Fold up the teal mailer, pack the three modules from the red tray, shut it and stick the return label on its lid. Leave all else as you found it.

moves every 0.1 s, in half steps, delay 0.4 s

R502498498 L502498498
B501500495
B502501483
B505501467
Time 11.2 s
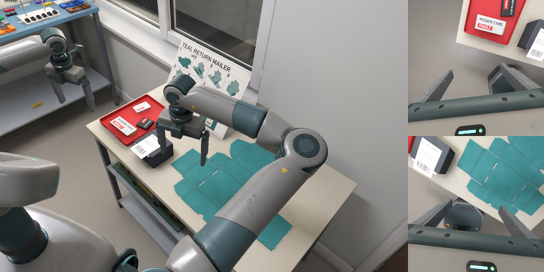C545 R486683407500600500594500465128e557626362 L381685471500600500594500465128e312631422

B507502451
B509502439
R502500498 B510502430
L499496496 B511502427
B511502428
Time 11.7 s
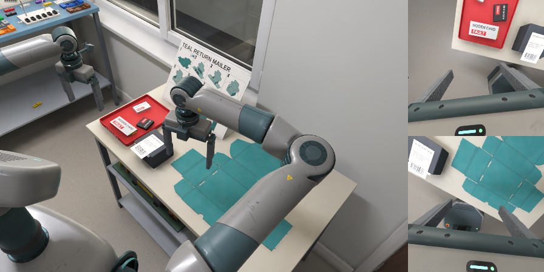C545 R493683404500600500591499459128e560626356 L392685474501600500591500459128e318631428

B510502433
B508502442
B506501455
B504501471
hold
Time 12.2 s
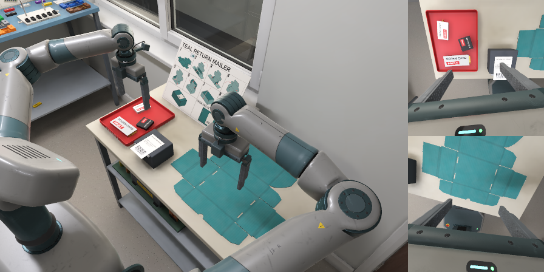C545 R518683388500600500579500438128e571626326 L438685481500600500579500438128e354631453

hold
hold
hold
hold
R499502496500504500492 L505500493500500500494
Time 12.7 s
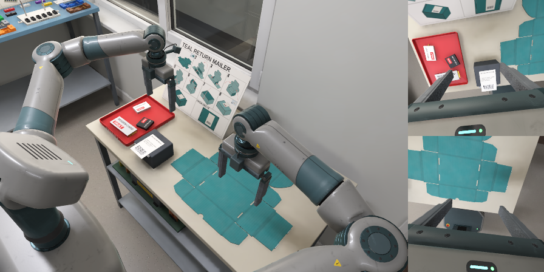C545 R529683378500600500571500430128e575626307 L460685479500600500571500430128e377631463

R487520496500522500500 L528512471496500503500
R475542496500542500492 L554528446495500507493
R467562495500560500500 L580544422491500510500
R464572494500568500492 L594550409490500512493e610508506
R462574492500572500500 L600554404489500510500e616508501
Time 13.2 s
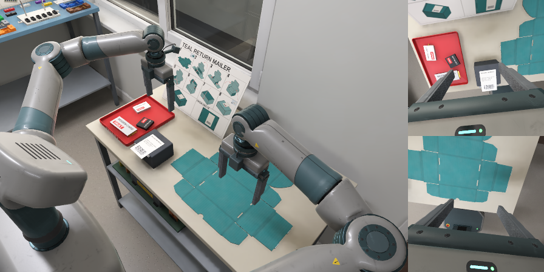C545 R528683378500600500570500429120e575626308 L460685479500600500571500430122e377631463

R458574493500572500491 L599554402489500510494
R458574493500574500500 L599554402489500510500
R459574495502574500492e494530527 L599554402488500510493
R461574494502574500500e494530527 L601554402488500510500
R460574492500572500491e494532527 L601556402488500510493
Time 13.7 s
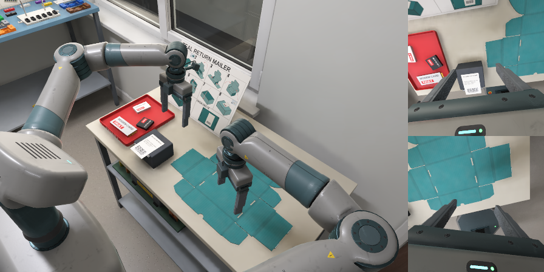C545 R521698377500600499530499404094e574631312 L478696462493599493571500430102e398632464

R458574493500572502500 L599556402489500510500
R459574495500572502492 L599556402489500510493
R459574495500574500500 L599554402489500510500e633538447
R461572494500572500494 L599554402489500510493
R464566494500566500500 L600554404489500510500
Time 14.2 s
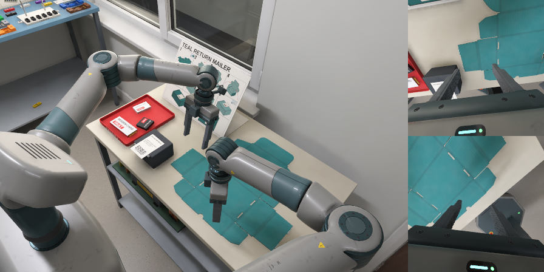C545 R513712376500600499483499401077e573635317 L497706444485598485571500430088e419636461

R469554495502554500500 L600554404489500510493
R479534497502536500500 L600556404489500510500
R488516498 L596554405489500508497e622554403
L580544420491500508500e602544408
L559532439
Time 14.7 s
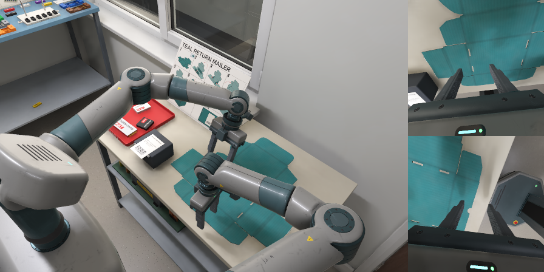C545 R506727376500600499438499421063e571645323 L517718425477595478571501430066e446644450

L531520466496500503500
L514506486
L503500495
hold
hold
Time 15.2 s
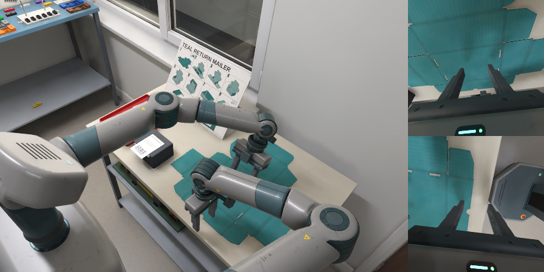C545 R504731375500600500429500429063e570648326 L534728408471591472571501430064e468654433

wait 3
R498498498 L496496499
hold
L496496499
hold
hold
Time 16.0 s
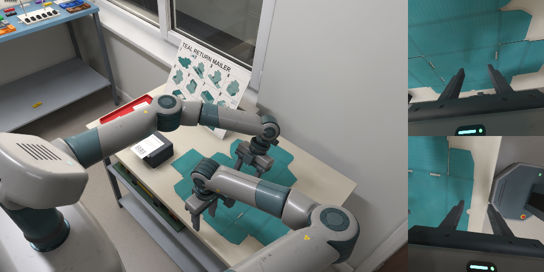C545 R504730375500600500429500429063e570648325 L536728407471591471571500430064e471655430

R498512500500500500460 L496514501
R498528500500498500460 L496528501
R500540500498498500460 L494540501502498498500
R500540500498498500472 L496538501
R500526498 L496532501
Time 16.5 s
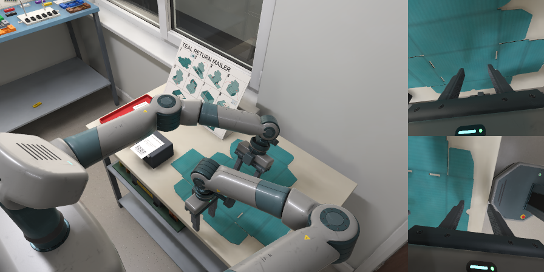C545 R504730375500600500429500429063e570648325 L535728407471591471571500430064e470655430

R498512500 L498526498
R505504505 L498518498500500500500
R510502511
R512502512
R510500511502500498500
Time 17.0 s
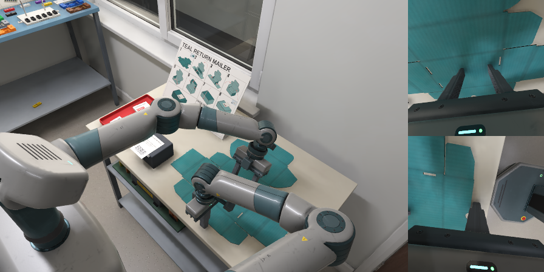C545 R504737375499600499430499428000e570653326 L535735408472592471572500430064e470659431

R505494507511500490500e501484504
R507488507521500480500
R507484507530500471500
R507482507533500468500
R508480509535500468500
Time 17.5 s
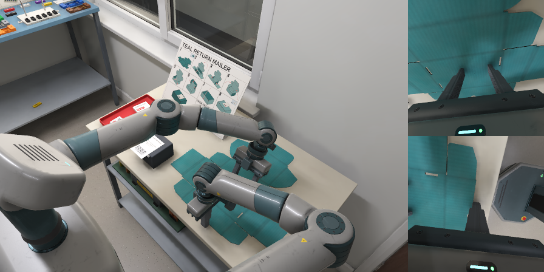C545 R505737376499600499430499428000e570653325 L535735408472592471572500430064e470660430

R510478511533500468500
R513466516530502471500
R520454523526502475500
R530446535519500481500e495458507
R542444548514500487500e502454489
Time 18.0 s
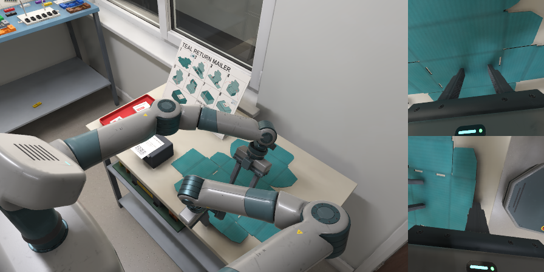C545 R506735377518597519433526430000e568650329 L535735408472592471572500430063e470660430

R554454558507500493500e512456476
R564470566502500500500e518470464
R566492568496500503500e522486464
R564502564495500505500e517496471
R559518561495500505500e513512480
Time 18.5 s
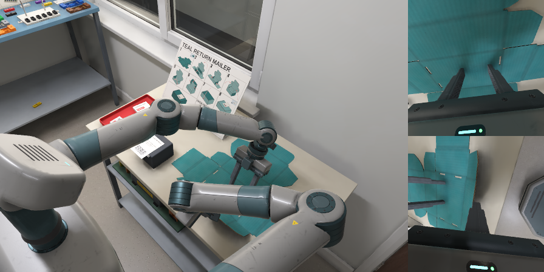C545 R511724383531590532438545436000e566642332 L536735408473592472572500430064e470660430

R554534556495500507500e511522484
R544548545495500505500
R532550533497500505500
R519538519
R512528512
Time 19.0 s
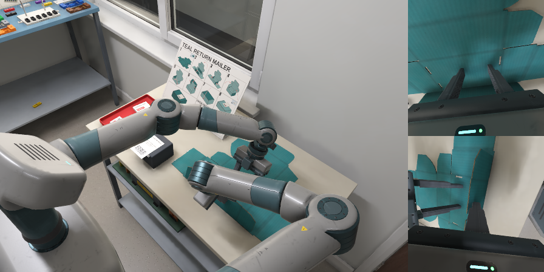C545 R522725394529591529436541434000e569641327 L536735408473592472572500430064e470659430

hold
hold
hold
hold
hold
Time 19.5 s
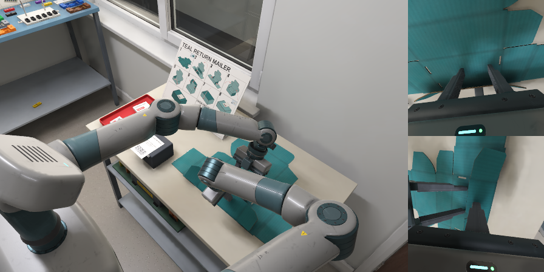C545 R527730399526593527436538433000e569644326 L535735408473592472572500430064e470660430

hold
hold
hold
hold
hold
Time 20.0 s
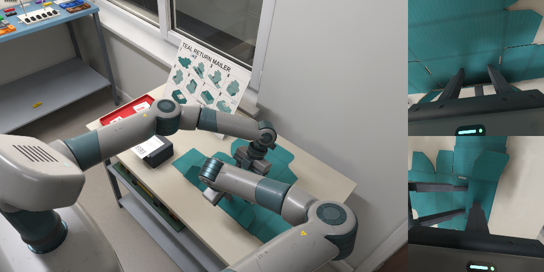C545 R527731399526593527436538434000e569645326 L535735408473592472572500430064e470660430

hold
hold
hold
hold
hold
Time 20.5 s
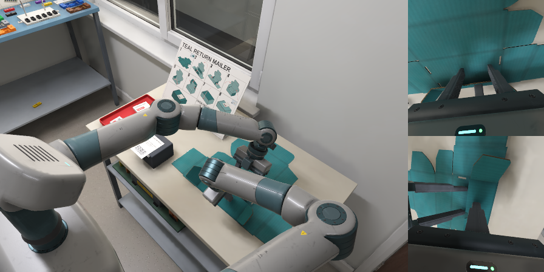C545 R527731399526593527436538433000e569645326 L535735408473592472572500430064e470660430

hold
hold
hold
hold
hold
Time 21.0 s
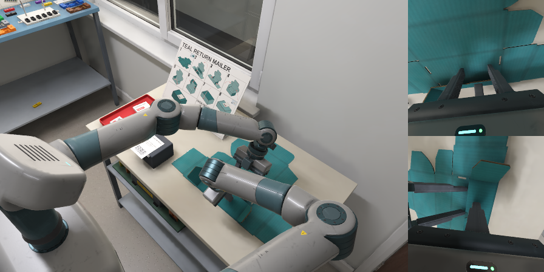C545 R527732400526593527436538433000e569646326 L535735408473592472572500430064e470660430

R492480491502500498500
R483454481503500495500
R478428463505500495500
R482416454505498495500
R512418451501486496500e523440441
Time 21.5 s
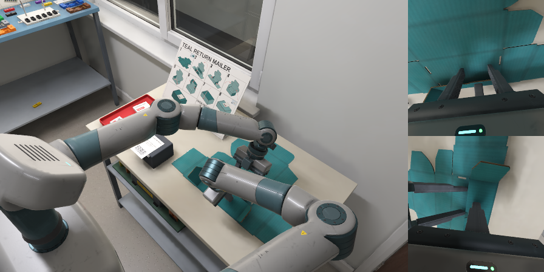C545 R527732400526593527436538433000e569646326 L535735408473592472572500430064e470660430

R547428456497468496500e538446402 L493510495
R581460462492444499500e549468368 L496484501498498502500
R595492472488426500500e548482360 L493456507498492500500
R588518493486414500500e534496389 L475438520496472499500
R570526521488410498500e518502436 L453430536493450495500
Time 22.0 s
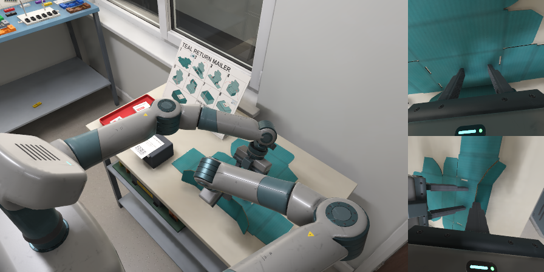C545 R526718392528591530439541432000e571638323 L535735408472592472572500430064e470660430

R546534555486408498500 L429440546489432494500e365474614
R529538586486408498500 L420448554488422492500
R516542607486408500500 L418452554487418492500
R511542614488406500500 L418452552487416492500
R509542616488406498500 L414456545487416494500
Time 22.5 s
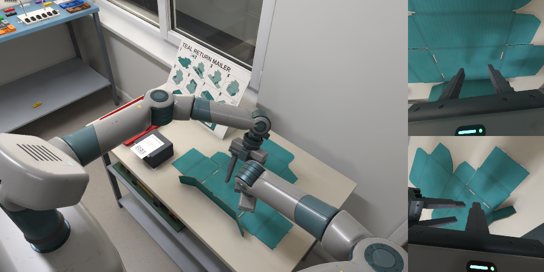C545 R544719391509594533489533406000e579633299 L530725412481591464585497448064e458654442

R507542612488408498500 L413460535487416494500e318488561
R504536597489422498500 L410468519487418492500e319488547
R502528573492440499500 L407474503487418492500e319488532
R501518542496464499500 L404484484488418492500e320490518
L404490470489418494503e333488506
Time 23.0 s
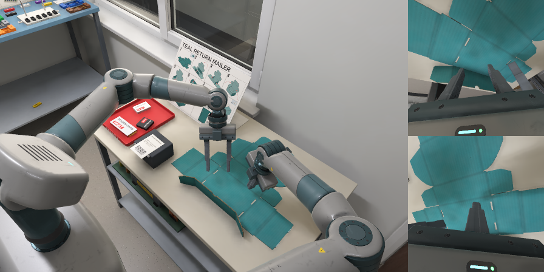C545 R547727412491597523544524413000e575640313 L515717422508589454599490498064e429651459

L415494466489428494500
L432492467489442496500
L456494477491464497500
R500500498
L493500495498494500500
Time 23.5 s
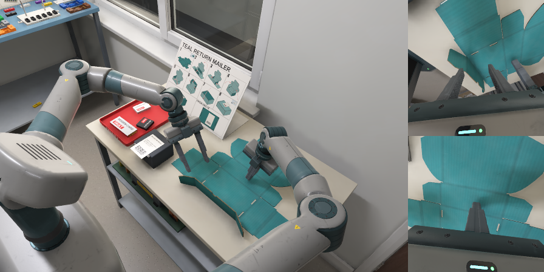C545 R547732424485598514570520431000e567648331 L496714422539584462583486554067e391648466

hold
hold
hold
hold
hold
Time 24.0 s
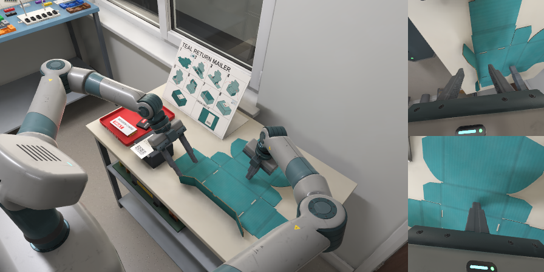C545 R548732424485598514570520432000e567648331 L489713419548581467569488571067e376647465

R501498496 L503500495
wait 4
R502514498 L472506476
R502530498 L444518455500500500492
R501540496 L418530435
R500534498 L415542429500500500492
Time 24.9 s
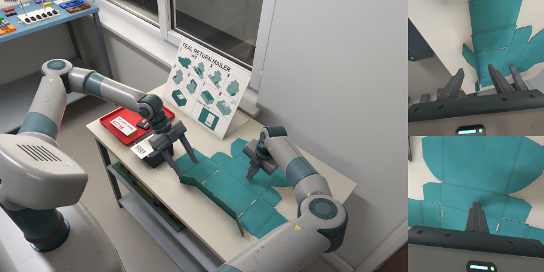C545 R548731424485598514570520432000e567648331 L489713418548582467569488571067e376647465

R500524498 L444560446
L484574474e504536501
R500516498500498502500 L515566518e521528503
L531544552e519512505
L546518567e523500506
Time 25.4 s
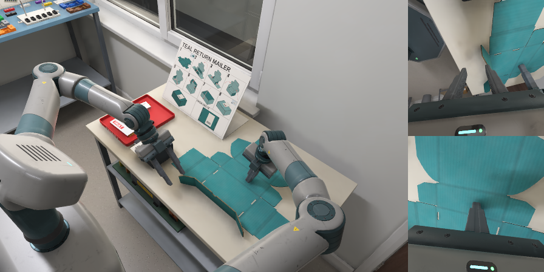C545 R548736424485598514570520432000e567651331 L477718409548581468569487571051e369650464

R502516498500500500500 L560504567500500500500e544500507
L583494545e569494513
L594496519
L597500484500500500500
L591500460498500502486
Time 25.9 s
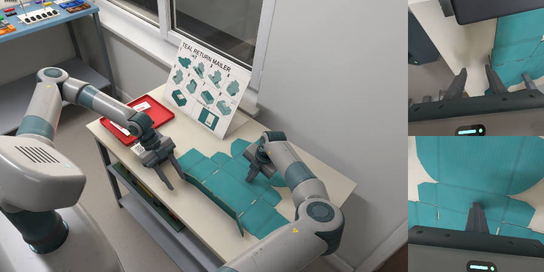C545 R548736424485598515570521432000e567652331 L480729415548581467569488571051e370655464

L570498446493500507500
L545500444488500510483
L523500458489500510500
L508500476493500505474
hold
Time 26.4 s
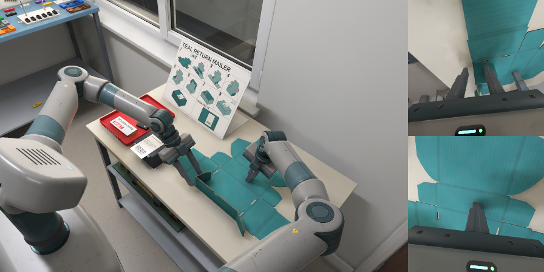C545 R548736424485598514570521432000e567652331 L498728415547582466570489571037e387655466

R500516498
hold
L497500496500502500523
L497500509502502498500
L492500524503502495540
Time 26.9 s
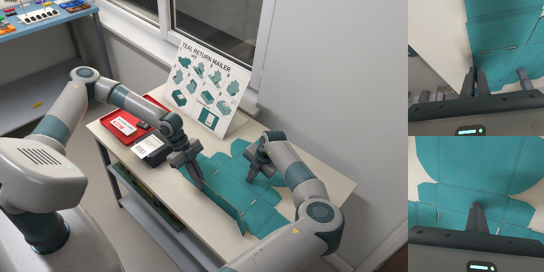C545 R548736424485598514570521432000e567652331 L503729410544582463569496572007e397655466

L471500547504502497519
L454498563504504499500e435496501
L457496570510520500500
L478492573518540501495
L501492569527558504500
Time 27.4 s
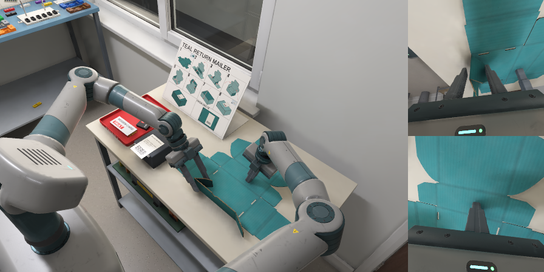C545 R548736424485598514570521432000e567652331 L502729412545582464569494572049e395655466

L517492566529568505493
L525490563531572505500
L527492562531572505493
L529494562533572505500e590476491
L529498564533572505494
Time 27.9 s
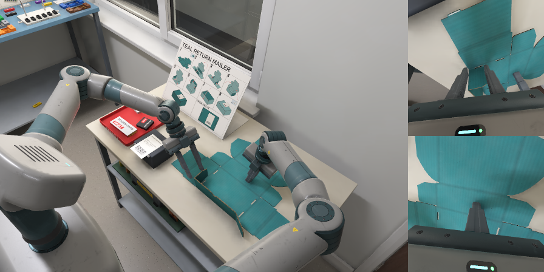C545 R548736424485598514570521432000e567652331 L497728426536586464583488554036e389654466

L531502564535572504500
L531506562533570505493
L531508562533570505500
L531510562533570505493
L531510564533572505500e571484478
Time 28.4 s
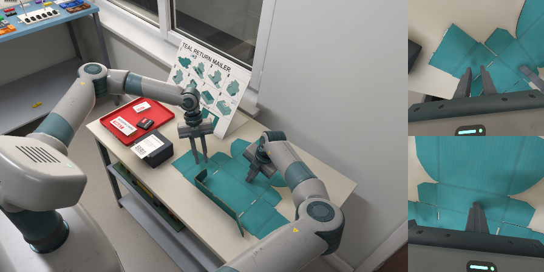C545 R548736424485598514570521432000e567652331 L502727439516594470599484503024e406650465

L531510562533570505497
L527508552529560503500
L519506541523546502495
L512504524514528502500
L506502511
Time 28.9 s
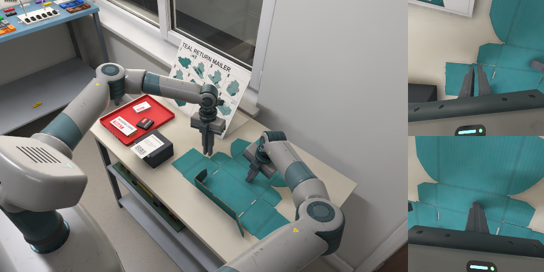C545 R548736424485598514570521432000e567652331 L509729452503599488587492452003e422648461

hold
hold
hold
L500516500
L502530500500502500500
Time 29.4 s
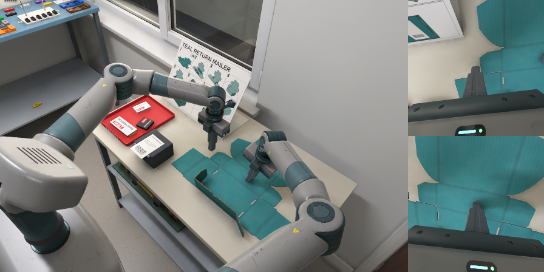C545 R548736424485598514570521432000e567652331 L512730459499600500572501430000e429646459

L502544500
L502542500
L502530500
L502514498502500498500
L507504493
L512504488
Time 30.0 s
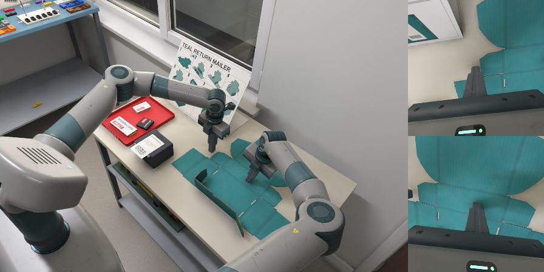C545 R548736424485598514570521432000e567652331 L512735459499600500571501430000e430650458

L514504487
L512504488498500498500
L509498490488500488500
L511492490476500476500
L511486490468500467500
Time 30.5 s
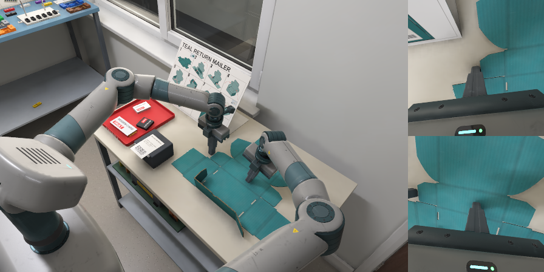C545 R548736424485598514570521432000e567652331 L512737459500600501571501430000e430651458

L510484488463500464500e427532522
L512480486463502462500e432538519
L515478481465502463500
L526462473469500471500
L538446461474500478500
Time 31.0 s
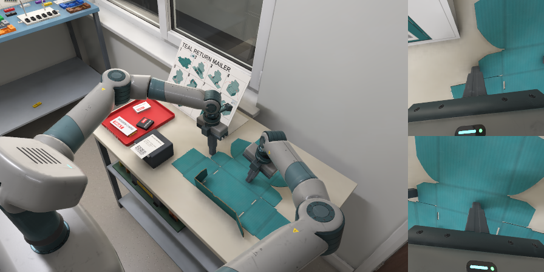C545 R548736424485598514570521432000e567652331 L513737458508599492571488430000e424654461

L556446444478502490500
L567460430481504497500
L571482429485504507500
L568494432485504509500e590506471
L559522439486504511500e590518467
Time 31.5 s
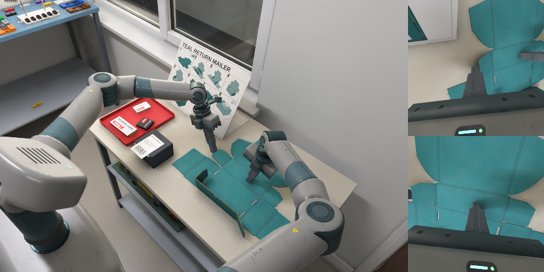C545 R549736424486598514570520432000e567652331 L515730456529591471565459436000e412659464

R498510498 L550544447488504510500e583530466
R503486493500500500500 L534558464491502508500e562540471
R511460484498500498500 L521560478495502505500e545536478
R537454457495500493500 L507542491e524526488
R563460431490500489500
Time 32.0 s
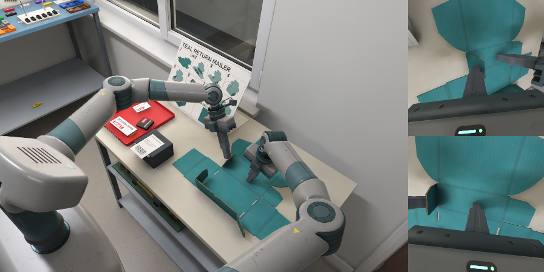C545 R549736424485598514570520432000e567652331 L529727443526588460564453440000e427660459

R587482412487500486500
R596498405486500486500
R598500405486500486500
R592500408486500486500
R574500423486500488500
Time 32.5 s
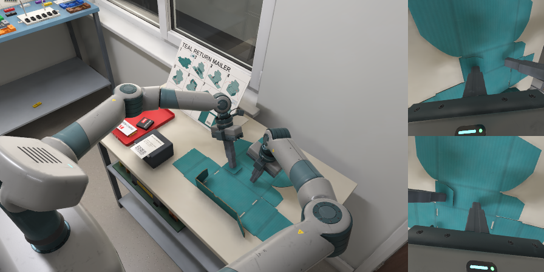C545 R553730419488599512571517431000e569647327 L534734439523587455565452441000e435665456

R556500444490502489500e509486478
R531498468
R516498485
R505500493498500500500
hold
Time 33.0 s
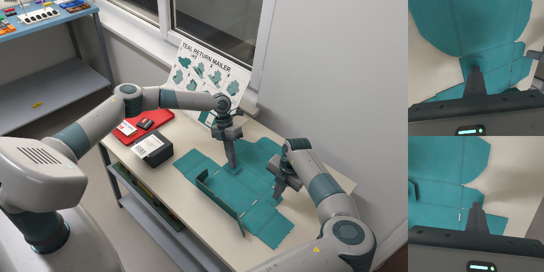C545 R573730399499600502572502430000e575644314 L534734439523587455565452441000e435665456

hold
hold
R502514502
R505530503
R507542503500500498500
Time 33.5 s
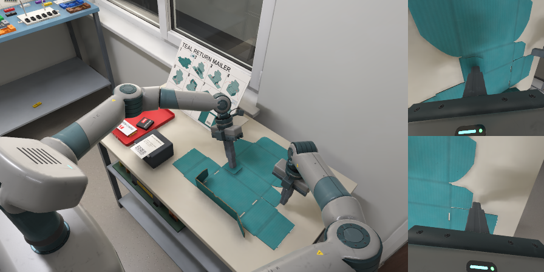C545 R576730396500600500571500430000e575643313 L534734439523587455565452441000e435665456

R507542503
R504528501
R500514502
R495504507
R488502512
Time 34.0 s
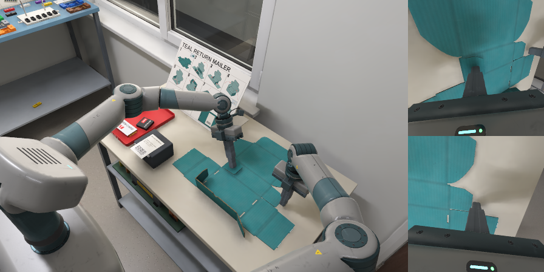C545 R576734396500600499571500430000e575645314 L534734439523587455565452441000e435665456

hold
R489502510502500502500
R491496508512500512500
R489490508522500523500
R489486510532500531500
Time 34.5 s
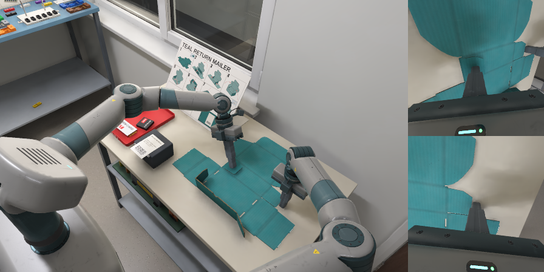C545 R577737397501600499571499430000e575647315 L534734439523587456565453441000e435665456

R488484510534500535500
R488482512535500537500
R484480515534500535500
R477466522532500531500
R467452532525498526500
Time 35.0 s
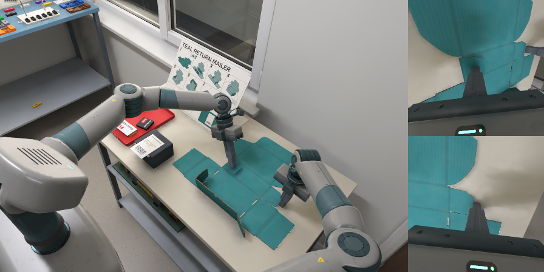C545 R576736397493599507571510430000e577649310 L534734439522587456565453441000e435665456

R451448547514498524500
R437456559505496519500e488500549
R436472564497498517500e480496574
R436484564492496513500
R439506561490496512500
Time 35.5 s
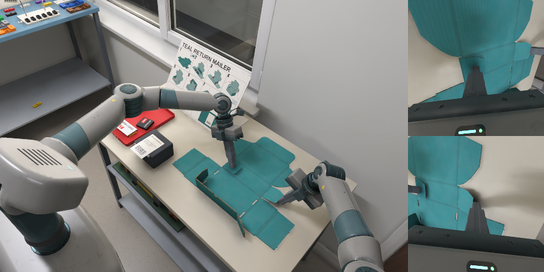C545 R574730400470591529565542436000e580656298 L533734439522587456565453441000e435664456

R442530554490496512500 L498512498
R454548542491498510500 L493482505504498501500
R468552528493498509500 L485448517508494501510
R482538513 L472412525518484511509
R491518506498500502531 L460390527526478520515
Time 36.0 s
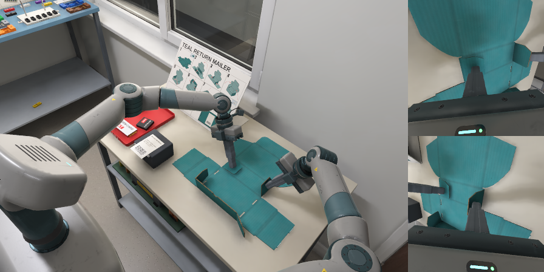C545 R562726411460588526562546436000e577656310 L533734439523587456565453441000e435664456

R486492511 L453400512532496519500
R482478515498500498540 L451426498532524511512
R488474510481496493513 L457458485528554497500
R494466503466492490500 L464480478525570490513
R508466488451490484500 L467490473520576485500e483492505
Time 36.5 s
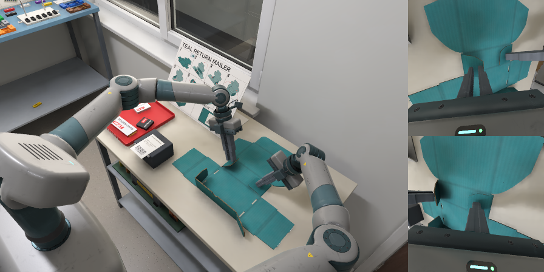C545 R556734418455587521560547435000e573661320 L530724442521591464571460442024e431655458

R517476471444488481500 L467496471517578483513e481496505
R528492459440488480500e400486628 L468498469515580481500
R534502452442488481496 L472498468515580481513
R535512454457490485500 L472498468515580481500
R530516459472494490478 L470500468515580483513
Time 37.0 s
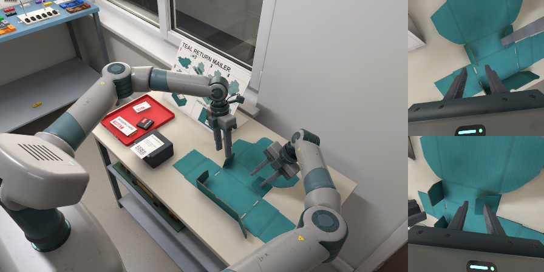C545 R555728419458591507564534431042e567656331 L522714440513597478548474416049e428645459

R521514468 L470500468517578483500
R513510480495498497484 L472500468517578481513
L472500468517578481500e475510508
R499500494 L473500470515578481506e481506505
L475500474514568486500
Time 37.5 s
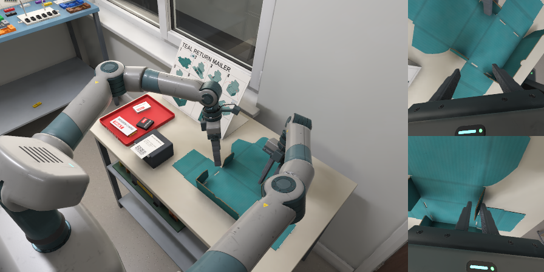C545 R561729412469591472571502430016e551655351 L516714434515597481492482402088e422646461

L482500479510554488500
L489498486507532493500
R497500496500500500500
hold
hold
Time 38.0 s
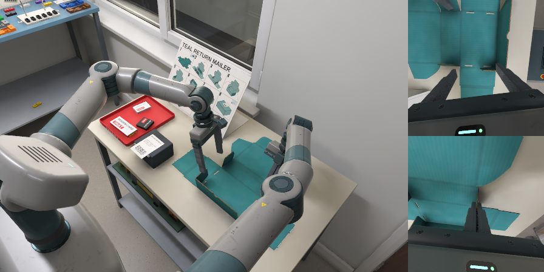C545 R562730410470591470572500430002e550656351 L510715428518597484440497420107e417647462

hold
R499498494507500493500
R497498494514500486500 L497498496
R495496493521500480500
R494494491525500478500 L499496494500500502500
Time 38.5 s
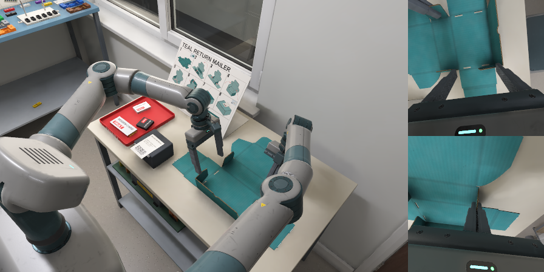C545 R562730410470590469572500430002e550657352 L509715427519597484430502429107e415647463

R494494489528500473500
R492494487533500468500
R489494486538500463500
R487494486544500460500
R487496484546500458500
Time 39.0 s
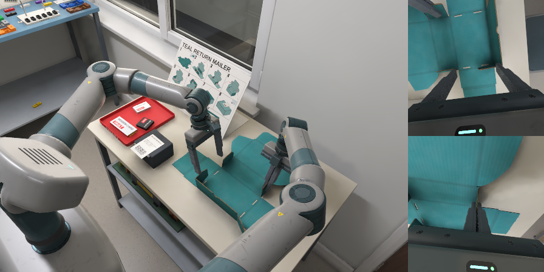C545 R562729409481596479571499430002e559650341 L509715426518597484430501429107e415647463

R487496484545498456500e527452433
R485500484545498456500e519460446
R485502482543498456500
R485504482544498458500
R483506483544498458500
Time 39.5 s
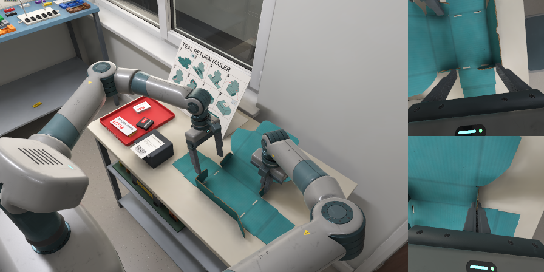C545 R560728407508599507571499429002e570638323 L509714426518597484430501429107e416647463

R485510484544498458500
R483510485542498459500
R486512488538500461500
R486512490533500466500
R491510493523500478500
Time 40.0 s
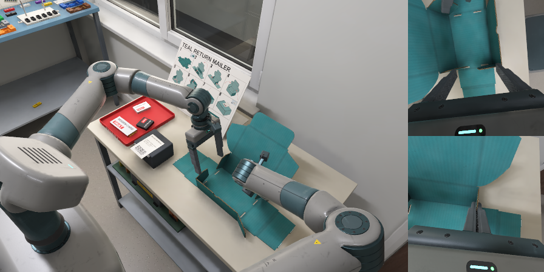C545 R557727404538584538571499429002e573633314 L509714426518597484430501429107e416647463

hold
hold
hold
hold
hold
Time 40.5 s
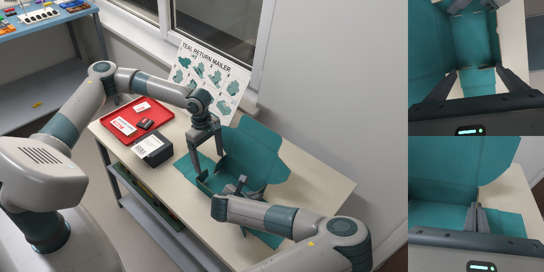C545 R555728401557560556571500429002e574646317 L509714426518597484430501429107e416647463

hold
hold
L498498500
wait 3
L500514498498500500497
L501528496
L501538496
L501536496
L500524498
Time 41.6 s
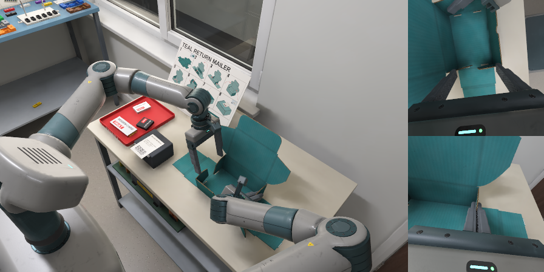C545 R555728401557560557571500429002e574646317 L509714426518597484430501429107e416647463

R498506500498498500528
L498524498498498502500
R500498500496500503523 L498528498499498504491
R499464496482500515500 L495532497497498507500
R494430489469502532505e502404463 L495534495497500507486
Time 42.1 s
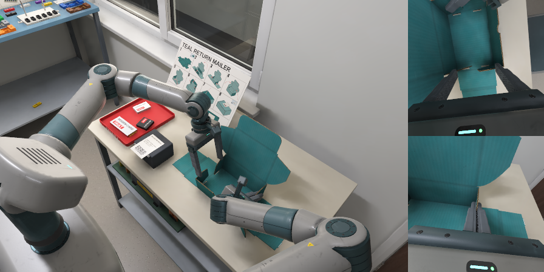C545 R555728401557560557571500429002e574647317 L509718426519597483430501429104e416650463

R485412480464510551500e504392449 L495534495497500507500
R477418471468522562504
R472442466479536568500
R474466464487548567504
R475484462495556566500
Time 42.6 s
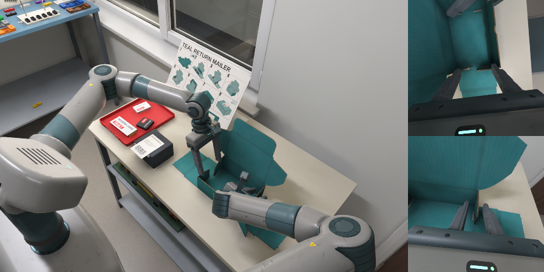C545 R554725401553567552571499430038e574640315 L510719426518597482430500429084e416650463

R477494461497562565504
R479498459500564563500
R479500459500564563504
R479500459500564563500e521534430
R479500461500562563504e518538428
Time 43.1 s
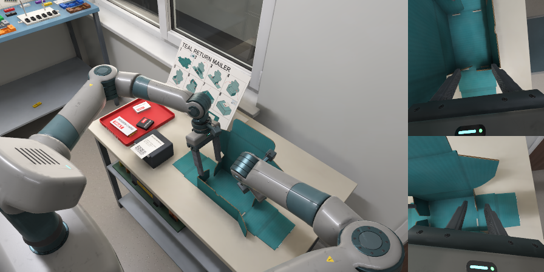C545 R549713394526592531549515414046e576629304 L509719425518597481430499429084e416651463

R479498461500562563500e517536420
R477498461500562563504
R477500459500564563500
R474500456502564560500
R466502443502562559500
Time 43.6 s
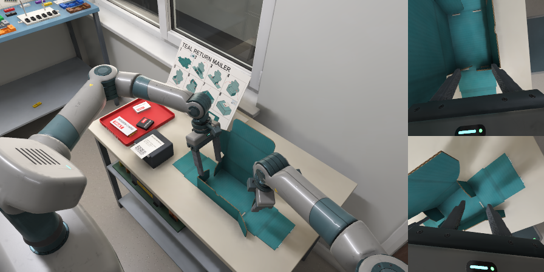C545 R545713386496596526496526404058e580636291 L509719425518597481430499429084e416651463

R456506428501556555500
R440510411500538538500e491532384
R429520402500520522491e487520399
R434544422
R454566455500500502496
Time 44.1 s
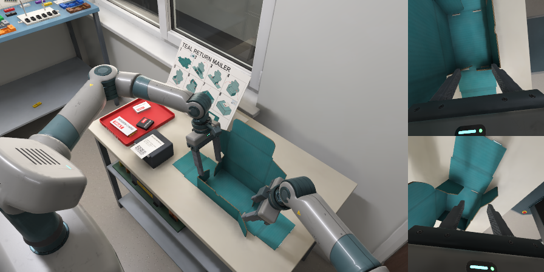C545 R540713377469588536445514418062e583645271 L510719425518597481430499429084e416651463

R494572491
R529562515 L496530499
R557540539
R567520560
R552510581e510504571
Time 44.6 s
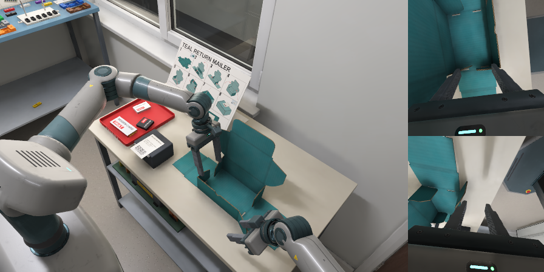C545 R528719361461582543430504429050e581651253 L510719425518597481430499429084e417651463

R524506595e510500596
R486508600e508498608
R459508592500502500487e504500607
R443504568
R438500541500500500476
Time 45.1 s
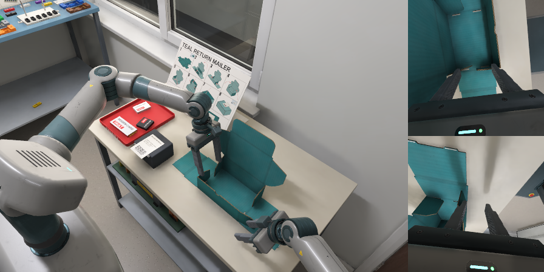C545 R537728368460582542431504428050e582656259 L510719425518597482430499429084e417651463

R454498518
R475498506500500500474
hold
hold
hold
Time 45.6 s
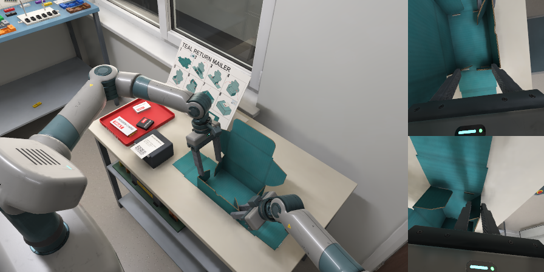C545 R529729385461582542431503428026e583655279 L510719425518597481430500429084e416651463

hold
hold
R510500500500496500524
R526500496500496500540
R549500476500496500540
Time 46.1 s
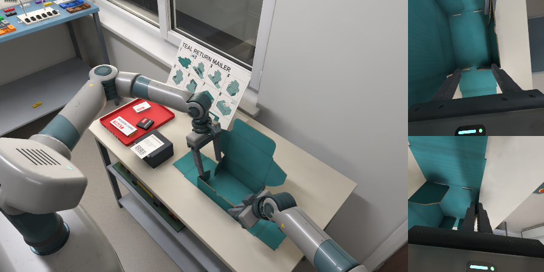C545 R528729385462582543429504429007e583655279 L510719425518597482430500429084e416651463

R565500455498494500510
R573496449499482494500
R570494460498464486495
R563490477498448478500e502484514
R559492486498440474489
R557492490499438472500
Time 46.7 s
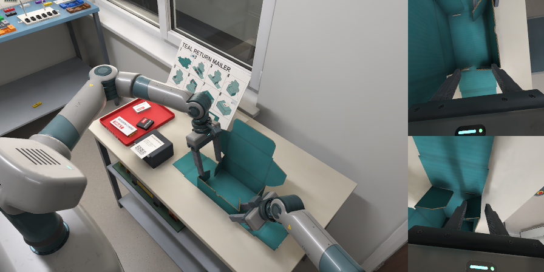C545 R534729383461582542431504428050e583655274 L510719425518597481430499429084e416651463

R555496489499438470494
R554498485499438470500
R554502481497438470494
R553504477497438472500
R551506475497438472494e498482525
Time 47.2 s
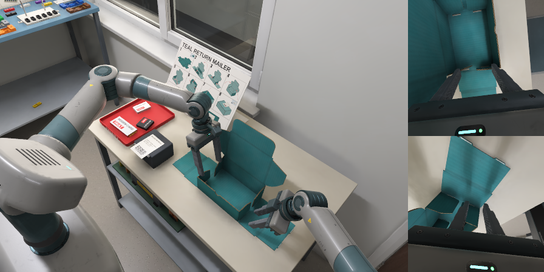C545 R548727377461588529459511410039e583653274 L510719425518597481430499429084e416651463

R550508473499438472500
R550510473499438470494
R550512471497438472500
R550512471497438472495
R550510471497438472500
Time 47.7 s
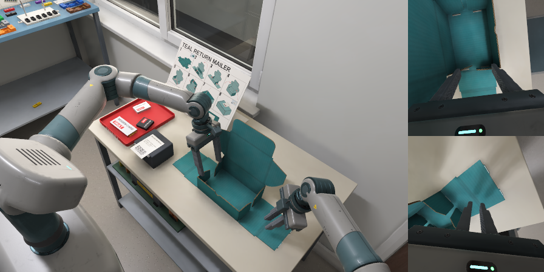C545 R559728372470595513504514401021e583651280 L510719425518597481430499429084e416651463

R548510472499440472497
R542508475500446474500
R535508480498456478495e500488490
R522504486498472486500
R511502494
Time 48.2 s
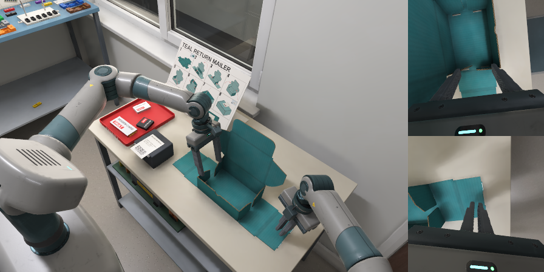C545 R569730367487599502548509413009e583649282 L510719425518597481430499429084e416651463

hold
hold
R500500502500500500500
hold
hold
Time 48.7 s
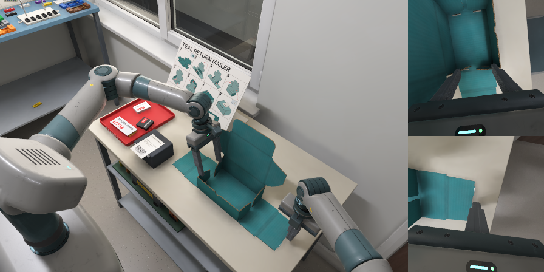C545 R575731363500600500571500430000e583647280 L510719425518597481430499429084e416651463

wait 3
R498500502
hold
hold
R498514500
R498528500
R498538498
R498536498502502500500
hold
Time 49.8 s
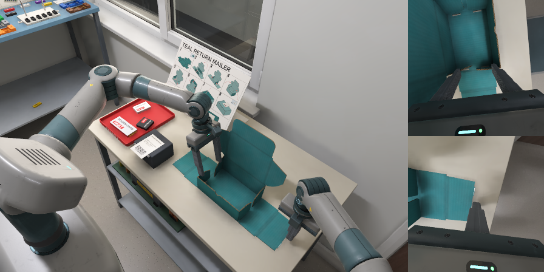C545 R576731363500600500572500430000e583647280 L510719425518597481430499429084e416651463

hold
R493506505
R489506510
R488506510
R489502510
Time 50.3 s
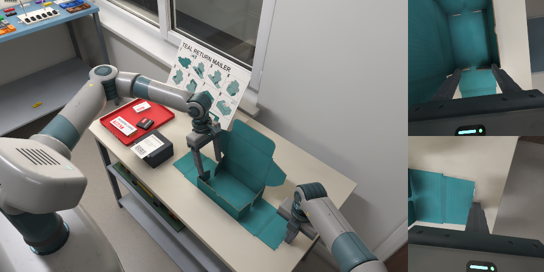C545 R575737363500600500571500430000e583650280 L510719425518597481430499429084e416651463

R491484508507500507500
R491464508517498515500
R489450508526500524500 L493530497
R486446513533500529500 L493530495497498507500
R477458520536500531500
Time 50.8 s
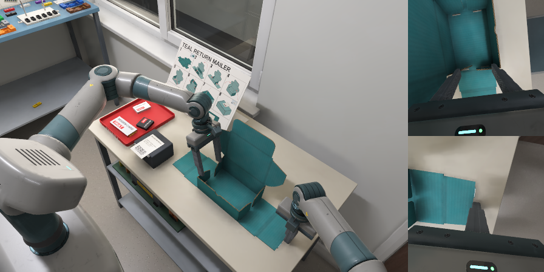C545 R575737363501600500571499430000e583650281 L510719425518597481430499429084e417651463

R468472530536498531500
R458488539534498531500 L494530499
R451500549534498531500e498538476 L494530501501500504500
R449514549531500529500e497544484
R460516541531500527500e496544478
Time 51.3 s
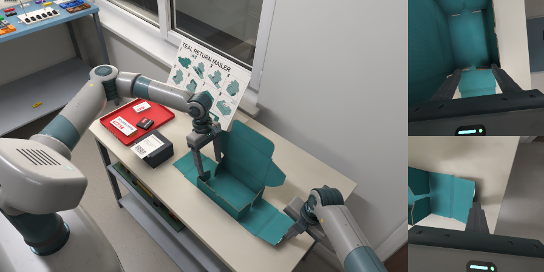C545 R573729365485597518569523432000e583652268 L510719425517597480430498429084e417651463

R470514529531500527500e495544470
R481508519529500526500e493546471
R486482514527496518500e495528468
R483456517526492510500
R476444524522484498500
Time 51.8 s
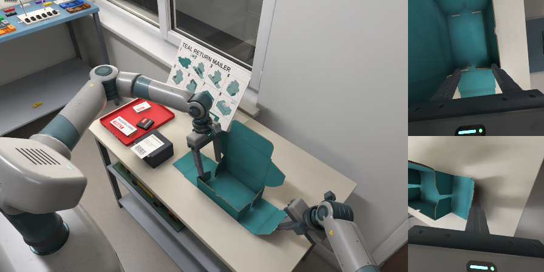C545 R566729372468587536563549439000e583658264 L510719425517597480430498429084e417651463

R468444530521478490512
R462450537520474485500
R454460540519470483529
R452474540519468481500
R458482539519470479500
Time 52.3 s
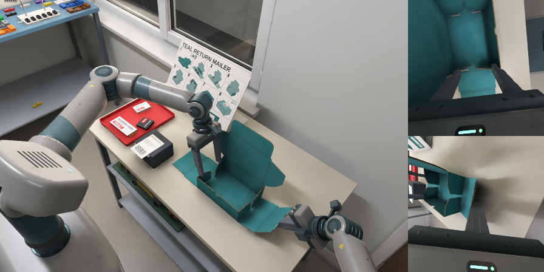C545 R564725374457575549558565452000e582663258 L510719425517597481430498429084e417651463

R472490527513478484500
hold
hold
hold
hold
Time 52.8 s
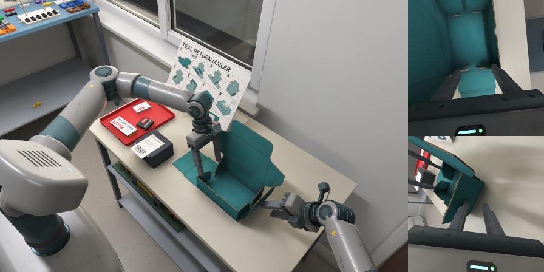C545 R556717382455574550573562473039e582662263 L509719425517597480429498429084e417651463

R478502516507492495500
R461504533514484489524
R442500552516474485500
R439496561513468480507
R452498551502466463500
R466508536493470444509e501444591
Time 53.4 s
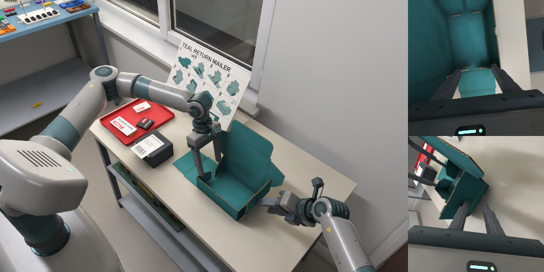C545 R554717384456574551578560480039e582662265 L509719425517597480429498429084e417651463

R477520522486476427500
R484530515483484414511
R495540509488492403500e481418617
R503542506493498398504e473428626
R507534503486490417500
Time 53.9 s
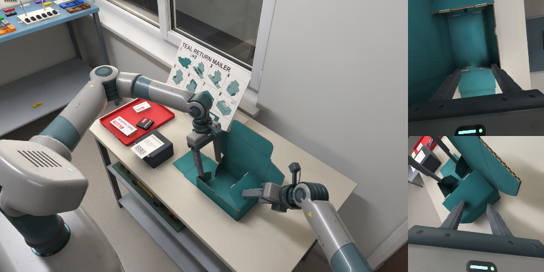C545 R544717393460579546590545501066e583661278 L510719425517597481430498429084e417651463

R513518496469478448489 L494530499501498504495
R515506491452466480500
R512498490445458499484
R507498491466464493500 L496530499499500504500
R500498490496470476500
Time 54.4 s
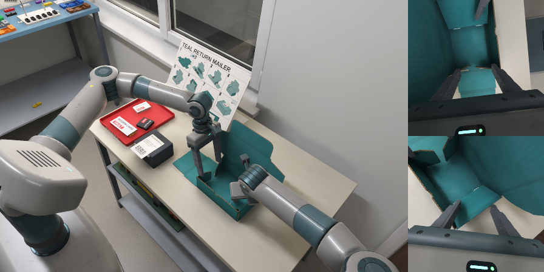C545 R543724395515592537598482506082e579645301 L509719425517597480430498429084e417652463

R497494494524484462503
R495484497537492453512
R490480502525480455500
R486482513504460461493
R486498513479456473500
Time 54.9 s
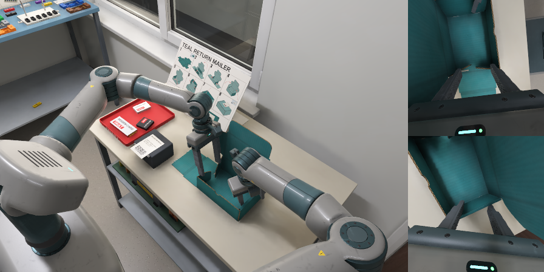C545 R546724393521596517592474529064e575637312 L509719425517596480430497429079e417652463

R491508510467468485500
R496520503467484497500
R500530498474494504500
R500530498485496505500
R502530498491498506497
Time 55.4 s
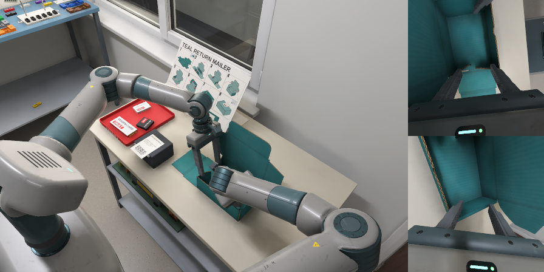C545 R544722394542584533573447543069e571633318 L509719425517596479430497429078e417652463

hold
hold
hold
hold
hold
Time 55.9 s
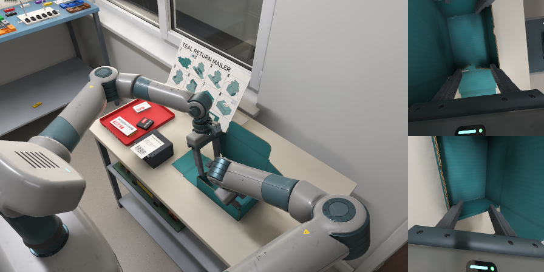C545 R543723394542587524570451552070e569632322 L509719425517596479430497429078e417652463

hold
R500526498500498522500 L494502501
R498522498508498535500 L491478506501494506500
R496520499512498547500 L475468520502472510500
R496518499515500550500 L462468539502448512488e464462506
R496518499515500550500 L446482554504428513500
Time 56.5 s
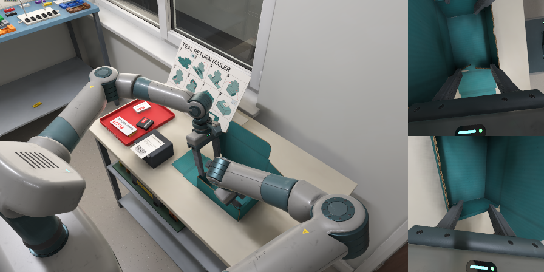C545 R544723395543587525570451552069e569632322 L509719425517596479430497429078e417652462

R496518499514500546500 L441500561503420516477
R498520498508500533500 L442514563503418516500
R498524498 L445526560503418516488
R498526498496502513500 L447534560503416516500
L447542560503416516488
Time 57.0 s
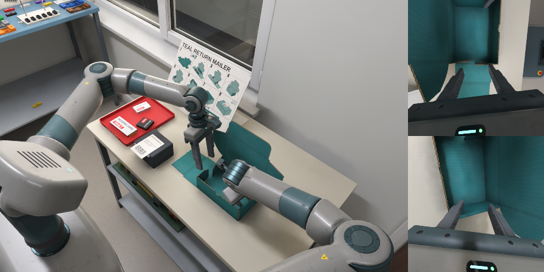C545 R543721395523591535579462547068e576636307 L504715430515597484448494415067e412647463

L447544560503416516500e470504503
Re501510506 L447546560503418516487
L449544557502418514500
L451542557502420514490
L456540550502430512500
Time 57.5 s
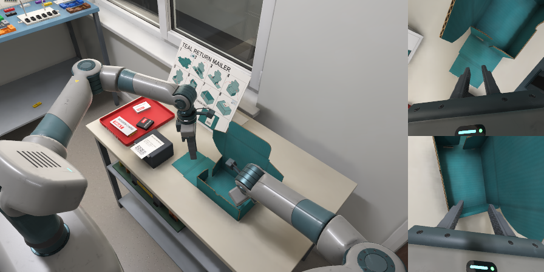C545 R543720395513591540583468546067e579639299 L493720442511599493505493400031e403647465

L466532540502444510494
L480520524501464508500
hold
hold
hold
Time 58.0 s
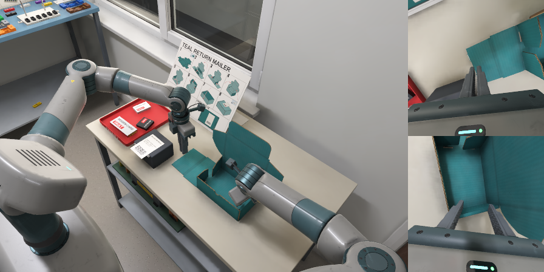C545 R543720395513591540583469545068e579638299 L482729454503600499558497419006e397648466

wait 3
L502500500
hold
hold
L500514498500498500500
L499526494
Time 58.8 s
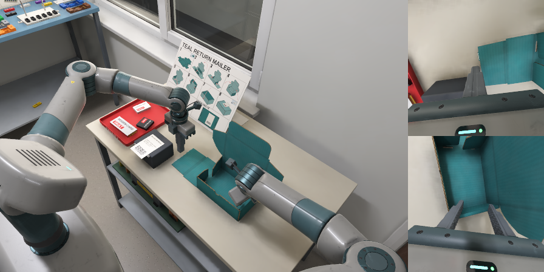C545 R543720395513591540583469545067e579638300 L480731457500600500571500429000e397649466

L497536492500496500500
L499534494
L499524496
L502512498
L507506493
L511506490
L512506488
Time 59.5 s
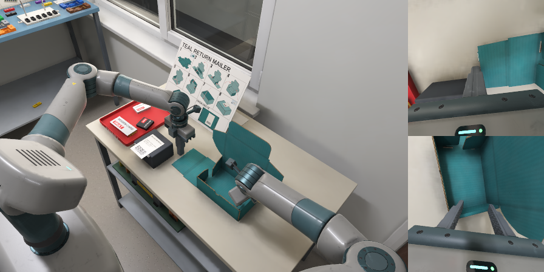C545 R543720395513591540583469545067e579638300 L479736456500600500572500430000e397652466

L511502490500500498500
L509484490494500491500
L507464493487500484500
L509450490477500473500
L512446490472500466500
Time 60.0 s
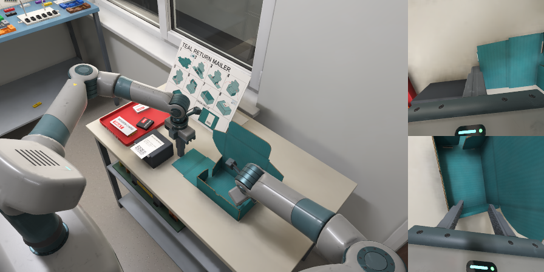C545 R543720395513591540583469545068e579638300 L480737456500600500572500431000e398652466

L521458480469500463500
L532472472469500463500
L542486461472500464500
L549498455472500464500
L551514453472500466500e481540497
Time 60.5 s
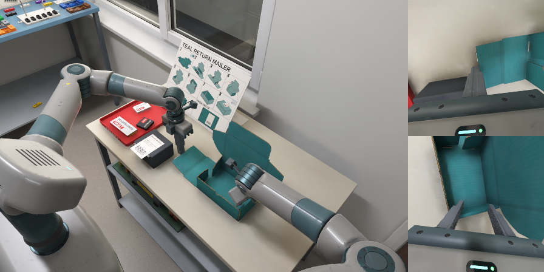C545 R543720395513591540584469545068e579638300 L480731455511599491571486431000e390652466

L542518461474500468500e477540496
L530516473475500470500e475546494
L519508481477502471500e470544493
L514484487483504472500
L517458483491510473500
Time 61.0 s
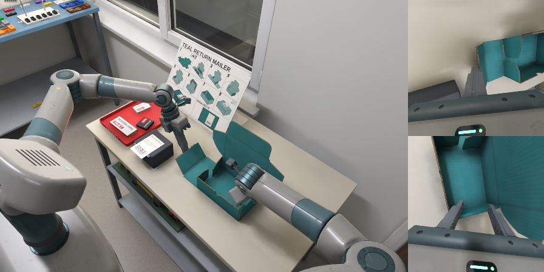C545 R543720395513591540584469545068e579638299 L488728448534590472564456437000e380659465

L525444478502516477500
L530444471511522480512
L536450463515526481500
L541458457517530481535
L545474454519532483500
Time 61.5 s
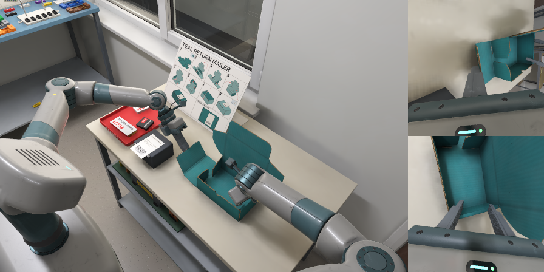C545 R543720395513591539584468545068e579638300 L491728445550577460553436444000e374665464

L540482461521530482500
L526490473516522487500
L514496486
hold
hold
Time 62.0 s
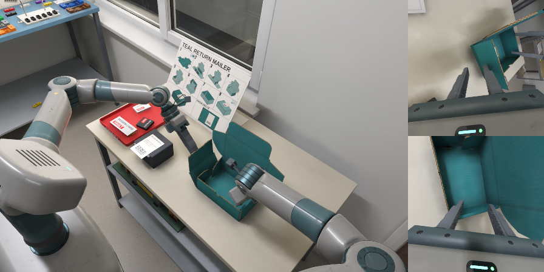C545 R543720395513591540584468545068e579638299 L498717438552574457531437429039e379664465

hold
L515504481505506493500e514498502
L533506464510514488525
L552500447516526485500
L561494443522532488514
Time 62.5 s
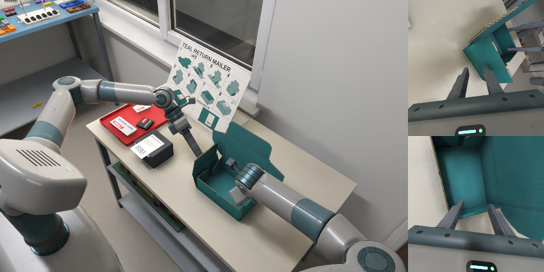C545 R543720395513591540584468545068e579638300 L501717435552574458523440423039e381665465

L553498455538534500500
L537508469554530509509
L521520480572524518500
L514530487586516520512e616414489
L507542495598508518500e627414481
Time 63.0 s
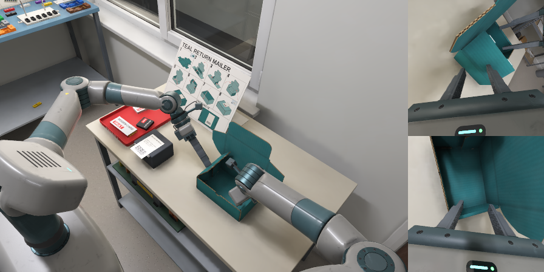C545 R543720395513591540584468545068e579638299 L508717428552574457508446416057e387665465

L507544503603502511505e641424468
L502532510582510519500
L494518515550522534488
L491506518518534550500
L488498514499540553487
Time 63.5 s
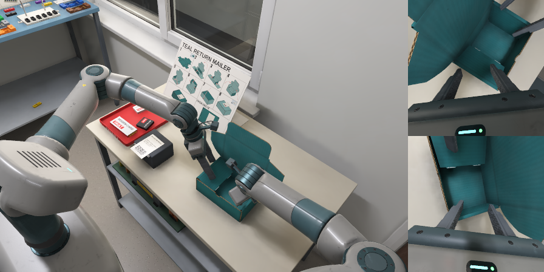C545 R543720395513591540584468545068e579638300 L512722424538592497498498400082e409652464

L487498506508538533500
L488500498525530502500
L493494495541516477503
L493484495549512465512
L500482490547528480500
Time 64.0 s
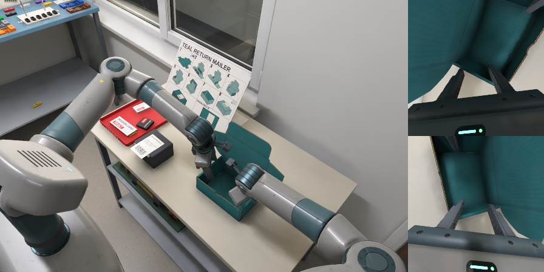C545 R543720395513591540583468545068e579638300 L511724428516597520477523406064e430639457

L514484487541544501493e539470479
L514498487526544524500e548462472
L509510492512530535493
L502520498499514533500
L498530500494506525500
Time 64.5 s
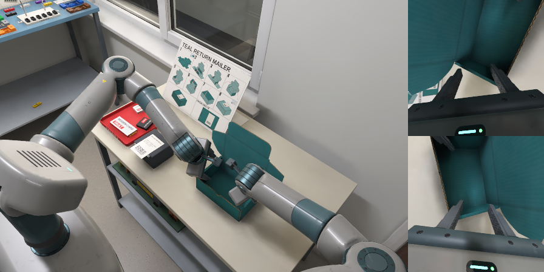C545 R543720395513591540583468545068e579638299 L511721427533585542471552419075e433637456

L496530501
L496530501493504509500
hold
hold
hold
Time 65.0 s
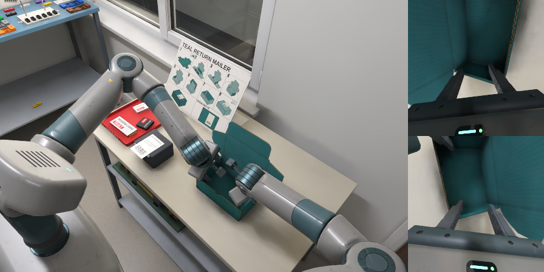C545 R543720395513591540583468545068e579638300 L512722425524587543452549427069e440633452

hold
R500502498492500512500 L498502500485498507500
R504476497490504514500 L498474498475494506500
R511454492491518520500 L494448499454498504500
R517438483491534522500 L485424505440504496506
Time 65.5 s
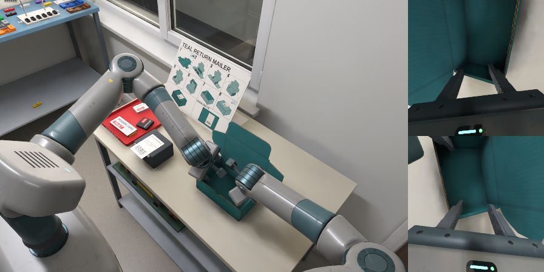C545 R543720395513591540583468545068e579638300 L512722425523587544451549428069e440633451

R525440465494556527500 L451422520442508493500
R531456454493574532500e505482459 L418436544455510495505
R540472447493586534500e506488452 L397454564469510499500
R543480444491592534500 L389466573478510502506
R543480444492592536500 L385476578485510505500e359510516
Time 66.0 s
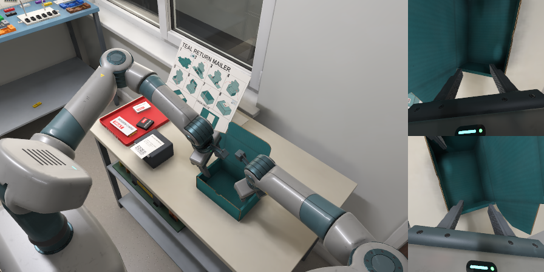C545 R545714394507593535590479537067e579635297 L511715426522595522451530418074e431631455

R540480449490592536500 L386486580489508508506
R539478457489588540500 L386496582493508509500
R537478467487588543503 L386506584498506511505
R533476480488584547500e503504479 L389512586500506510500
R531476489486584549500 L389514586502504510506
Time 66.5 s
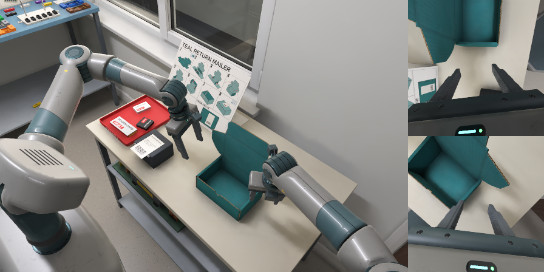C545 R554708382502597526596505472067e580632285 L488706441522598500445512417092e392634464

R528474499486582551500 L389514586502504510500
R527472506485580553500 L389514586502506510506e420516485
R525472514485578557500 L389512588502506512500
R523472518488576559500 L389512588502506512506
R522470523488576559500e504524499 L389512586504504512500
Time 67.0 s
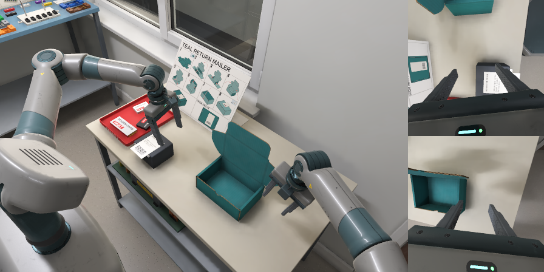C545 R561704378486597521562525425070e581633280 L468708457516599498441508419103e374638463

R522470525488576559500e504522499 L389512586504506510505
R521470527488576561500e503520495 L389512586504506510500
R521470529488574561500 L389510586502506510506
R521472529488574561500 L391510585502504510500
R521472527490570559500 L394510581502504510500e465510486
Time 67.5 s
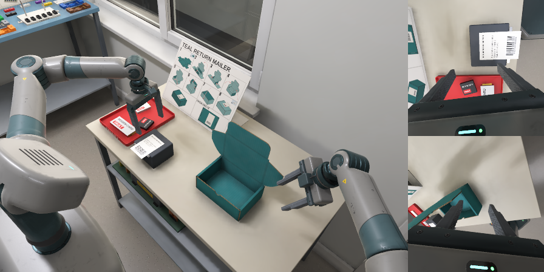C545 R566697382458587527495528404070e582637279 L443711477509600499437504422120e354642459

R518476521492558548500 L412510567504504510500e476504490
R513482514494544536500 L433506550
L462502529
R502496502499512508500
R500498500500504502500 L494500503500500502500
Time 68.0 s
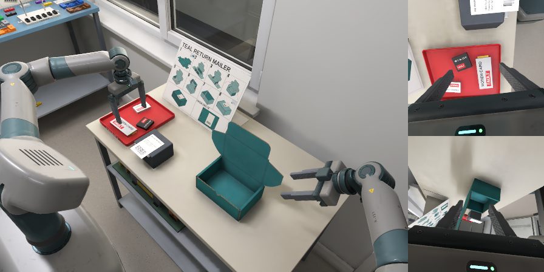C545 R570692388444569546441506420070e582642276 L422713494502600499434501425126e344645455

R500498498
hold
hold
hold
L500496498
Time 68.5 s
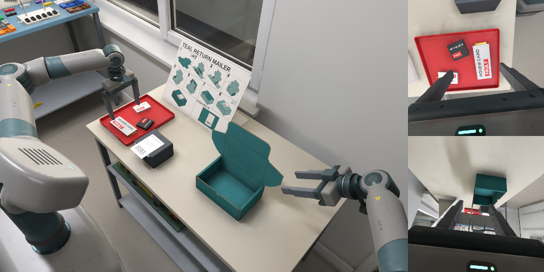C545 R571691390444565552432499427070e583643274 L417714498501600500434500425126e343646454

R499496496 L499494496
hold
hold
R499498496
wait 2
L493522493500500500481
L488546488500500500460
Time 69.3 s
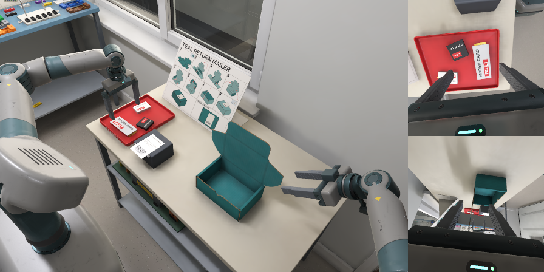C545 R571690389444565552432499427070e583643273 L417714498500600500434500425126e343646454

L481568483500500500460
L481574481502500500483
L483572483
L487568486
L492558491
L497548494
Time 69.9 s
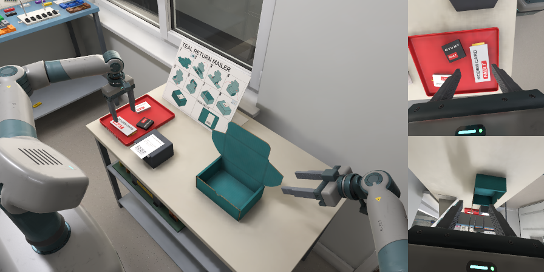C545 R571690389444565552432499427070e583643273 L415721496500600500434500425076e342648454

L499530496
L500514498
hold
hold
hold
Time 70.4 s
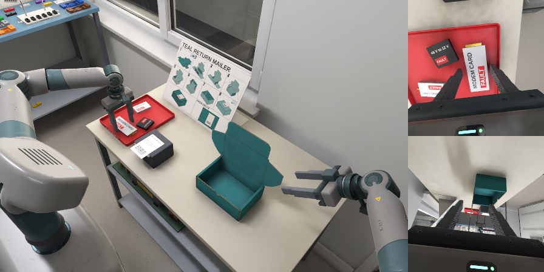C545 R571690389444565552432499427070e583643273 L413734495500600500434500425076e340652453

L500496498500500500470
hold
hold
hold
hold
hold
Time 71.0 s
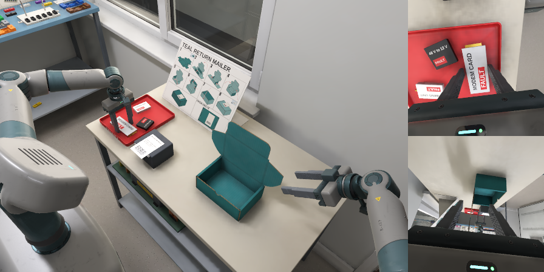C545 R571690389444565552432499427070e583643273 L413735495500600500434500425055e340652453

L500462498
L502426498e500478498
L512394490
L527388477
L557408454
L584436433
L604464418
L615480410500502500500e581472533
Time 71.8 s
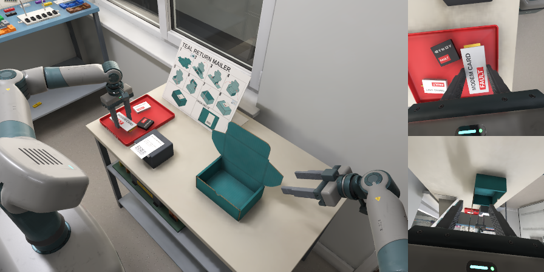C545 R571690389444565552432499427070e583643273 L413727494500600500434501425055e339650452

L616488407e591470533
L618488407e597470532
L618488407e607474531
L618488407498502498500e612476528
L616490406e617474523
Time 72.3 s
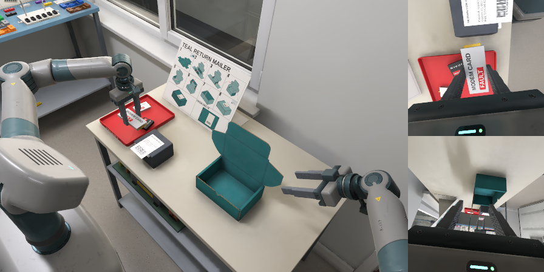C545 R571690389444565552432499427070e583643273 L432714480500600501434500425055e352643458

L616488407
L616488406
L618488407
L618490407e638480501
L618492407500502500500e643476492
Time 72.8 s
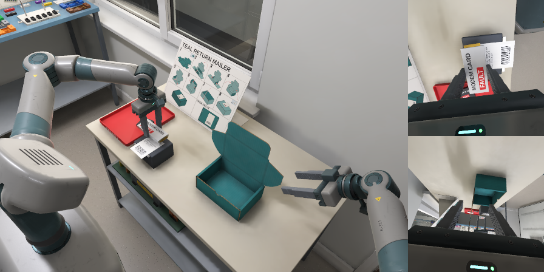C545 R571690389444565552432499427070e583643273 L454712463500600500433500426055e369639462

L616492406
L614492406
L614494404
L614498404e638492465
L613500402e637494457
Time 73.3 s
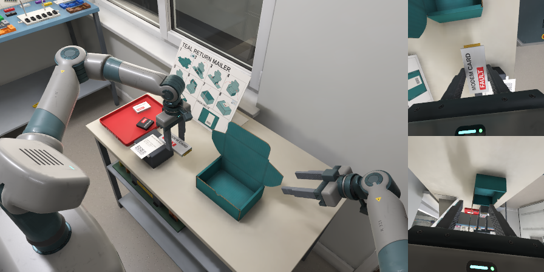C545 R571690389444565552432499427070e582643273 L478711445500600500433500426055e396634464

L611500402e635494449
L611502402
L606500407
L588500422
L567498442
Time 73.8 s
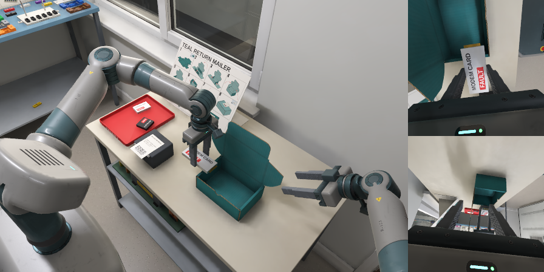C545 R571690389444565552432499427070e582643273 L502710425499600500432500427055e424631458

L537498465
L515498483
hold
hold
hold
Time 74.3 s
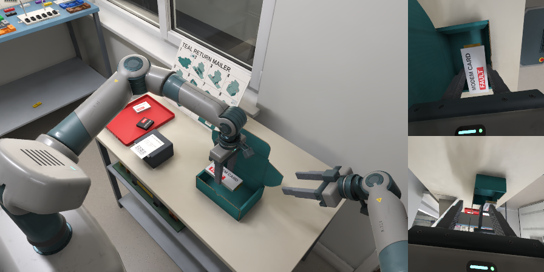C545 R572691389444565552432499427070e583643273 L522711408499600500432500427055e448632446

hold
hold
L496498503
L494498503
hold
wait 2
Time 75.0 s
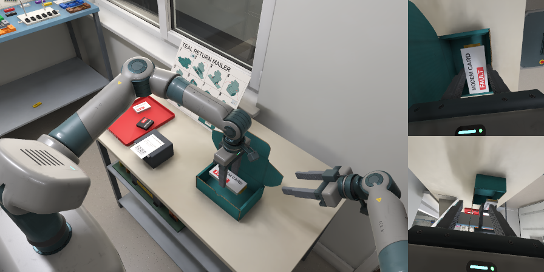C545 R572690389444565552432499427070e582643273 L525711406500600500432500427055e450632445

hold
L499526506e502514502
L500554510e507532503
L500580510e507546505
L501584506e512552502
L498580502
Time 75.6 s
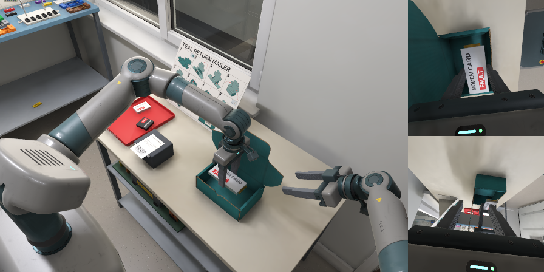C545 R572690389444565552432499427070e583643273 L524711406500600500432500427055e450632445

L498572500
L498564500
L498554500
L498536500
L498518500500500498510
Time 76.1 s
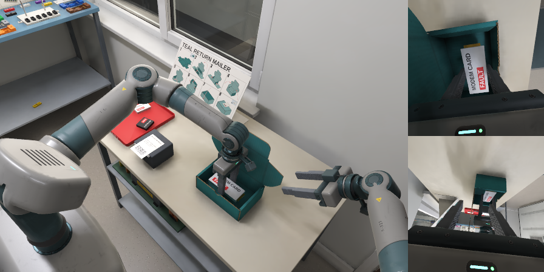C545 R572690389444565552432499427070e582643273 L525727407499600500432500427055e451639446

L498504500500500498509
hold
hold
L498492498
L498466498
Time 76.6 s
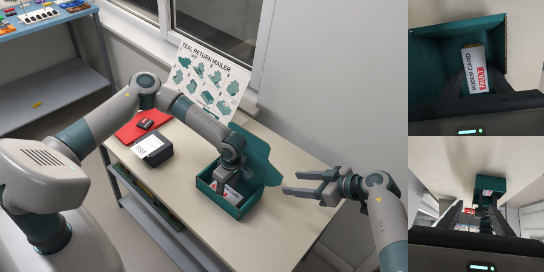C545 R572690389444565552432499427070e582643273 L525736407500600500432500427065e452646446

L498432500e497456496
L498402500e491440497
L496388499
L488394498
L476408504500496500500
L450434527500486500500
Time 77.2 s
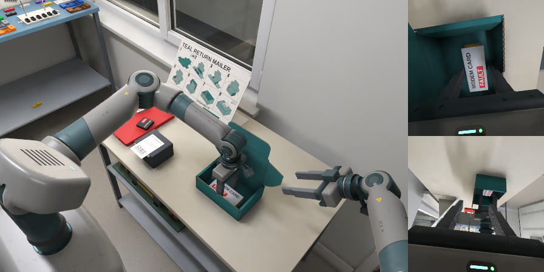C545 R572691389444565552432499427070e583643273 L525732407500600500432500427064e451644446

L420458554500476500500e419472540
L397480574500468502500e399482549
L388490584500464502503e385490552
L386494584500464502500e380496548
L387496586500464500500e374504546
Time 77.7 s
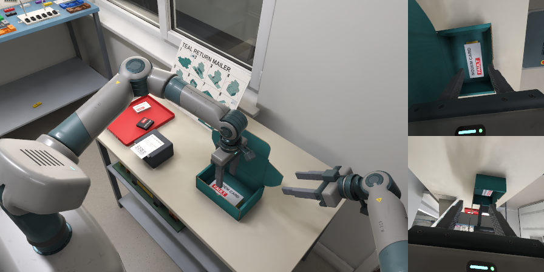C545 R572690389444564552432499427070e583643273 L522712408501600500434501425064e447632447

L389496590500464500500e373506540
L392498595500462500503e374512533
L397502600500462502500e384510523
L404504605500464502500
L411506610500464502500
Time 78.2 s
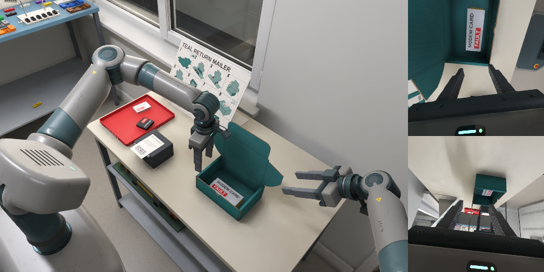C545 R572690389444564552432499427070e583643273 L499709426501600500456501410067e417629459

L418506615500464500504
L420508617500464500500e416522506
L423508618500464500500e419516501
L423508618500464502500
L423508618502462502503
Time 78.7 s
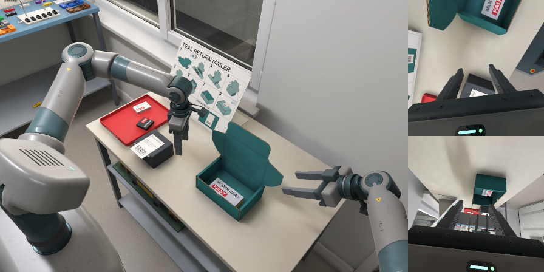C545 R571690389444565552432499427070e582643273 L481710445500600500478500402070e398632463

L423510618502462502500
L423510618502464500500e449518496
L423508618502464500500e459516497
L423508618502464500503e465510496
L423508618502464500500
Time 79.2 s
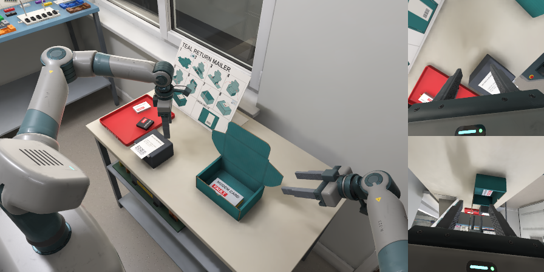C545 R571690389444565552432499427070e583643273 L465712470500600500504500400077e380635464

L423508618502464500500
L423508618502464500500
L424508616502464502503
L424508616500464502500e515514504
L427508612502464502500e525506506
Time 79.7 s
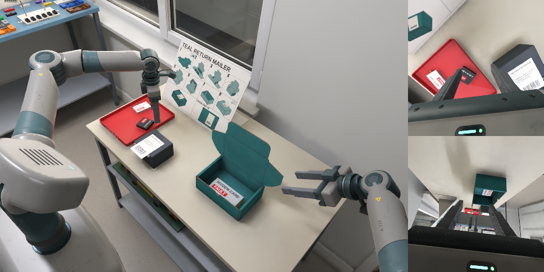C545 R571690389444565552432499427070e582643273 L449714494500600500529500404080e370639463

L441506593502470500500e530504507
L457504568502478500500e528510508
L476500538502488500500e521506505
L489498516502494502503e515506504
L497498505e511504502
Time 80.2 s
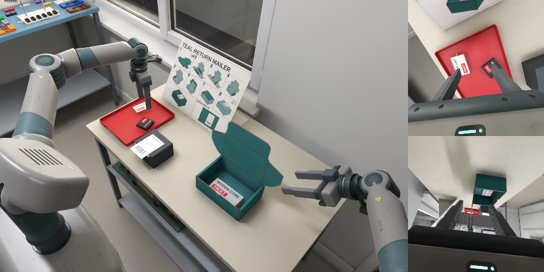C545 R571690389444565552432499427070e583643273 L434716519500600499553499415083e370642463

Le511500502
L500498498
hold
hold
hold
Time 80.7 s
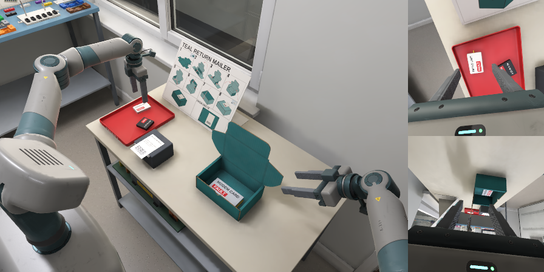C545 R571690389444565552432499427070e582643273 L428717528500600500561500421086e372643464

hold
hold
hold
L501496496
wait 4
L502526498500500500490
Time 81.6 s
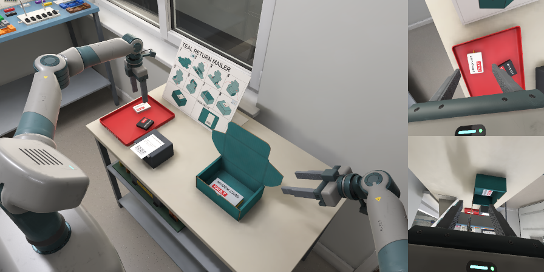C545 R571690389444565552432499427070e583643273 L428717528500600500561500421086e372642464

L502554498500500498485
L502578498
L500580500
L500570498
L500556498
L500536498
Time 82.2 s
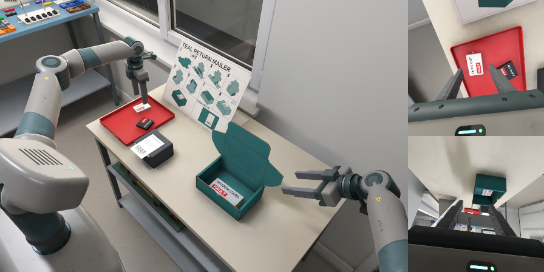C545 R571690389444565552432499427070e583643273 L429722528500600500561500421071e373644464

hold
hold
hold
L500496498500500500469
hold
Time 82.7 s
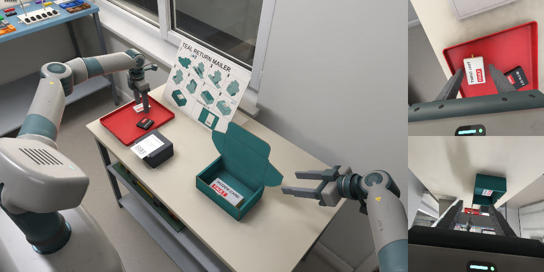C545 R571690389444565552432499427070e583643273 L429735528500600500561500421071e374651464

hold
hold
L499498496
hold
hold
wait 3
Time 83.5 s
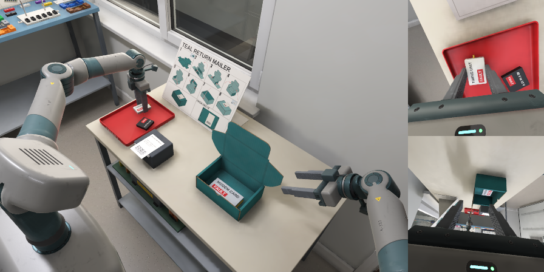C545 R571690389444565552432499427070e583643273 L429735528500600500561500421049e374651464

L500464498
L499428496e502464498
L508396487e500452498
L517388471
L536408439500498502500
L556436411500496502500
L571464389500494500500e495474497
L577478380498494500500
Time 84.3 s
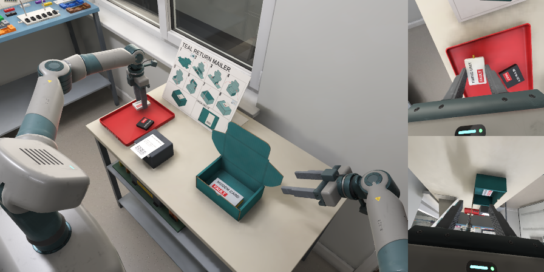C545 R571690389444565552432499427070e582643273 L429725527501600500561500421049e372644464

L580486375498494498500
L580490373498494498500
L582492373498494498500
L582492373498494500500e543484505
L582492375498494500500e554480505
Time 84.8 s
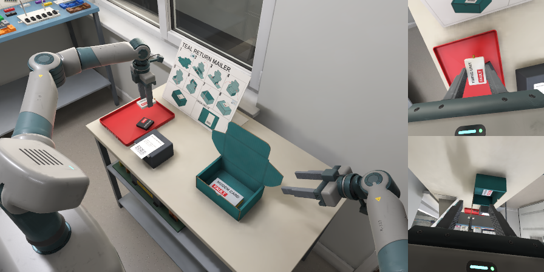C545 R571690389444565552432499427070e583643273 L441714509500600501563501423049e370639463

L582490375498494500500e560476504
L582490375498494498500e563478504
L582490373500494498500
L582490375500494498500
L580490375500494500500
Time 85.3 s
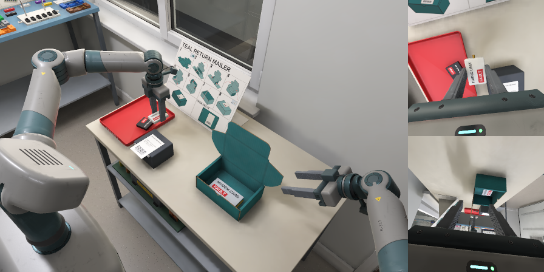C545 R571690389444565552432499427070e582643273 L458712483500600501567501426049e377636463

L580492375498494500500e597482496
L581492377498494500500e604478491
L585492378e611478485
L590492384500496498500e616480480
L595496389e622488476
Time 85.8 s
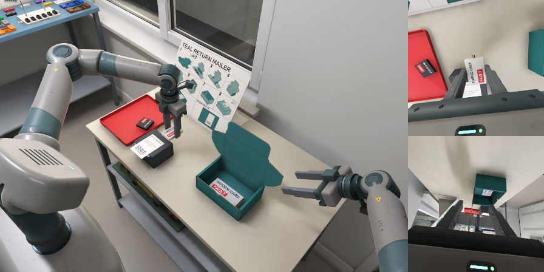C545 R571690389444565552432499427070e582643273 L473711460500600501570501428049e389632463

L600498392e629492468
L604500397498498500500e633494459
L609500401e632496454
L609500403e633500445
L609500403e628504440
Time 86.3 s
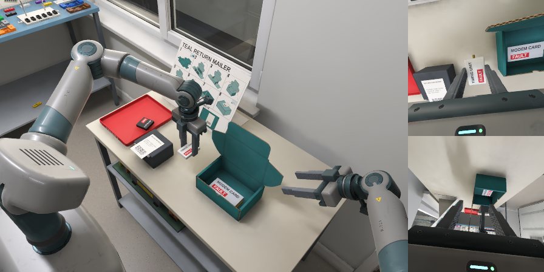C545 R571690389444565552432499427070e582643273 L493710434500600501572501431049e416627459

L609500403e623506435
L606500405e614510432
L588500422e593510440
L565500442
L535500468
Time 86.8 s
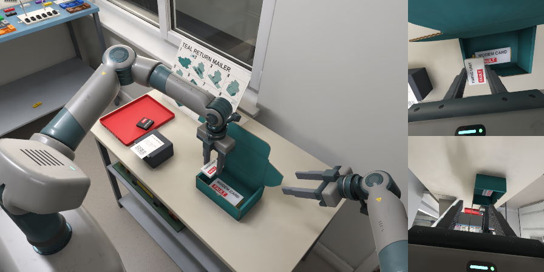C545 R572690389444565552432499427070e582643273 L514710416499600500573501431049e438626450

hold
L501498496500498498500
hold
hold
hold
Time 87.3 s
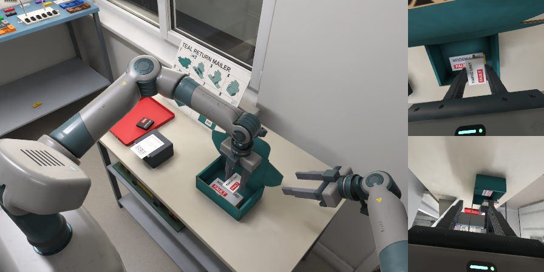C545 R572691389444565552432499427070e583643273 L531711400499600500573501431049e457627439

L501520504
L505544507
L505566507
L503574506
L500572502
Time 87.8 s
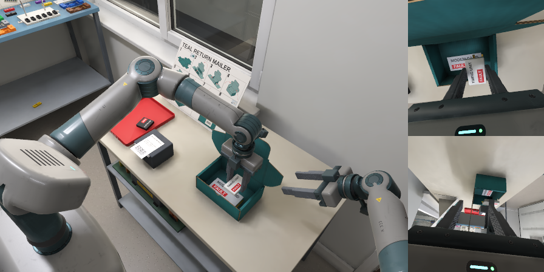C545 R572690389444565552432499427070e582643273 L531711400500600500573500432049e457627439

L496566501e510538500
L498556500
L496546499
L498530498
L498514500502500498510
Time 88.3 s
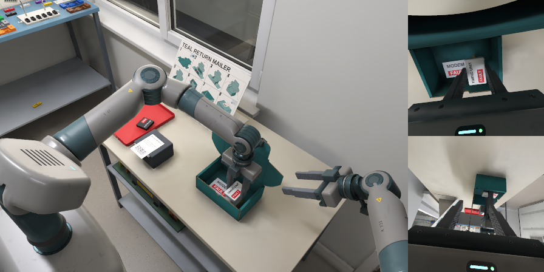C545 R572691389444565552432499427070e583643273 L533724401499600500573500432049e459635439

L498504500502500498509
hold
L496498501500500500500
L498492500
L498464500
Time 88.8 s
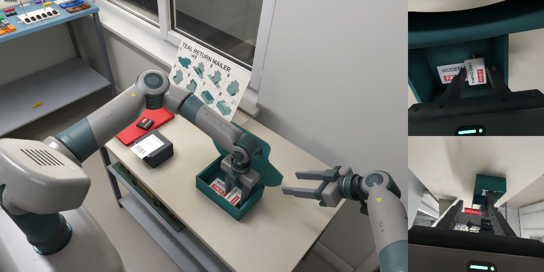C545 R572690389444565552432499427070e583643273 L533732401500600500573500432059e460640439

L498432498
L495404497
L492394499e487442496
L475404508e473444507
L453424524500498500500e453452522
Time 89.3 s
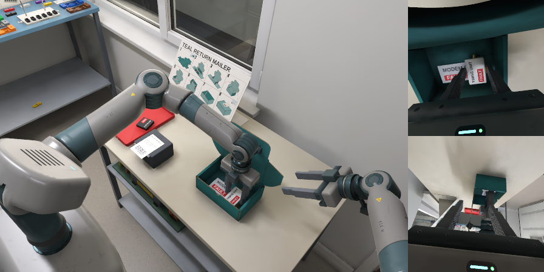C545 R572691389444565552432499427070e582643273 L533728401500600500573500432058e459637439

L425452547500496500500e430470542
L402474567498494500504e406484558
L390488581498492500500e391494565
L385494588498492500500e381500565
L385496588500492502500e382500556
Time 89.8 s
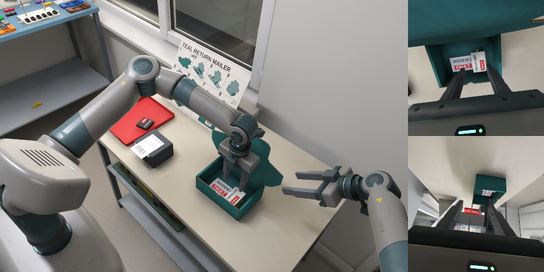C545 R572690389444564552432499427070e583643273 L528711403500600501574500432058e455628440

L385498588500494502504e379504551
L385498588500492502500e376508545
L388498592500492500500e373512540
L390500595500492500500e374516533
L393504601500492502505e379518526
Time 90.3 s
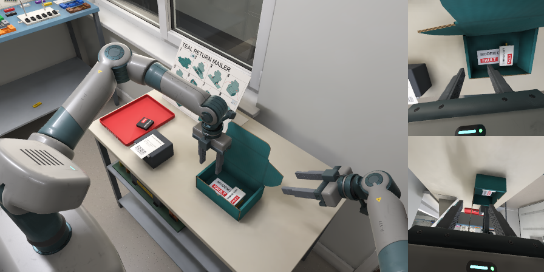C545 R571690389444565552432499427070e582643273 L504709422501600500577500437066e427625455

L400508604500492502500e386524521
L404510607500492502500e393524514
L409510611e396524509
L409512613500494502504
L411512612502492500500
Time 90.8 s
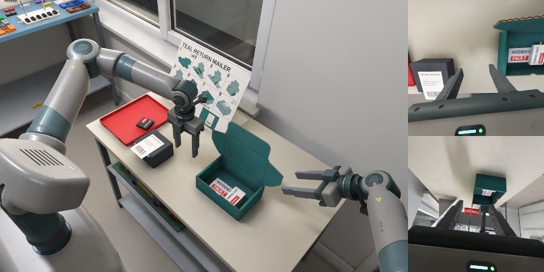C545 R571690389444565552432499427070e583643273 L483710442501600500581499441071e401628462

L409512613502492500500
L411512612502492500500
L411512612500492502505e430522493
L411512612500492502500e444518493
L411512612502492502500e448518492
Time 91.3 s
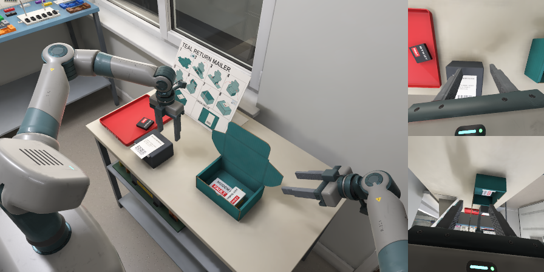C545 R571690389444565552432499427070e583643273 L466712462500600500583499445075e383632463

L413512612502492500500e452518492
L415512608502492500504
L430510591
L446506566502496502500
L470502538
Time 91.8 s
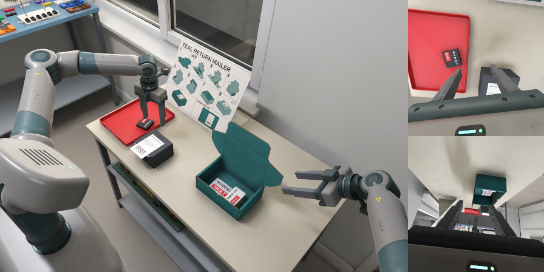C545 R571690389444565552432499427070e583643273 L449715486500600499586500449080e368637462

hold
hold
hold
hold
L498526498500498500495
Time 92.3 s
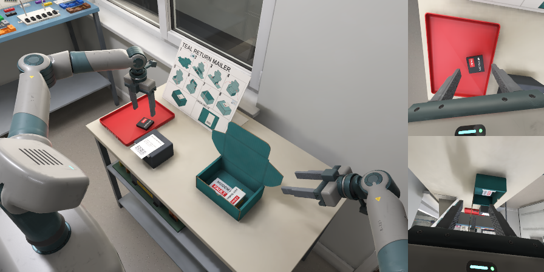C545 R571690389444565552432499427070e582643273 L437717501500600500588500452084e362640461

L498554500500498500491
L496578501
L496580501e511528506
L498572498e513522506
L498558498e511518504
L500536498e509510503
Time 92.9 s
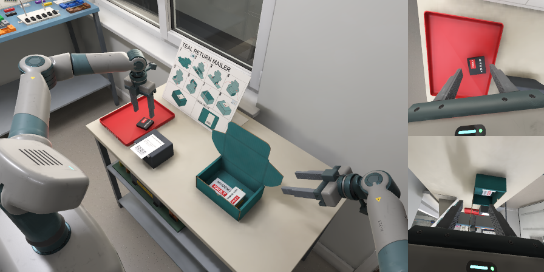C545 R571690389444565552432499427070e582643273 L436722502500600500588500453075e362642461

hold
hold
hold
hold
L500496498500500500471
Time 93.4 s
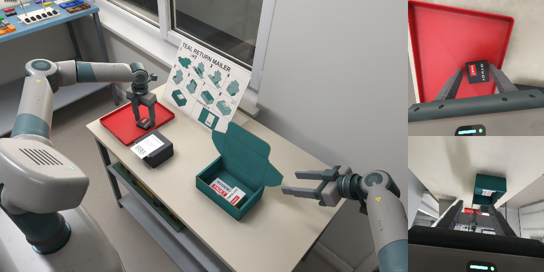C545 R571690389444565552432499427070e583643273 L436735502500600500588500453075e363646462

hold
hold
hold
hold
hold
L500464498
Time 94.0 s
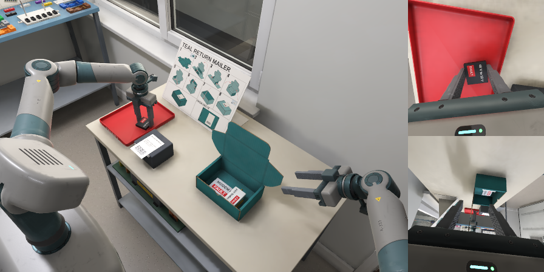C545 R571690389444565552432499427070e583643273 L436735502500600500588500453057e363646462

L500432498
L507400491
L514394477500502500500
L536410451500504500500e514466500
L557432428500508500500e529466503
L576458406500510500500e544470507
L584474397500512500500e554476509
L587484392498512500500e562480510
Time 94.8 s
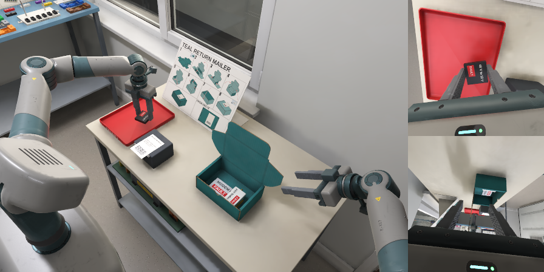C545 R571690389444565552432499427070e583643273 L437721500500600500588500453057e362641461

L587488390498512500500e571480510
L589490390498512500500e577480509
L589490390500512500500e585480508
L589490390500512498500e590482505
L587488390498512498500e591478501
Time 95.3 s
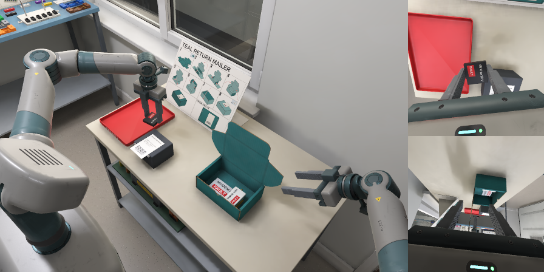C545 R571690389444565552432499427070e583643273 L451713484500600501585501447057e369636462

L587488390498510498500
L587488392498510500500
L589490392500510500500
L592492393500510500500
L594494397500508498500e618486480
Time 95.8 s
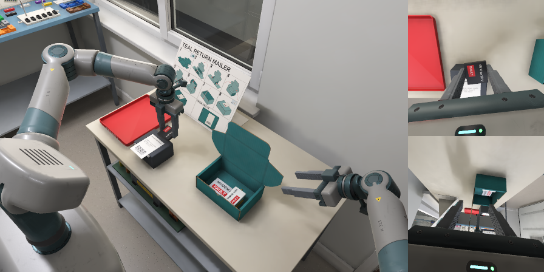C545 R571691389444565552432499427070e583643273 L469712461500600501580501440057e385632463

L597496401500508498500e621484474
L602498404
L604500408
L604500409
L599502414500502498500e620502452
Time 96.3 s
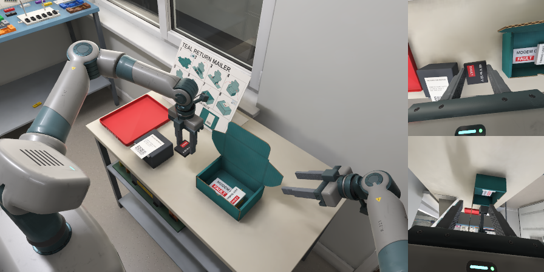C545 R571690389444565552432499427070e582643273 L488710440499600501576501435057e407628461

L583500427
L562500445500502498500
L533498468
L514498487
hold
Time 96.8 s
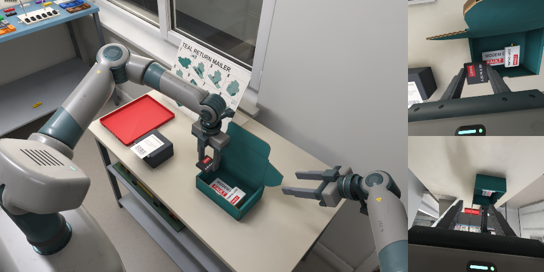C545 R572691389444565552432499427070e582643273 L509711421499600500574501433057e433626453

L498498500
hold
hold
hold
hold
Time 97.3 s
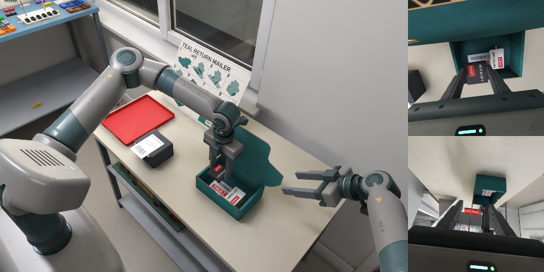C545 R572690389444565552432499427070e582643273 L518711414500600500574500432057e442626449

L496498501
L494498503
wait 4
L502522502
L505546505
L505568507
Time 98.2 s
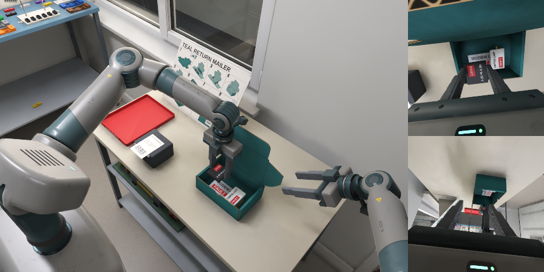C545 R572690389444565552432499427070e582643273 L517711414500600500574500432057e441626449

L503574508
L499570504e514540502
L498564500
L498556498
L498546498
L498530500
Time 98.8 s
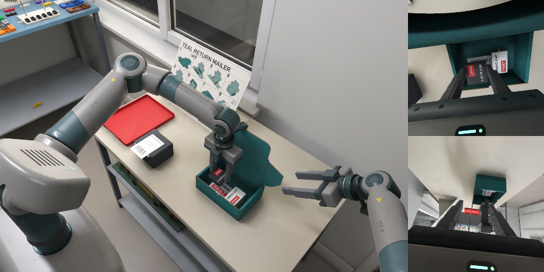C545 R572691389444565552432499427070e583643273 L518720415500600500574500432057e443632450

L496516501500500500510
L498504498500500500509
L498498498
hold
L498492500
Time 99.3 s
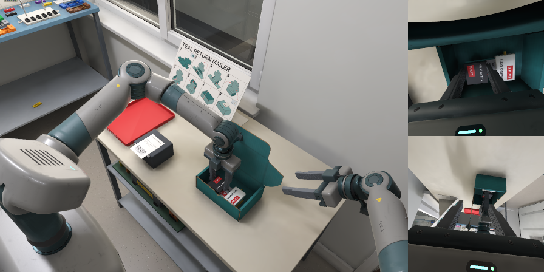C545 R572690389444565552432499427070e583643273 L518731415500600500574500432057e445638450

L498464500
L498430500
L496400499e485444496
L489390498500500498500e479440497
L473398509495496493500e449444513
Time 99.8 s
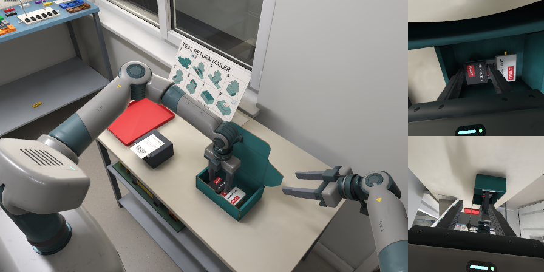C545 R572690389444565552432499427070e582643273 L518732415500600500574500432066e445638450

L449412525490490488500e409464536
L423428549482480477500e352488559
L404440567475474470500e311510568
L405446577469464471500
L423448574463456476503
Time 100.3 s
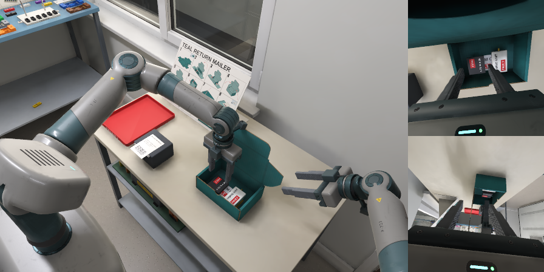C545 R572690389444564552432499427070e582643273 L517715415501600500574499433066e441629450

L454452563459448487500
L482456552456446493500
L503458542454444502500
L516460536452444506500
L521462531453444508500
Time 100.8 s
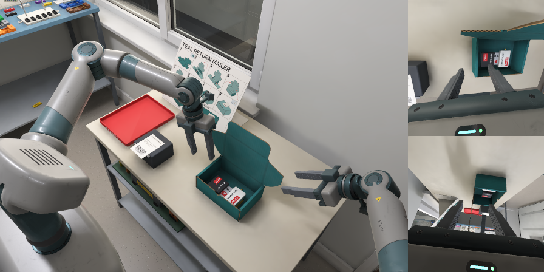C545 R571690389444565552432499427070e582643273 L500701429523596483584472454069e400631463

R498498498 L525462528453444508500
L525462528453444508500e498510502
L525462530453444508500
L527462530453444508500
L527462530455446510500
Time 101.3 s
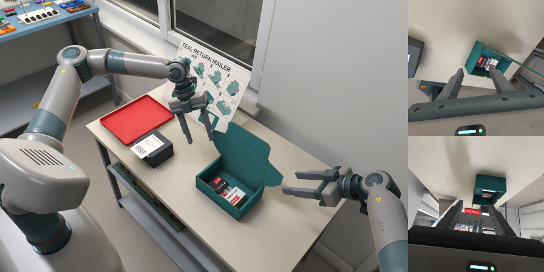C545 R571690389444565552432499427070e583643273 L501694437531589465594466496069e395634464

L527462528453446510500
L527462528455446508500
L522466525459450507500
L518472521466458506500
L511480514476472504500
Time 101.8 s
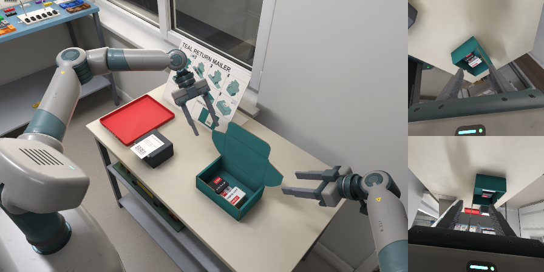C545 R571690389444565552432499427070e583643273 L507685444543575451586481547069e393637464

hold
hold
hold
hold
hold
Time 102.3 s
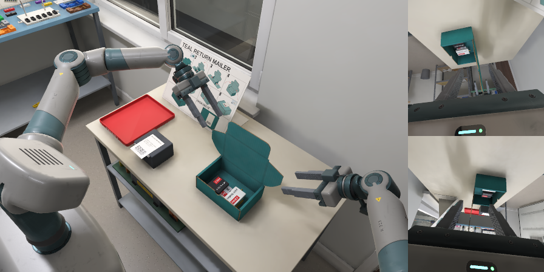C545 R571690389444565552432499427070e583643273 L511680449555565448568500573069e390639465

hold
L499498496
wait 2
L499498496
hold
L500498498
hold
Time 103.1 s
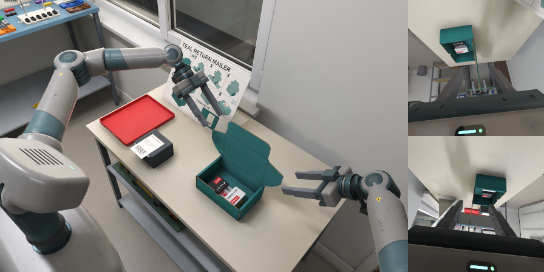C545 R571690389444565552432499427070e583643273 L511680448556564448568501574069e390639465

R510500511500500500485 L511510490502500500483
R528504532 L530532473502502500500e533510501
R540512554502502500487 L549554453502502498471e547514500
R536522571 L561570443
R514532573 L565572440502502498493
R483538566 L561568441
R460540551 L554560446500500500496
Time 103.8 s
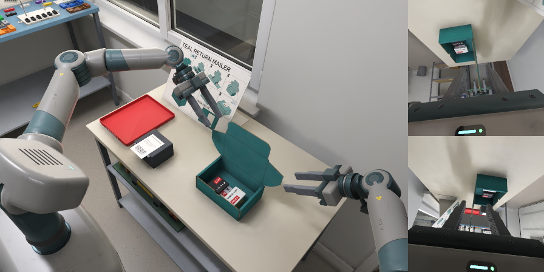C545 R573691391444565552432499427055e583643275 L513681447556565448568500573052e392639465

R456534538 L545552454
R466524524 L531538466
L517520481
R490504504 L507508493
hold
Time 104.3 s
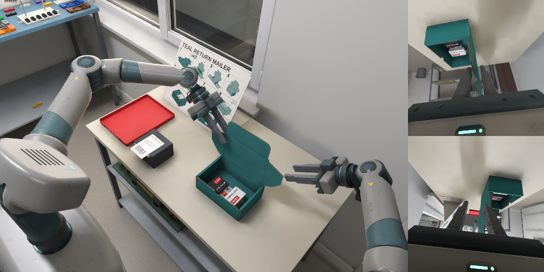C545 R575697404444564552432500427043e582647289 L526695436556564448569499572024e403644465

hold
hold
L498498498500500500476
hold
hold
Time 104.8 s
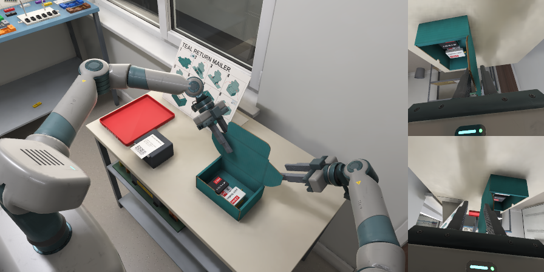C545 R571701408444564553431500427043e582649291 L530701432556564448569500573024e408646464

hold
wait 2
R476498478e502492477
R453498459
R424498458
R407498477
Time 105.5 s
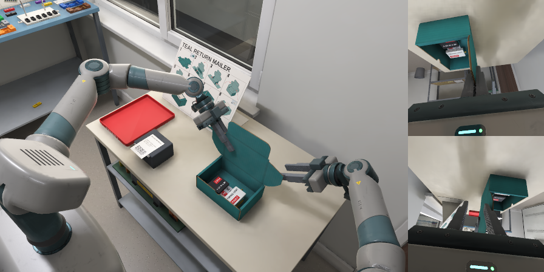C545 R571701407444564553431500427043e582649291 L530701432556564448569500573002e408646464

R401498515
R408498546500498500492
R429498563e491496568
R454498566e489496569
R476498549e491498554
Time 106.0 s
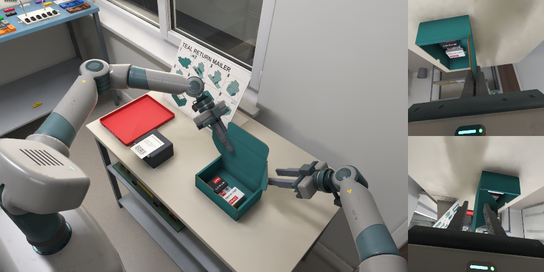C545 R560701402445564553431501428042e582647283 L530701431554564446570500571002e408647464

hold
hold
R498498500500502500475
hold
hold
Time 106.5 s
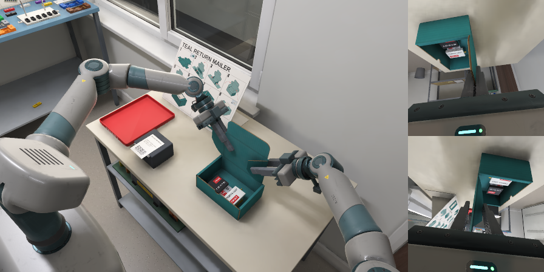C545 R548701413444565552432500427035e581645294 L530701432556564448569500573002e408646464

R500498498500500500497
R500498498502500500495
hold
hold
hold
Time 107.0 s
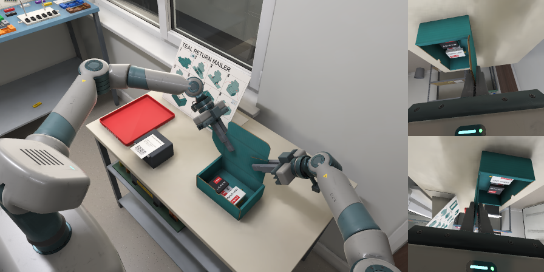C545 R548701414444565552431500427009e581644294 L530701432556564448569499573002e408646464

L498498498500500500528
hold
hold
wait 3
L486490513500500500503
L459476535e464492504
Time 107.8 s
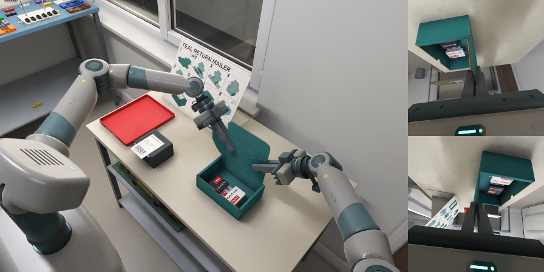C545 R548701414444564552432501427008e581645294 L530701432556564448569499573017e408646464

L433462560500500500504e440488506
L416454577
L411452584500500500504
L414454591
L443470593
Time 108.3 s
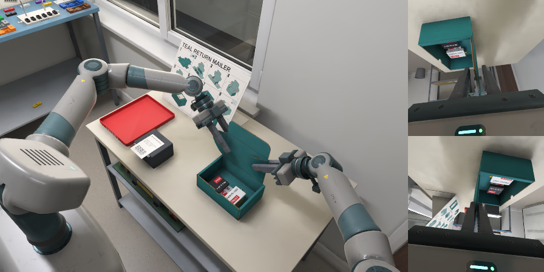C545 R548701414444564553432501427008e581645293 L528700433556564447569500573033e406646464

L491496593e526510500
L535528563
L563550516
L551554465
L517542432
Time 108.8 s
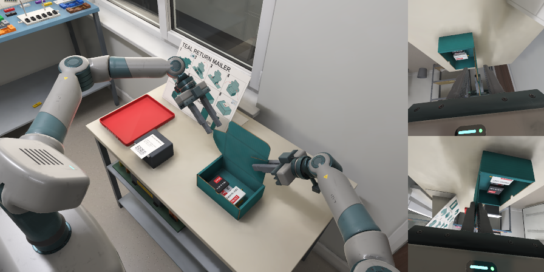C545 R548701414444564553431501427008e581645293 L511691453556564448569499573041e392645465

L489526413
L483512399e470490501
L504506394
L536502399
L559502419500502500494
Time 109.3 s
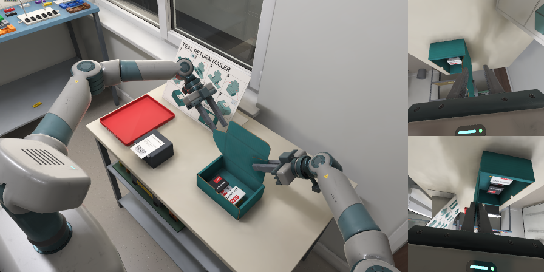C545 R548701414444564553432500427008e581645293 L520699454555565447569500572041e400648465

L570498444
L561496467
L538496484
hold
hold
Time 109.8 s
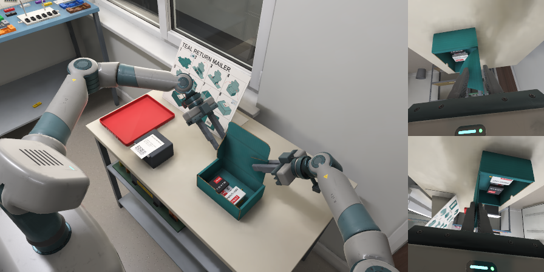C545 R548701413444564553432501427008e581645293 L522701435556565448569499573035e400646465

L500498500500498500474
hold
hold
hold
hold
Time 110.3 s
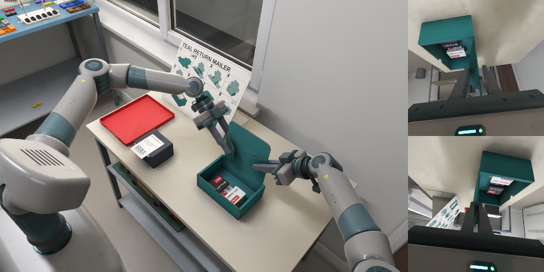C545 R548701414445564553431501427008e581645293 L530700431555564447569499572035e408646464

L500498498500500500495
L500498498500500500495
hold
hold
R498498500500502500500
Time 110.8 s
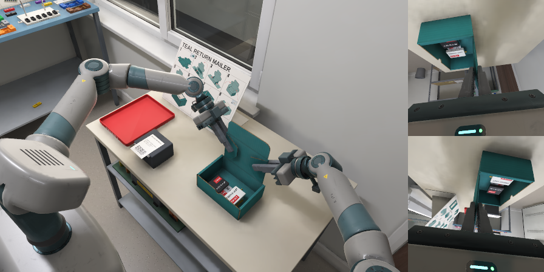C545 R548701414444564553432501427008e581645293 L530700431555565447569500572009e408646464

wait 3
R503496493500502500514 L500498498
R519490468
R541482440500502500531
R563470416497502496500
R573456413492500491506e504468437
R569432442481500481500e492426487
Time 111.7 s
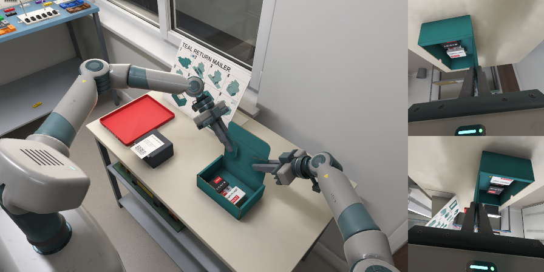C545 R548701413444564552432500427021e581645293 L530700431555565447570500572008e408646464

R562410482468500469503
R548394522459500458500
R535390549453500451500
R509408576455500451500
R480430597458500452505
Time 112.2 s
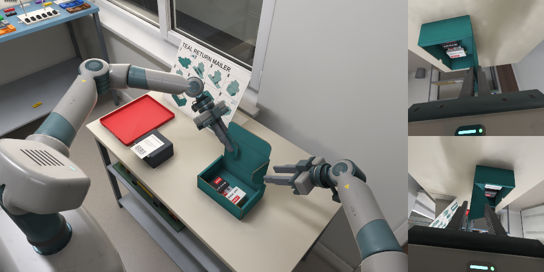C545 R560695400447568551431500427045e582640282 L530700431555564447569500572008e408646464

R456456613461500458500
R440472612465502461500e373448698
R422482580470502466500
R406494542477502471506
R413504490
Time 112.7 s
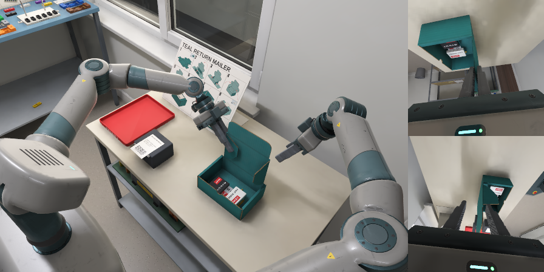C545 R566676409471592527432499427053e570616307 L530700431555564447569500572008e408646464

R424520458494500491505
R441548449
R456570457500500502503 L506498501500496500500
R471582474e521522490
R486578488500500502494e517528503
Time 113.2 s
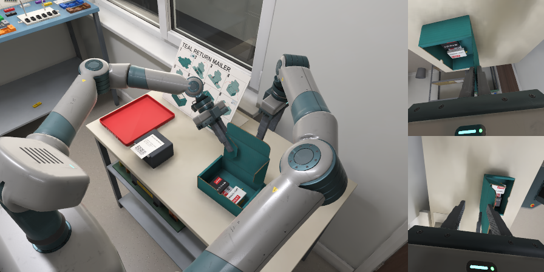C545 R551672424492600507431500427059e550605333 L530700431555564447570500572008e408646464

R493554497
R498530498
R498512498 L502498498
hold
hold
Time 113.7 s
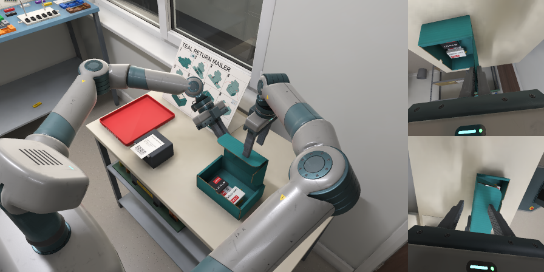C545 R543684416494600506432500427062e554604328 L530701431555564447570499571008e408646464

R493504493500500502478 L502498498500498500514
R488504490500498502500 L496496501500498500530
R490504489 L472492517
L443484536500498500507
L418474556502498502500e424490507
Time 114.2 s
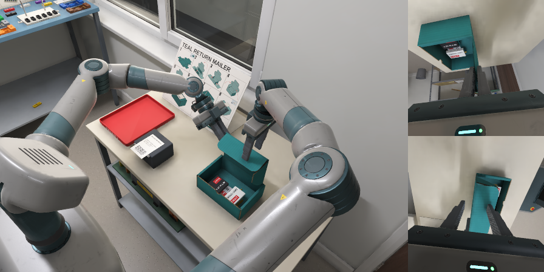C545 R543687417494600506432500427060e555606329 L530701431555564447570499572008e408646464

L412472569505498503480e426484504
L438492579500502510500e474500502
L472520588490508516470e532520499
L514548583481512521500e600546493
Re501508504 L540568566477512522500e637570485
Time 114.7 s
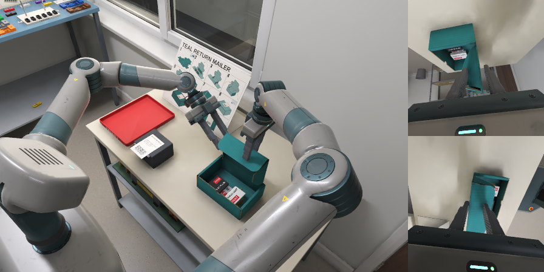C545 R542688415493600505432499427038e555605328 L521698438556565448569499573043e401646465

L558574519481510517500e634574479
L566576473
L570572435495502505500
L570570419
L569566415
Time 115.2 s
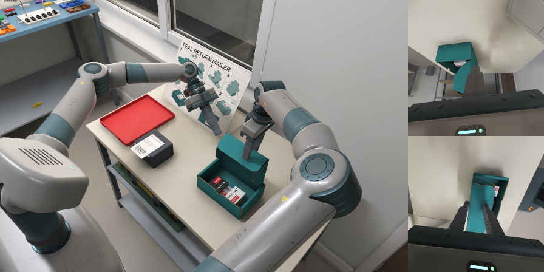C545 R542688415493600505432499427038e555606328 L519704454545566440572513568000e406650465

L563564416
L542548426
L516530438e515510495
L498512464e498500500
L493502481
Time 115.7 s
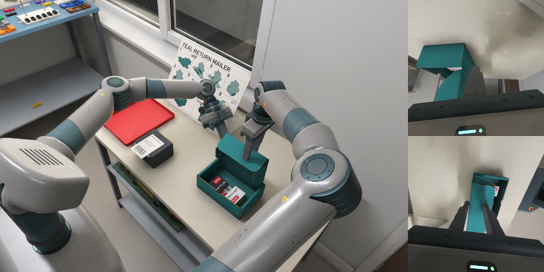C545 R542688415493600505432499426038e555606328 L533719442542565436573518566000e423661461

hold
hold
hold
R487512486502500498500
R475524474504500497503
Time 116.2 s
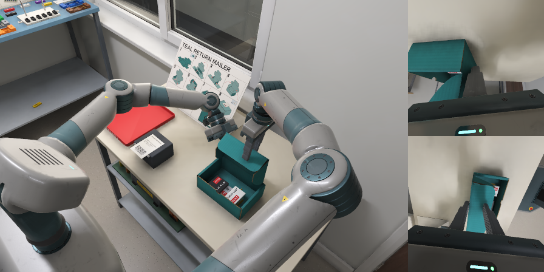C545 R542688415493600505432499426038e555606328 L536725433542565436573518566000e425663460

R463534462
R459538458506498497504
R461542458509498492500
R463546462512498490504e502482477
R468552465518500485500 L500500498
R470552468521500482500
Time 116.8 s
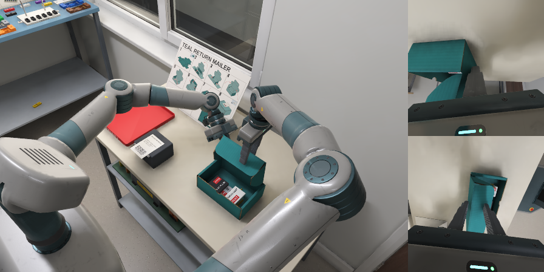C545 R539690412494600506432501427041e556605325 L536725433542565436573518566000e425663460

R475556472523500480500
R480556477523500480504e490488500
R485554480523500480500e501508506
R485552482523500480500e512526510
R485548482518498485500e514532514
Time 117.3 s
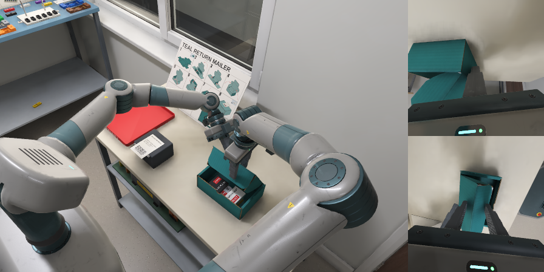C545 R531699405502599516433513427049e556600320 L536725432542565436573518566000e425663460

R483542483512500490500
R488528488
hold
hold
R497500496500498500495
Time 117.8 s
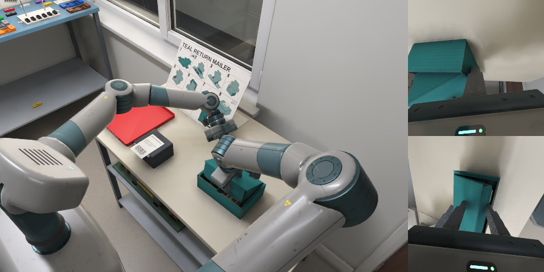C545 R528711401517593532437536431053e556600321 L536725432542565436573518566000e425663460

hold
hold
hold
R497502496498500502500
R490508489493500507500
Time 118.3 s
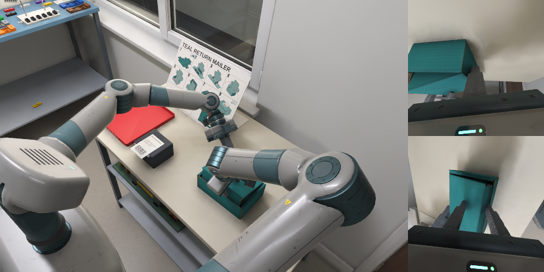C545 R527713400519592534438538432050e556601322 L536725432542565436573518566000e425663460

R485514482486500513521
R482518477479500520500
R482516479474500525526
R485512484470500527500
R490510488470500527503
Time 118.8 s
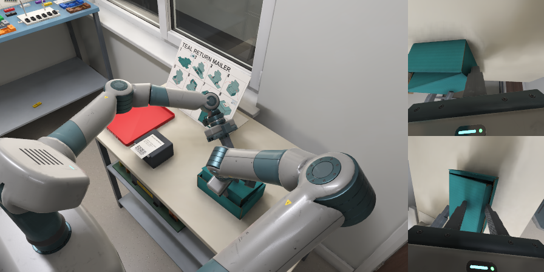C545 R526714399518593533438537431050e556602322 L536725433542565436573518566000e425663460

R492508491472500525500
R495508493475500522500
R495506495483500517500
hold
hold
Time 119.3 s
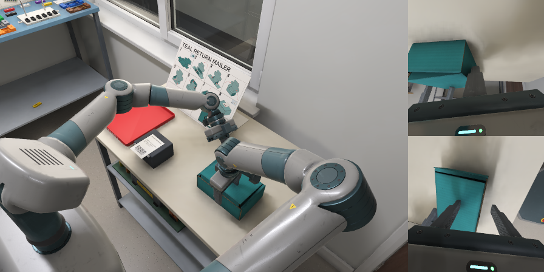C545 R523717396503599516434514427083e559607322 L536725432542565436573518566000e425663460

hold
hold
R502478502500492500500e496492501 L506490521
R505456505500482498500e495488497 L508478545
R513448516501464496500e496490499 L485456565
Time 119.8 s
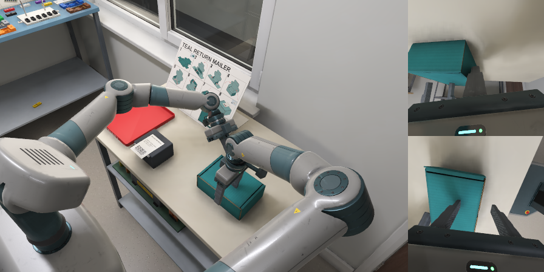C545 R523718395492600505433498426083e562613323 L536725432542565436573518566000e425663460

R518456521501450496497 L455436570502498498500
R522470523501442496500 L432428568510486484500
R520478525501442496500 L427428563515474469500
R520480525501444496500 L420430558525466457500
R523478527501440494500 L412426553538468451500e296468520
R525478526501436494496 L396426548551472453500
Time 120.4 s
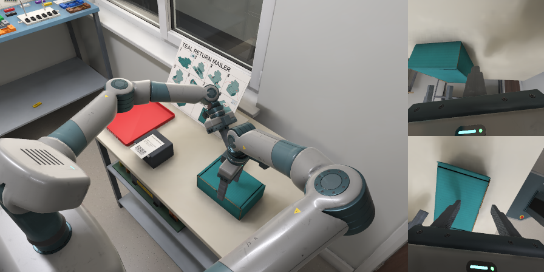C545 R525711398493600503449499414080e561612323 L533718443543565437572517567000e420660462

R527476528501432494500 L384430536559476454500
R525478526501434494500 L380438524561480453500
R522480525501440494500e493512519 L387446513556482456500
R520482523501444496497e493508517 L394454508550484457500e346488453
R522480523501444496500 L393456504545488456500e355504445
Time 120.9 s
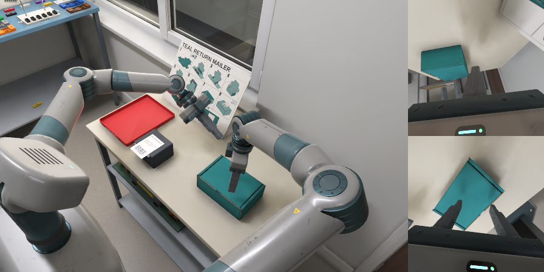C545 R530707404495600501490501401076e561615326 L515704455572560464556480580000e379652465

R524480524501440496500 L385458501545494454500
R520482521501450496500 L402466498536498461500
Re498510512 L439480496e427532462
Re499506506 L479490493e473524484
Re501504504 Le495522497
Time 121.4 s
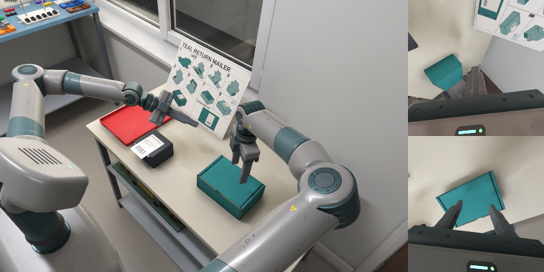C545 R534703409498600500532501405073e560617329 L492694459591541495533436570000e344651455

hold
Re501502504 Le500522500
hold
Re499502504 Le500524500
hold
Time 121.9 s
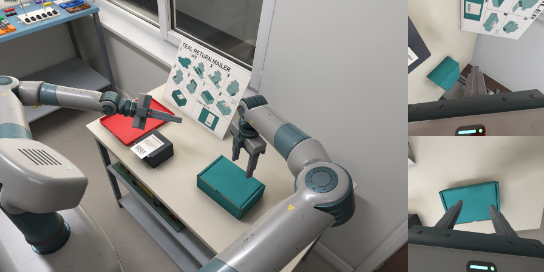C545 R536701411499600500549501413073e560619330 L482691459596528500523424561000e334655450

Le500524498
hold
Le500528498
hold
Le500528498
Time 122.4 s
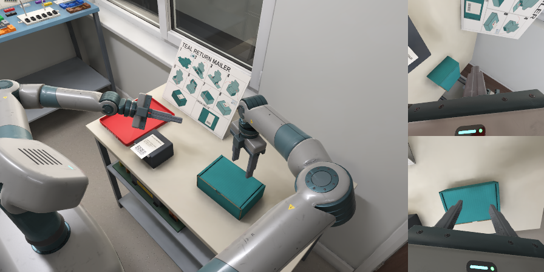C545 R536701411499600500548501413073e560618330 L482691459596529499523424561000e333659449

hold
Le500524498
Le502528498
hold
Le502528498
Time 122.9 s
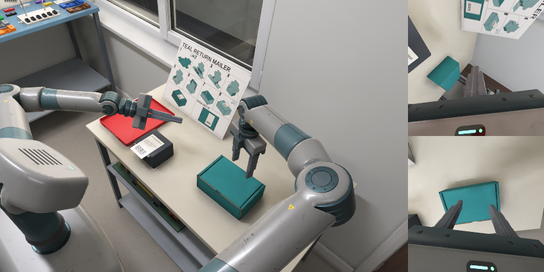C545 R536701411499600500548501413073e560618330 L482691459596529499523424561000e333664449

Le504532497
Le501538496
Le503538495
Le503536495
Le505538495
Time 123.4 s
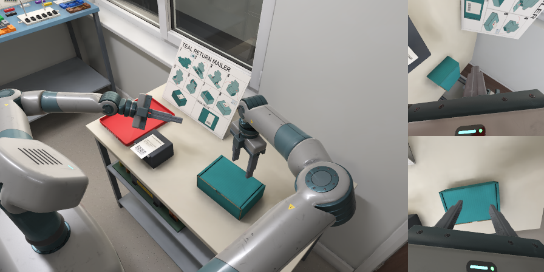C545 R536701411499600500548501413073e560618330 L482691459596529499523424561000e333667448

Le509544494
Le507548493
Le507552491
L499498496e512558490
Le514562487
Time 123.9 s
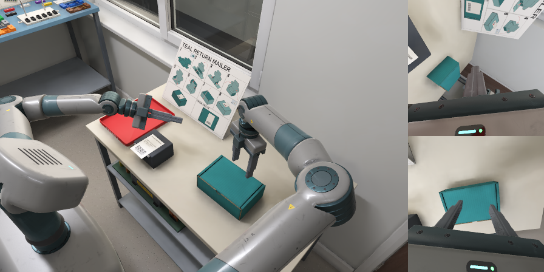C545 R536701411499600500548501413073e560618330 L482691459596529499523424561000e333676447

Le518568487
Le522572484
Le526578484
Le531582481
Le535584478
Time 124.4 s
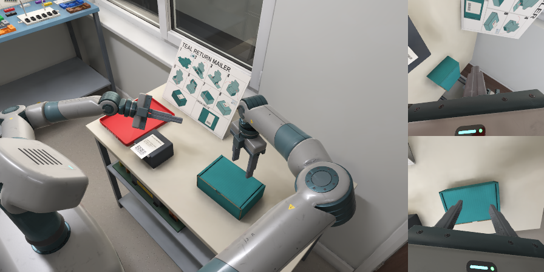C545 R536701411499600500548501413073e560618330 L482691459596529499523424561000e334684445

Le541584477
Le547584476
Le551584475
Le557584474
R502496500502492500497 L487496496505498495510e548588458
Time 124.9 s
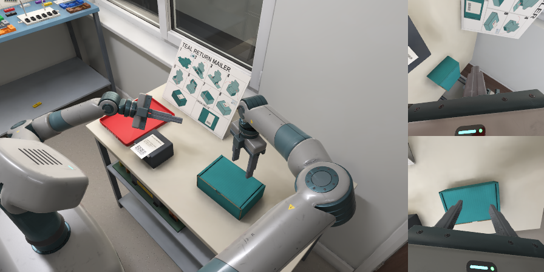C545 R536701411499600500548501413073e560618330 L482691459596529499523424561000e339699441

R510490509502476498500 L450492494518494485507e521608417
R517484515501458496500 L414490492530490473504e483614377
R517482519501452496500 L384494487535486466500e449608342
R515482518501454496500 L371500481536484463511e434592324
R512488510502470498500 L366510474534490464500e437574320
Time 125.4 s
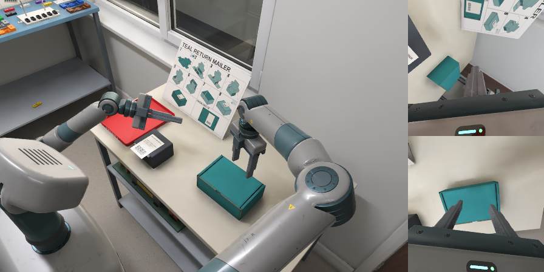C545 R536701411499600501549501413073e560618330 L481691459596528500523424561006e348716436

R507494505500484498500 L365518470535502466506e457566329
L363522468535516470500e479550364
L363524466538530475507e495534408
L362522464542540485500
L368520463544546495500
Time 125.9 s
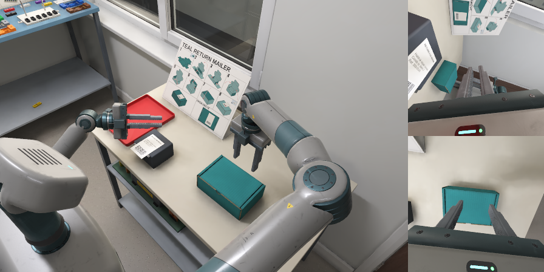C545 R539698415501600501572500430070e559619332 L460690456599506511501410544016e340737406

L389514468545548503500
L415510476544550509500
L449504484534538509500
L474500492519524507503
hold
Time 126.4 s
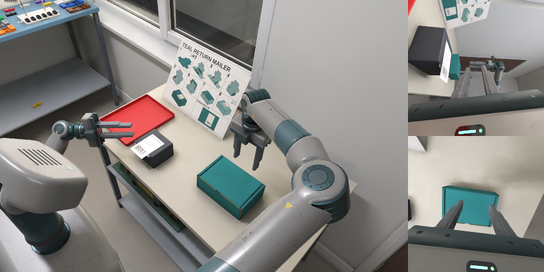C545 R540698416502600501573499432070e559620333 L433696450599491492493402520029e336742387

hold
hold
hold
hold
hold
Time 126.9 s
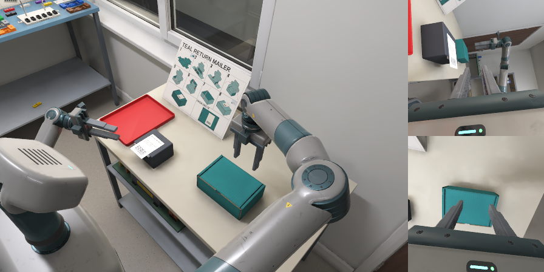C545 R540698416502600501573499432070e559620333 L421698447595500468499400500032e332736397

hold
hold
L502498498
hold
hold
L501496496
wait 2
L500498498
L497514496
L495546495
L492580491
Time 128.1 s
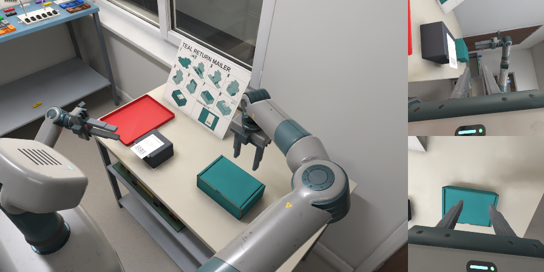C545 R540698415502600501573499432070e559620333 L422698447595500468500400500032e332736397

L492602491
L506598489500502500495
L532572486
L556540484500502502497
L568516483
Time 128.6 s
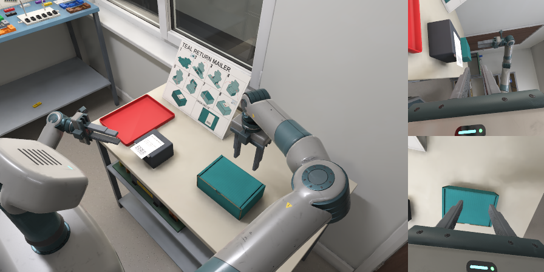C545 R540698415502600501573499432070e559620333 L421706447595500468500400500032e333737395

L568504481
L564500481
L550498484
L531496489
L513498494500498500497
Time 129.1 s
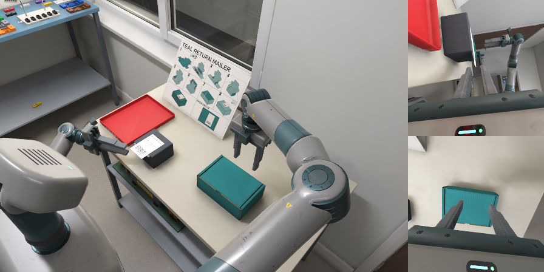C545 R540698415502600501573499432070e559620333 L429718444594500467500400500024e338743390

hold
hold
hold
L500496498500500500479
hold
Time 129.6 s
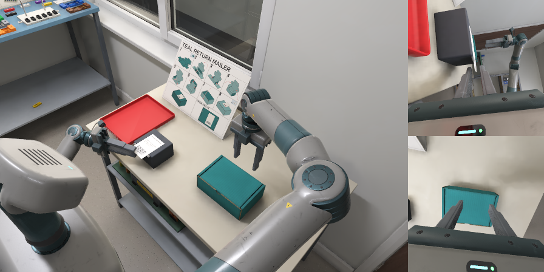C545 R540698415502600501573499432070e559620333 L437718442594500467500400500021e342745390

hold
hold
L500498498
hold
hold
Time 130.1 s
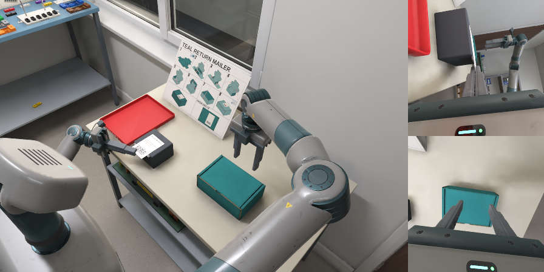C545 R540698415502600501573499432070e559620333 L437718442595500467500400500000e342745390

L495478493
L490454489
L485426482
L486410478e481482519
L507408468e491486522
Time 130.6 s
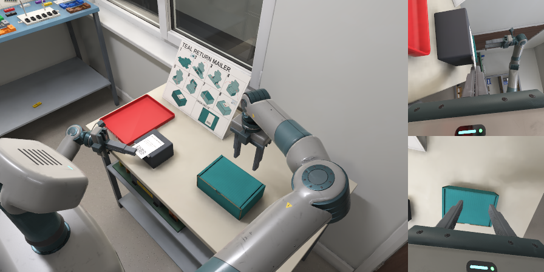C545 R540698415502600501573499432070e559620333 L437718442595500467500400500000e342745390

L536418461498500500500
L576444455
L604470452496498503500
L621488449496498503500
L628494450496498503500e563522526
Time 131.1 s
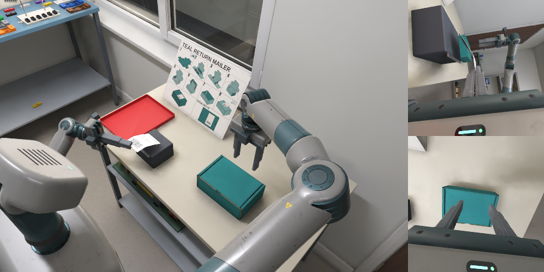C545 R540698415502600501573499432070e559620333 L435703438595501467501400500000e338742392

L629498450496498503500e573524526
L632498452496498503500e582524527
L632498452497496505500e586522528
L632498452497496505500e594522527
L631498450497496505500e601522524
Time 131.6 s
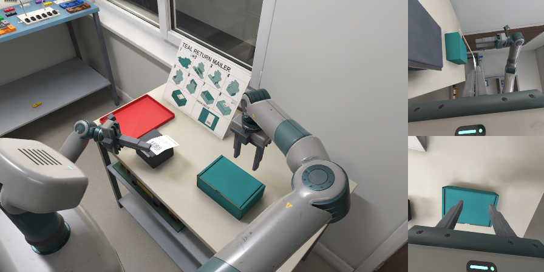C545 R540698415502600501573499432070e559620333 L457698429595502468503400503000e345744397

L631500450e610522516
L629502448496498503500e617522509
L627504448496498503500e619522498
L622514443e615522483
L615522438499498504500e608522466
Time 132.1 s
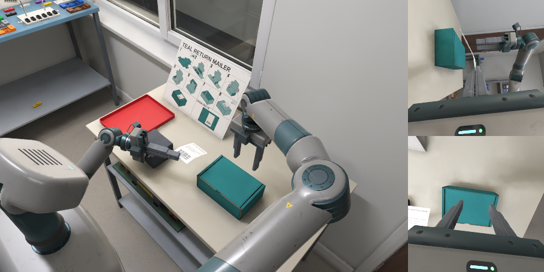C545 R540698415502600501573499432070e559619333 L484698419595503470505400506000e362748403

L608534431
L600538431
L581536438
L561528453
L536516472
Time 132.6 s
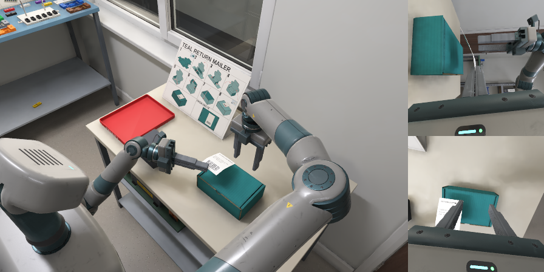C545 R540698415502600501573499432070e559619333 L509700408596504471507401508000e385753401

hold
hold
hold
hold
hold
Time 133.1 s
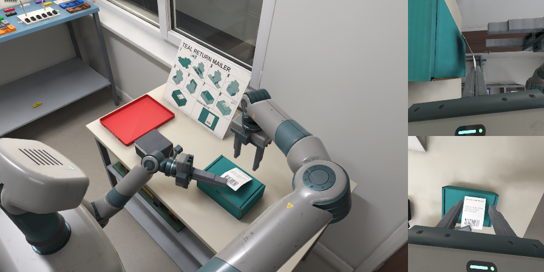C545 R540698415502600501573499432070e559619333 L523706398596505471507401508000e397756392

hold
hold
L498500500
hold
hold
L498498498
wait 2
R497530494502500500474 L500510498
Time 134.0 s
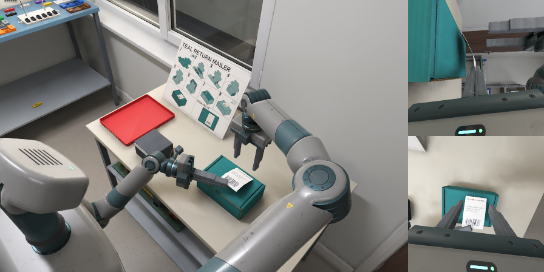C545 R540698415502600501573499432070e559619333 L523707398596505471508401508000e398756392

R495560493502500500460 L500524498
R494584491 L500534498
R497582492 L500532498
R497566494502498500500 L500522500
R497550496 L502512502500500500510
R497540496 L502502502500500500508
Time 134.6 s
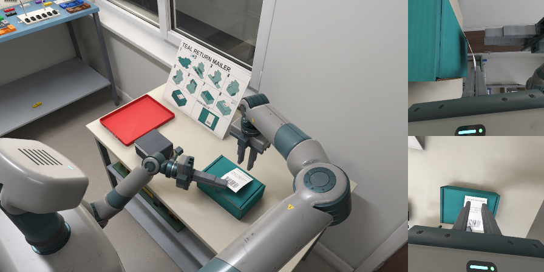C545 R539704415502600502573500432030e560621332 L523709398596505471508401508000e397757391

R499534496e501518506 L500496498
R500522498 L487494486
L473490472502500500512
L460474456e483508472
L454456457500500500533e488506480
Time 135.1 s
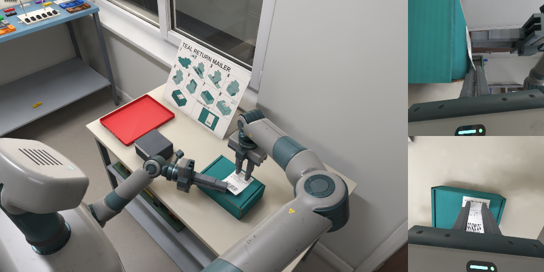C545 R539716414502600502574500432030e562629333 L523713399596505471507401508006e395757390

R500504500 L451432474
L447416499500500500520
L441414532
L435424558500500498520
L431432574
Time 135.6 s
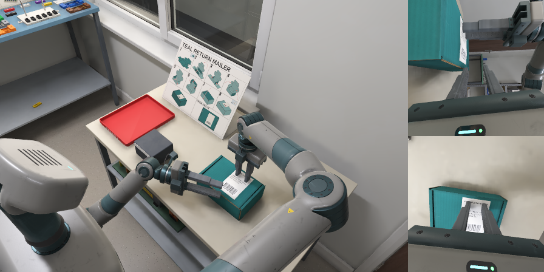C545 R539718414502600502574500432030e562629333 L517708393596505471508401507041e392758386

R500502498500502500500 L432438576500500498509e461464584
R497490494500508500500 L442448566e467468570
R490478489500518500500 L456460550e476474551
R480474477502538500500 L474476529e487484529
R470480466502556500503 Le494490513
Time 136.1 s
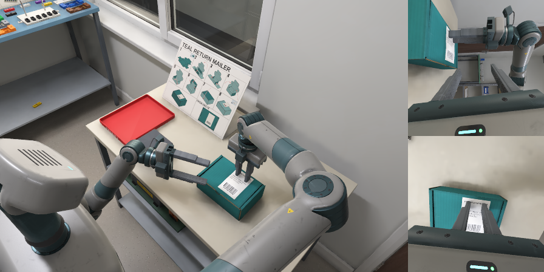C545 R539718414502600502574500432030e562629334 L505693401596505472507401508090e389754398

R469496463502562502500 L496494501
R475508470500554502500
R485518480500536502500
R492524489
R495520495
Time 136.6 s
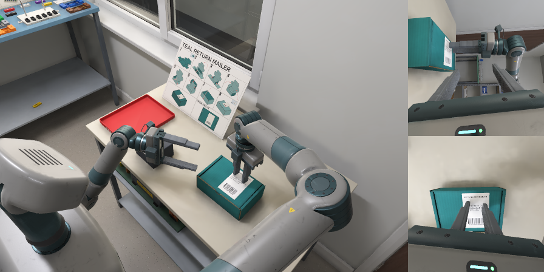C545 R536715411502600502557501418033e562626332 L498687410596505471507401507090e384749409

R497508496
R490488489
R482476479
R468476465
R460488454e502478486
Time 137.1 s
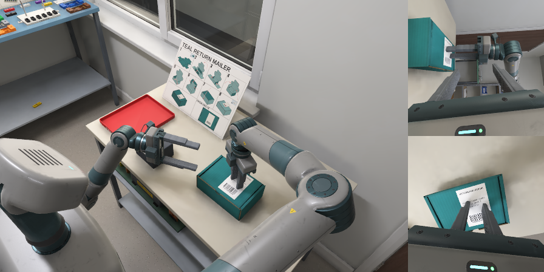C545 R533718408502600502539501408033e562625331 L498687410596504472507401508090e384749409

R465510463
R480524477
R492524489
R499510496
R507476495500500502500
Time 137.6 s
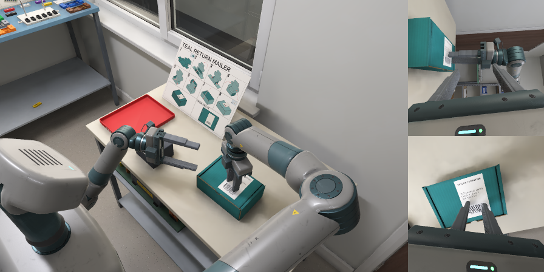C545 R528716402502600503539501408033e563622329 L498687410596504472507401508090e384749409

R517448491503500504511
R534414484505500507500
R551396475508500511535
R562384471509500515500e533468407
R566386471509500515540
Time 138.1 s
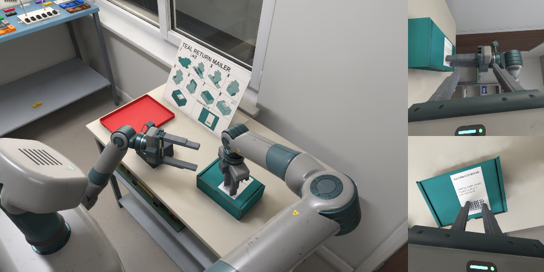C545 R527716400501600503539502408044e563621327 L498687410596504472507401508090e384749409

R557402474508500513500
R541426481506500509519
R524456488
hold
hold
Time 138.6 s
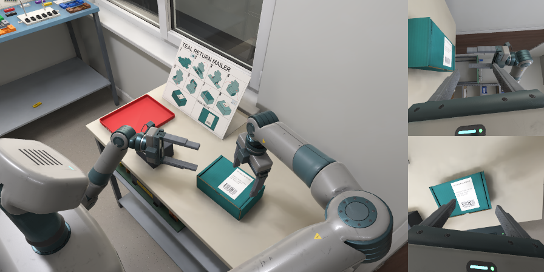C545 R538697396493599508539510408114e568616313 L498687410596504472507401508090e384749408

hold
hold
hold
hold
hold
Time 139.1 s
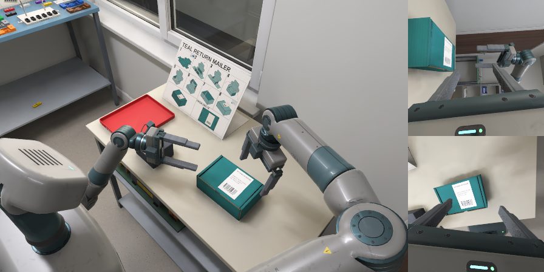C545 R542689394490599510538513409128e570615306 L498687410596504472507401508090e384749408

hold
hold
hold
hold
hold
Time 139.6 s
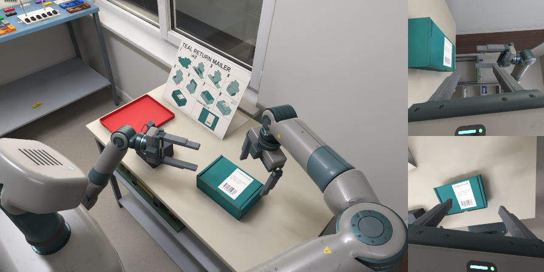C545 R542689394490599510538513409128e570615306 L498687410596504472507401508090e384749408

hold
hold
hold
hold
hold
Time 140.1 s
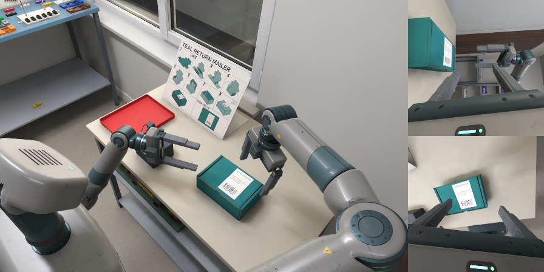C545 R542689394490599510538513409128e570615306 L498687410596504472507401508090e384749408

done
